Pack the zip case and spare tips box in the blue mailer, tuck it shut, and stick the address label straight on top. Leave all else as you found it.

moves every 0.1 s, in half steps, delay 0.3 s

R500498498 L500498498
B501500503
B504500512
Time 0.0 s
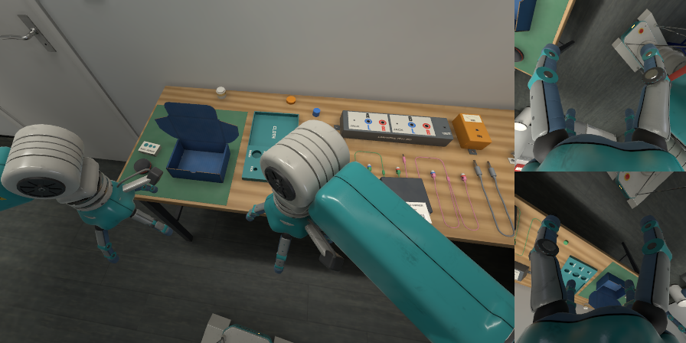C559 R508606283500600499404500529126t500427623i572500623m500572623r428500623e550566226 L433610289500600500596500471126t500573623i573500623m500427623r427500623e365570264

B507500525
R496496500 L496496498 B511501537
B514502546
R498498502 L498498502 B517504553
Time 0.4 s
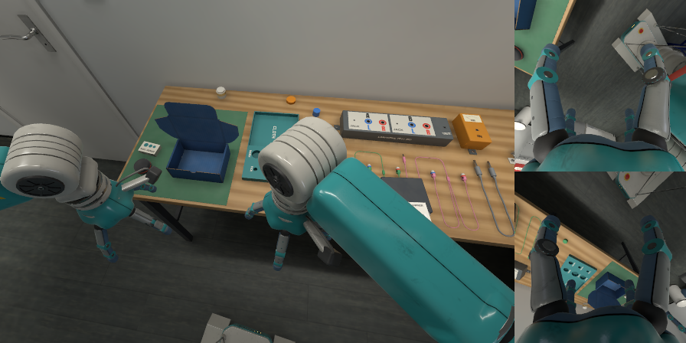C559 R506606285500600499404500527126t500427623i572500623m500572623r428500623e550566228 L431610289500600500596500473126t500573623i573500623m500427623r427500623e365570264

B520506559
B523509559
R498498500 B524511555
B524513555
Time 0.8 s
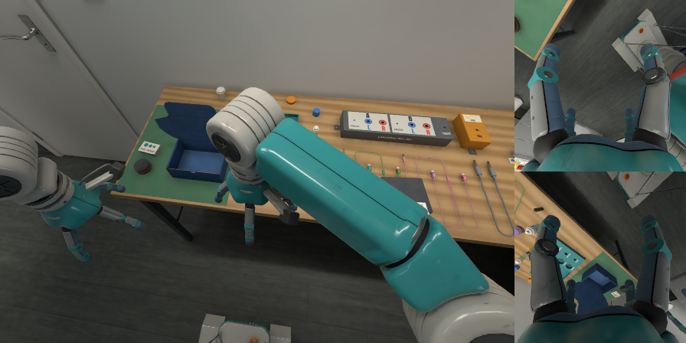C559 R489606297500600499401500510126t500427623i572500623m500572623r428500623e543566246 L415610288500600500599500490126t500573623i573500623m500427623r427500623e355570254

B525515554
L498498498 B525518552
B524520550
B523522545
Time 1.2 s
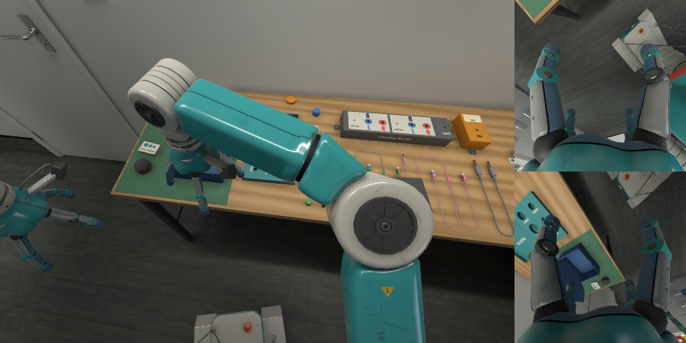C559 R463606311500600499401500487126t500427623i572500623m500572623r428500623e527566274 L393610285500600500599500513126t500573623i573500623m500427623r427500623e343570237

B522525537
B520527528
B518528519
L502496498 B514529509
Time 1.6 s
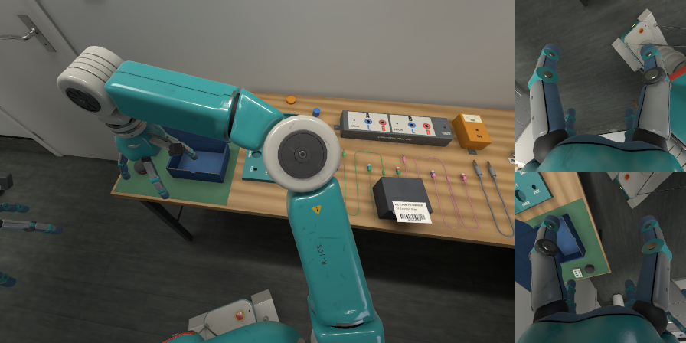C559 R439606319500600499406500467126t500427623i572500623m500572623r428500623e508566296 L375610279500600500594500533126t500573623i573500623m500427623r427500623e336570220

B510531497
R504496496 B507532485
B511532475
L502498500 B520531465
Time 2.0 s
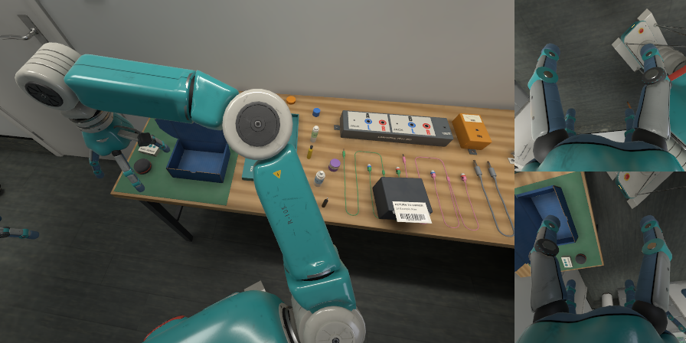C559 R425606322501600499410500457126t500427623i572500623m500572623r428500623e495566308 L366611275500600500590500543126t500573623i573500623m500427623r427500623e334570211

R498500502 B532529445
R501502506 L501502508 B542527424
B549525410
B554521403
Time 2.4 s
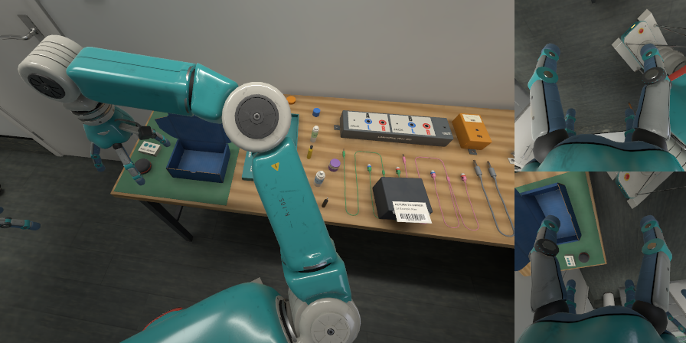C559 R425605327500600500409500459126t500427623i572500623m500572623r428500623e494566312 L365610282500600501591500541126t500573623i573500623m500427623r427500623e332570217

R502496500 B557517402
L502498502 B558514402
R502498500 B555511407
B549509416
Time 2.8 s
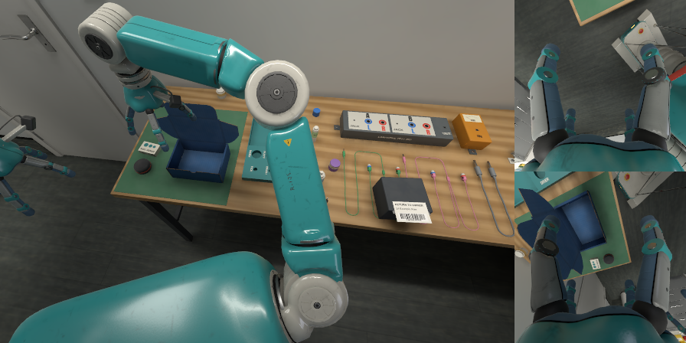C559 R439606351500600499403500476126t500427623i572500623m500572623r428500623e502566323 L371610318500600500597500524126t500573623i573500623m500427623r427500623e326570256

B541506429
B530505443
R500496496 L501496494 B517503461
hold
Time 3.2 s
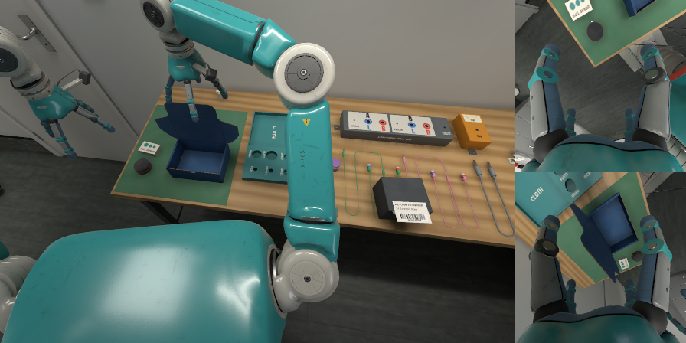C559 R456606372500600499400500494126t500427623i572500623m500572623r428500623e514566332 L384611352500600500600500505126t500573623i573500623m500427623r427500623e328570301

R497494492 L497494492
R496496498
hold
L500498498
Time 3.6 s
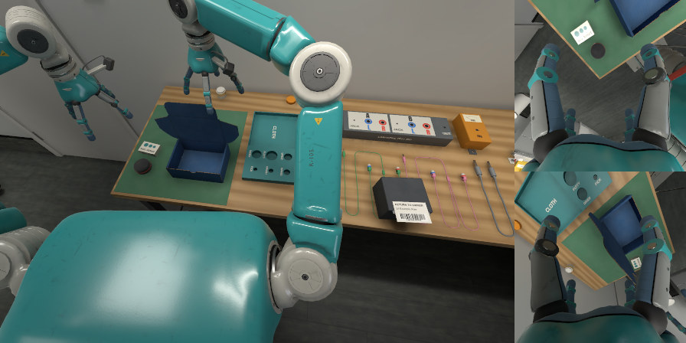C559 R465606376500600499400500503126t500427623i572500623m500572623r428500623e520566332 L391610362500600500600500497126t500573623i573500623m500427623r427500623e332570320

hold
hold
hold
R501498510518494500500t500502500i499500500m500499500r501500500 L500508500500486500500t500498500i498500500m500502500r502500500 B500500500
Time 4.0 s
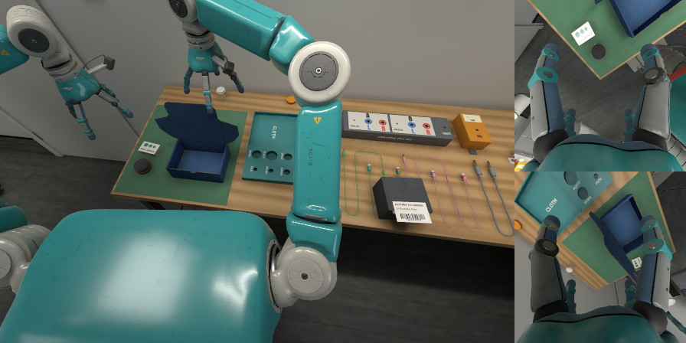C559 R465606376500600499400500503126t500427623i572500623m500572623r428500623e520566333 L391610362500600500600500497126t500573623i573500623m500427623r427500623e332570321

R504496519538488500500t500510500i490500500m500490500r510500500 L498520498500470500500t500490500i490500500m500510500r510500500
R507492529556480504500t500512500i488500500m500488500r512500500 L498534498500450500500t500488500i488500500m500512500r512500500
R508490539570472507500t500511500i489500500m500489500r511500500e569482471 L498544500500436500500t500489500i489500500m500511500r511500500
R509482543577466510500t500508499i490500499m500490499r510500499 L498552502500428500500t500492500i489500500m500511500r511500500
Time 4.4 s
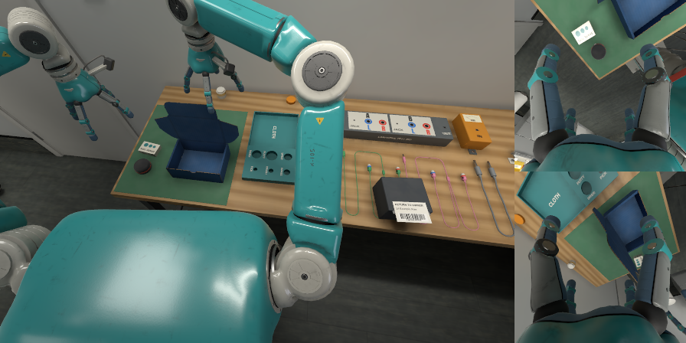C559 R465606378500600508400500500126t500429623i572500623m500572623r428500623e521566332 L391612363500600500600500504126t500571623i571500623m500429623r429500623e332570321

R512474539577462512500t500506500i489500500m500489500r511500500 L496554500500424500500t500494500i489500500m500511500r511500500
R511468533573458518500t500505500i489500500m500489500r511500500 L496556500500422500500t500495500i489500500m500511500r511500500e496504500
R509462529568454521500t500505500i489500500m500489500r511500500 L498556502500422500500t500495500i490500500m500510500r510500500
R506458519566450525500t500506500i496500500m500496500r504500500 L498554502502422500500t500494500i496500500m500504500r504500500
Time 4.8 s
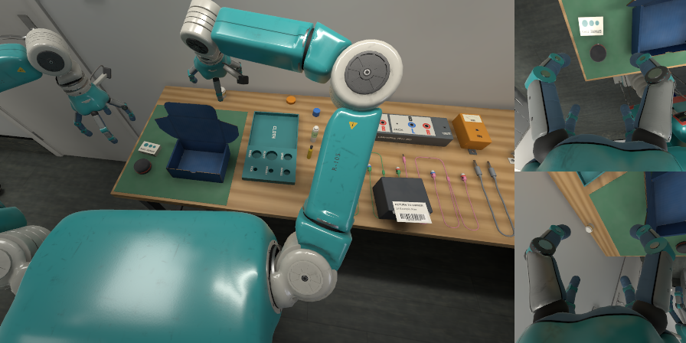C559 R466603388487582556402500478101t500442623i557500623m500557623r443500623e535562327 L390622363500600500587500550102t500558624i557500624m500443624r443500624e331572321

R503458506562446525500t500507500i496500500m500496500r504500500 L496554502502422500500t500493500i496500500m500504500r504500500
R501462492560442520500t500500501 L496554500500422500500t500497500i499500500m500501500r501500500
R500470482559440514500t500506500i484500498m500484498r516500498 L498554500500422500500t500495500i485500498m500515498r515500498e505504509
R501482474556436502500t500501500i498500500m500498500r502500500 L498556502500422500500t500500499i498500500m500502500r502500500e509504511
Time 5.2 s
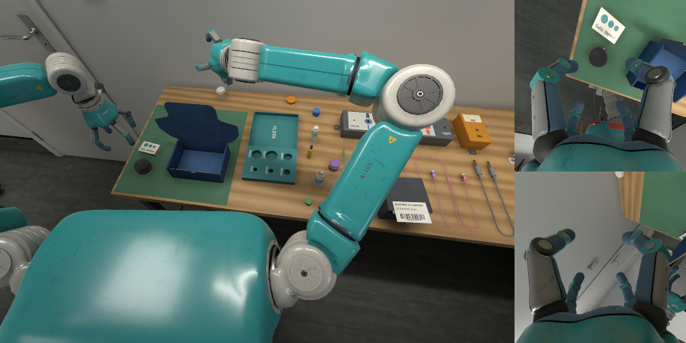C559 R467595394452542577416503446085t500449623i547500623m500547623r453500623e555570322 L389635363500600500544500590085t500551624i547500623m500453624r453500623e330573321

R499494468556438488500t500504499i501500500m500501500r499500500 L498554502500422500500t500496500e507506511
R500506464555440476500t500502499 L494552499500424500500
R502518462552442463500t500502500e485460488 L496546500500430500500i503500500m500497500r497500500
R512530465545446453500e477454493 L498536500500446500500t500499500
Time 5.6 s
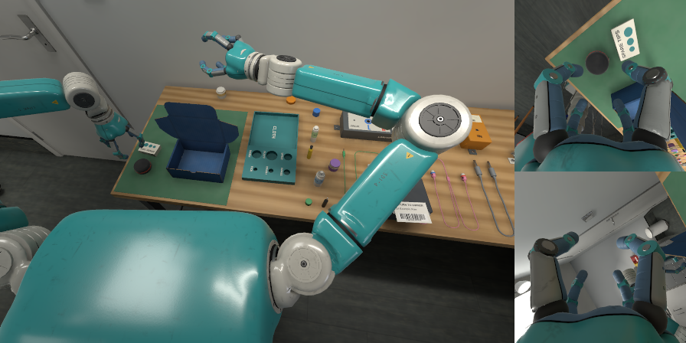C559 R467589390418509557447528420073t500453624i539500623m500539623r460500623e569582319 L389648364500600500487500599074t500547623i540500623m500460623r460500623e331575323

R517540470540450444500 L498524500500464500500
R525544476537454438500 L498510500500482500500
R530546483533460431500 L500502498
R539544490528466427500
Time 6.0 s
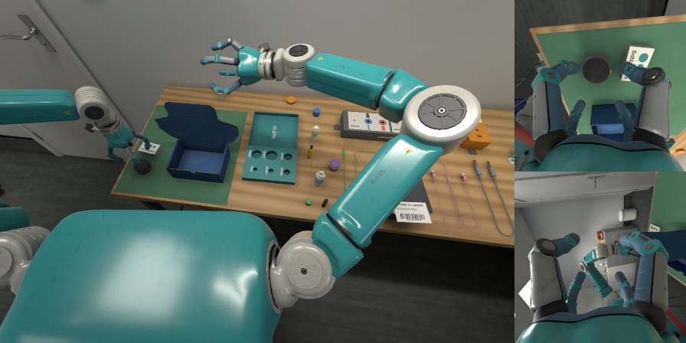C559 R468595382405521523496566425076t500455623i544500623m500544623r456500623e567576316 L388657364500600500444500583075t500544623i544500623m500456623r456500623e332577326

R545542495526470424500e442444496
R550540499523474420500e434442493
R554532502520480422500e440452494
R548520503517488435500e456468495
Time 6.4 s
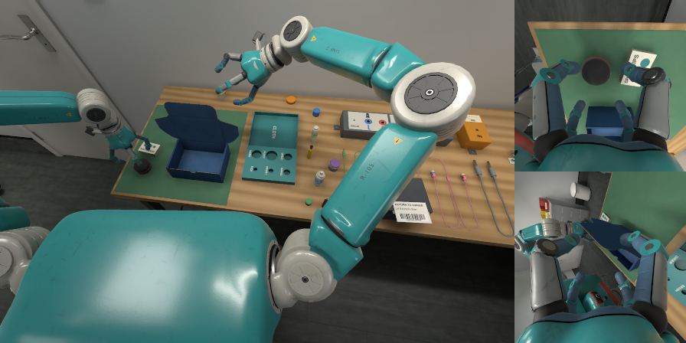C559 R476606379423563507551568448076t500455623i544500623m500544623r456500623e558565315 L388659364500600500440501580076t500544623i545500623m500455623r455500623e332577327

R538512504511492453500e472484499
R520504502505496474500e486494502
Re496498502
hold
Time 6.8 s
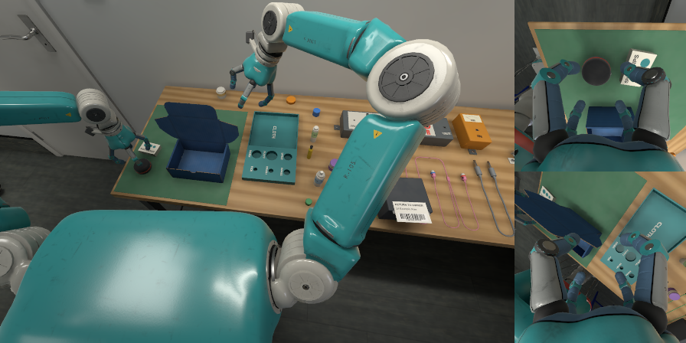C559 R488614380463592510586538465076t500455623i544500623m500544623r456500623e547555314 L388659364500600500440500580076t500544623i545500623m500455623r455500623e332577326

hold
hold
hold
R498498496 L498496498
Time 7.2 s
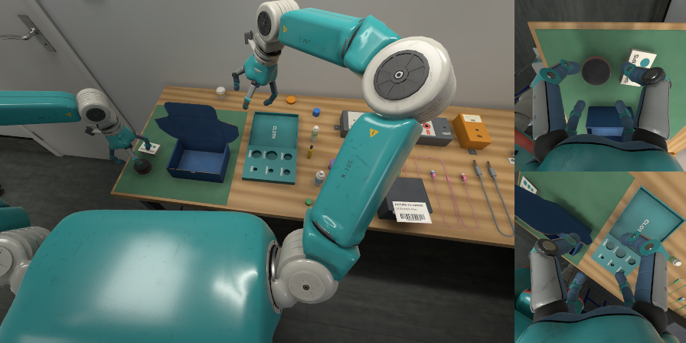C559 R490614380469595510589532467076t500455623i544500623m500544623r456500623e545554314 L388659364500600500440500580076t500544623i545500623m500455623r455500623e332577326

R498496496 L498494498
hold
hold
hold
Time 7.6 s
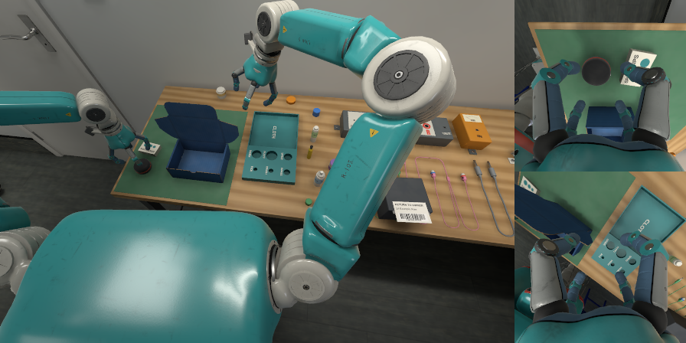C559 R489614380469595510589532467076t500455623i544500623m500544623r456500623e545554314 L388658364500600500440501580076t500544623i545500623m500455623r455500623e332577326

L503514494
L505534490
L505548490
L503554494t500497500i497500500m500503500r503500500
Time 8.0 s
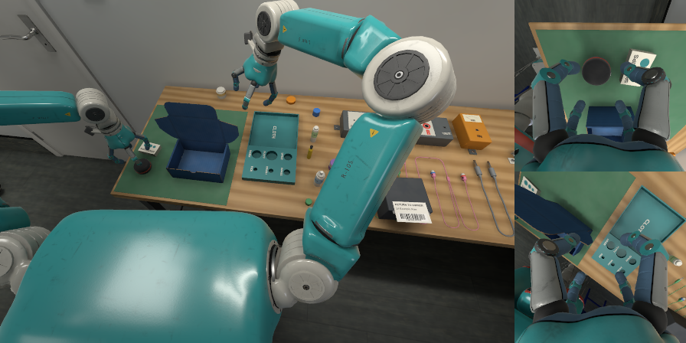C559 R489614380469595510588532467076t500455623i544500623m500544623r456500623e545554314 L388658364500600500440500580076t500544623i545500623m500455623r455500623e332577326

L500550496t500495499i492500499m500508499r508500499
L500538496502502500500t500498500i497500500m500503500r503500500
L500518498t500493499i491500499m500509499r509500499
L500504498500500500500t500501500i502500500m500498500r498500500
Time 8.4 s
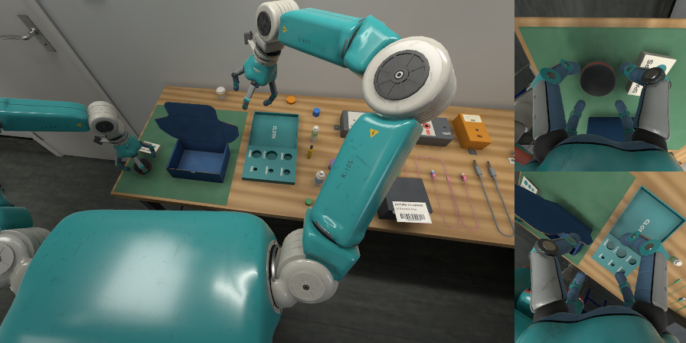C559 R489614380469595510588532467076t500455623i544500623m500544623r456500623e545554314 L389670363500600499440501580073t500543623i544500623m500456623r456500623e333581330

hold
Lt500497500i497500500m500503500r503500500
Lt500488500i488500500m500512500r512500500
Li488500500m500512500r512500500
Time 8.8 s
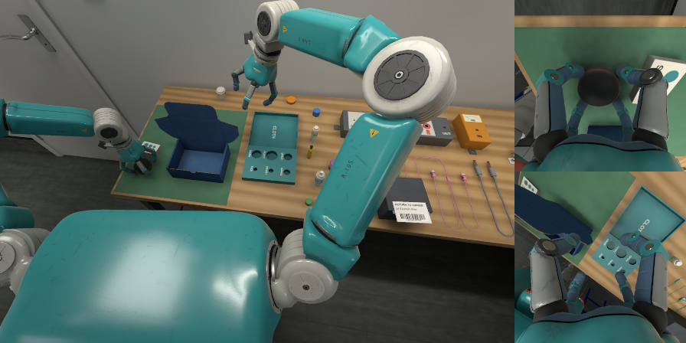C559 R489614380469595510588532467076t500455623i544500623m500544623r456500623e545554314 L389674363500600500441500581064t500539623i538500623m500462623r462500623e334583332

Lt500497500i498500500m500502500r502500500
Lt500496499i492500498m500508498r508500498
Lt500488495i481500493m500519493r518500493
Lt500482493i473500489m500527489r526500489
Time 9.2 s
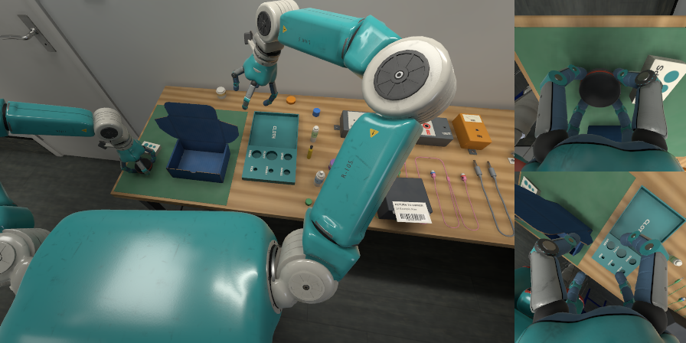C559 R489614380469595510588532467076t500455623i544500623m500544623r456500623e545554314 L389674363500600500441500581052t500533623i533500623m500467623r467500623e334583332

hold
Li475500490r524500490
Lm500525490
hold
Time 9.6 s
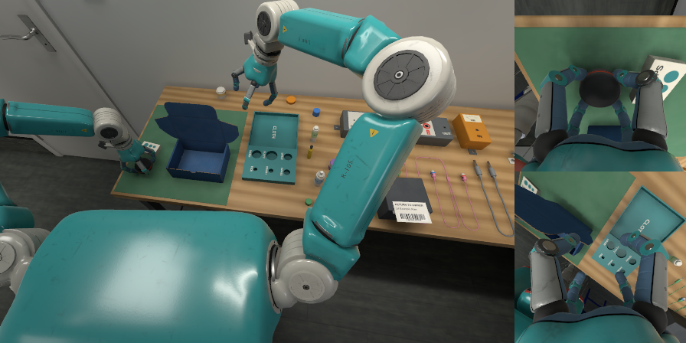C559 R489614380469595510588532467076t500455623i544500623m500544623r456500623e545554314 L389674363500600500441500581050t500532622i532500623m500468622r469500622e334583332

L500494498
L500476498
L502452500
L510422499e502462480
L526406501
L564422501
L602454503
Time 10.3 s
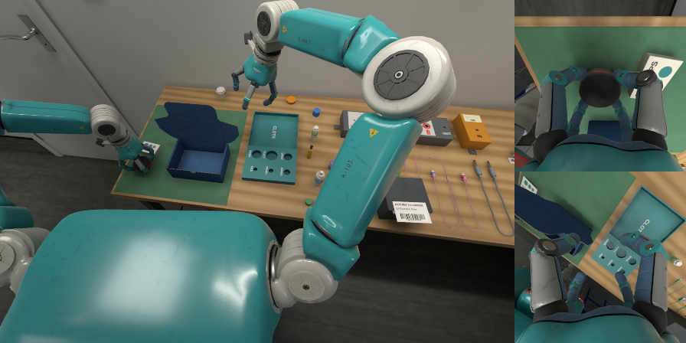C559 R489614380469595510588532467076t500455623i544500623m500544623r456500623e545554314 L389669363500600500441500581050t500531622i532500623m500468622r469500622e333581330

L624476505
L626486503
L618492503e605494535
L606492503
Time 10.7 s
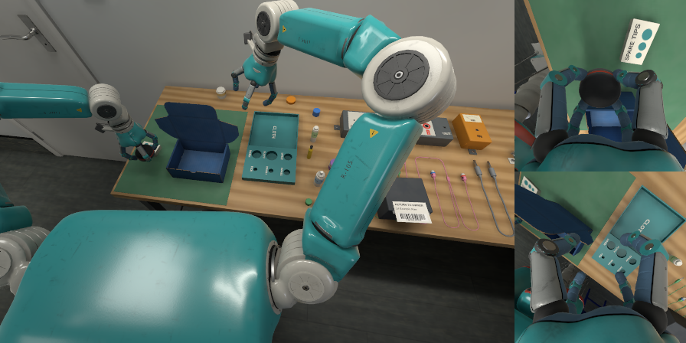C559 R489614380469595510589532467076t500455623i544500623m500544623r456500623e545554314 L402654363500600500441500581050t500531622i532500623m500468622r469500622e342574332

L582492503
L554494500
L526496499
hold
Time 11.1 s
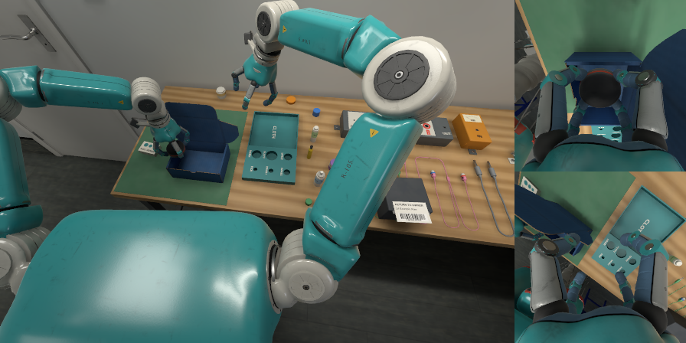C559 R489614380469595510588532467076t500455623i544500623m500544623r456500623e545554314 L428652364500600500441500581050t500531622i532500623m500468622r469500622e365573340

hold
hold
hold
L498518498
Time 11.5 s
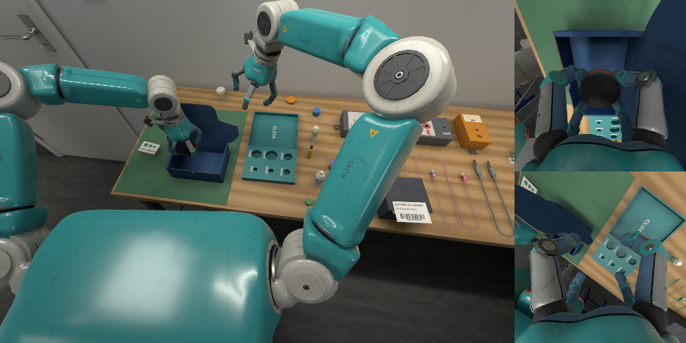C559 R489614380469595510588532467076t500455623i544500623m500544623r456500623e545554314 L436652365500600500441500581050t500531622i532500623m500468622r469500622e371573341

L498538496
L498556496
L498564496
L498562498
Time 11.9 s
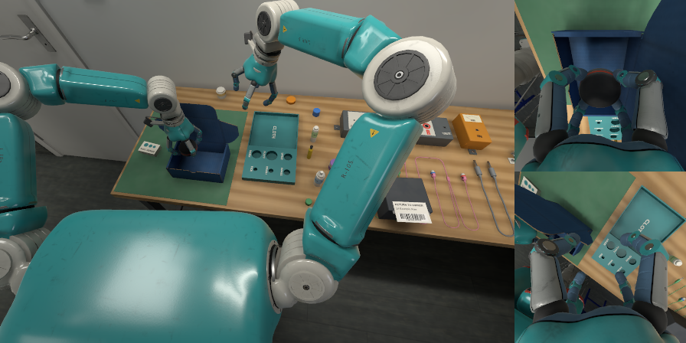C559 R489614380469595510588532467076t500455623i544500623m500544623r456500623e545554314 L436653365500600500441500581050t500531622i532500623m500468622r469500622e371574342

L498552498
L500538498
L500524498t500488496i481500493m500519493r518500494
L500510500t500496499i493500499m500507499r506500499
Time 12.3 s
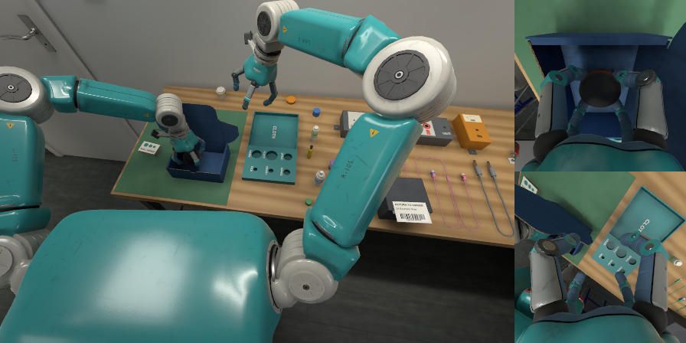C559 R489614380469595510588532467076t500455623i544500623m500544623r456500623e545554314 L435667364500600499441501581050t500531622i532500623m500468622r469500622e373580345

L500502498t500501500i501500500m500499500r499500500
L500498498t500502500i502500500m500498500r498500500
Lt500503500i503500500m500497500r497500500
Lt500504500i504500500m500496500r496500500
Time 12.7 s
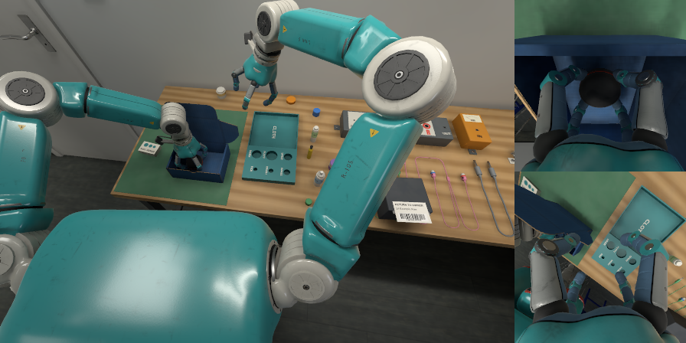C559 R489614380469595510588532467076t500455623i544500623m500544623r456500623e545554314 L435673364500600500441501581051t500532622i532500623m500468623r468500622e374584346

Lt500505500i505500500m500495500r495500500
hold
hold
hold
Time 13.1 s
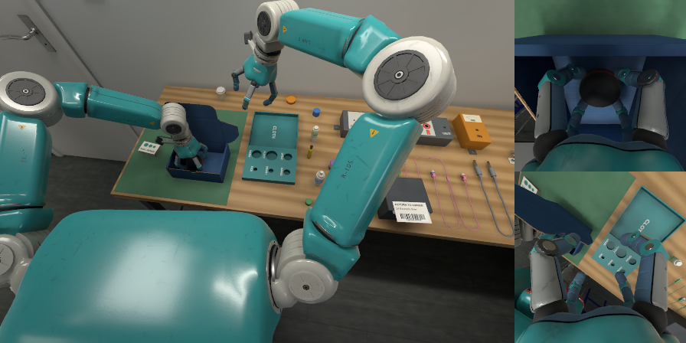C559 R489614380469595510588532467076t500455623i544500623m500544623r456500623e545554314 L435673364500600500441501581057t500535623i535500623m500465623r465500623e374584346

hold
Lr499500500
hold
hold
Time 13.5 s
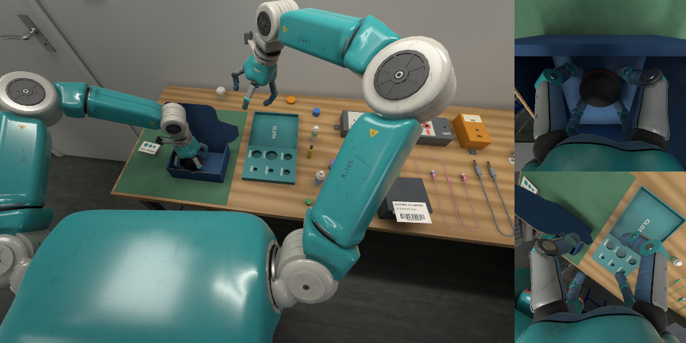C559 R489614380469595510588532467076t500455623i544500623m500544623r456500623e545554314 L435673364500600500441501581064t500539623i539500623m500461623r461500623e374584346

L500476498
L500452498m500499500
L500426498
L494412497500494500500t500505500i505500500m500495500r495500500
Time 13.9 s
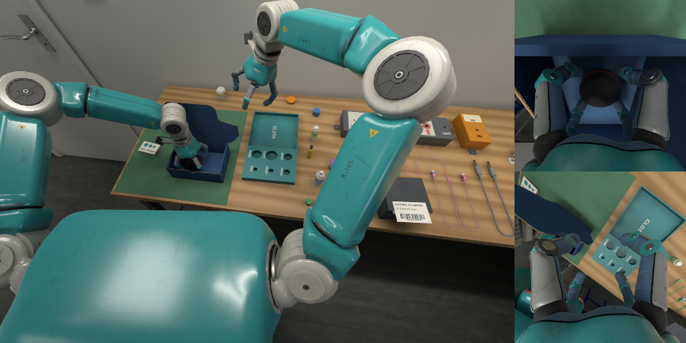C559 R489614380469595510588532467076t500455623i544500623m500544623r456500623e545554314 L435673364500600500441501581065t500539623i539500623m500461623r461500623e374584346

L472422495500474500500t500510500i510500500m500491500r490500500
L447444492500452500500
L429470490500436502500i506500500m500494500
L421490490500426502500r498500500e445468466
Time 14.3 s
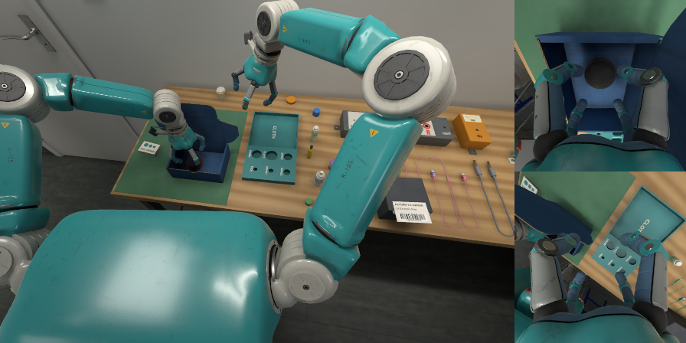C559 R489614380469595510588532467076t500455623i544500623m500544623r456500623e545554314 L435659364500600500439500580066t500540623i540500623m500460623r460500623e371577343

L417500489500422500500
L415500489500422500500
L414500491500424500500
L418502495500424500500
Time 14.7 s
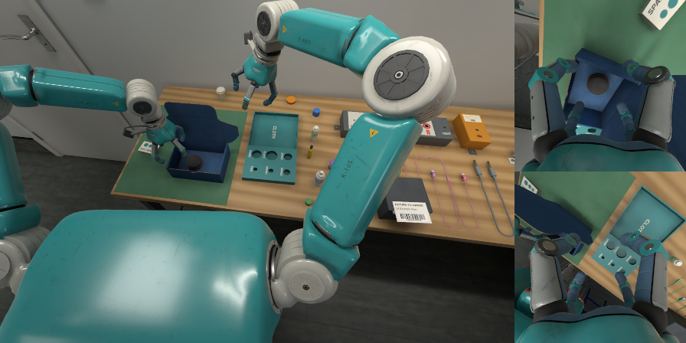C559 R489614380469595510588532467076t500455623i544500623m500544623r456500623e545554314 L421652363500600500411500545083t500549623i548500623m500452623r452500623e359569336

L420512518500424500500
L427524545500432502500
L450534571498454502500
L477536584500478500500
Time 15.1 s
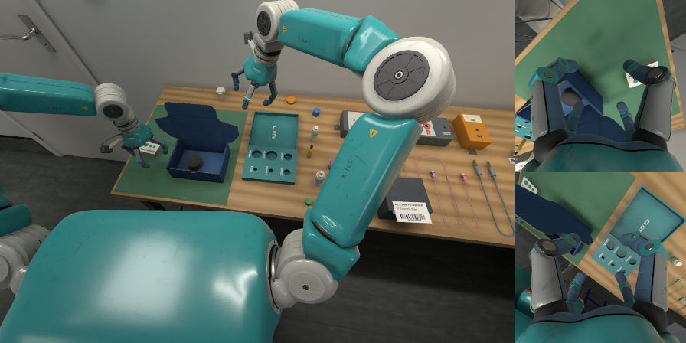C559 R489614380469595510588532467076t500455623i544500623m500544623r456500623e545554314 L402653361501600500401501489084t500549623i548500623m500452623r452500623e346566328

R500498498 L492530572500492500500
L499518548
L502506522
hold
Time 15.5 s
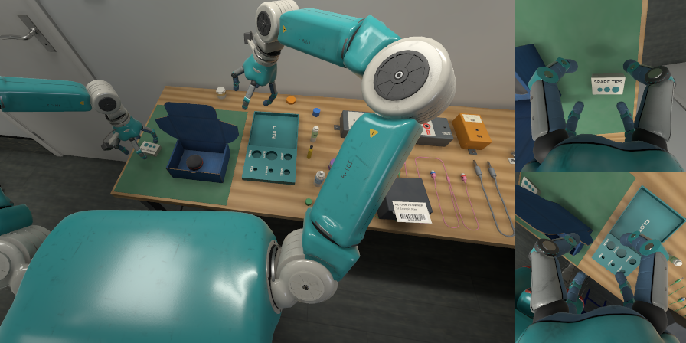C559 R489614380469595510588532467076t500455623i544500623m500544623r456500623e545554314 L391660375500600500411500454084t500549623i548500623m500452623r452500623e344571331

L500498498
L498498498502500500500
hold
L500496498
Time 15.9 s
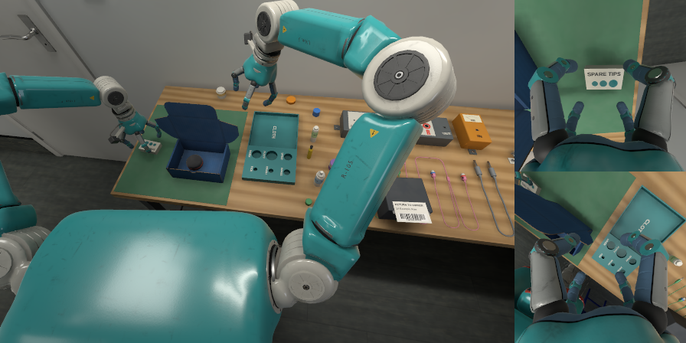C559 R489614380469595510588532467076t500455623i544500623m500544623r456500623e545554314 L391663382500600499412500453084t500549623i548500623m500452623r452500623e347575335

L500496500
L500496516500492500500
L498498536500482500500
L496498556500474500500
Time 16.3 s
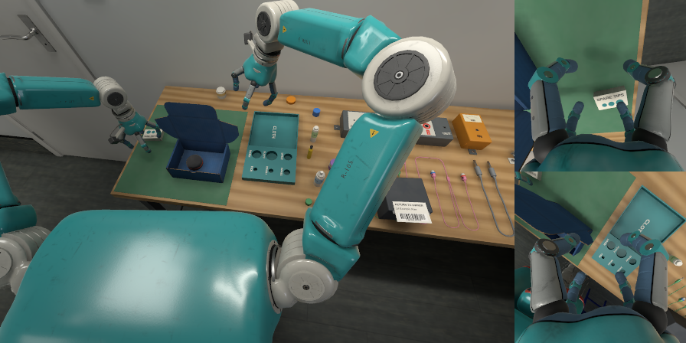C559 R489614380469595510588532467076t500455623i544500623m500544623r456500623e545554314 L391663382500600500412500453084t500549623i548500623m500452623r452500623e347575335

L495496568500468500500
L496498558500472500500
L498498542502480500500
L498496520502490500500
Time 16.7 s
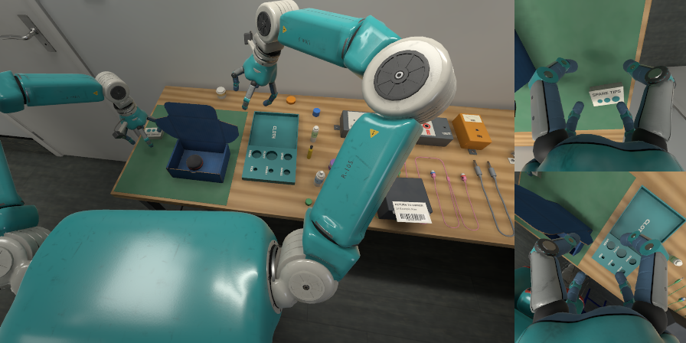C559 R489614380469595510588532467076t500455623i544500623m500544623r456500623e545554314 L390663390500600500418500443084t500549623i548500623m500452623r452500623e350577338

hold
hold
hold
L499508506500498500500
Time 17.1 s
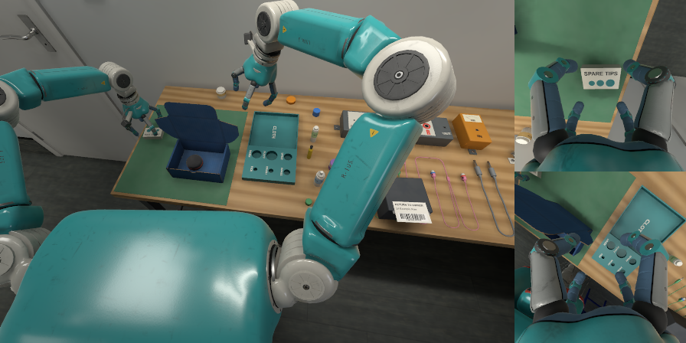C559 R489614380469595510588532467076t500455623i544500623m500544623r456500623e545554314 L390663399500600500428500431084t500549623i548500623m500452623r452500623e354581342

L499522510
L499534510
L497538506
L498536502
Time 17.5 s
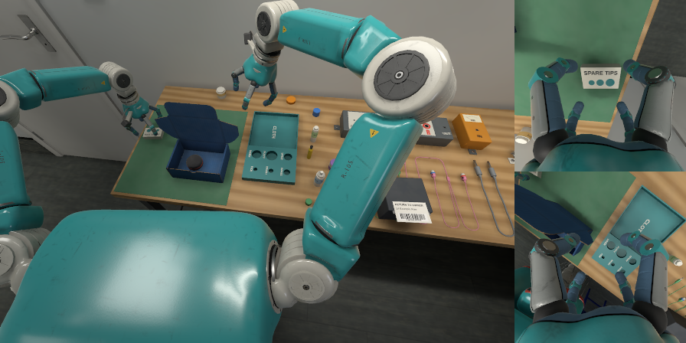C559 R489614379469595510588532467076t500455623i544500623m500544623r456500623e545554314 L390664400500600500428500431084t500549623i548500623m500452623r452500623e355582342

L500526500
L500512498
hold
hold
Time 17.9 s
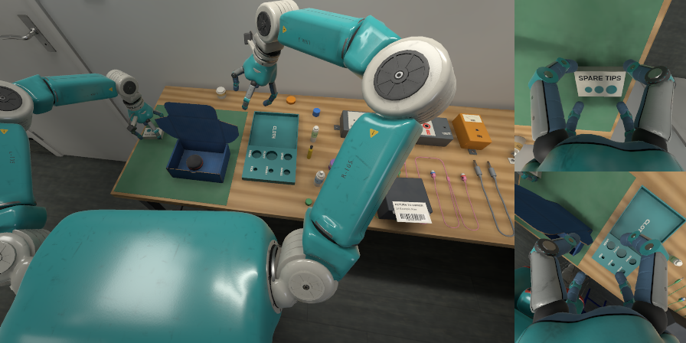C559 R489614380469595510588532467076t500455623i544500623m500544623r456500623e545554314 L389672402500600500428500430084t500549623i548500623m500452623r452500623e356587344

Lt500495500i495500500m500505500r505500500
L500498498t500487500i488500500m500512500r513500500
Li488500500m500512500
Lt500488500i488500500m500512500r512500500
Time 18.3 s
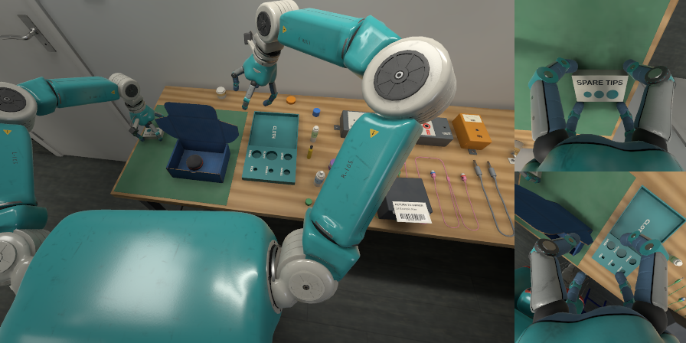C559 R489614380469595510588532467076t500455623i544500623m500544623r456500623e545554314 L390674401500600500428500430084t500549623i548500623m500452623r452500623e356588345

Lt500495500i491500499m500509499r509500499
Lt500488497i481500495m500519495r519500495
Lt500482494i474500491m500527491r527500491
Lm500525491
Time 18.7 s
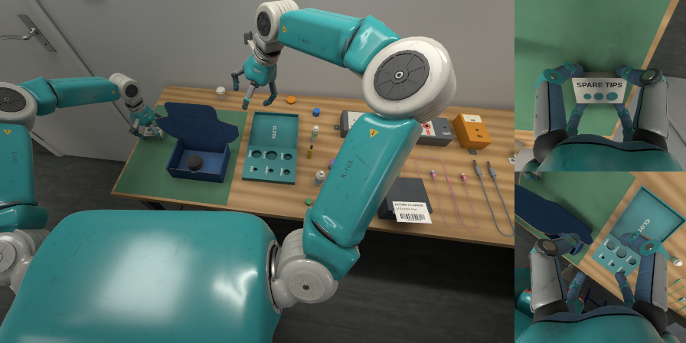C559 R489614380469595510588532467076t500455623i544500623m500544623r456500623e545554314 L390674401500600500428500430064t500538623i539500623m500461623r461500623e356588345

Lm500524492
Lt500484495r524500492
hold
L500494498
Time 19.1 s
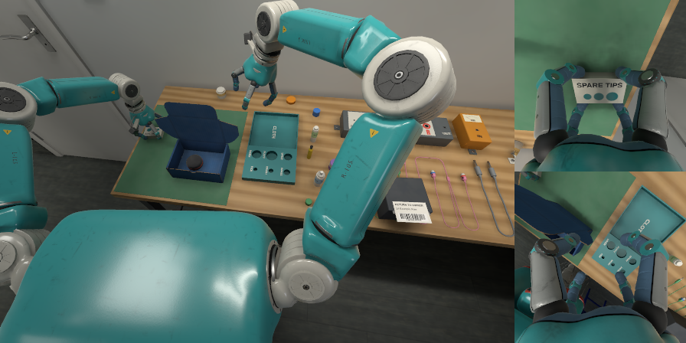C559 R489614380469595510588532467076t500455623i544500623m500544623r456500623e545554314 L390674401500600500428500430060t500536623i537500622m500464622r463500622e356588345

L500478498
L500456498
L500428496500502500500
L503408488500506500500
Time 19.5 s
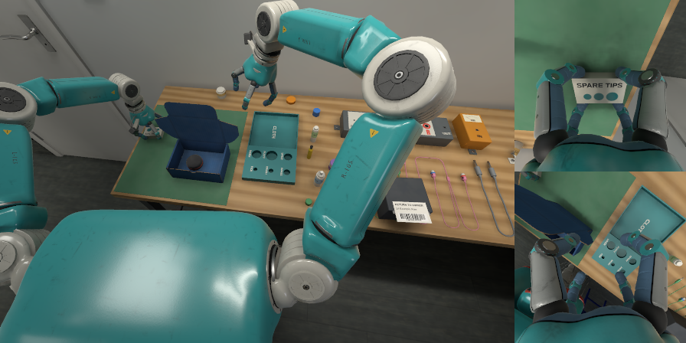C559 R489614380469595510588532467076t500455623i544500623m500544623r456500623e545554314 L390674401500600500428500430059t500536622i537500622m500464622r463500622e356588345

L512398467500520500500e491438469
L520400446500534500500
L526410426500546500500
L529420415500556500500
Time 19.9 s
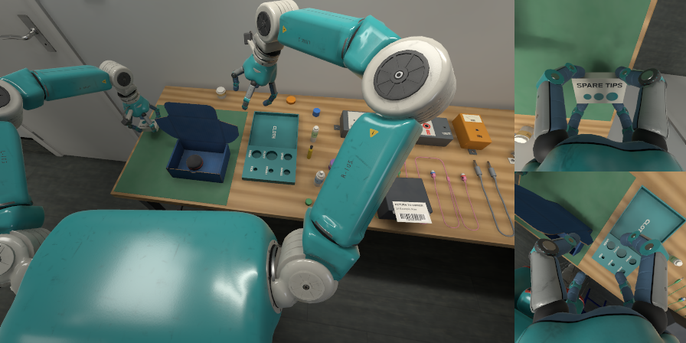C559 R489614380469595510589532467076t500455623i544500623m500544623r456500623e545554314 L390660401500600500427500432059t500536622i537500622m500464622r463500622e355581341

L532424411500558500500
L536428411498558500500
L543442420498558500500
L552460431500560500500
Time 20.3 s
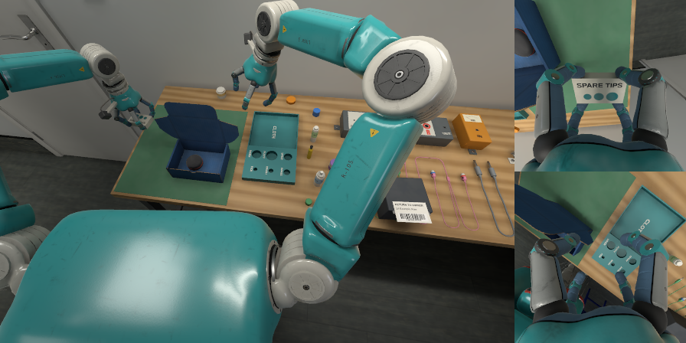C559 R489614380469595510589532467076t500455623i544500623m500544623r456500623e545554314 L395641386500600501409501459059t500536622i537500622m500464622r463500622e350568332

L566486447500560500500
L580510462498558500500
L593536478498556500500
L600552488500554500500
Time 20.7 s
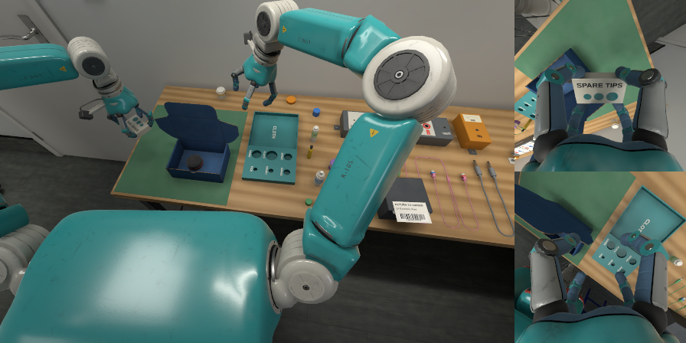C559 R489614380469595510589532467076t500455623i544500623m500544623r456500623e545554314 L404629369500600501400500503059t500536622i537500622m500464622r463500622e347561325

L601560493500554500500
L599560494500554500500
L593554496500548498500e583534533
L581546495502542498500i476501492r524501492
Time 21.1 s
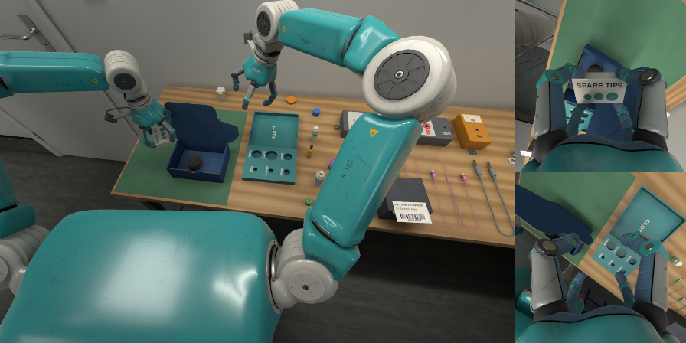C559 R489614380469595510588532467076t500455623i544500623m500544623r456500623e545554314 L424636363500600500410500544059t500536622i537500622m500464622r464500622e360564333

L561536496502532500500i476501492r524501492
L541522496500522500500i476501492r524501492
L520510498500512498500i476501492r524501492
Li476501492r524501492
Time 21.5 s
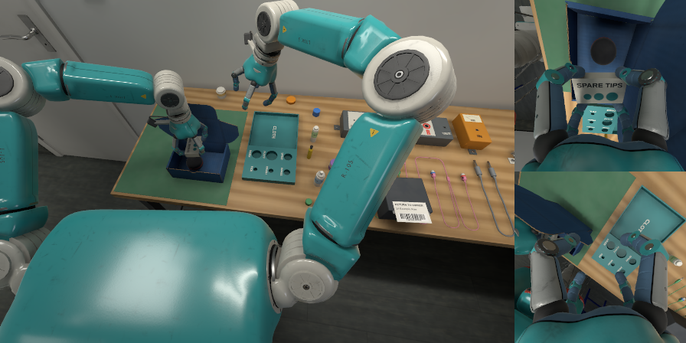C559 R489614380469595510588532467076t500455623i544500623m500544623r456500623e545554314 L444648362500600500433500574059t500536622i537500622m500464622r464500622e378571340

Li476501492r524501492
Li476501492r524501492
L498500498i476501492r524501492
L498516498i476501492r524501492
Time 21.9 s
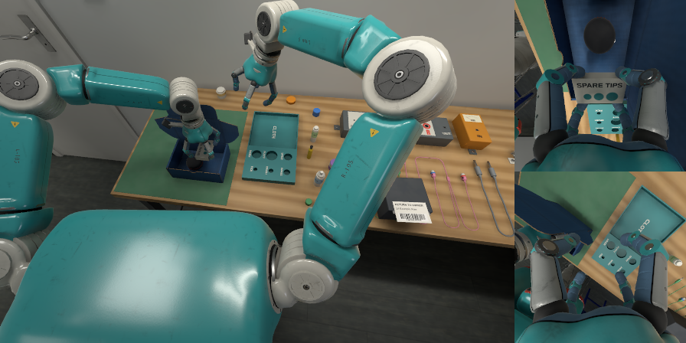C559 R489614380469595510588532467076t500455623i544500623m500544623r456500623e545554314 L450652362500600500441500581059t500536622i537500622m500464622r464500622e383574342

L498536498i476502492r524502492
L500554498i476502492r524502492
L500564498i476502493r524502492
L498562498i476502493r524502492
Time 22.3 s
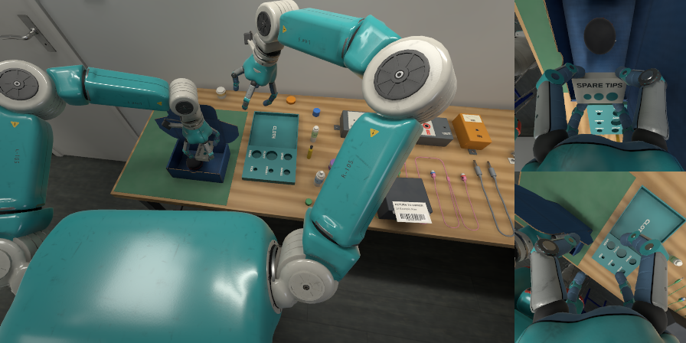C559 R489614380469595510588532467076t500455623i544500623m500544623r456500623e545554314 L449653362500600500441500581059t500536622i537500622m500464622r464500622e383575343

L498552498i476502493r524502492
L500538496i476502492r524502492
L500524498t500488497i482501495m500518495r519501495
L500512498t500496499i494500499m500506499r507500499
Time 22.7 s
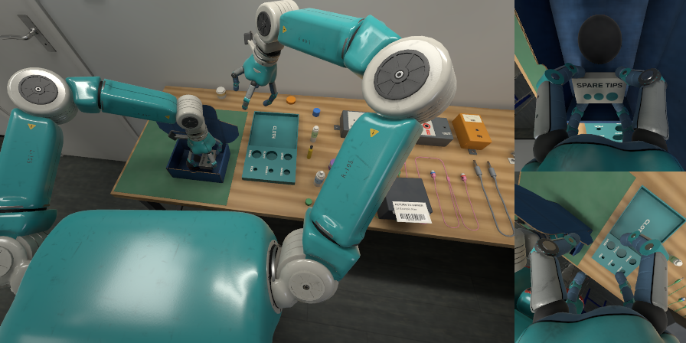C559 R489614380469595510588532467076t500455623i544500623m500544623r456500623e545554314 L449667362500600500441500581059t500536622i537500622m500464622r464500622e385581345

Lt500501500i501500500m500499500r499500500
Lt500502500i502500500m500498500r498500500
Lt500503500i503500500m500497500r497500500
Lt500503500i503500500m500497500r497500500
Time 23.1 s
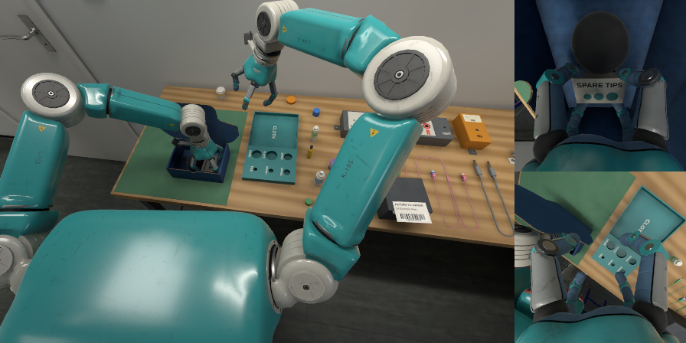C559 R489614380469595510588532467076t500455623i544500623m500544623r456500623e545554314 L449673362500600500441500581060t500537623i537500623m500463623r463500623e387585347

Lt500506500i505500500m500494500r494500500
Li505500500
Lt500503500i503500500r497500500
Lm500499500
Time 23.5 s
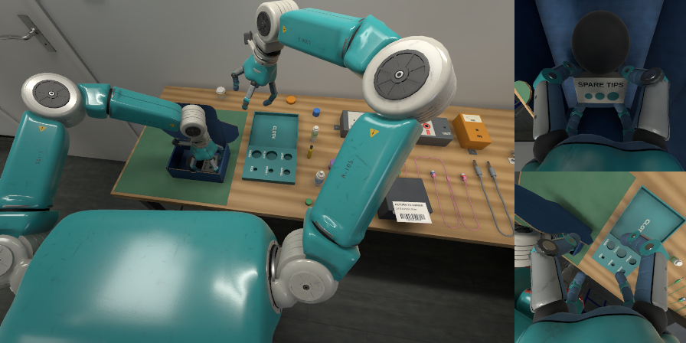C559 R489614380469595510588532467076t500455623i544500623m500544623r456500623e545554314 L449673362500600500441500581069t500541623i541500623m500459623r459500623e387585347

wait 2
R484500500 L500478500
R470506501 L500454500
R462508502 L498428498
R460506502 L498414496
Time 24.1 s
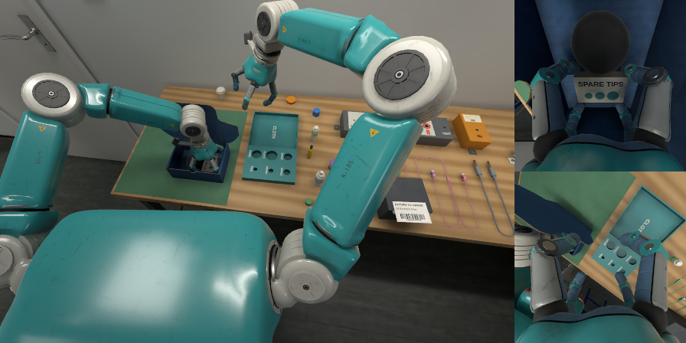C559 R489614380469595510588532467076t500455623i544500623m500544623r456500623e545554314 L449673362500600500441500581076t500545623i544500623m500455623r455500623e387585347

R462506502 L493416487
R466506502 L484428476
R480502500 L469444471500504498500
L452454475500510496500
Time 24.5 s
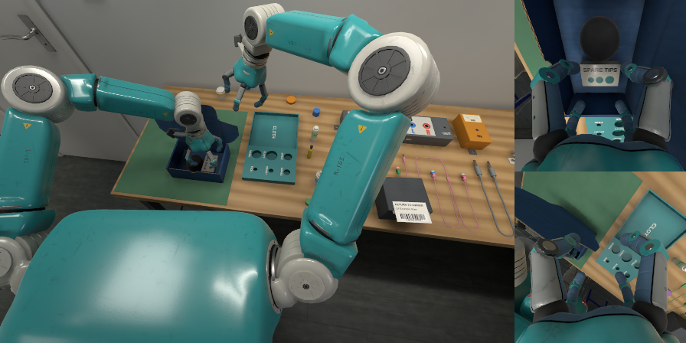C559 R482616380469595510589532467076t500455623i544500623m500544623r456500623e540554317 L449660362500600500441500581076t500545623i544500623m500455623r455500623e384578344

L432450501503518490500
L415442527506526485500
L405436542506532483500
L404436548506534483500
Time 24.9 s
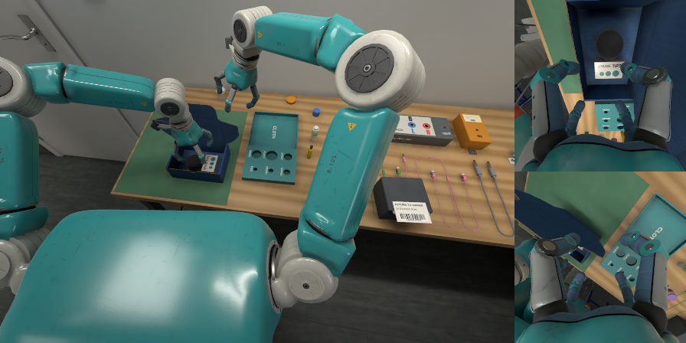C559 R477617381469595510589532467076t500455623i544500623m500544623r456500623e537555319 L443647357502600501444501583076t500545623i544500623m500455623r455500623e374570340

L406436550506534483500
L406436552506534483500
L411434557506534483500
L427436563506532483500
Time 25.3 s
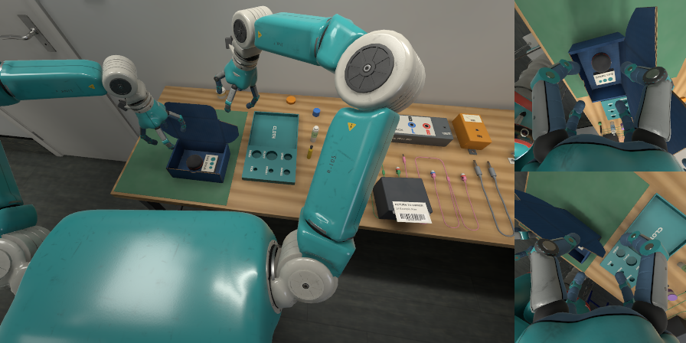C559 R477617381469595510588532467076t500455623i544500623m500544623r456500623e537555319 L423634365515599503464502593076t500545623i544500623m500455623r455500623e349571334

L483454567505524488500e516506516
L535474566503514494500
L555486550
L543494529
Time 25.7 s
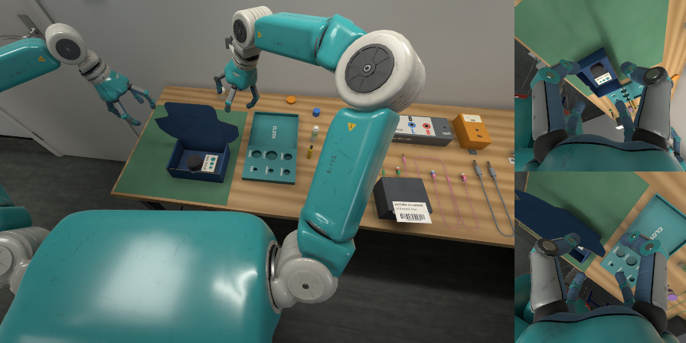C559 R477617381469595510589532467076t500455623i544500623m500544623r456500623e537555319 L405620378529596502488502599076t500545623i544500623m500455623r455500623e335576328

L521496510
L506496503502500498500
L502498500
hold
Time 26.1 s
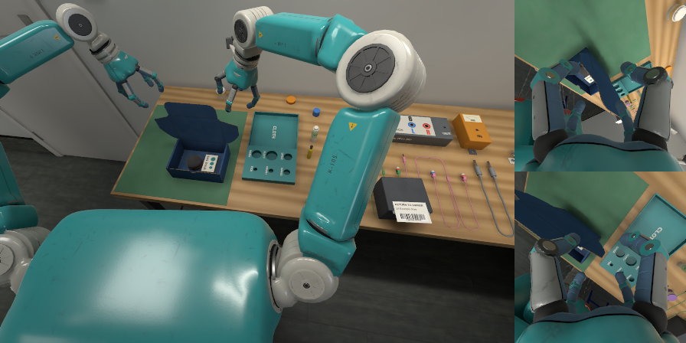C559 R477617381469595510588532467076t500455623i544500623m500544623r456500623e537555319 L413617389532595501494501600076t500545623i544500623m500455623r455500623e347576336

L500498496
hold
hold
R500496498
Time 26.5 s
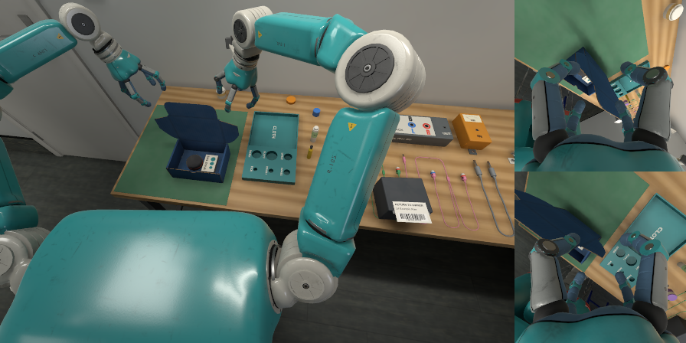C559 R477617381469595510589532467076t500455623i544500623m500544623r456500623e537554319 L414617390533595501494501600076t500545623i544500623m500455623r455500623e347576336

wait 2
R486512499 L513512495
R470528499502502500500 L527530493
R456542501 L537544492
R451548503500502500500 L543550491500498500500
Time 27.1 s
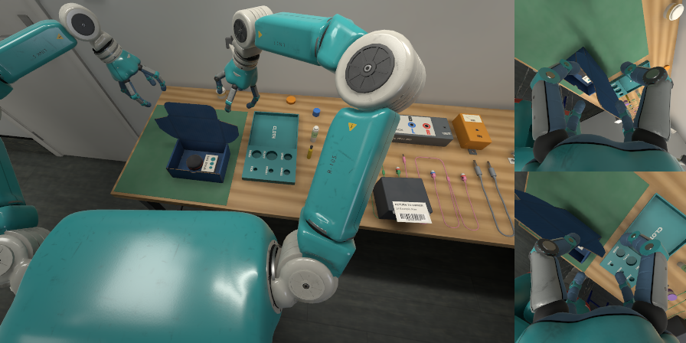C559 R477617381469595510589532467076t500455623i544500623m500544623r456500623e537554319 L414617390533595501494501600076t500545623i544500623m500455623r455500623e347576336

R453550503498506500500 L543550491498494502500
R464544502496510500500e460510520 L535544492496490502500
R484526500488524501500e467504509 L517528496490476503500
R502510498482540500500e477500504 L498512498483460506500
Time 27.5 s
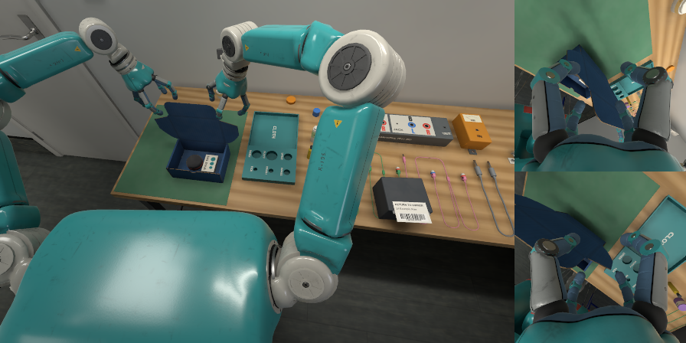C559 R469626381470595511588532466076t500455623i544500623m500544623r456500623e531556323 L421626389532595501494501600076t500545623i544500623m500455623r455500623e350579339

R510504497478548500500e484496500 L490502499479452508500
R511502495478552500500e486496499 L490502499479448506500
R505502490484554502500e498496496 L490502495483446504500
R501502486490554503500e499490490 L496502485490446503500
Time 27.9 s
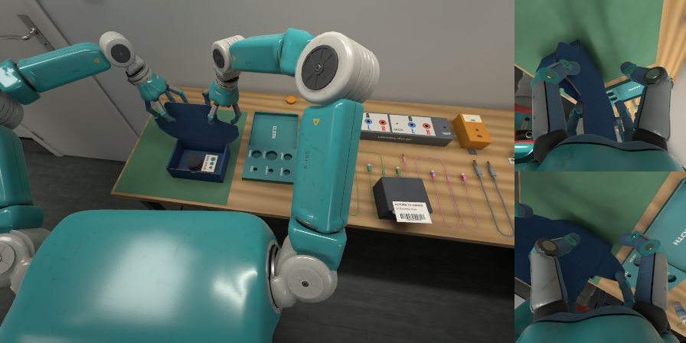C559 R465633382472596508580528448076t500455623i544500623m500544623r456500623e524558325 L425634388529596499476508597076t500545623i544500623m500455623r455500623e354580341

R496502481494556499500e493484487 L502502480494444503500i501500501
R488502481494556497500e487486489 L504502478496444504500m500501501
R480502484495548508500m500501500e495492491 L512502479492450495500
R475500489496540518500e505496492 L520500482492460485500
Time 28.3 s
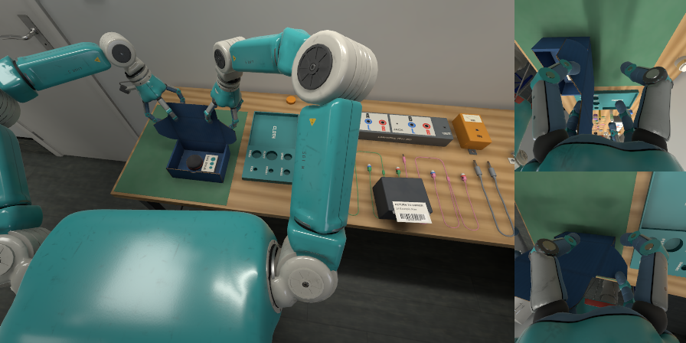C559 R466634381474596507553520417076t500455623i544500623m500544623r455500623e523556324 L424635387527596498440518578077t500545623i544500623m500455623r455500623e354578340

R479496494499526524500 L519496488492476477500
R486494497503510526500 L513494493495490473500
R502496498506494523500 L498496498499506476500
R518496500508482521500 L483496504500518478500
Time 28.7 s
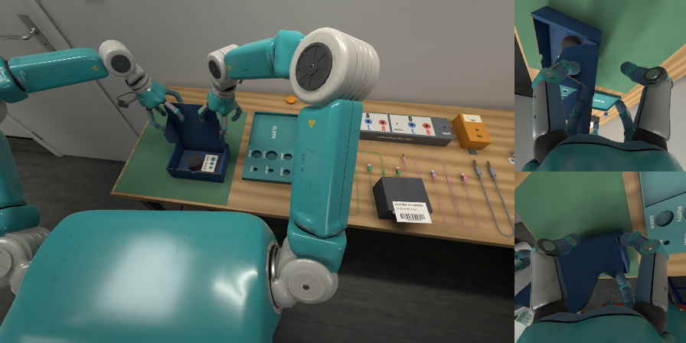C559 R463635378472595512519518403076t500455623i544500623m500545623r455500623e522554322 L426636383530595503417524550076t500545623i544500623m500456623r455500623e353574337

R532496497509472525500 L469496509501526474500
R543496496507468529500 L461498510499530470500
R547502489498480534500 L453504503489520467500i499500499
R546510483488494539500 L450508497477506467500
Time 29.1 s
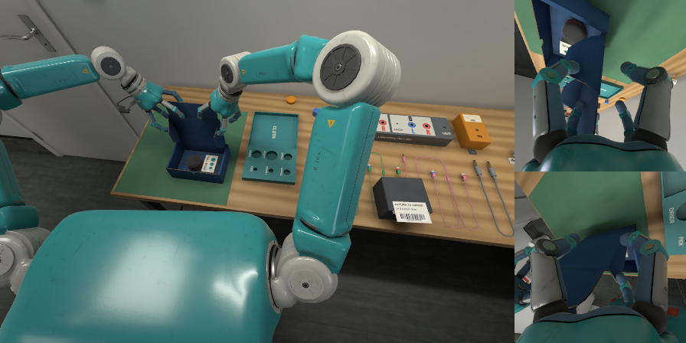C559 R462634377456589514517524404077t500455623i544500623m500545623r455500623e532557323 L426635383547588500424540551076t500545623i545500624m500456624r455500623e345579337

R540512484479504542500m500499500 L456510497467496466500
R535512494473512541500 L468512503461490468500
R528514505470518539500 L479516510459484473500
R519516510466520537500 L486516515456478477500e497536506
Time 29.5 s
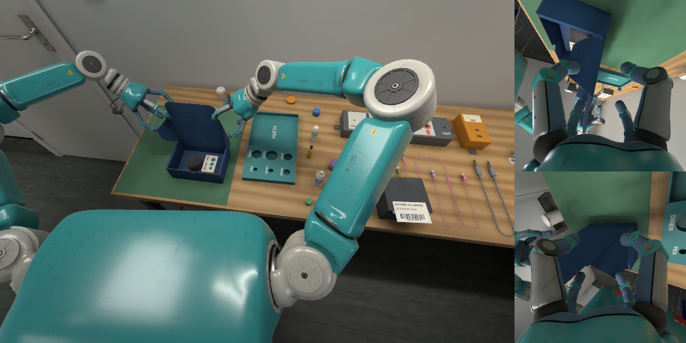C559 R471635375433574506524529407077t500455623i544500623m500545623r455500623e555572323 L417636384565574486444560556076t500545623i545500623m500456624r455500623e335591335

R511518511464522532500 L494518515456476481500
R507520513465522528500 L499520514457478485500
R503516512470518521500 L501518510465482488500
R499512508478514516500 L503512508477486491500
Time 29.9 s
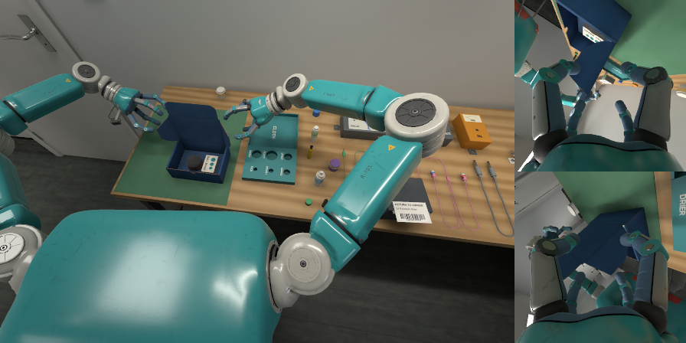C559 R477638376415552501506512401076t500455623i544500623m500545623r455500623e567587323 L412639385582552475454584528076t500545623i544500623m500456624r455500623e332601336

R500506502489508509500 L502504504488492497500
R500500498 L500498500496498500500
hold
hold
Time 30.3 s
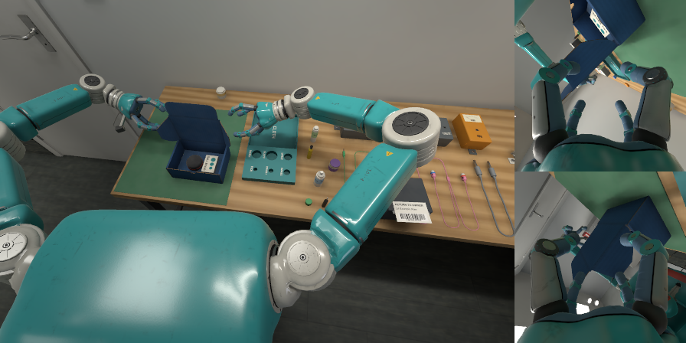C559 R477642379408538504491489401076t500455623i544500623m500545623r455500623e569596324 L412642388589538476461592498076t500545623i544500623m500456624r455500623e332608337

R482500498e491494507 L519498492
R464502496 L536500486
R456502495 L542500486502500500500
R460502496502500498500 L542498486504500500500
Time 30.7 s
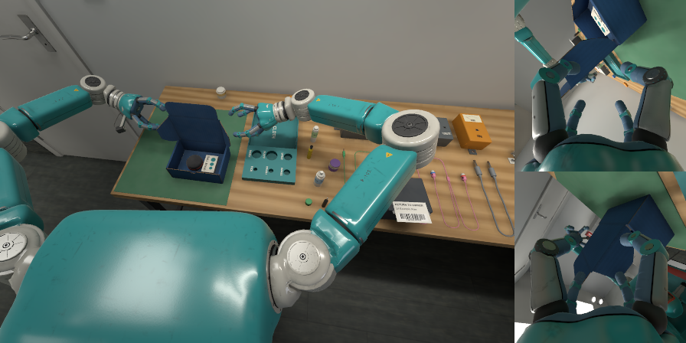C559 R477642379407537504490487401076t500455623i544500623m500545623r455500623e570597324 L413643389590537476461592496076t500545623i544500623m500456624r455500623e332608338

R466496494510498499500 L536494486510504497500
R471492491522492498500 L526492485521510494500i500500501
R479490488535486496500 L516490480535516492500i501500501
R484488482545482495500 L510486477545518491500
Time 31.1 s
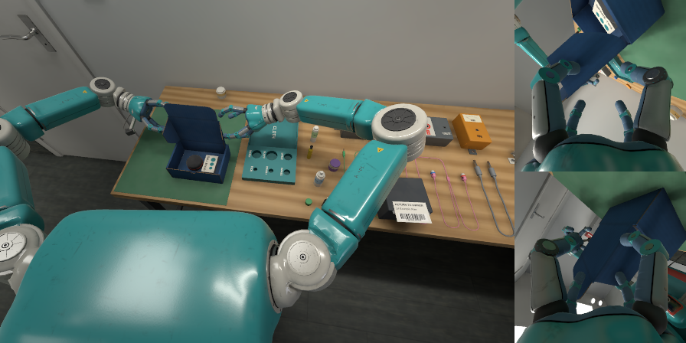C559 R468643378407538504491489401076t500455623i544500623m500545623r455500623e566597328 L422643386590537476461592499076t500545623i544500623m500456624r455500623e334608339

R484488476549480495500 L507488473547518491500
R485492472547482493500m500501500 L505494468545518491500
R485498468543486491500 L504500464543516494500i499500500m500499499
R486504464541488490500 L502506462542514498500
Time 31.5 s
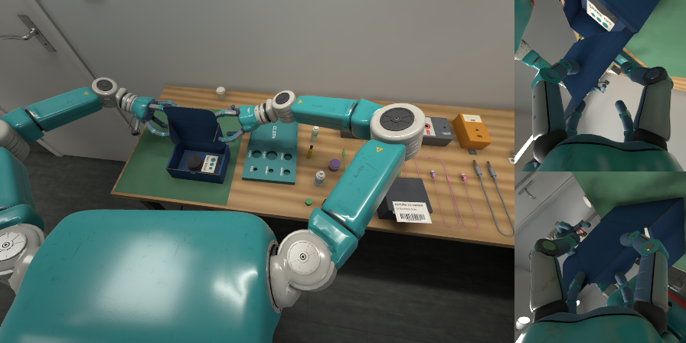C559 R464642375408539504502517401076t500455623i544500623m500544623r455500623e565597328 L425641382589539476468591528076t500545623i546500623m500456624r455500623e333608338

R488512464538488486500m500499500 L500512462540510502500i498500500
R490516465536490484500 L500516464540508504500
R489516467536492484500 L500518466540508504500
R493518469538492482500m500499500 L497520468542510504500
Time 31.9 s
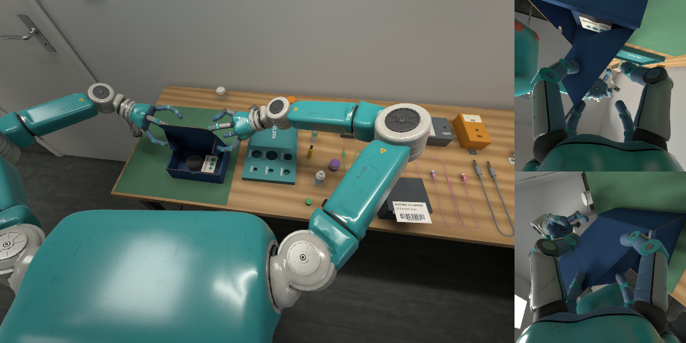C559 R461643369410543507515547413077t500455623i544500623m500546623r455500623e566596327 L425642375588543479476577559076t500545623i546500623m500456623r455500623e329608335

R499522472538490480500m500498500 L493522471541510508500i498500500
R505524474535490478500 L486524476539510512500m500500501
R509526477529492475500 L484524482537510514500
R510526481523494474500 L483524486531508515500
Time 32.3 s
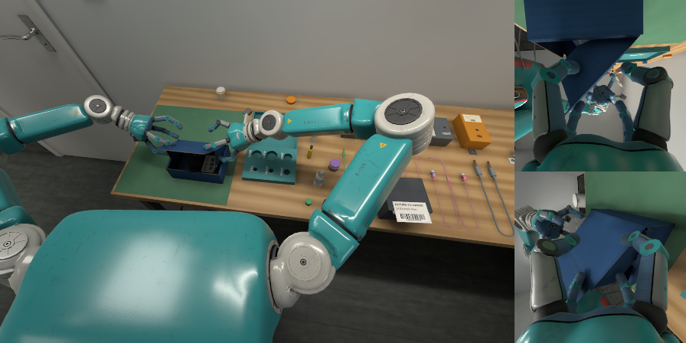C559 R460647362416552515528566430077t500455623i544500623m500546623r455500623e564589326 L425647368585552488478554581077t500545623i545500623m500455623r455500623e324607330

R507526487519494476500m500501500 L487526491527506515500
R505522490516494480500m500501500 L493526493521506514500i503500500m500501500
R502514496509496487500 L498516496511504507500i507500501
L500502498506500503500
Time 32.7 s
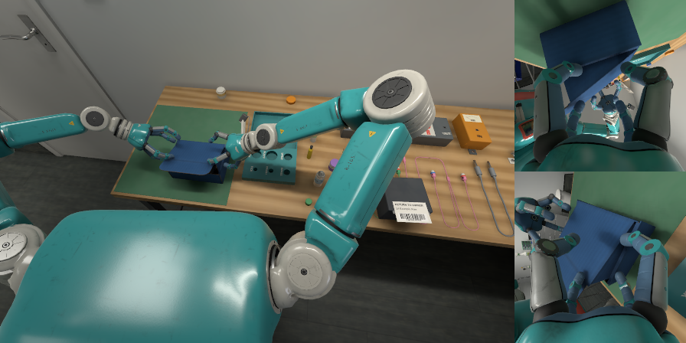C559 R462654358425563522545572447076t500455623i544500623m500544623r455500623e555576326 L421653365578562497480530593077t500545623i539500623m500455623r455500623e321603327

Li502500500
R500496498 L500498500500500500500
L500498500
hold
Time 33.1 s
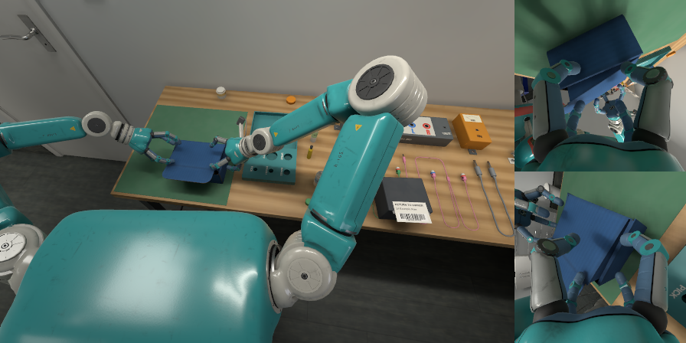C559 R462657358430567524552571453076t500455623i544500623m500545623r455500623e548570326 L421656364575566501480521596077t500545623i544500623m500455623r455500623e321602327

R502496498 L500494498498500500500m500501499
R516486504 L498484502490498495500
R531476511 L493472507481494488500t500504501i504500500m500496500r496500501
R543470529496502496500 L480458514472492483500t500507500i507500500m500492500r493500500
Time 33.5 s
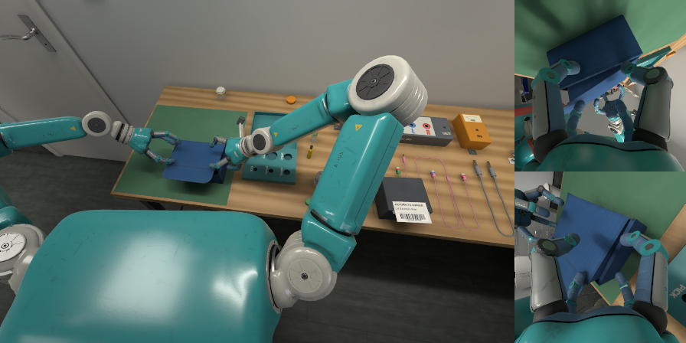C559 R462657357430567524552571452076t500455623i544500623m500545623r455500623e548569326 L421656364575566500480522596076t500545623i545500623m500455623r455500623e321602327

R547470549491506489500 L468448515467490484500t500503500i504500500m500496500r496500500
R537484582482510480500 L465434508474488503500t500509500i510500500m500490500r490500500
R521502607475514471500e434490537 L470426497481490524500t500516500i516500500m500484500r484500500
R504514613469516467500 L488428485491492543500t500517500i517500500m500483500r483500500
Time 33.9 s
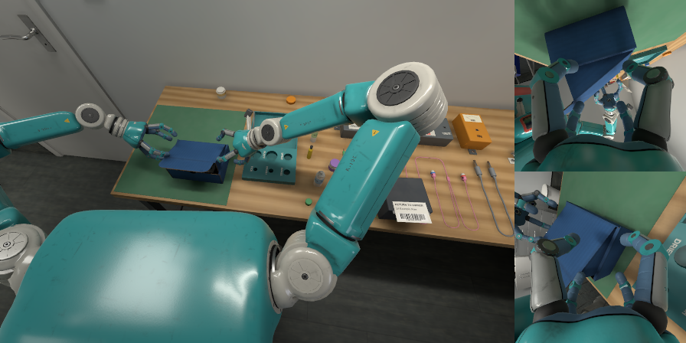C559 R470652362431569523553569450076t500455623i544500623m500545623r455500623e554570322 L418649366581559494479539590085t500549623i549500623m500451623r451500623e319604325

R483520607468518464500 L503436476498494554500e538408504
R454532578470518465500 L523444472504494557500e561408516
R427540547473516469500 L543452474504494559500
R413544523479514474500e375556539 L567464479504496557500
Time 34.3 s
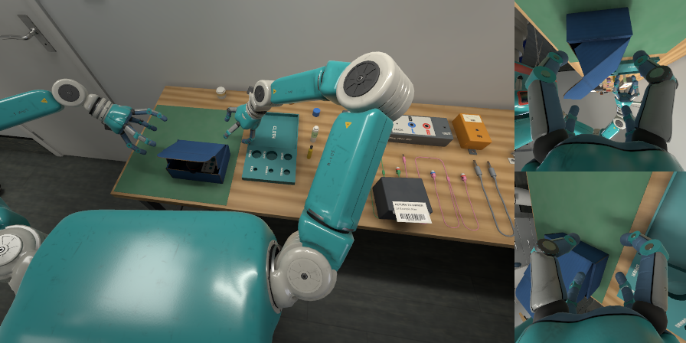C559 R473654385450586513559545433076t500455623i544500623m500545623r455500623e543569329 L413635365567574492463542583116t500565623i564500624m500436623r436500624e320593323

R420546512484510478500e392564531 L590474483504496555500
R448546500489506487500e432552517 L598484486503496551500
R477542491 L592490488502496542500
R492526481 L572494489503496530500
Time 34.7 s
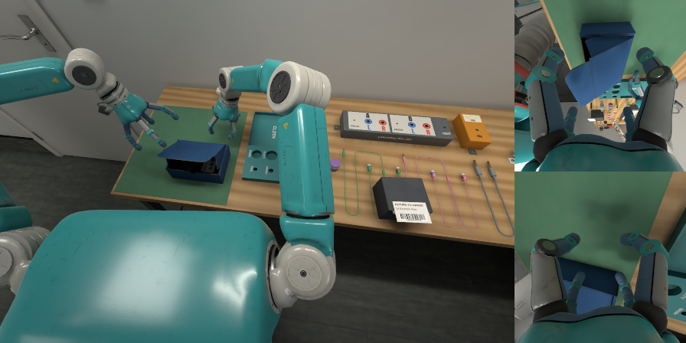C559 R458663394471596500558517421076t500455623i544500623m500545623r455500623e514578340 L423627360530595496447520582121t500568623i567500623m500433623r433500623e338574329

R495510473 L549496493502498518500
R493498471 L523496496501500508500
R495496473 L506496497
R498496482
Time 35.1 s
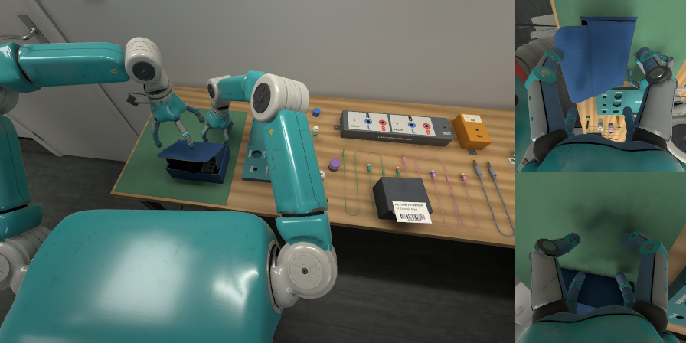C559 R453671391475597497557512419076t500455623i544500623m500545623r455500623e505586342 L440626359502600498441503581121t500568623i567500623m500433623r433500623e369564335

hold
hold
hold
hold
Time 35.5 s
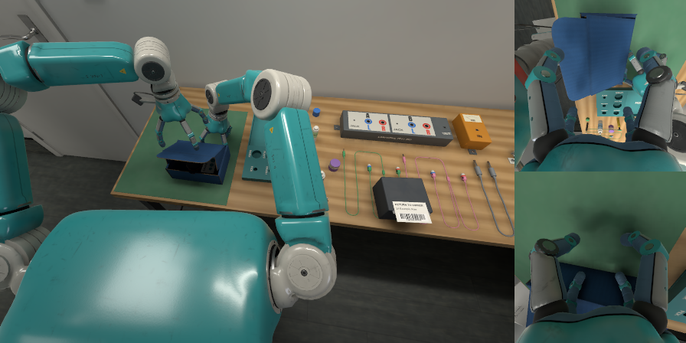C559 R452671387475597497557512419076t500455623i544500623m500545623r455500623e505582341 L442626358500600498441501581121t500568623i567500623m500433623r433500623e374564335

hold
R500496500
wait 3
L496520485502502500500
L493544471502504500500
L493556469502504500500
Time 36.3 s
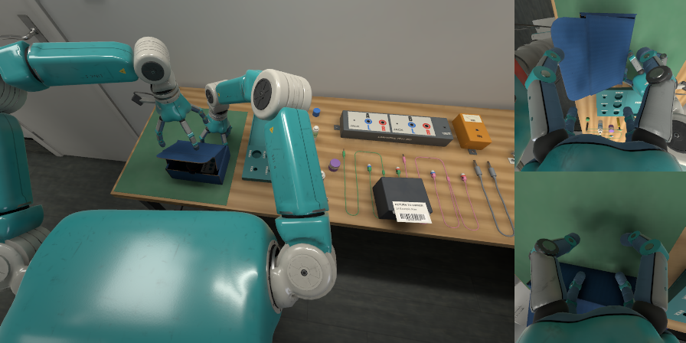C559 R452671387475597497557513419076t500455623i544500623m500545623r455500623e506582341 L442626358500600498441501581121t500568623i567500623m500433623r433500623e373564335

L495556475504502500500
L496556477504500498500
L496556477504500498500
L496552479512500497500
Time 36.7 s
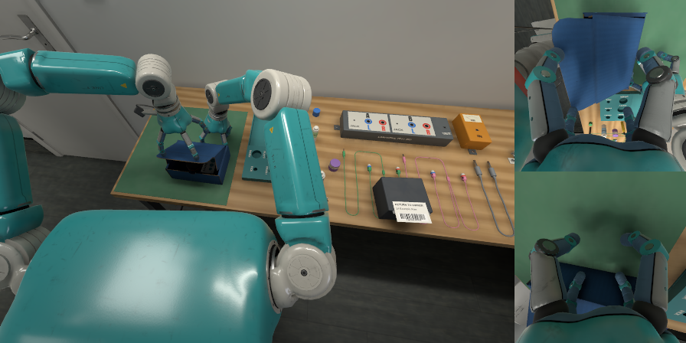C559 R452671387475597497557512419076t500455623i544500623m500545623r455500623e506582341 L441634354500600500443500582121t500568623i567500623m500433623r433500623e372565336

L498548480521500496500
L496546479524500497500
L498544482526500497500
L499540492531500495500e534480487
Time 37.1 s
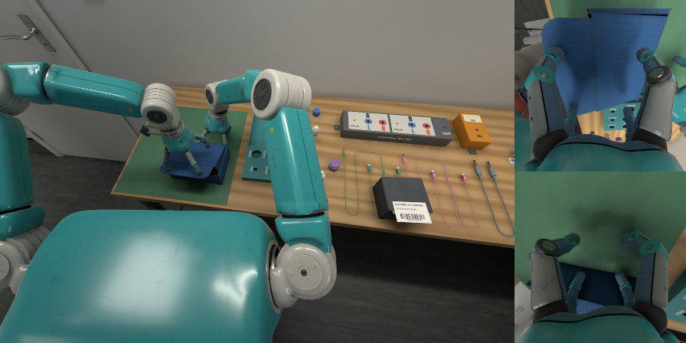C559 R452671387475597497557512419076t500455623i544500623m500545623r455500623e506582341 L440646350501600505443496582121t500568623i568500623m500433623r433500623e372567338

L502534502531500493500e537482488
L503526510525500495500
R498498500 L502522514518500498500
L502514514512500497500i498500500m500501501
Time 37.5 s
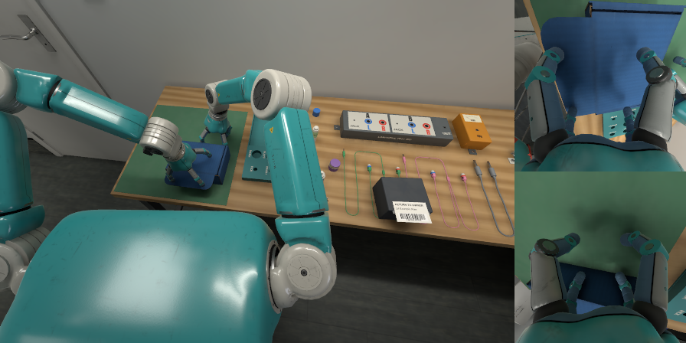C559 R452671387475597497557512419076t500455623i544500623m500545623r455500623e506582341 L440657348504597525442482580122t500568623i568500623m500432623r433500623e377564336

L499508506510500499500
L496506481512500499500m500502501
L494510457514500498500i498500501e522506500
L493510451514500498500m500502501e489564543
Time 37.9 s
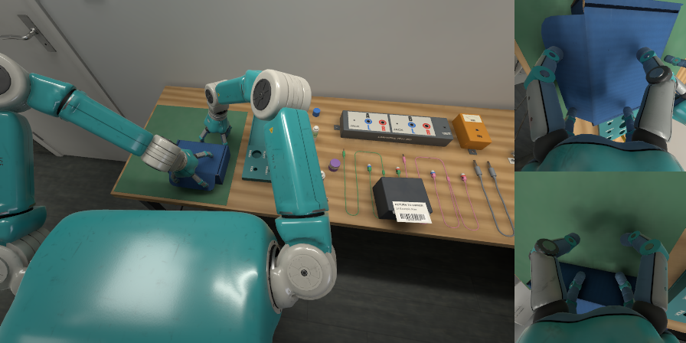C559 R452671387475597497557512419076t500455623i544500623m500545623r455500623e505582341 L440661350507592538442473577123t500568623i569500623m500431623r433500623e382564336

L492504459514500499500e462622574
L492498479510500497500m500501500e464602555
L497496494504500498500i501500500m500500499e482542520
L503488512498500502500
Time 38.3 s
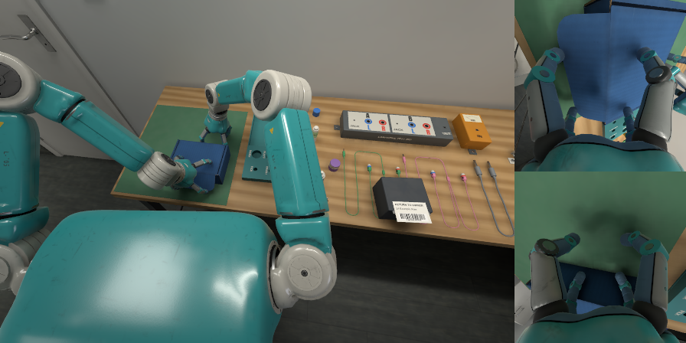C559 R452671387475597497557513419076t500455623i544500623m500545623r456500623e505582341 L439664343508588546442466574121t500568623i567500623m500433623r433500623e383569339

L507480533494500501500
L507474543490500501500m500499500
L508470541488500503500
L508468541485500504500
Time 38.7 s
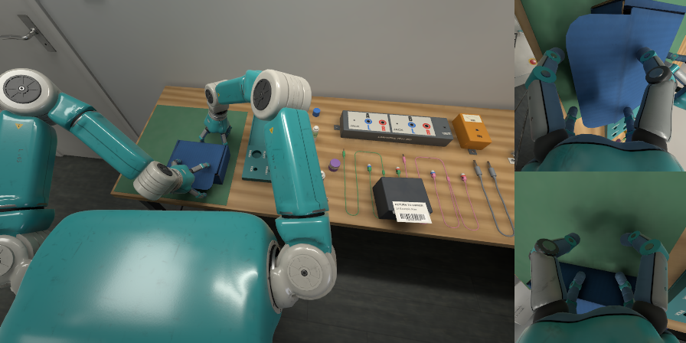C559 R452671387475597497557513419076t500455623i544500623m500545623r456500623e505582341 L439663342509587549441464573121t500568623i567500623m500434623r432500623e378581346

L507472543479498504500i497500501
Rr497500500 L506484541473498505500t500498501r503500501
Rr496500500 L506496537467500505500t500496501i496500501m500503501r504500501
L505504531467500505500i496500501r505500502
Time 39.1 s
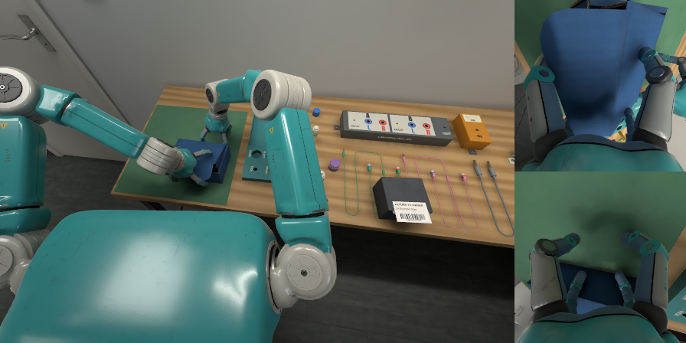C559 R452671388475597498557513419076t500455623i544500623m500544623r458500623e505582341 L440657350507591542442470576125t500569622i570500622m500431622r430500622e372579344

L503512524467500505500t500495502r506500502
Rr496500499 L501516512469500505500t500494502m500503501r506500502
L500518500471500505500r507500502
Rr496500499 L497518490475500505500t500492502m500503501
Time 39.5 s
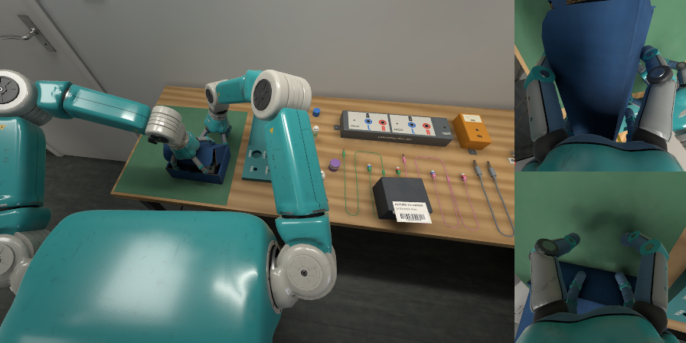C559 R452671387475597497557512419076t500455623i544500623m500545623r457500623e505582341 L442654358504597523442484580125t500570622i568500623m500432623r430500622e369582345

L496518481479500504500t500491503r509500503
L496510477i499500500m500502501e502506502
Rr496500500 L495500473t500493502r508500503e500494498
Rr500500501 L494480465506500501500t500492502
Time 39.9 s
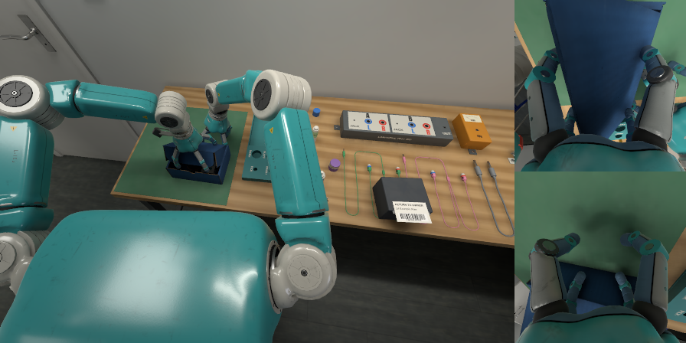C559 R452671387475597497557512419076t500455623i544500623m500545623r456500623e505582341 L442656360501600506443496582124t500570622i566500623m500433623r430500622e371587347

Rr502500501 L493460457514500498500r508500502
L493456453506500499500t500498500i501500500m500501500r504500501
Rr502500500 L493470453492500501500t500504499m500499499r497500499
L493502467486500502500t500505499r495500499
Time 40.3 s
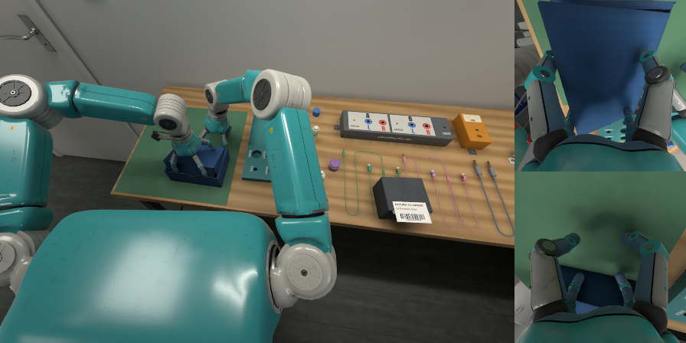C559 R452671387475597497557512419076t500455623i544500623m500545623r452500623e505582341 L441656355501600504443497582118t500565624i566500623m500434624r435500624e370585347

L496530479488500503500t500504499m500498499r495500498
L499542488
L501542494m500499500r498500499
L498532498t500501500
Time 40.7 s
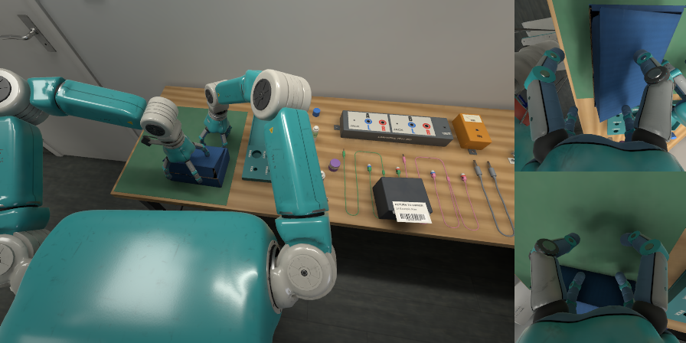C559 R452671387475597497557512419076t500455623i544500623m500545623r455500623e505582341 L439651346501600503443498582118t500565624i567500623m500434623r436500624e368581345

L498520500r498500500
L500508500
hold
hold
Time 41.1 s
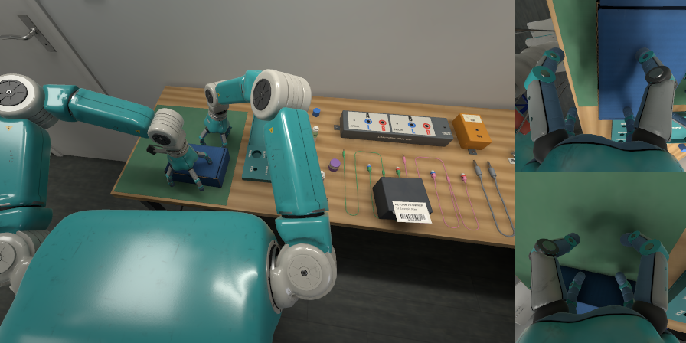C559 R452671387475597497557512419076t500455623i544500623m500545623r455500623e505582341 L439660345500600500443500582121t500567623i567500623m500433623r433500623e369586347

hold
R502478500 L500484498
R502454502 L500460498
R500424502 L500428500
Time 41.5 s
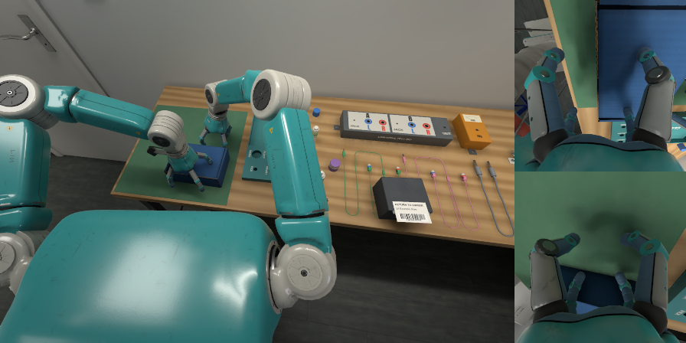C559 R452671387475597497557513419076t500455623i544500623m500545623r455500623e505582341 L439660345501600501443499582122t500567623i567500623m500432623r433500623e369586347

R500406502 L500414498r501500500
R502398504 L500424498
R502402504 L500446498
R502422504e496472481 L500470498
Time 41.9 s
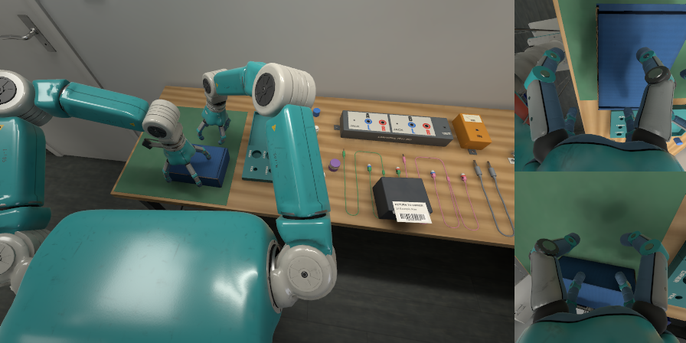C559 R452660388475597497557513419076t500455623i544500623m500545623r455500623e506578339 L439650345500600501443500582122t500568623i567500623m500432623r432500623e368582345

R500448502
R500474498500500498500
hold
hold
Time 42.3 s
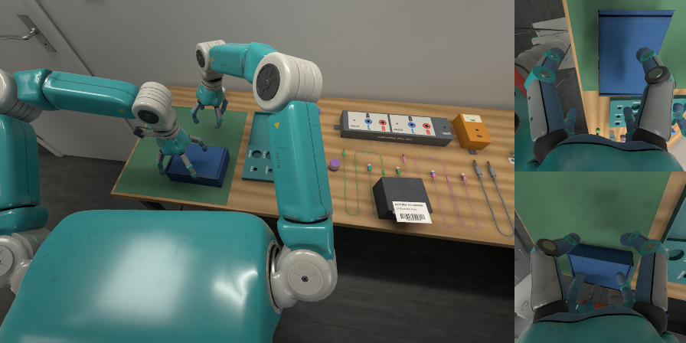C559 R453642389475597497557513419076t500455623i544500623m500545623r455500623e507570335 L439640344500600500443500582122t500568623i567500623m500432623r433500623e367577343

hold
hold
hold
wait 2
R500498498 B496500496
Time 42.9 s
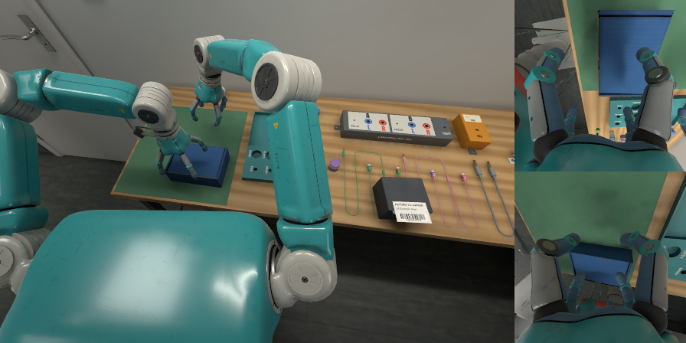C559 R453640389476597497557512419076t500455623i544500623m500545623r455500623e507569334 L439640345500600500443500582122t500568623i567500623m500432623r433500623e367577343

B486500483
B472501466
R503492492 B460501450
B451500440
R500498498500502500500 L502498500 B448499432
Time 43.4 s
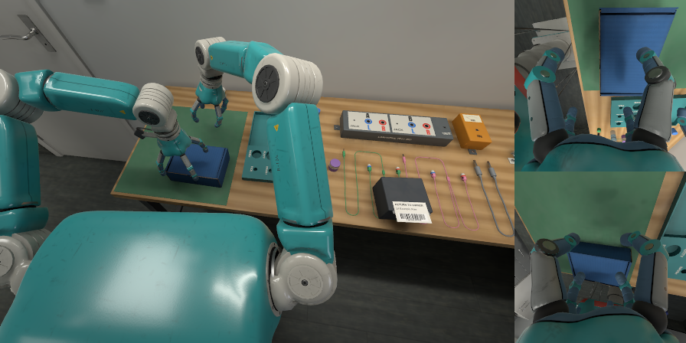C559 R455641387476597497556512418076t500455623i544500623m500545623r455500623e508569330 L440641343500600500444500583122t500568623i567500623m500433623r433500623e368577341

B450498428
R502498500 B456497430
B466495437
B480494451
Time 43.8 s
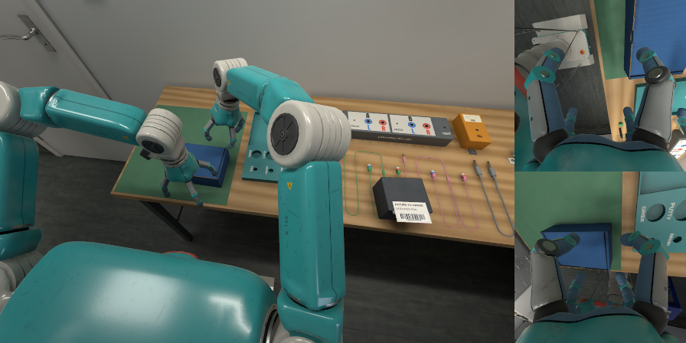C559 R468640364475597501544512411076t500455623i544500623m500545623r455500623e513569302 L448640322500600500456500590122t500568623i567500623m500433623r433500623e377577331

hold
R502502504 L502500504
hold
R492494497500498500500 L492496495
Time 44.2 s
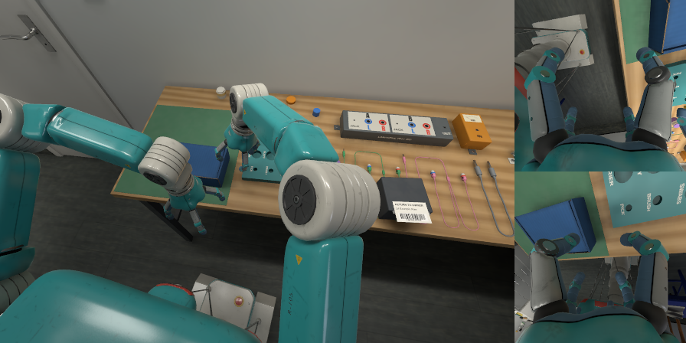C559 R479639346476597504533512407076t500455623i544500623m500545623r455500623e517568279 L454640307500600501467499594122t500568623i567500623m500432623r433500623e384577325

hold
hold
hold
L500496498
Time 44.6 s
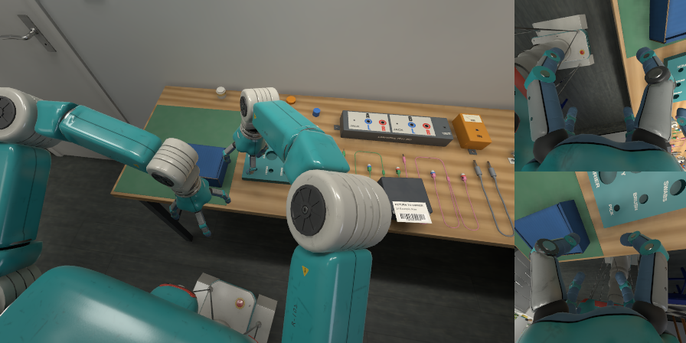C559 R483640345476597505530512406076t500455623i544500623m500545623r455500623e518569276 L456640306500600500470500595122t500568623i567500623m500432623r433500623e387577326

hold
hold
R517498490504500498500t500503500i496500500m500496500r504500500 L492498517500498500500t500498500i497500501m500504501r504500501 B500500500
R541496478508498497500t500510498i485500498m500485498r515500498 L484498537500494500500t500492502i488500503m500512503r512500503
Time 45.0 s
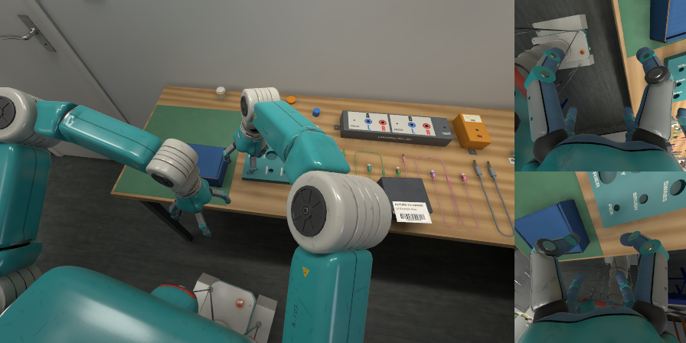C559 R483640345476597504531512406076t500455623i544500623m500545623r455500623e518569276 L457640306500600500470500595122t500568623i567500623m500432623r433500623e387577326

R566494465515496494500t500505500i495500500m500495500r505500500 L476498554500492500500t500495500i496500500m500505500r505500500
R587496457519496490500t500506499i493500499m500493499r507500499e574462444 L470500571502492500500i498500499m500503499
R604496451521496488500t500515497i481500495m500481495r519500495e594470432 L468500577502490500500i501500498m500500498r500500498
R609494443521494488500t500504500i497500500m500496500r504500500e601482422 L468498577502490500500t500495499i498500499m500502499r502500499
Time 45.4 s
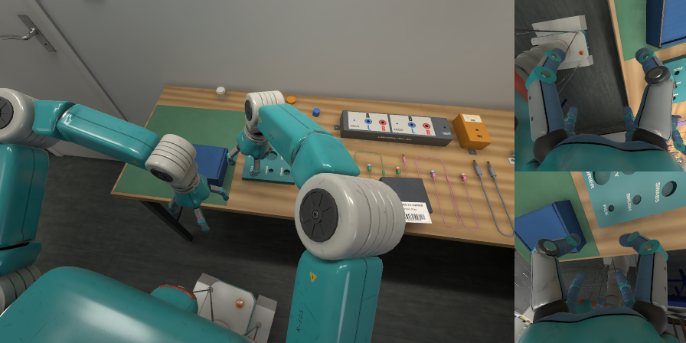C559 R487640343477597507531514406069t500458623i541500623m500541623r459500623e522566273 L455640310500600500468500595116t500565624i564500624m500436624r436500624e385578326

R611494441521494488500i498500501m500499501r502500501e605498417 L470498577502490500500t500497500i496500500m500504500r504500500
R613494444523494488500t500505500i494500500m500494500r506500500e612518409 L468500577500490500500t500496500i495500500m500505500r505500500
R613496444523494488500t500501501i499500501m500499501r501500501e609532403 L468498577500490498500t500497500i495500500m500505500r505500500
R613496444523494488500t500509498i488500497m500488497r512500497e597542398 L468498577502490498500t500493500i496500500m500505500r504500500
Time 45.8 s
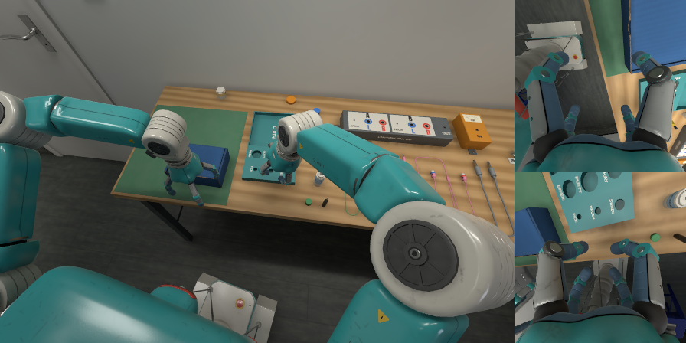C559 R509640333484596521536526410042t500471621i526500621m500526620r474500620e541559259 L449641327500600501462499592107t500561623i561500623m500440623r440500623e376580328

R613496444523496488500t500500501i501500501m500502501r498500501e584550392 L467498579502488500500t500492500i496500500m500505500r505500500
R615496444523496488500t500508498i489500497m500490497r511500497e572558389 L470498577502490500500t500495500i495500500m500505500r505500500
R615498444522496486500t500500501i502500502m500502502r498500502e560562386 L470498577502490500500t500494500m500505500r505500500
R613496444522496486500t500504499i495500499m500495499r505500499e544564386 L468498577502490500500t500497500i495500500m500505500r505500500
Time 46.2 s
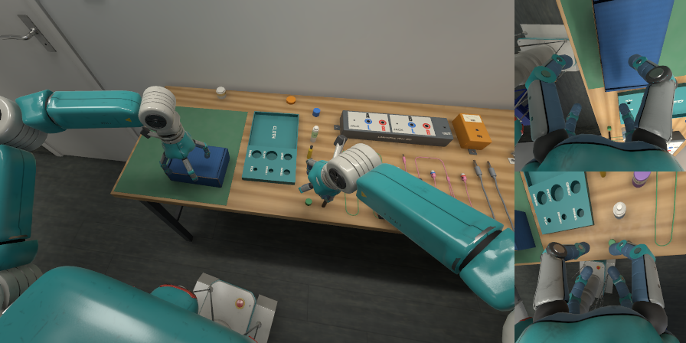C559 R533639321490592538543538418040t500472622i525500622m500525622r475500622e564565238 L442641344501600501455499589097t500556623i555500623m500446623r445500623e370583329

R613496442521494488500t500512495i483500492m500483492r517500492 L468500577502490500500t500494500i495500500m500505500r505500500
R615496444523494488500t500502501i500500501m500499501r500500501 L470500573502490500500t500496500i495500500m500505500r505500500
R615496444523496488500t500500502m500503503r497500503 L476496558502492500500t500494500i495500500m500505500r505500500
R613498442521496488500t500498502i502500503m500503503r497500503 L482496540502494500500i495500500m500505500r505500500
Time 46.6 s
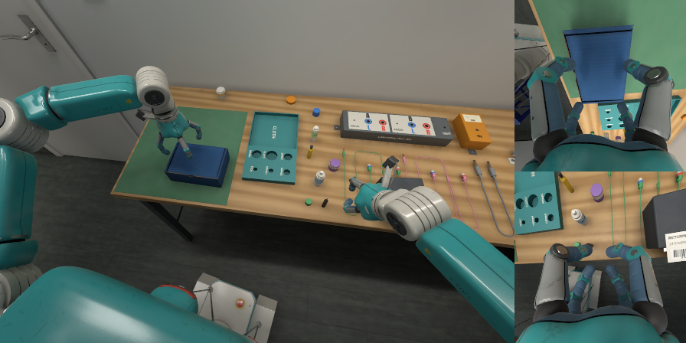C559 R558639310496585553549548427032t500476622i521500622m500522622r479500622e578579213 L435641362500600502448499585084t500548623i551500623m500451623r451500623e368586330

R611500443523494488500t500506497i491500496m500491496r510500496 L490498521t500496500i495500500m500505500r505500500
R606506447526494487500t500500501i503500501m500502501r497500501 Lt500495500i495500500m500505500r505500500
R585528459528492485500m500505502r495500502 Lt500495500i495500500m500505500r505500500
R563548471530492485500 Lt500495500i495500500m500505500r505500500
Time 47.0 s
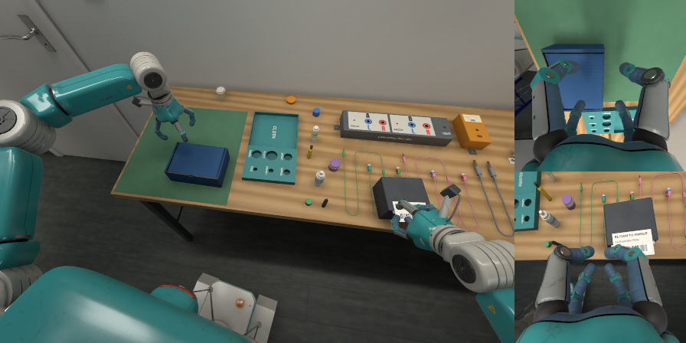C559 R583639298500574567556555438025t500479622i518500622m500518622r482500622e579591191 L430641375500600502443498582073t500542623i545500623m500456623r456500623e370589331

R542552484526494487500 Lt500494500i495500500m500505500r505500500
R521546494519496488500 Li495500500m500505500r505500500
R506528499513496491500e502512500 Li495500500m500505500r505500500
R500510498 Lt500497499i496500499m500503499r504500499
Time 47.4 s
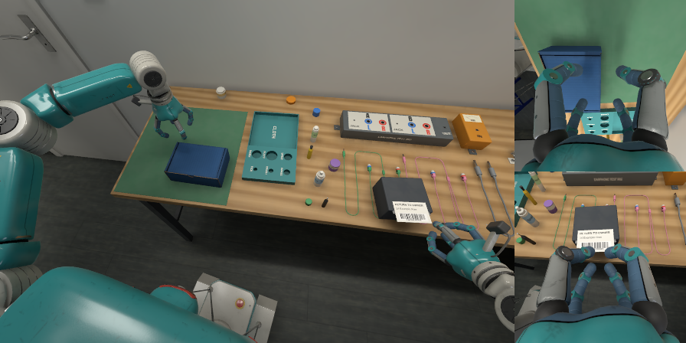C559 R602645290503559581564561454026t500480623i519500622m500519622r481500623e577598180 L429642376500600503442498582062t500537623i540500623m500462623r461500623e370589331

Lt500499500i497500500m500502500r502500500
Li498500500
Lt500501500
hold
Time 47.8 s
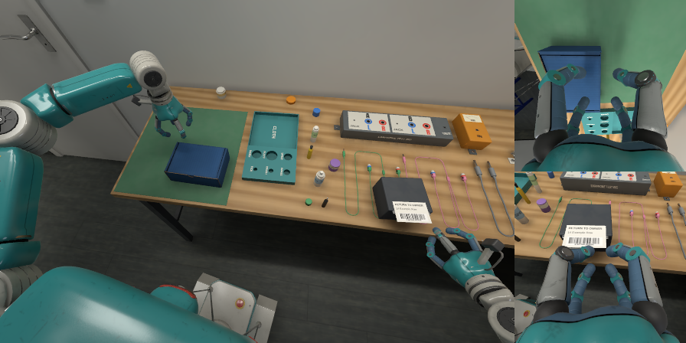C559 R605651289504550587569561461027t500479623i520500623m500520623r480500623e577601179 L429642376500600503442498582052t500532623i535500623m500467623r467500623e370589331

hold
R498496500
hold
hold
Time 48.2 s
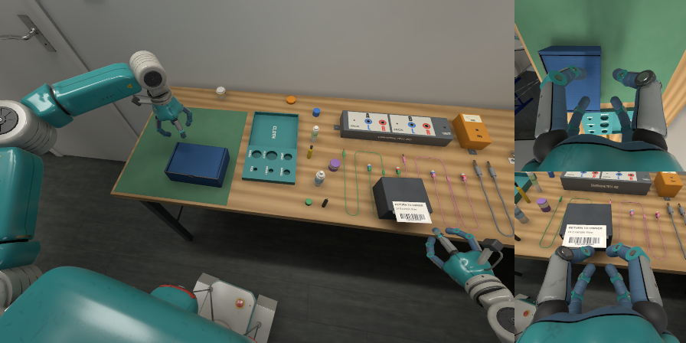C559 R605651289504550587569561461027t500479623i520500623m500520623r480500623e577601179 L429642376500600503442498582051t500532623i533500623m500468623r467500623e370589331

R499506508500502500500
R500516518
R500516522
R500514520500502500500
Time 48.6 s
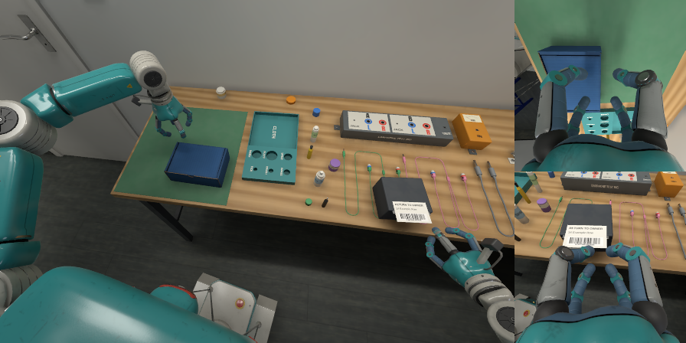C559 R605651289504550587569561461027t500479623i520500623m500520623r480500623e577601180 L429642376500600503442498582052t500533623i533500623m500468623r467500623e370589331

R500514516
R502514518500502500500
R502510522
R501504528
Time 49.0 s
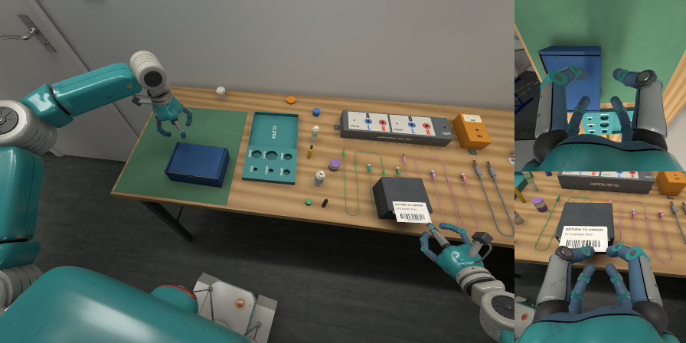C559 R605655294505550586568561460027t500479623i520500623m500520623r480500623e579596187 L429642376500600503442498582052t500533623i533500623m500468623r467500623e370589331

R501498528
R501496524t500503500i497500500m500497500r502500500
R501492514t500504498i495500498m500495498r505500498
R500488504t500502500i498500500m500498500r502500500
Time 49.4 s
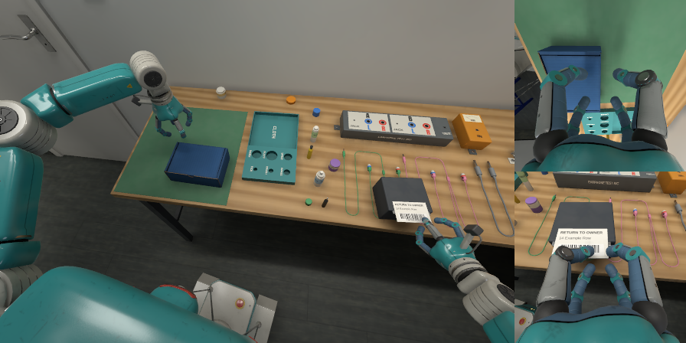C559 R605658299506550586568561460027t500479623i520500623m500520623r480500623e581593195 L429642376500600503442498582052t500533623i533500623m500468623r467500623e370589331

Rt500504498i496500498m500496498r505500498
Rt500500501i501500501m500501501r499500501
Rt500503499i496500499m500496499r504500499
R498496498t500501501i500500501m500500501r501500501
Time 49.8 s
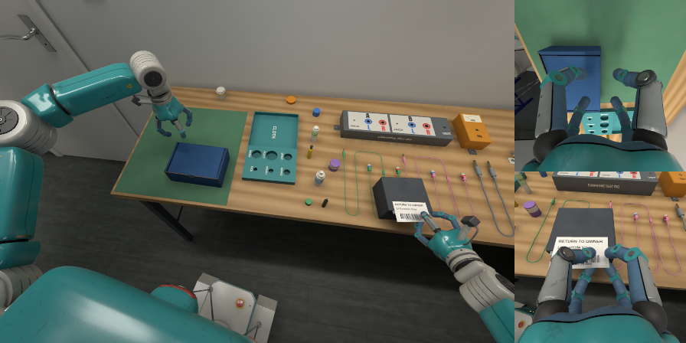C559 R606657302506550586568561460021t500483622i517500622m500517622r483500622e581592199 L429642376500600503442498582052t500533623i533500623m500468623r467500623e370589331

Rt500504501i497500501m500497501r503500501
Rt500503501i498500501m500498501r503500501
Rt500505500i496500500m500496500r504500500
Rt500505500i495500500m500495500r505500500
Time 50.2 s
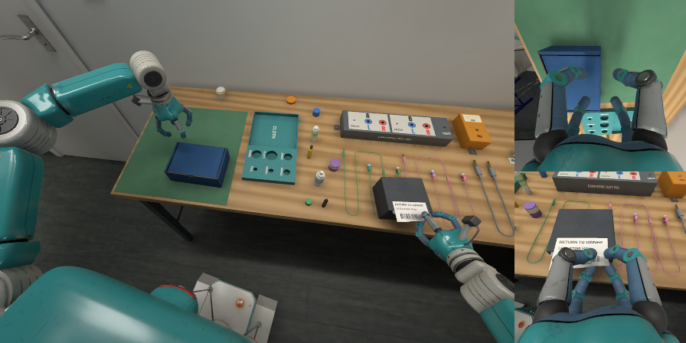C559 R606657302506550586568561460017t500485622i515500622m500515622r485500622e581592199 L429642376500600503442498582052t500533623i533500623m500468623r467500623e370589331

Rt500505500i495500500m500495500r505500500
Rt500505500i496500500m500496500r505500500
Rt500505500i495500500m500495500r506500500
Rt500500499i495500500m500495500r501500499
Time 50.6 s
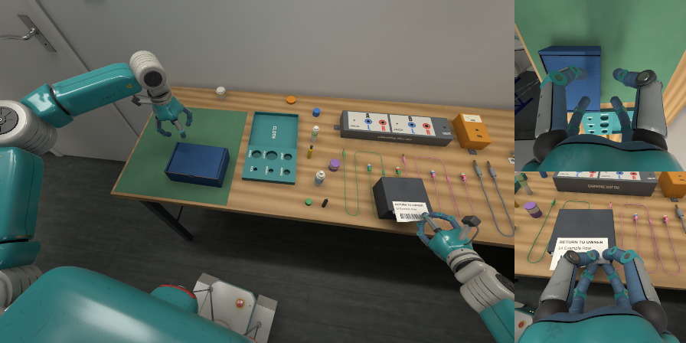C559 R605657302506550586568561460010t500489623i513500623m500513623r488500623e581592198 L429642376500600503442498582052t500533623i533500623m500468623r467500623e370589331

Ri495500500m500500499
Rt500503498m500497498r504500498
Rt500509497i492500496m500492496r510500496
Rt500513495i486500491m500485492r516500492
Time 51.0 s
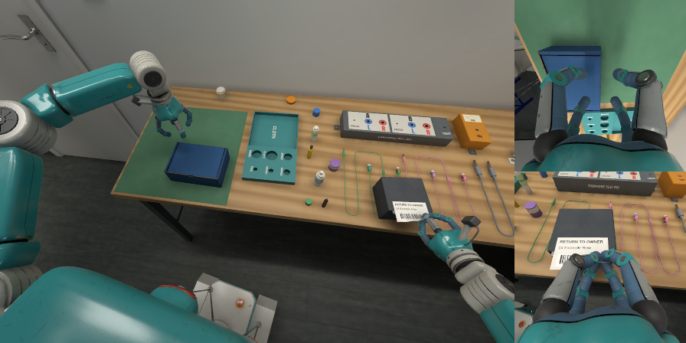C559 R605657302506550586568561460004t500492624i509500624m500509624r491500625e581592198 L429642376500600503442498582052t500533623i533500623m500468623r467500623e370589331

Rt500514493i483500488m500482490r520500489
Rt500513492
hold
Rr518500489
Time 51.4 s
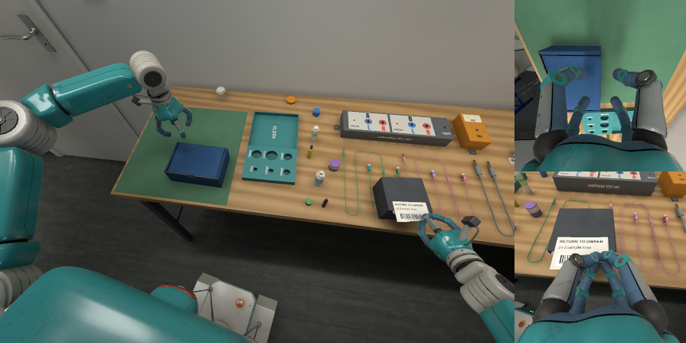C559 R605657302506550586568561460001t500494624i507500624m500508623r491500624e581592198 L429642376500600503442498582052t500533623i533500623m500468623r467500623e370589331

hold
Rm500485491
R500492502500500496500
R500492502501500492500
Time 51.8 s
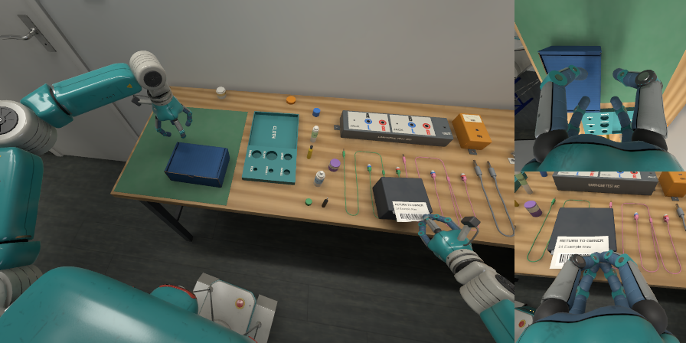C559 R605657302506550586568561459000t500494623i507500623m500507623r492500624e581592198 L429642376500600503442498582052t500533623i533500623m500468623r467500623e370589331

R500494500499500490500
R498496496499502490500t500509495i489500493m500490494r512500493
R498494498501502490500
R498496498499500490500
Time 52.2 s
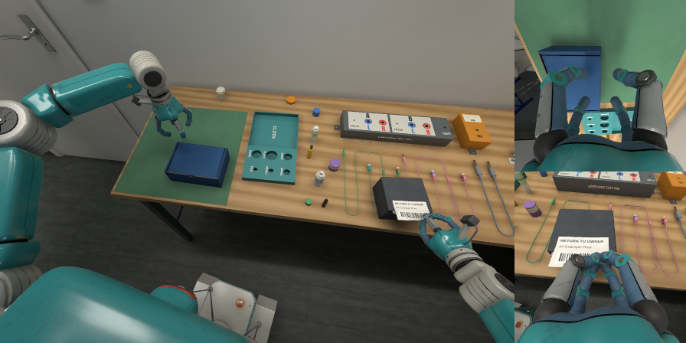C559 R605657303507550586570559460000t500494623i507500623m500507623r493500624e581592198 L429642376500600503442498582052t500533623i533500623m500468623r467500623e370589331

R498496498499500488500e503514488
R498496498499500488500
R498498496499500486500
R496490500500500480500
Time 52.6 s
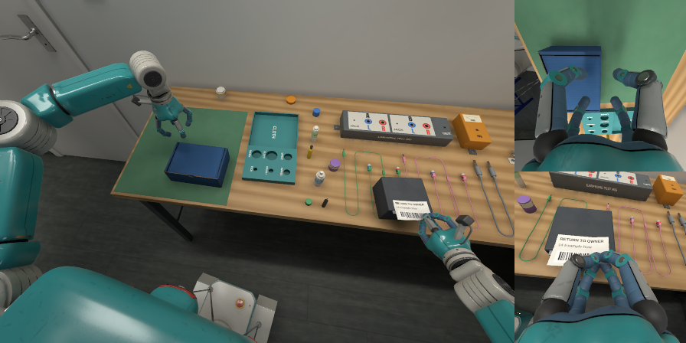C559 R605656302512550586574553459000t500494624i507500623m500507623r493500624e581593196 L429642376500600503442498582052t500533623i533500623m500468623r467500623e370589331

R494492499501500474500
R496492500501500472500
R496492500499500468500
R494490499497500468500
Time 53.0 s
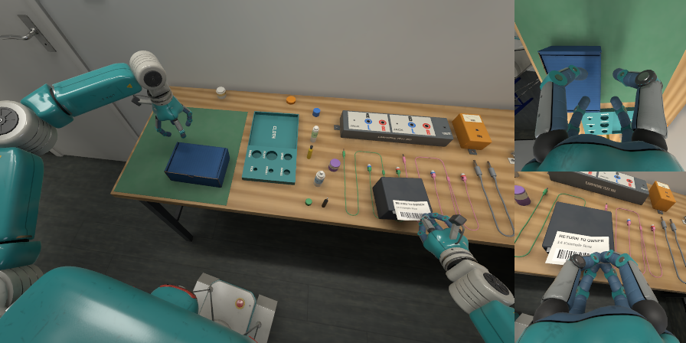C559 R605656302517550585580544458000t500494624i507500623m500507623r493500624e582595195 L429642376500600503442498582052t500533623i533500623m500468623r467500623e370589331

R492488501498500478500
R494488499
R496486498500500502500
R498486498501500508500
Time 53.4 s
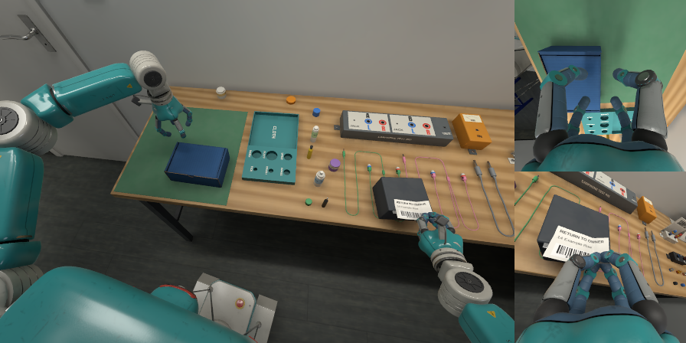C559 R604655302528545585588524458000t500494624i507500623m500507623r493500624e582596194 L429642376500600503442498582052t500533623i533500623m500468623r467500623e370589331

R498486500501500510500
R498486500501500508500t500510494m500490495r512499493
Rr512499493
Rr512499493
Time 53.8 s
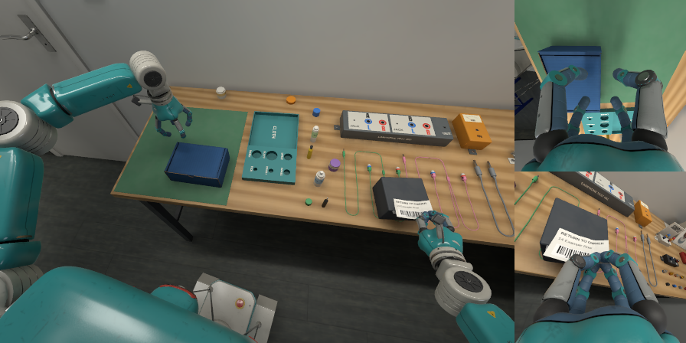C559 R603653302528545585588523458000t500494624i507500623m500507623r493500624e581595193 L429642376500600503442498582052t500533623i533500623m500468623r467500623e370589331

Rr512499493
Rr512498493
R498490500r512498493 Lt500499500i498500500m500502500r502500500
R496470500500500502500r512498493 Lt500493498i490500497m500510497r510500497
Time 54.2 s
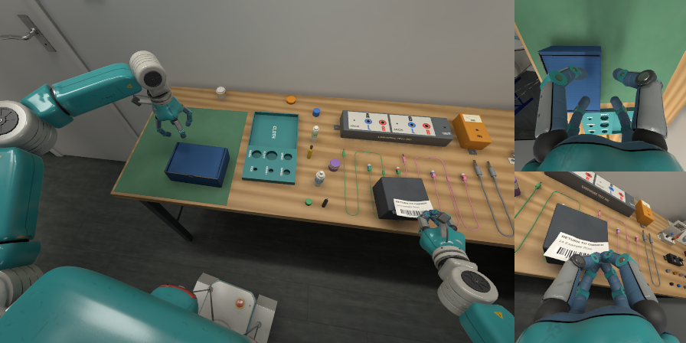C559 R603651302527546585587527458000t500494623i507500623m500507623r493500624e581595193 L429642376500600503442498582052t500533623i533500623m500468623r467500623e370589331

R481458506r512498493 Lt500495500i495500500m500505500r505500500
R450462519502502504500r512498493 Li496500500r504500500
R422474530501502506500r512498493 Lt500499500i497500500m500502500r503500500
R407486538501502508500r512498493 Lt500500501i500500501m500500501r500500501
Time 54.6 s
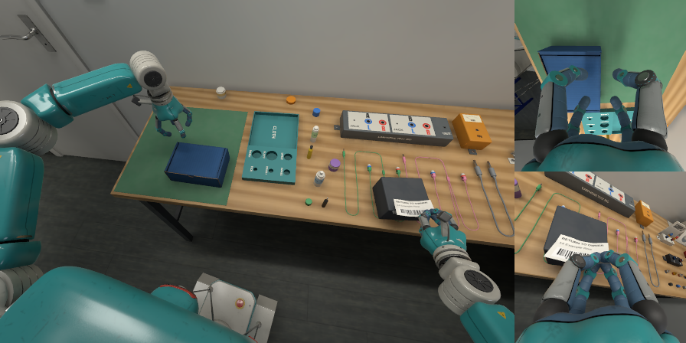C559 R603649303527546585587527458000t500494623i507500623m500507623r493500624e581594192 L429642376500600503442498582048t500531623i530500623m500470623r470500623e370589331

R403496540501502508500r512498493 Lt500496500i496500500m500504500r504500500
R401498542501502508500t500511494r512498494 Li497500501
R399496544503502508500r512498494 Lt500495500i496500500m500504500r504500500
R397498541503502508500r512498494 Lt500496499i494500498m500506498r506500498
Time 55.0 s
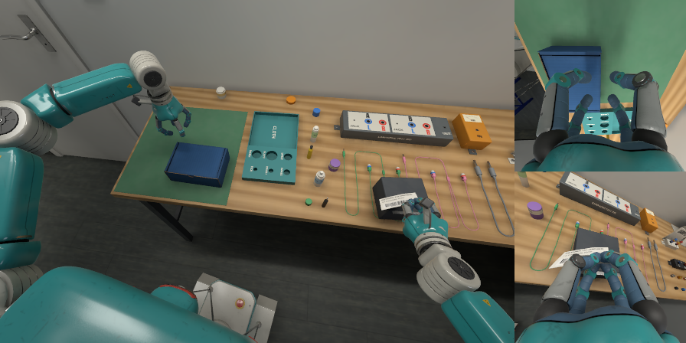C559 R588644309526547585585531457000t500494623i507500623m500507623r493500624e581594196 L429642376500600503442498582040t500527623i526500622m500474623r474500623e370589331

R395500541501502508500r512498493 Lt500499500i498500500m500501500r501500500
R395498541501502508500r512498493e498516598 Lt500496499i494500498m500506498r506500498
R393498541501502508500r512498493 Lt500500501i501500501m500499501r499500501
R391498539501502508500m500491495r512498493 Lt500497499i495500499m500505499r505500499
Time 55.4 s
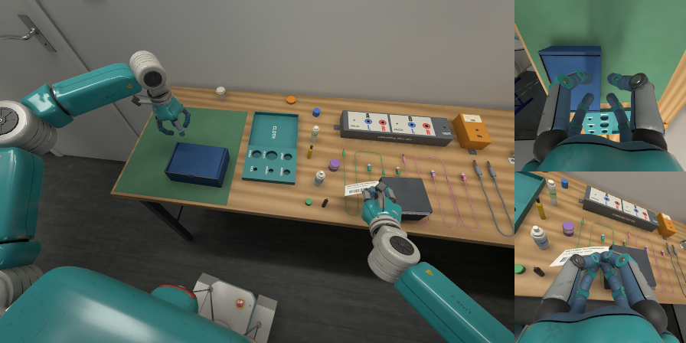C559 R566644318524547585582537456000t500494624i507500623m500507623r493500624e584599211 L429642376500600503442498582031t500522623i522500623m500478623r478500623e370589331

R390500537501502508500r512498493 Lt500501500i503500501m500498501r497500501
R390498537501502508500r512498493 Lt500501500m500498501
R390498535501502508500t500511493r512498493 Lt500502501
R388498532501502508500r512498493
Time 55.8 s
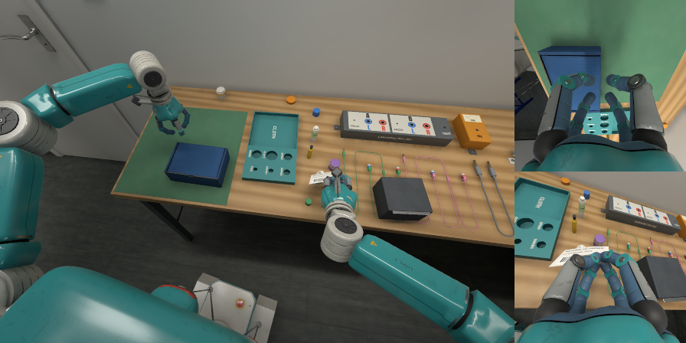C559 R543644327523548585579542455000t500494624i507500623m500507623r493500624e582603233 L429642376500600503442498582027t500521623i519500622m500480622r481500622e370589331

R390500531501502508500r512498493
R390498529503502508500r512498493
R391498527503502508500r512498493
R391498527501502508500r512498493
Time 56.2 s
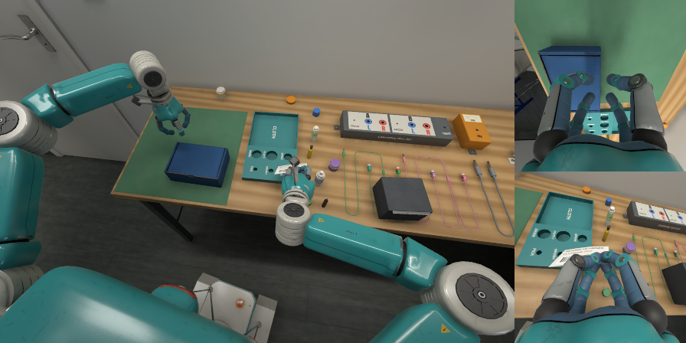C559 R519645335521549585576547454000t500494623i507500623m500507623r493500624e571607257 L429642376500600503442498582029t500522623i521500623m500479623r479500623e370589331

R393500525501502508500r512498493
R395498523501502508500r512497493
R397498523501500508500r512497493 L504498496
R397498523501500508500r512497493 L515506492
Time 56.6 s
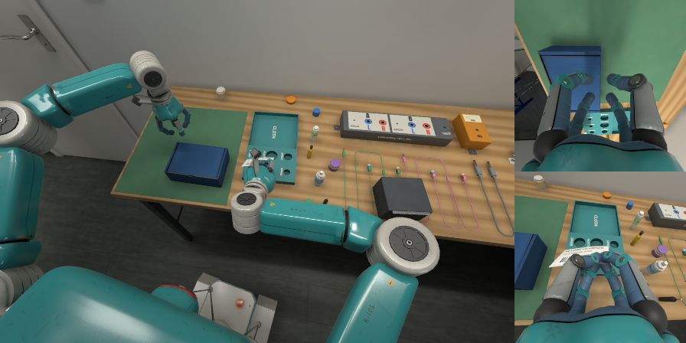C559 R495645341520549585572552453000t500494623i507500623m500507623r493500624e553610276 L429642376500600503442498582030t500522623i521500623m500479623r478500623e370589331

R399500523501502508500r512497493 L528512487
R401500522501502508500r512497493 L534516483
R405506520501502508500r511497493 L536516482
R420518518501500506500r511497493 L536516482500502500500
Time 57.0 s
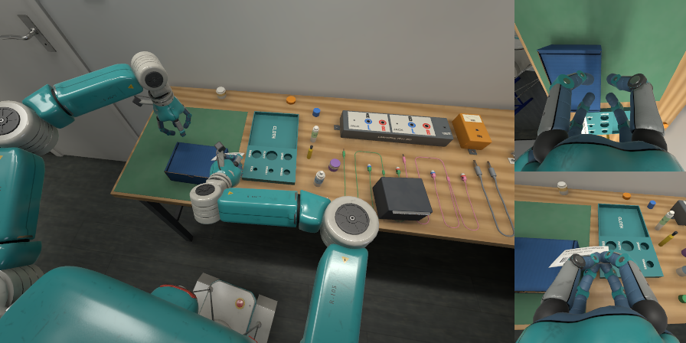C559 R472645347518550585568556453000t500494623i507500623m500507623r493500624e533612286 L431642375500600503442498582030t500522623i522500623m500479623r478500623e371589331

R440530514502500504500r512497493 L536518482
R469536507r512497494 L536518484
R488534501502500502500r512497494 L536516484
R498528498r512497494 L532514485
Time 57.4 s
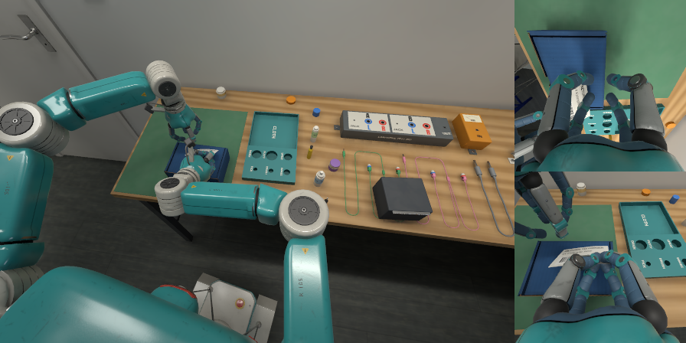C559 R452648352516550585564560452000t500494623i507500623m500507623r493500623e513615290 L438647372500600503443498582030t500522623i522500623m500479623r478500623e376591332

R500520498r512497493 L523510488
Rr512497493 L511504493
R498500498r512497493
Rr511497493
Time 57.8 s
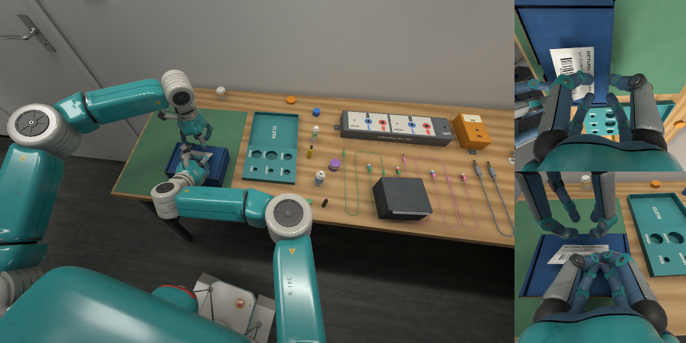C559 R448655353516550585563561452000t500494623i507500623m500507623r493500624e509619290 L446651369500600503443498582030t500522623i522500623m500479623r478500623e382593333

Rr511497493
R500496498500498500500r511497494 L500502498504500498500
R502498500500496500500r511497494 L502516498514500498500
R504500500500494500500r511497494 L504528498519500496500
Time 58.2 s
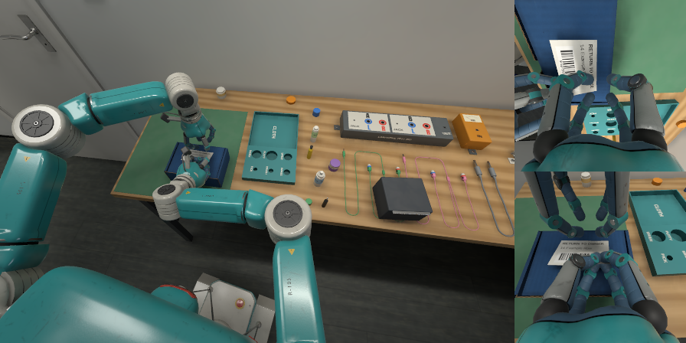C559 R448657353516550585563561452000t500494623i507500623m500507623r493500624e509620290 L447652368500600503443498582030t500522623i522500623m500479623r478500623e383594333

Rr512497494 L504530498517500496500
Rr512497494 L502526498510500497500
R498496498r511497494 L500520498
Rt500507496i493500496m500494497r507498496 L498518500
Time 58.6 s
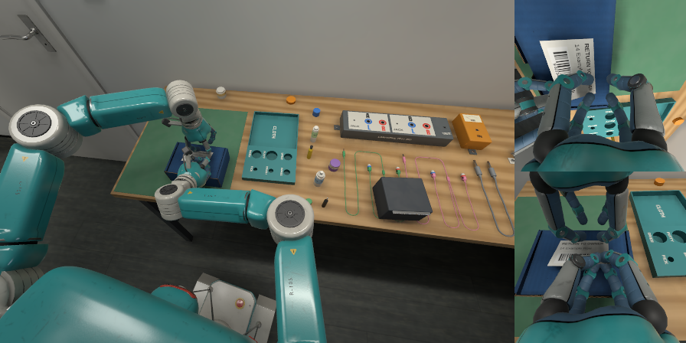C559 R448657353514550586564561454000t500494623i507500623m500507623r493500623e510620290 L448655368502599511443492582030t500522623i522500623m500479623r478500623e381594333

Rt500501499i499500499m500499499r501500499
Rt500499500i501500500m500501500r499500500 L498516500m500498501
Rt500498500i502500500m500502500r497500500 Li501500502m500498502
R498496498t500497500i503500500m500503500r496500500 Li502500502
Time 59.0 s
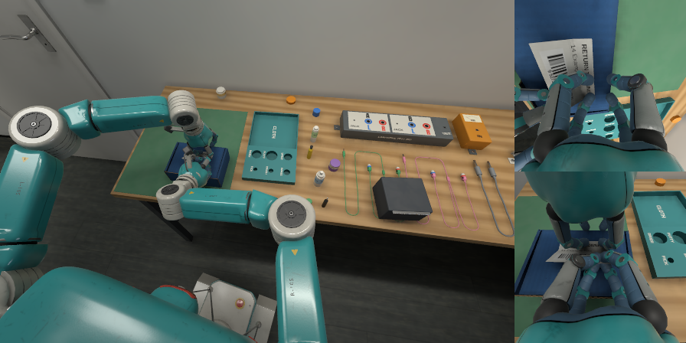C559 R449657353513550586564561454000t500494623i507500623m500508623r492500624e511620290 L449659368503599516443489581029t500522623i521500622m500480622r478500623e380595333

Rt500494499i505500499m500505499r494500499 Li502500503m500497503
Rm500506499r494500499 Li503500503
Ri503500500m500506500r494500499 Lm500496503
Rm500504500
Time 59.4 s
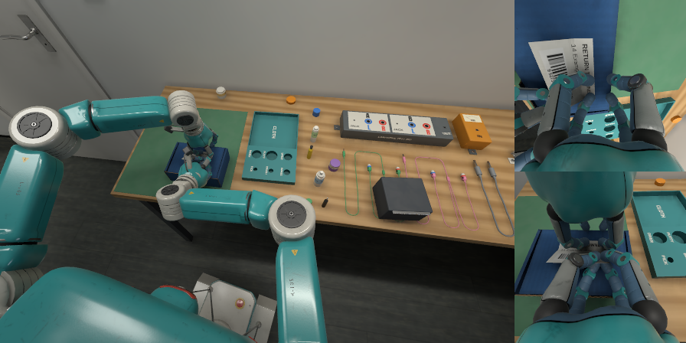C559 R449657353513550586564561454005t500491624i509500623m500510624r491500624e511620290 L449659368503599515443489581029t500522623i520500622m500480622r478500623e380595333

Rm500500501r496500500 Li504500503
Rm500498500 Lm500495503
Li505500503
Rr498500501
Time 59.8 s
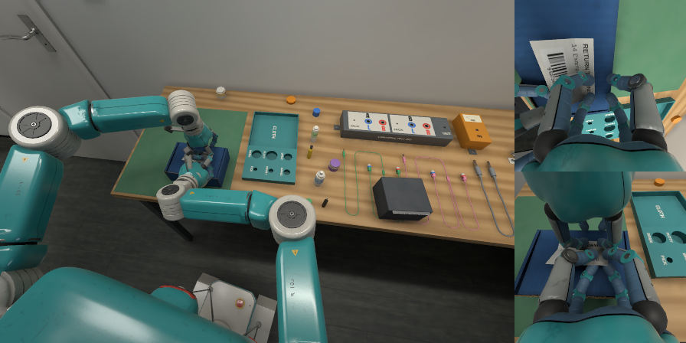C559 R449657353514550586564561454016t500486623i513500623m500516623r486500622e511620290 L449659368503599515443489581029t500522623i520500622m500480622r478500623e380595333

Li506500503m500494503
Rm500497499r501500500
R498498498r502500500 Li507500503
R503498492m500499500 Lm500493503
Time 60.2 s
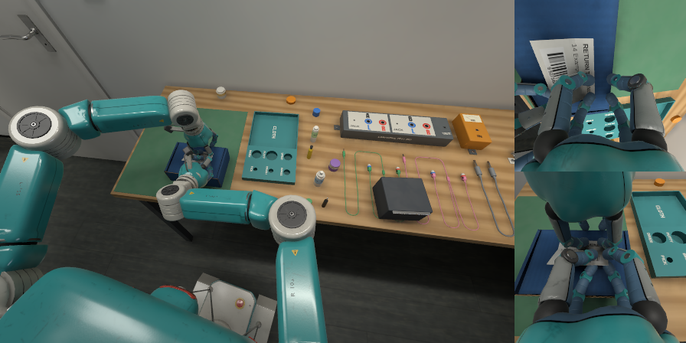C559 R449657353514550586564561454016t500486623i514500623m500516624r484500623e511620290 L449659368503599515443489581029t500522623i520500623m500480623r478500623e380595333

R505498487r502500500
R508498479 Li508500503
R513496471496500500500e518506498 Lm500492503
R522490466486500502500 Li509500503
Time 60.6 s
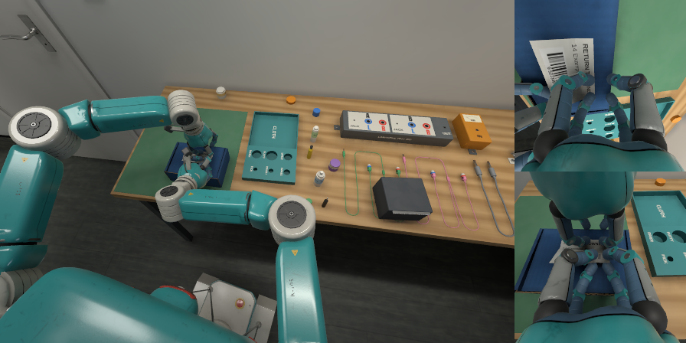C559 R448657352513550586564562455014t500486623i514500623m500513623r485500623e511620290 L449659368504599515443489581029t500522623i520500623m500480623r478500623e380595333

R538482468473500505500t500497500i503500500m500503500r497500500 L496510500498500502500
R561472476465502506500 L492490499492500503500m500491503
R582464487463500506500t500495500i505500500m500505500r495500500 L481480492487500505500i510500502
R587460495463500506500i504500500 L460484478484500502500i504500500m500496500
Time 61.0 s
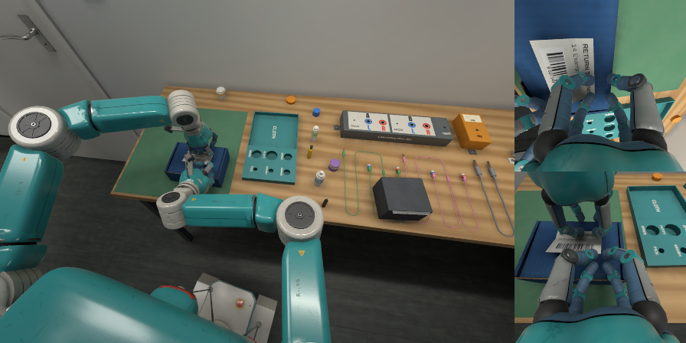C559 R451656346513554583564560452014t500486623i514500623m500514623r486500623e516621290 L449659368504599515443489581029t500522623i520500623m500480623r478500623e380595333

R586456503465500506500t500495500i506500500m500506500r494500500 L451502471486500502500i496500498m500504498
R583454511465500506500r496500500 L466524480492500501500i494500498m500506498
R587454517467500507500t500495500i506500500m500506500r494500500 L489532493
R586454519469500505500 L498520498i497500499
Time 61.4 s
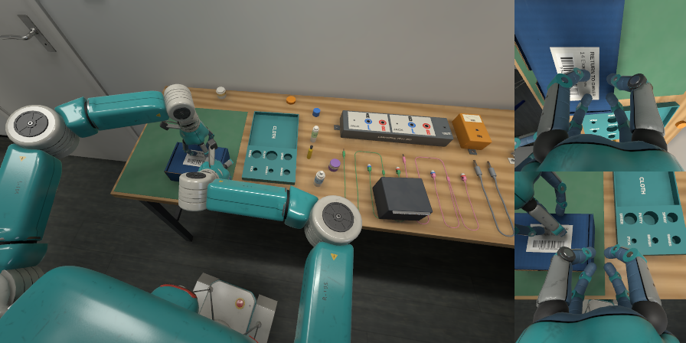C559 R468650342510574566561548437023t500482623i517500623m500518623r482500623e531615287 L444656366501600506443495582036t500522623i528500625m500472626r478500623e377594333

R577458518471500505500t500495500i506500500m500506500r494500500 L498510498i498500500
R561468515475500505500m500504500 L498494498i498500500m500502500
R543478509484500502500 L497482490t500498499i497500499m500503499r502500499
R520486502 L494484477t500499500i499500500m500501500r500500501
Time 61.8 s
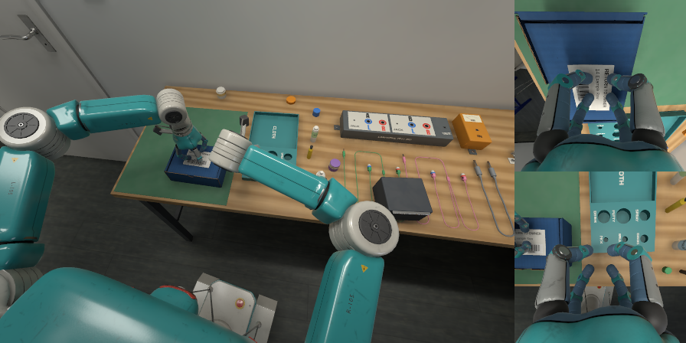C559 R486641345506589546560534427033t500477623i523500623m500523623r477500623e542609282 L440659363501600503443498582032t500522623i523500623m500477623r478500623e373595333

L495500471t500500501
L496520483t500501501i501500501r499500501
L499526494m500499500
L498518496
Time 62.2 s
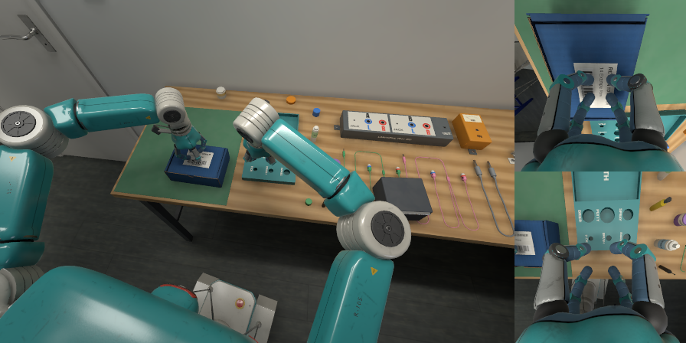C559 R496636347504594534559525423041t500473623i527500623m500527623r473500623e544606281 L440657361501600503443498582028t500521623i521500622m500479623r479500622e372594333

L500510496
L504494496t500501500
L515484496
L535486492
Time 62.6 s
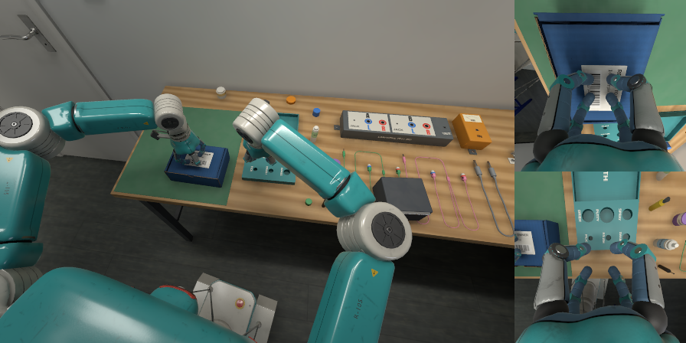C559 R496636347504594535559526423041t500473623i528500623m500527623r473500623e544606281 L439659359501600504443497582029t500521623i521500623m500479623r479500623e371594333

L541500490
L527518493
L510524499e514506501
L500516498
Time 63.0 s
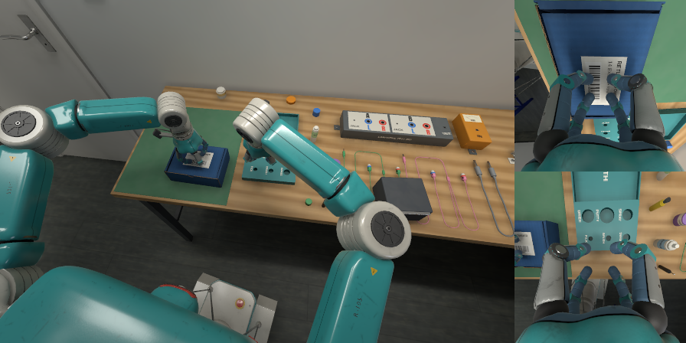C559 R496636347504594534559525423041t500473623i528500623m500527623r473500623e544606281 L443658358501600503443498582031t500522623i522500623m500478623r478500623e374594333

L500516498
Lt500499500
Lm500500501
hold
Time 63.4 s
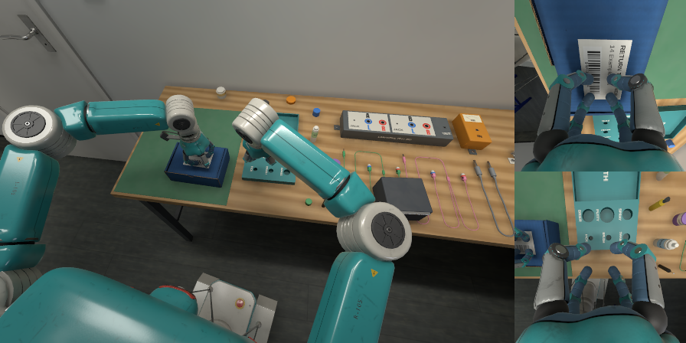C559 R496636347504594535559526423041t500473623i528500623m500527623r473500623e544606281 L446659358501600504443498582030t500522623i522500623m500478623r479500623e378594333

hold
hold
Lt500499501r498500501
R502498502
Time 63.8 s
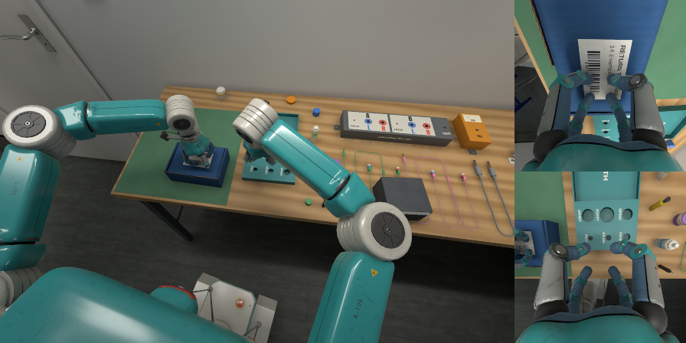C559 R496636347504594534559526423041t500473623i528500623m500527623r473500623e544606281 L446659358501600504443498582030t500522623i522500623m500479623r479500623e378594333

Lm500499501
R502500502 Li499500501
hold
hold
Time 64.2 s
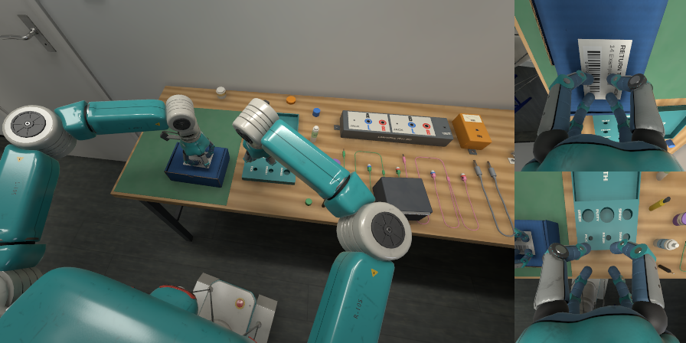C559 R496636347504594535559526423041t500473623i528500623m500527623r473500623e544606281 L446659358501600504443498582030t500522623i522500623m500479623r479500623e378594333

L500498498
L496476500t500502500i503500500m500496501r495500501
R500496500 L484446502t500503499m500496500
L468424503m500498500r498500500
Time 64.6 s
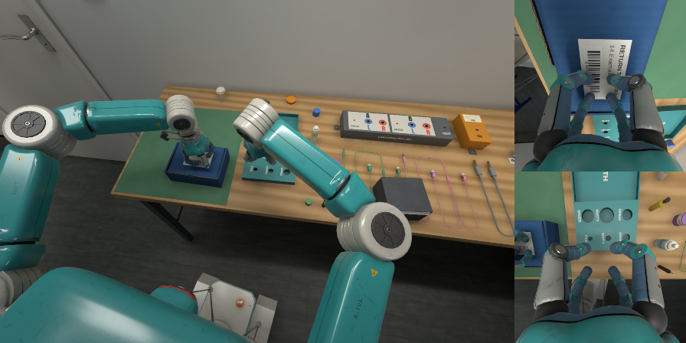C559 R496636347504594535559526423041t500473623i528500623m500527623r473500623e544606281 L446659358501600504443497582030t500522624i522500623m500479623r478500623e378594333

L445430506t500505499i505500499m500496499r497500499
L428442512t500504500
L422450514t500506501i506500500m500494500r495500500
L427452510t500504500r496500500
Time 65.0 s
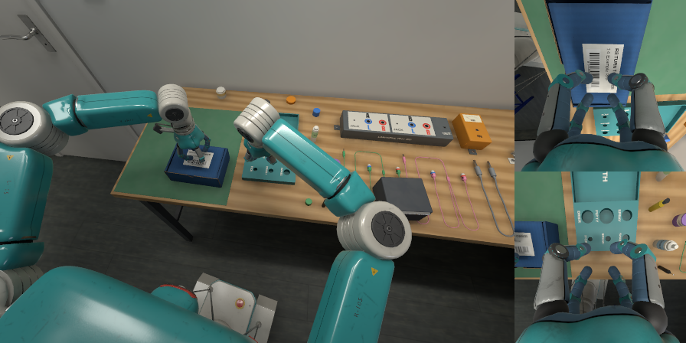C559 R496636347504594534559526423041t500473623i528500623m500527623r473500623e544606281 L443650358501600503443498582035t500524623i524500623m500475624r475500624e374590332

L443462508t500505500i506500500m500494500r494500500
L459474506t500504500i504500500
L480486502
hold
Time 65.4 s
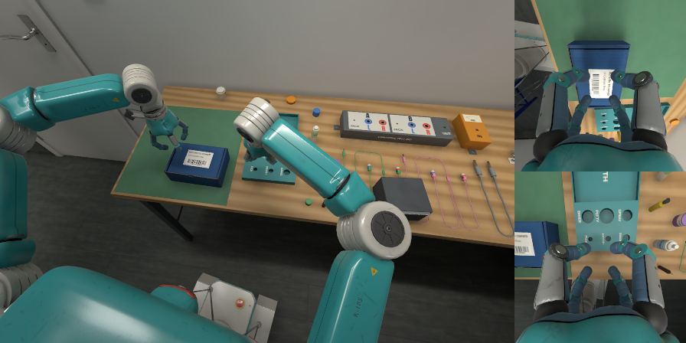C559 R496636347504594534559526423041t500473623i528500623m500527623r473500623e544606281 L427639361501600503443498582045t500530623i529500623m500471623r471500623e361585328

L498496498
hold
hold
hold
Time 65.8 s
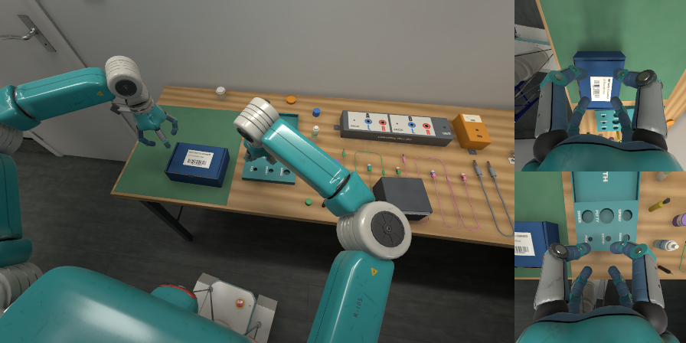C559 R496636347504594534559526423041t500473623i528500623m500527623r473500623e544606281 L422636362501600503443498582053t500533623i533500623m500467623r467500623e357584327

hold
hold
hold
hold
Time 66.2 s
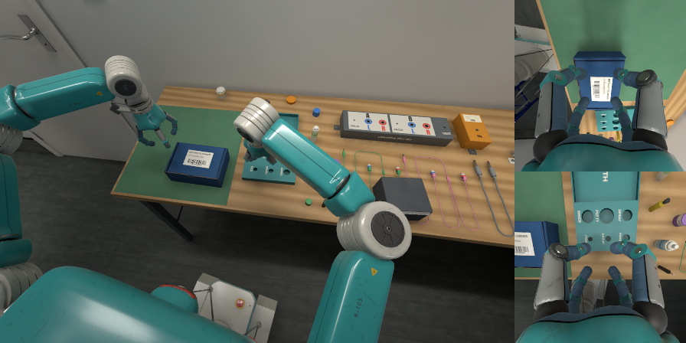C559 R496636347504594534559526423041t500473623i528500623m500527623r473500623e544606281 L422635362501600503443498582053t500533623i533500623m500467623r467500623e357584327

hold
hold
hold
hold
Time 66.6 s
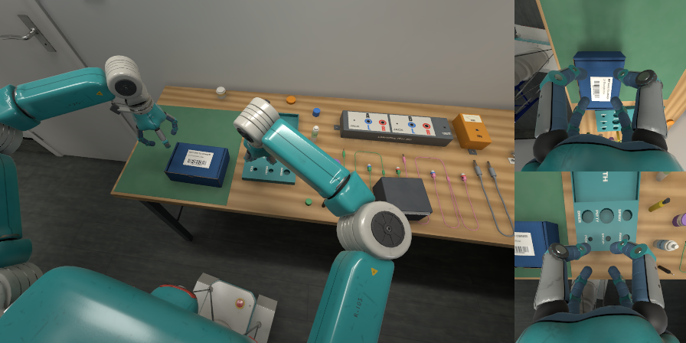C559 R496636347504594534559526423041t500473623i528500623m500527623r473500623e544606281 L422635362501600503443498582053t500533623i533500623m500467623r467500623e357584327

hold
hold
hold
hold
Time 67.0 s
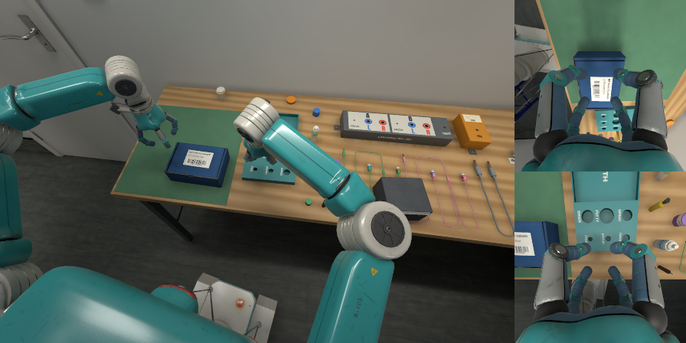C559 R496636347504594534559526423041t500473623i528500623m500527623r473500623e544606281 L422635362501600503443498582053t500533623i533500623m500467623r467500623e357584327

hold
hold
hold
hold
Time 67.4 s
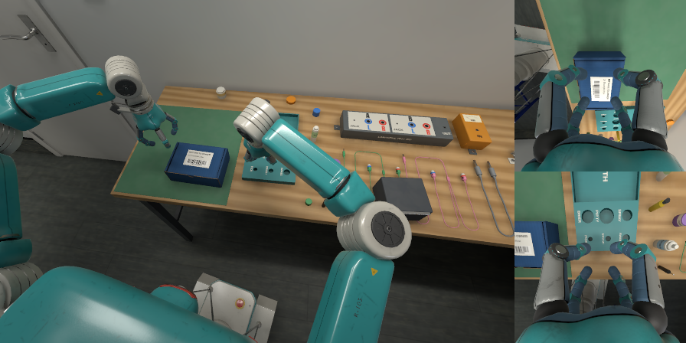C559 R496636347504594534559526423041t500473623i528500623m500527623r473500623e544606281 L422635362501600503443498582053t500533623i533500623m500467623r467500623e357584327

done
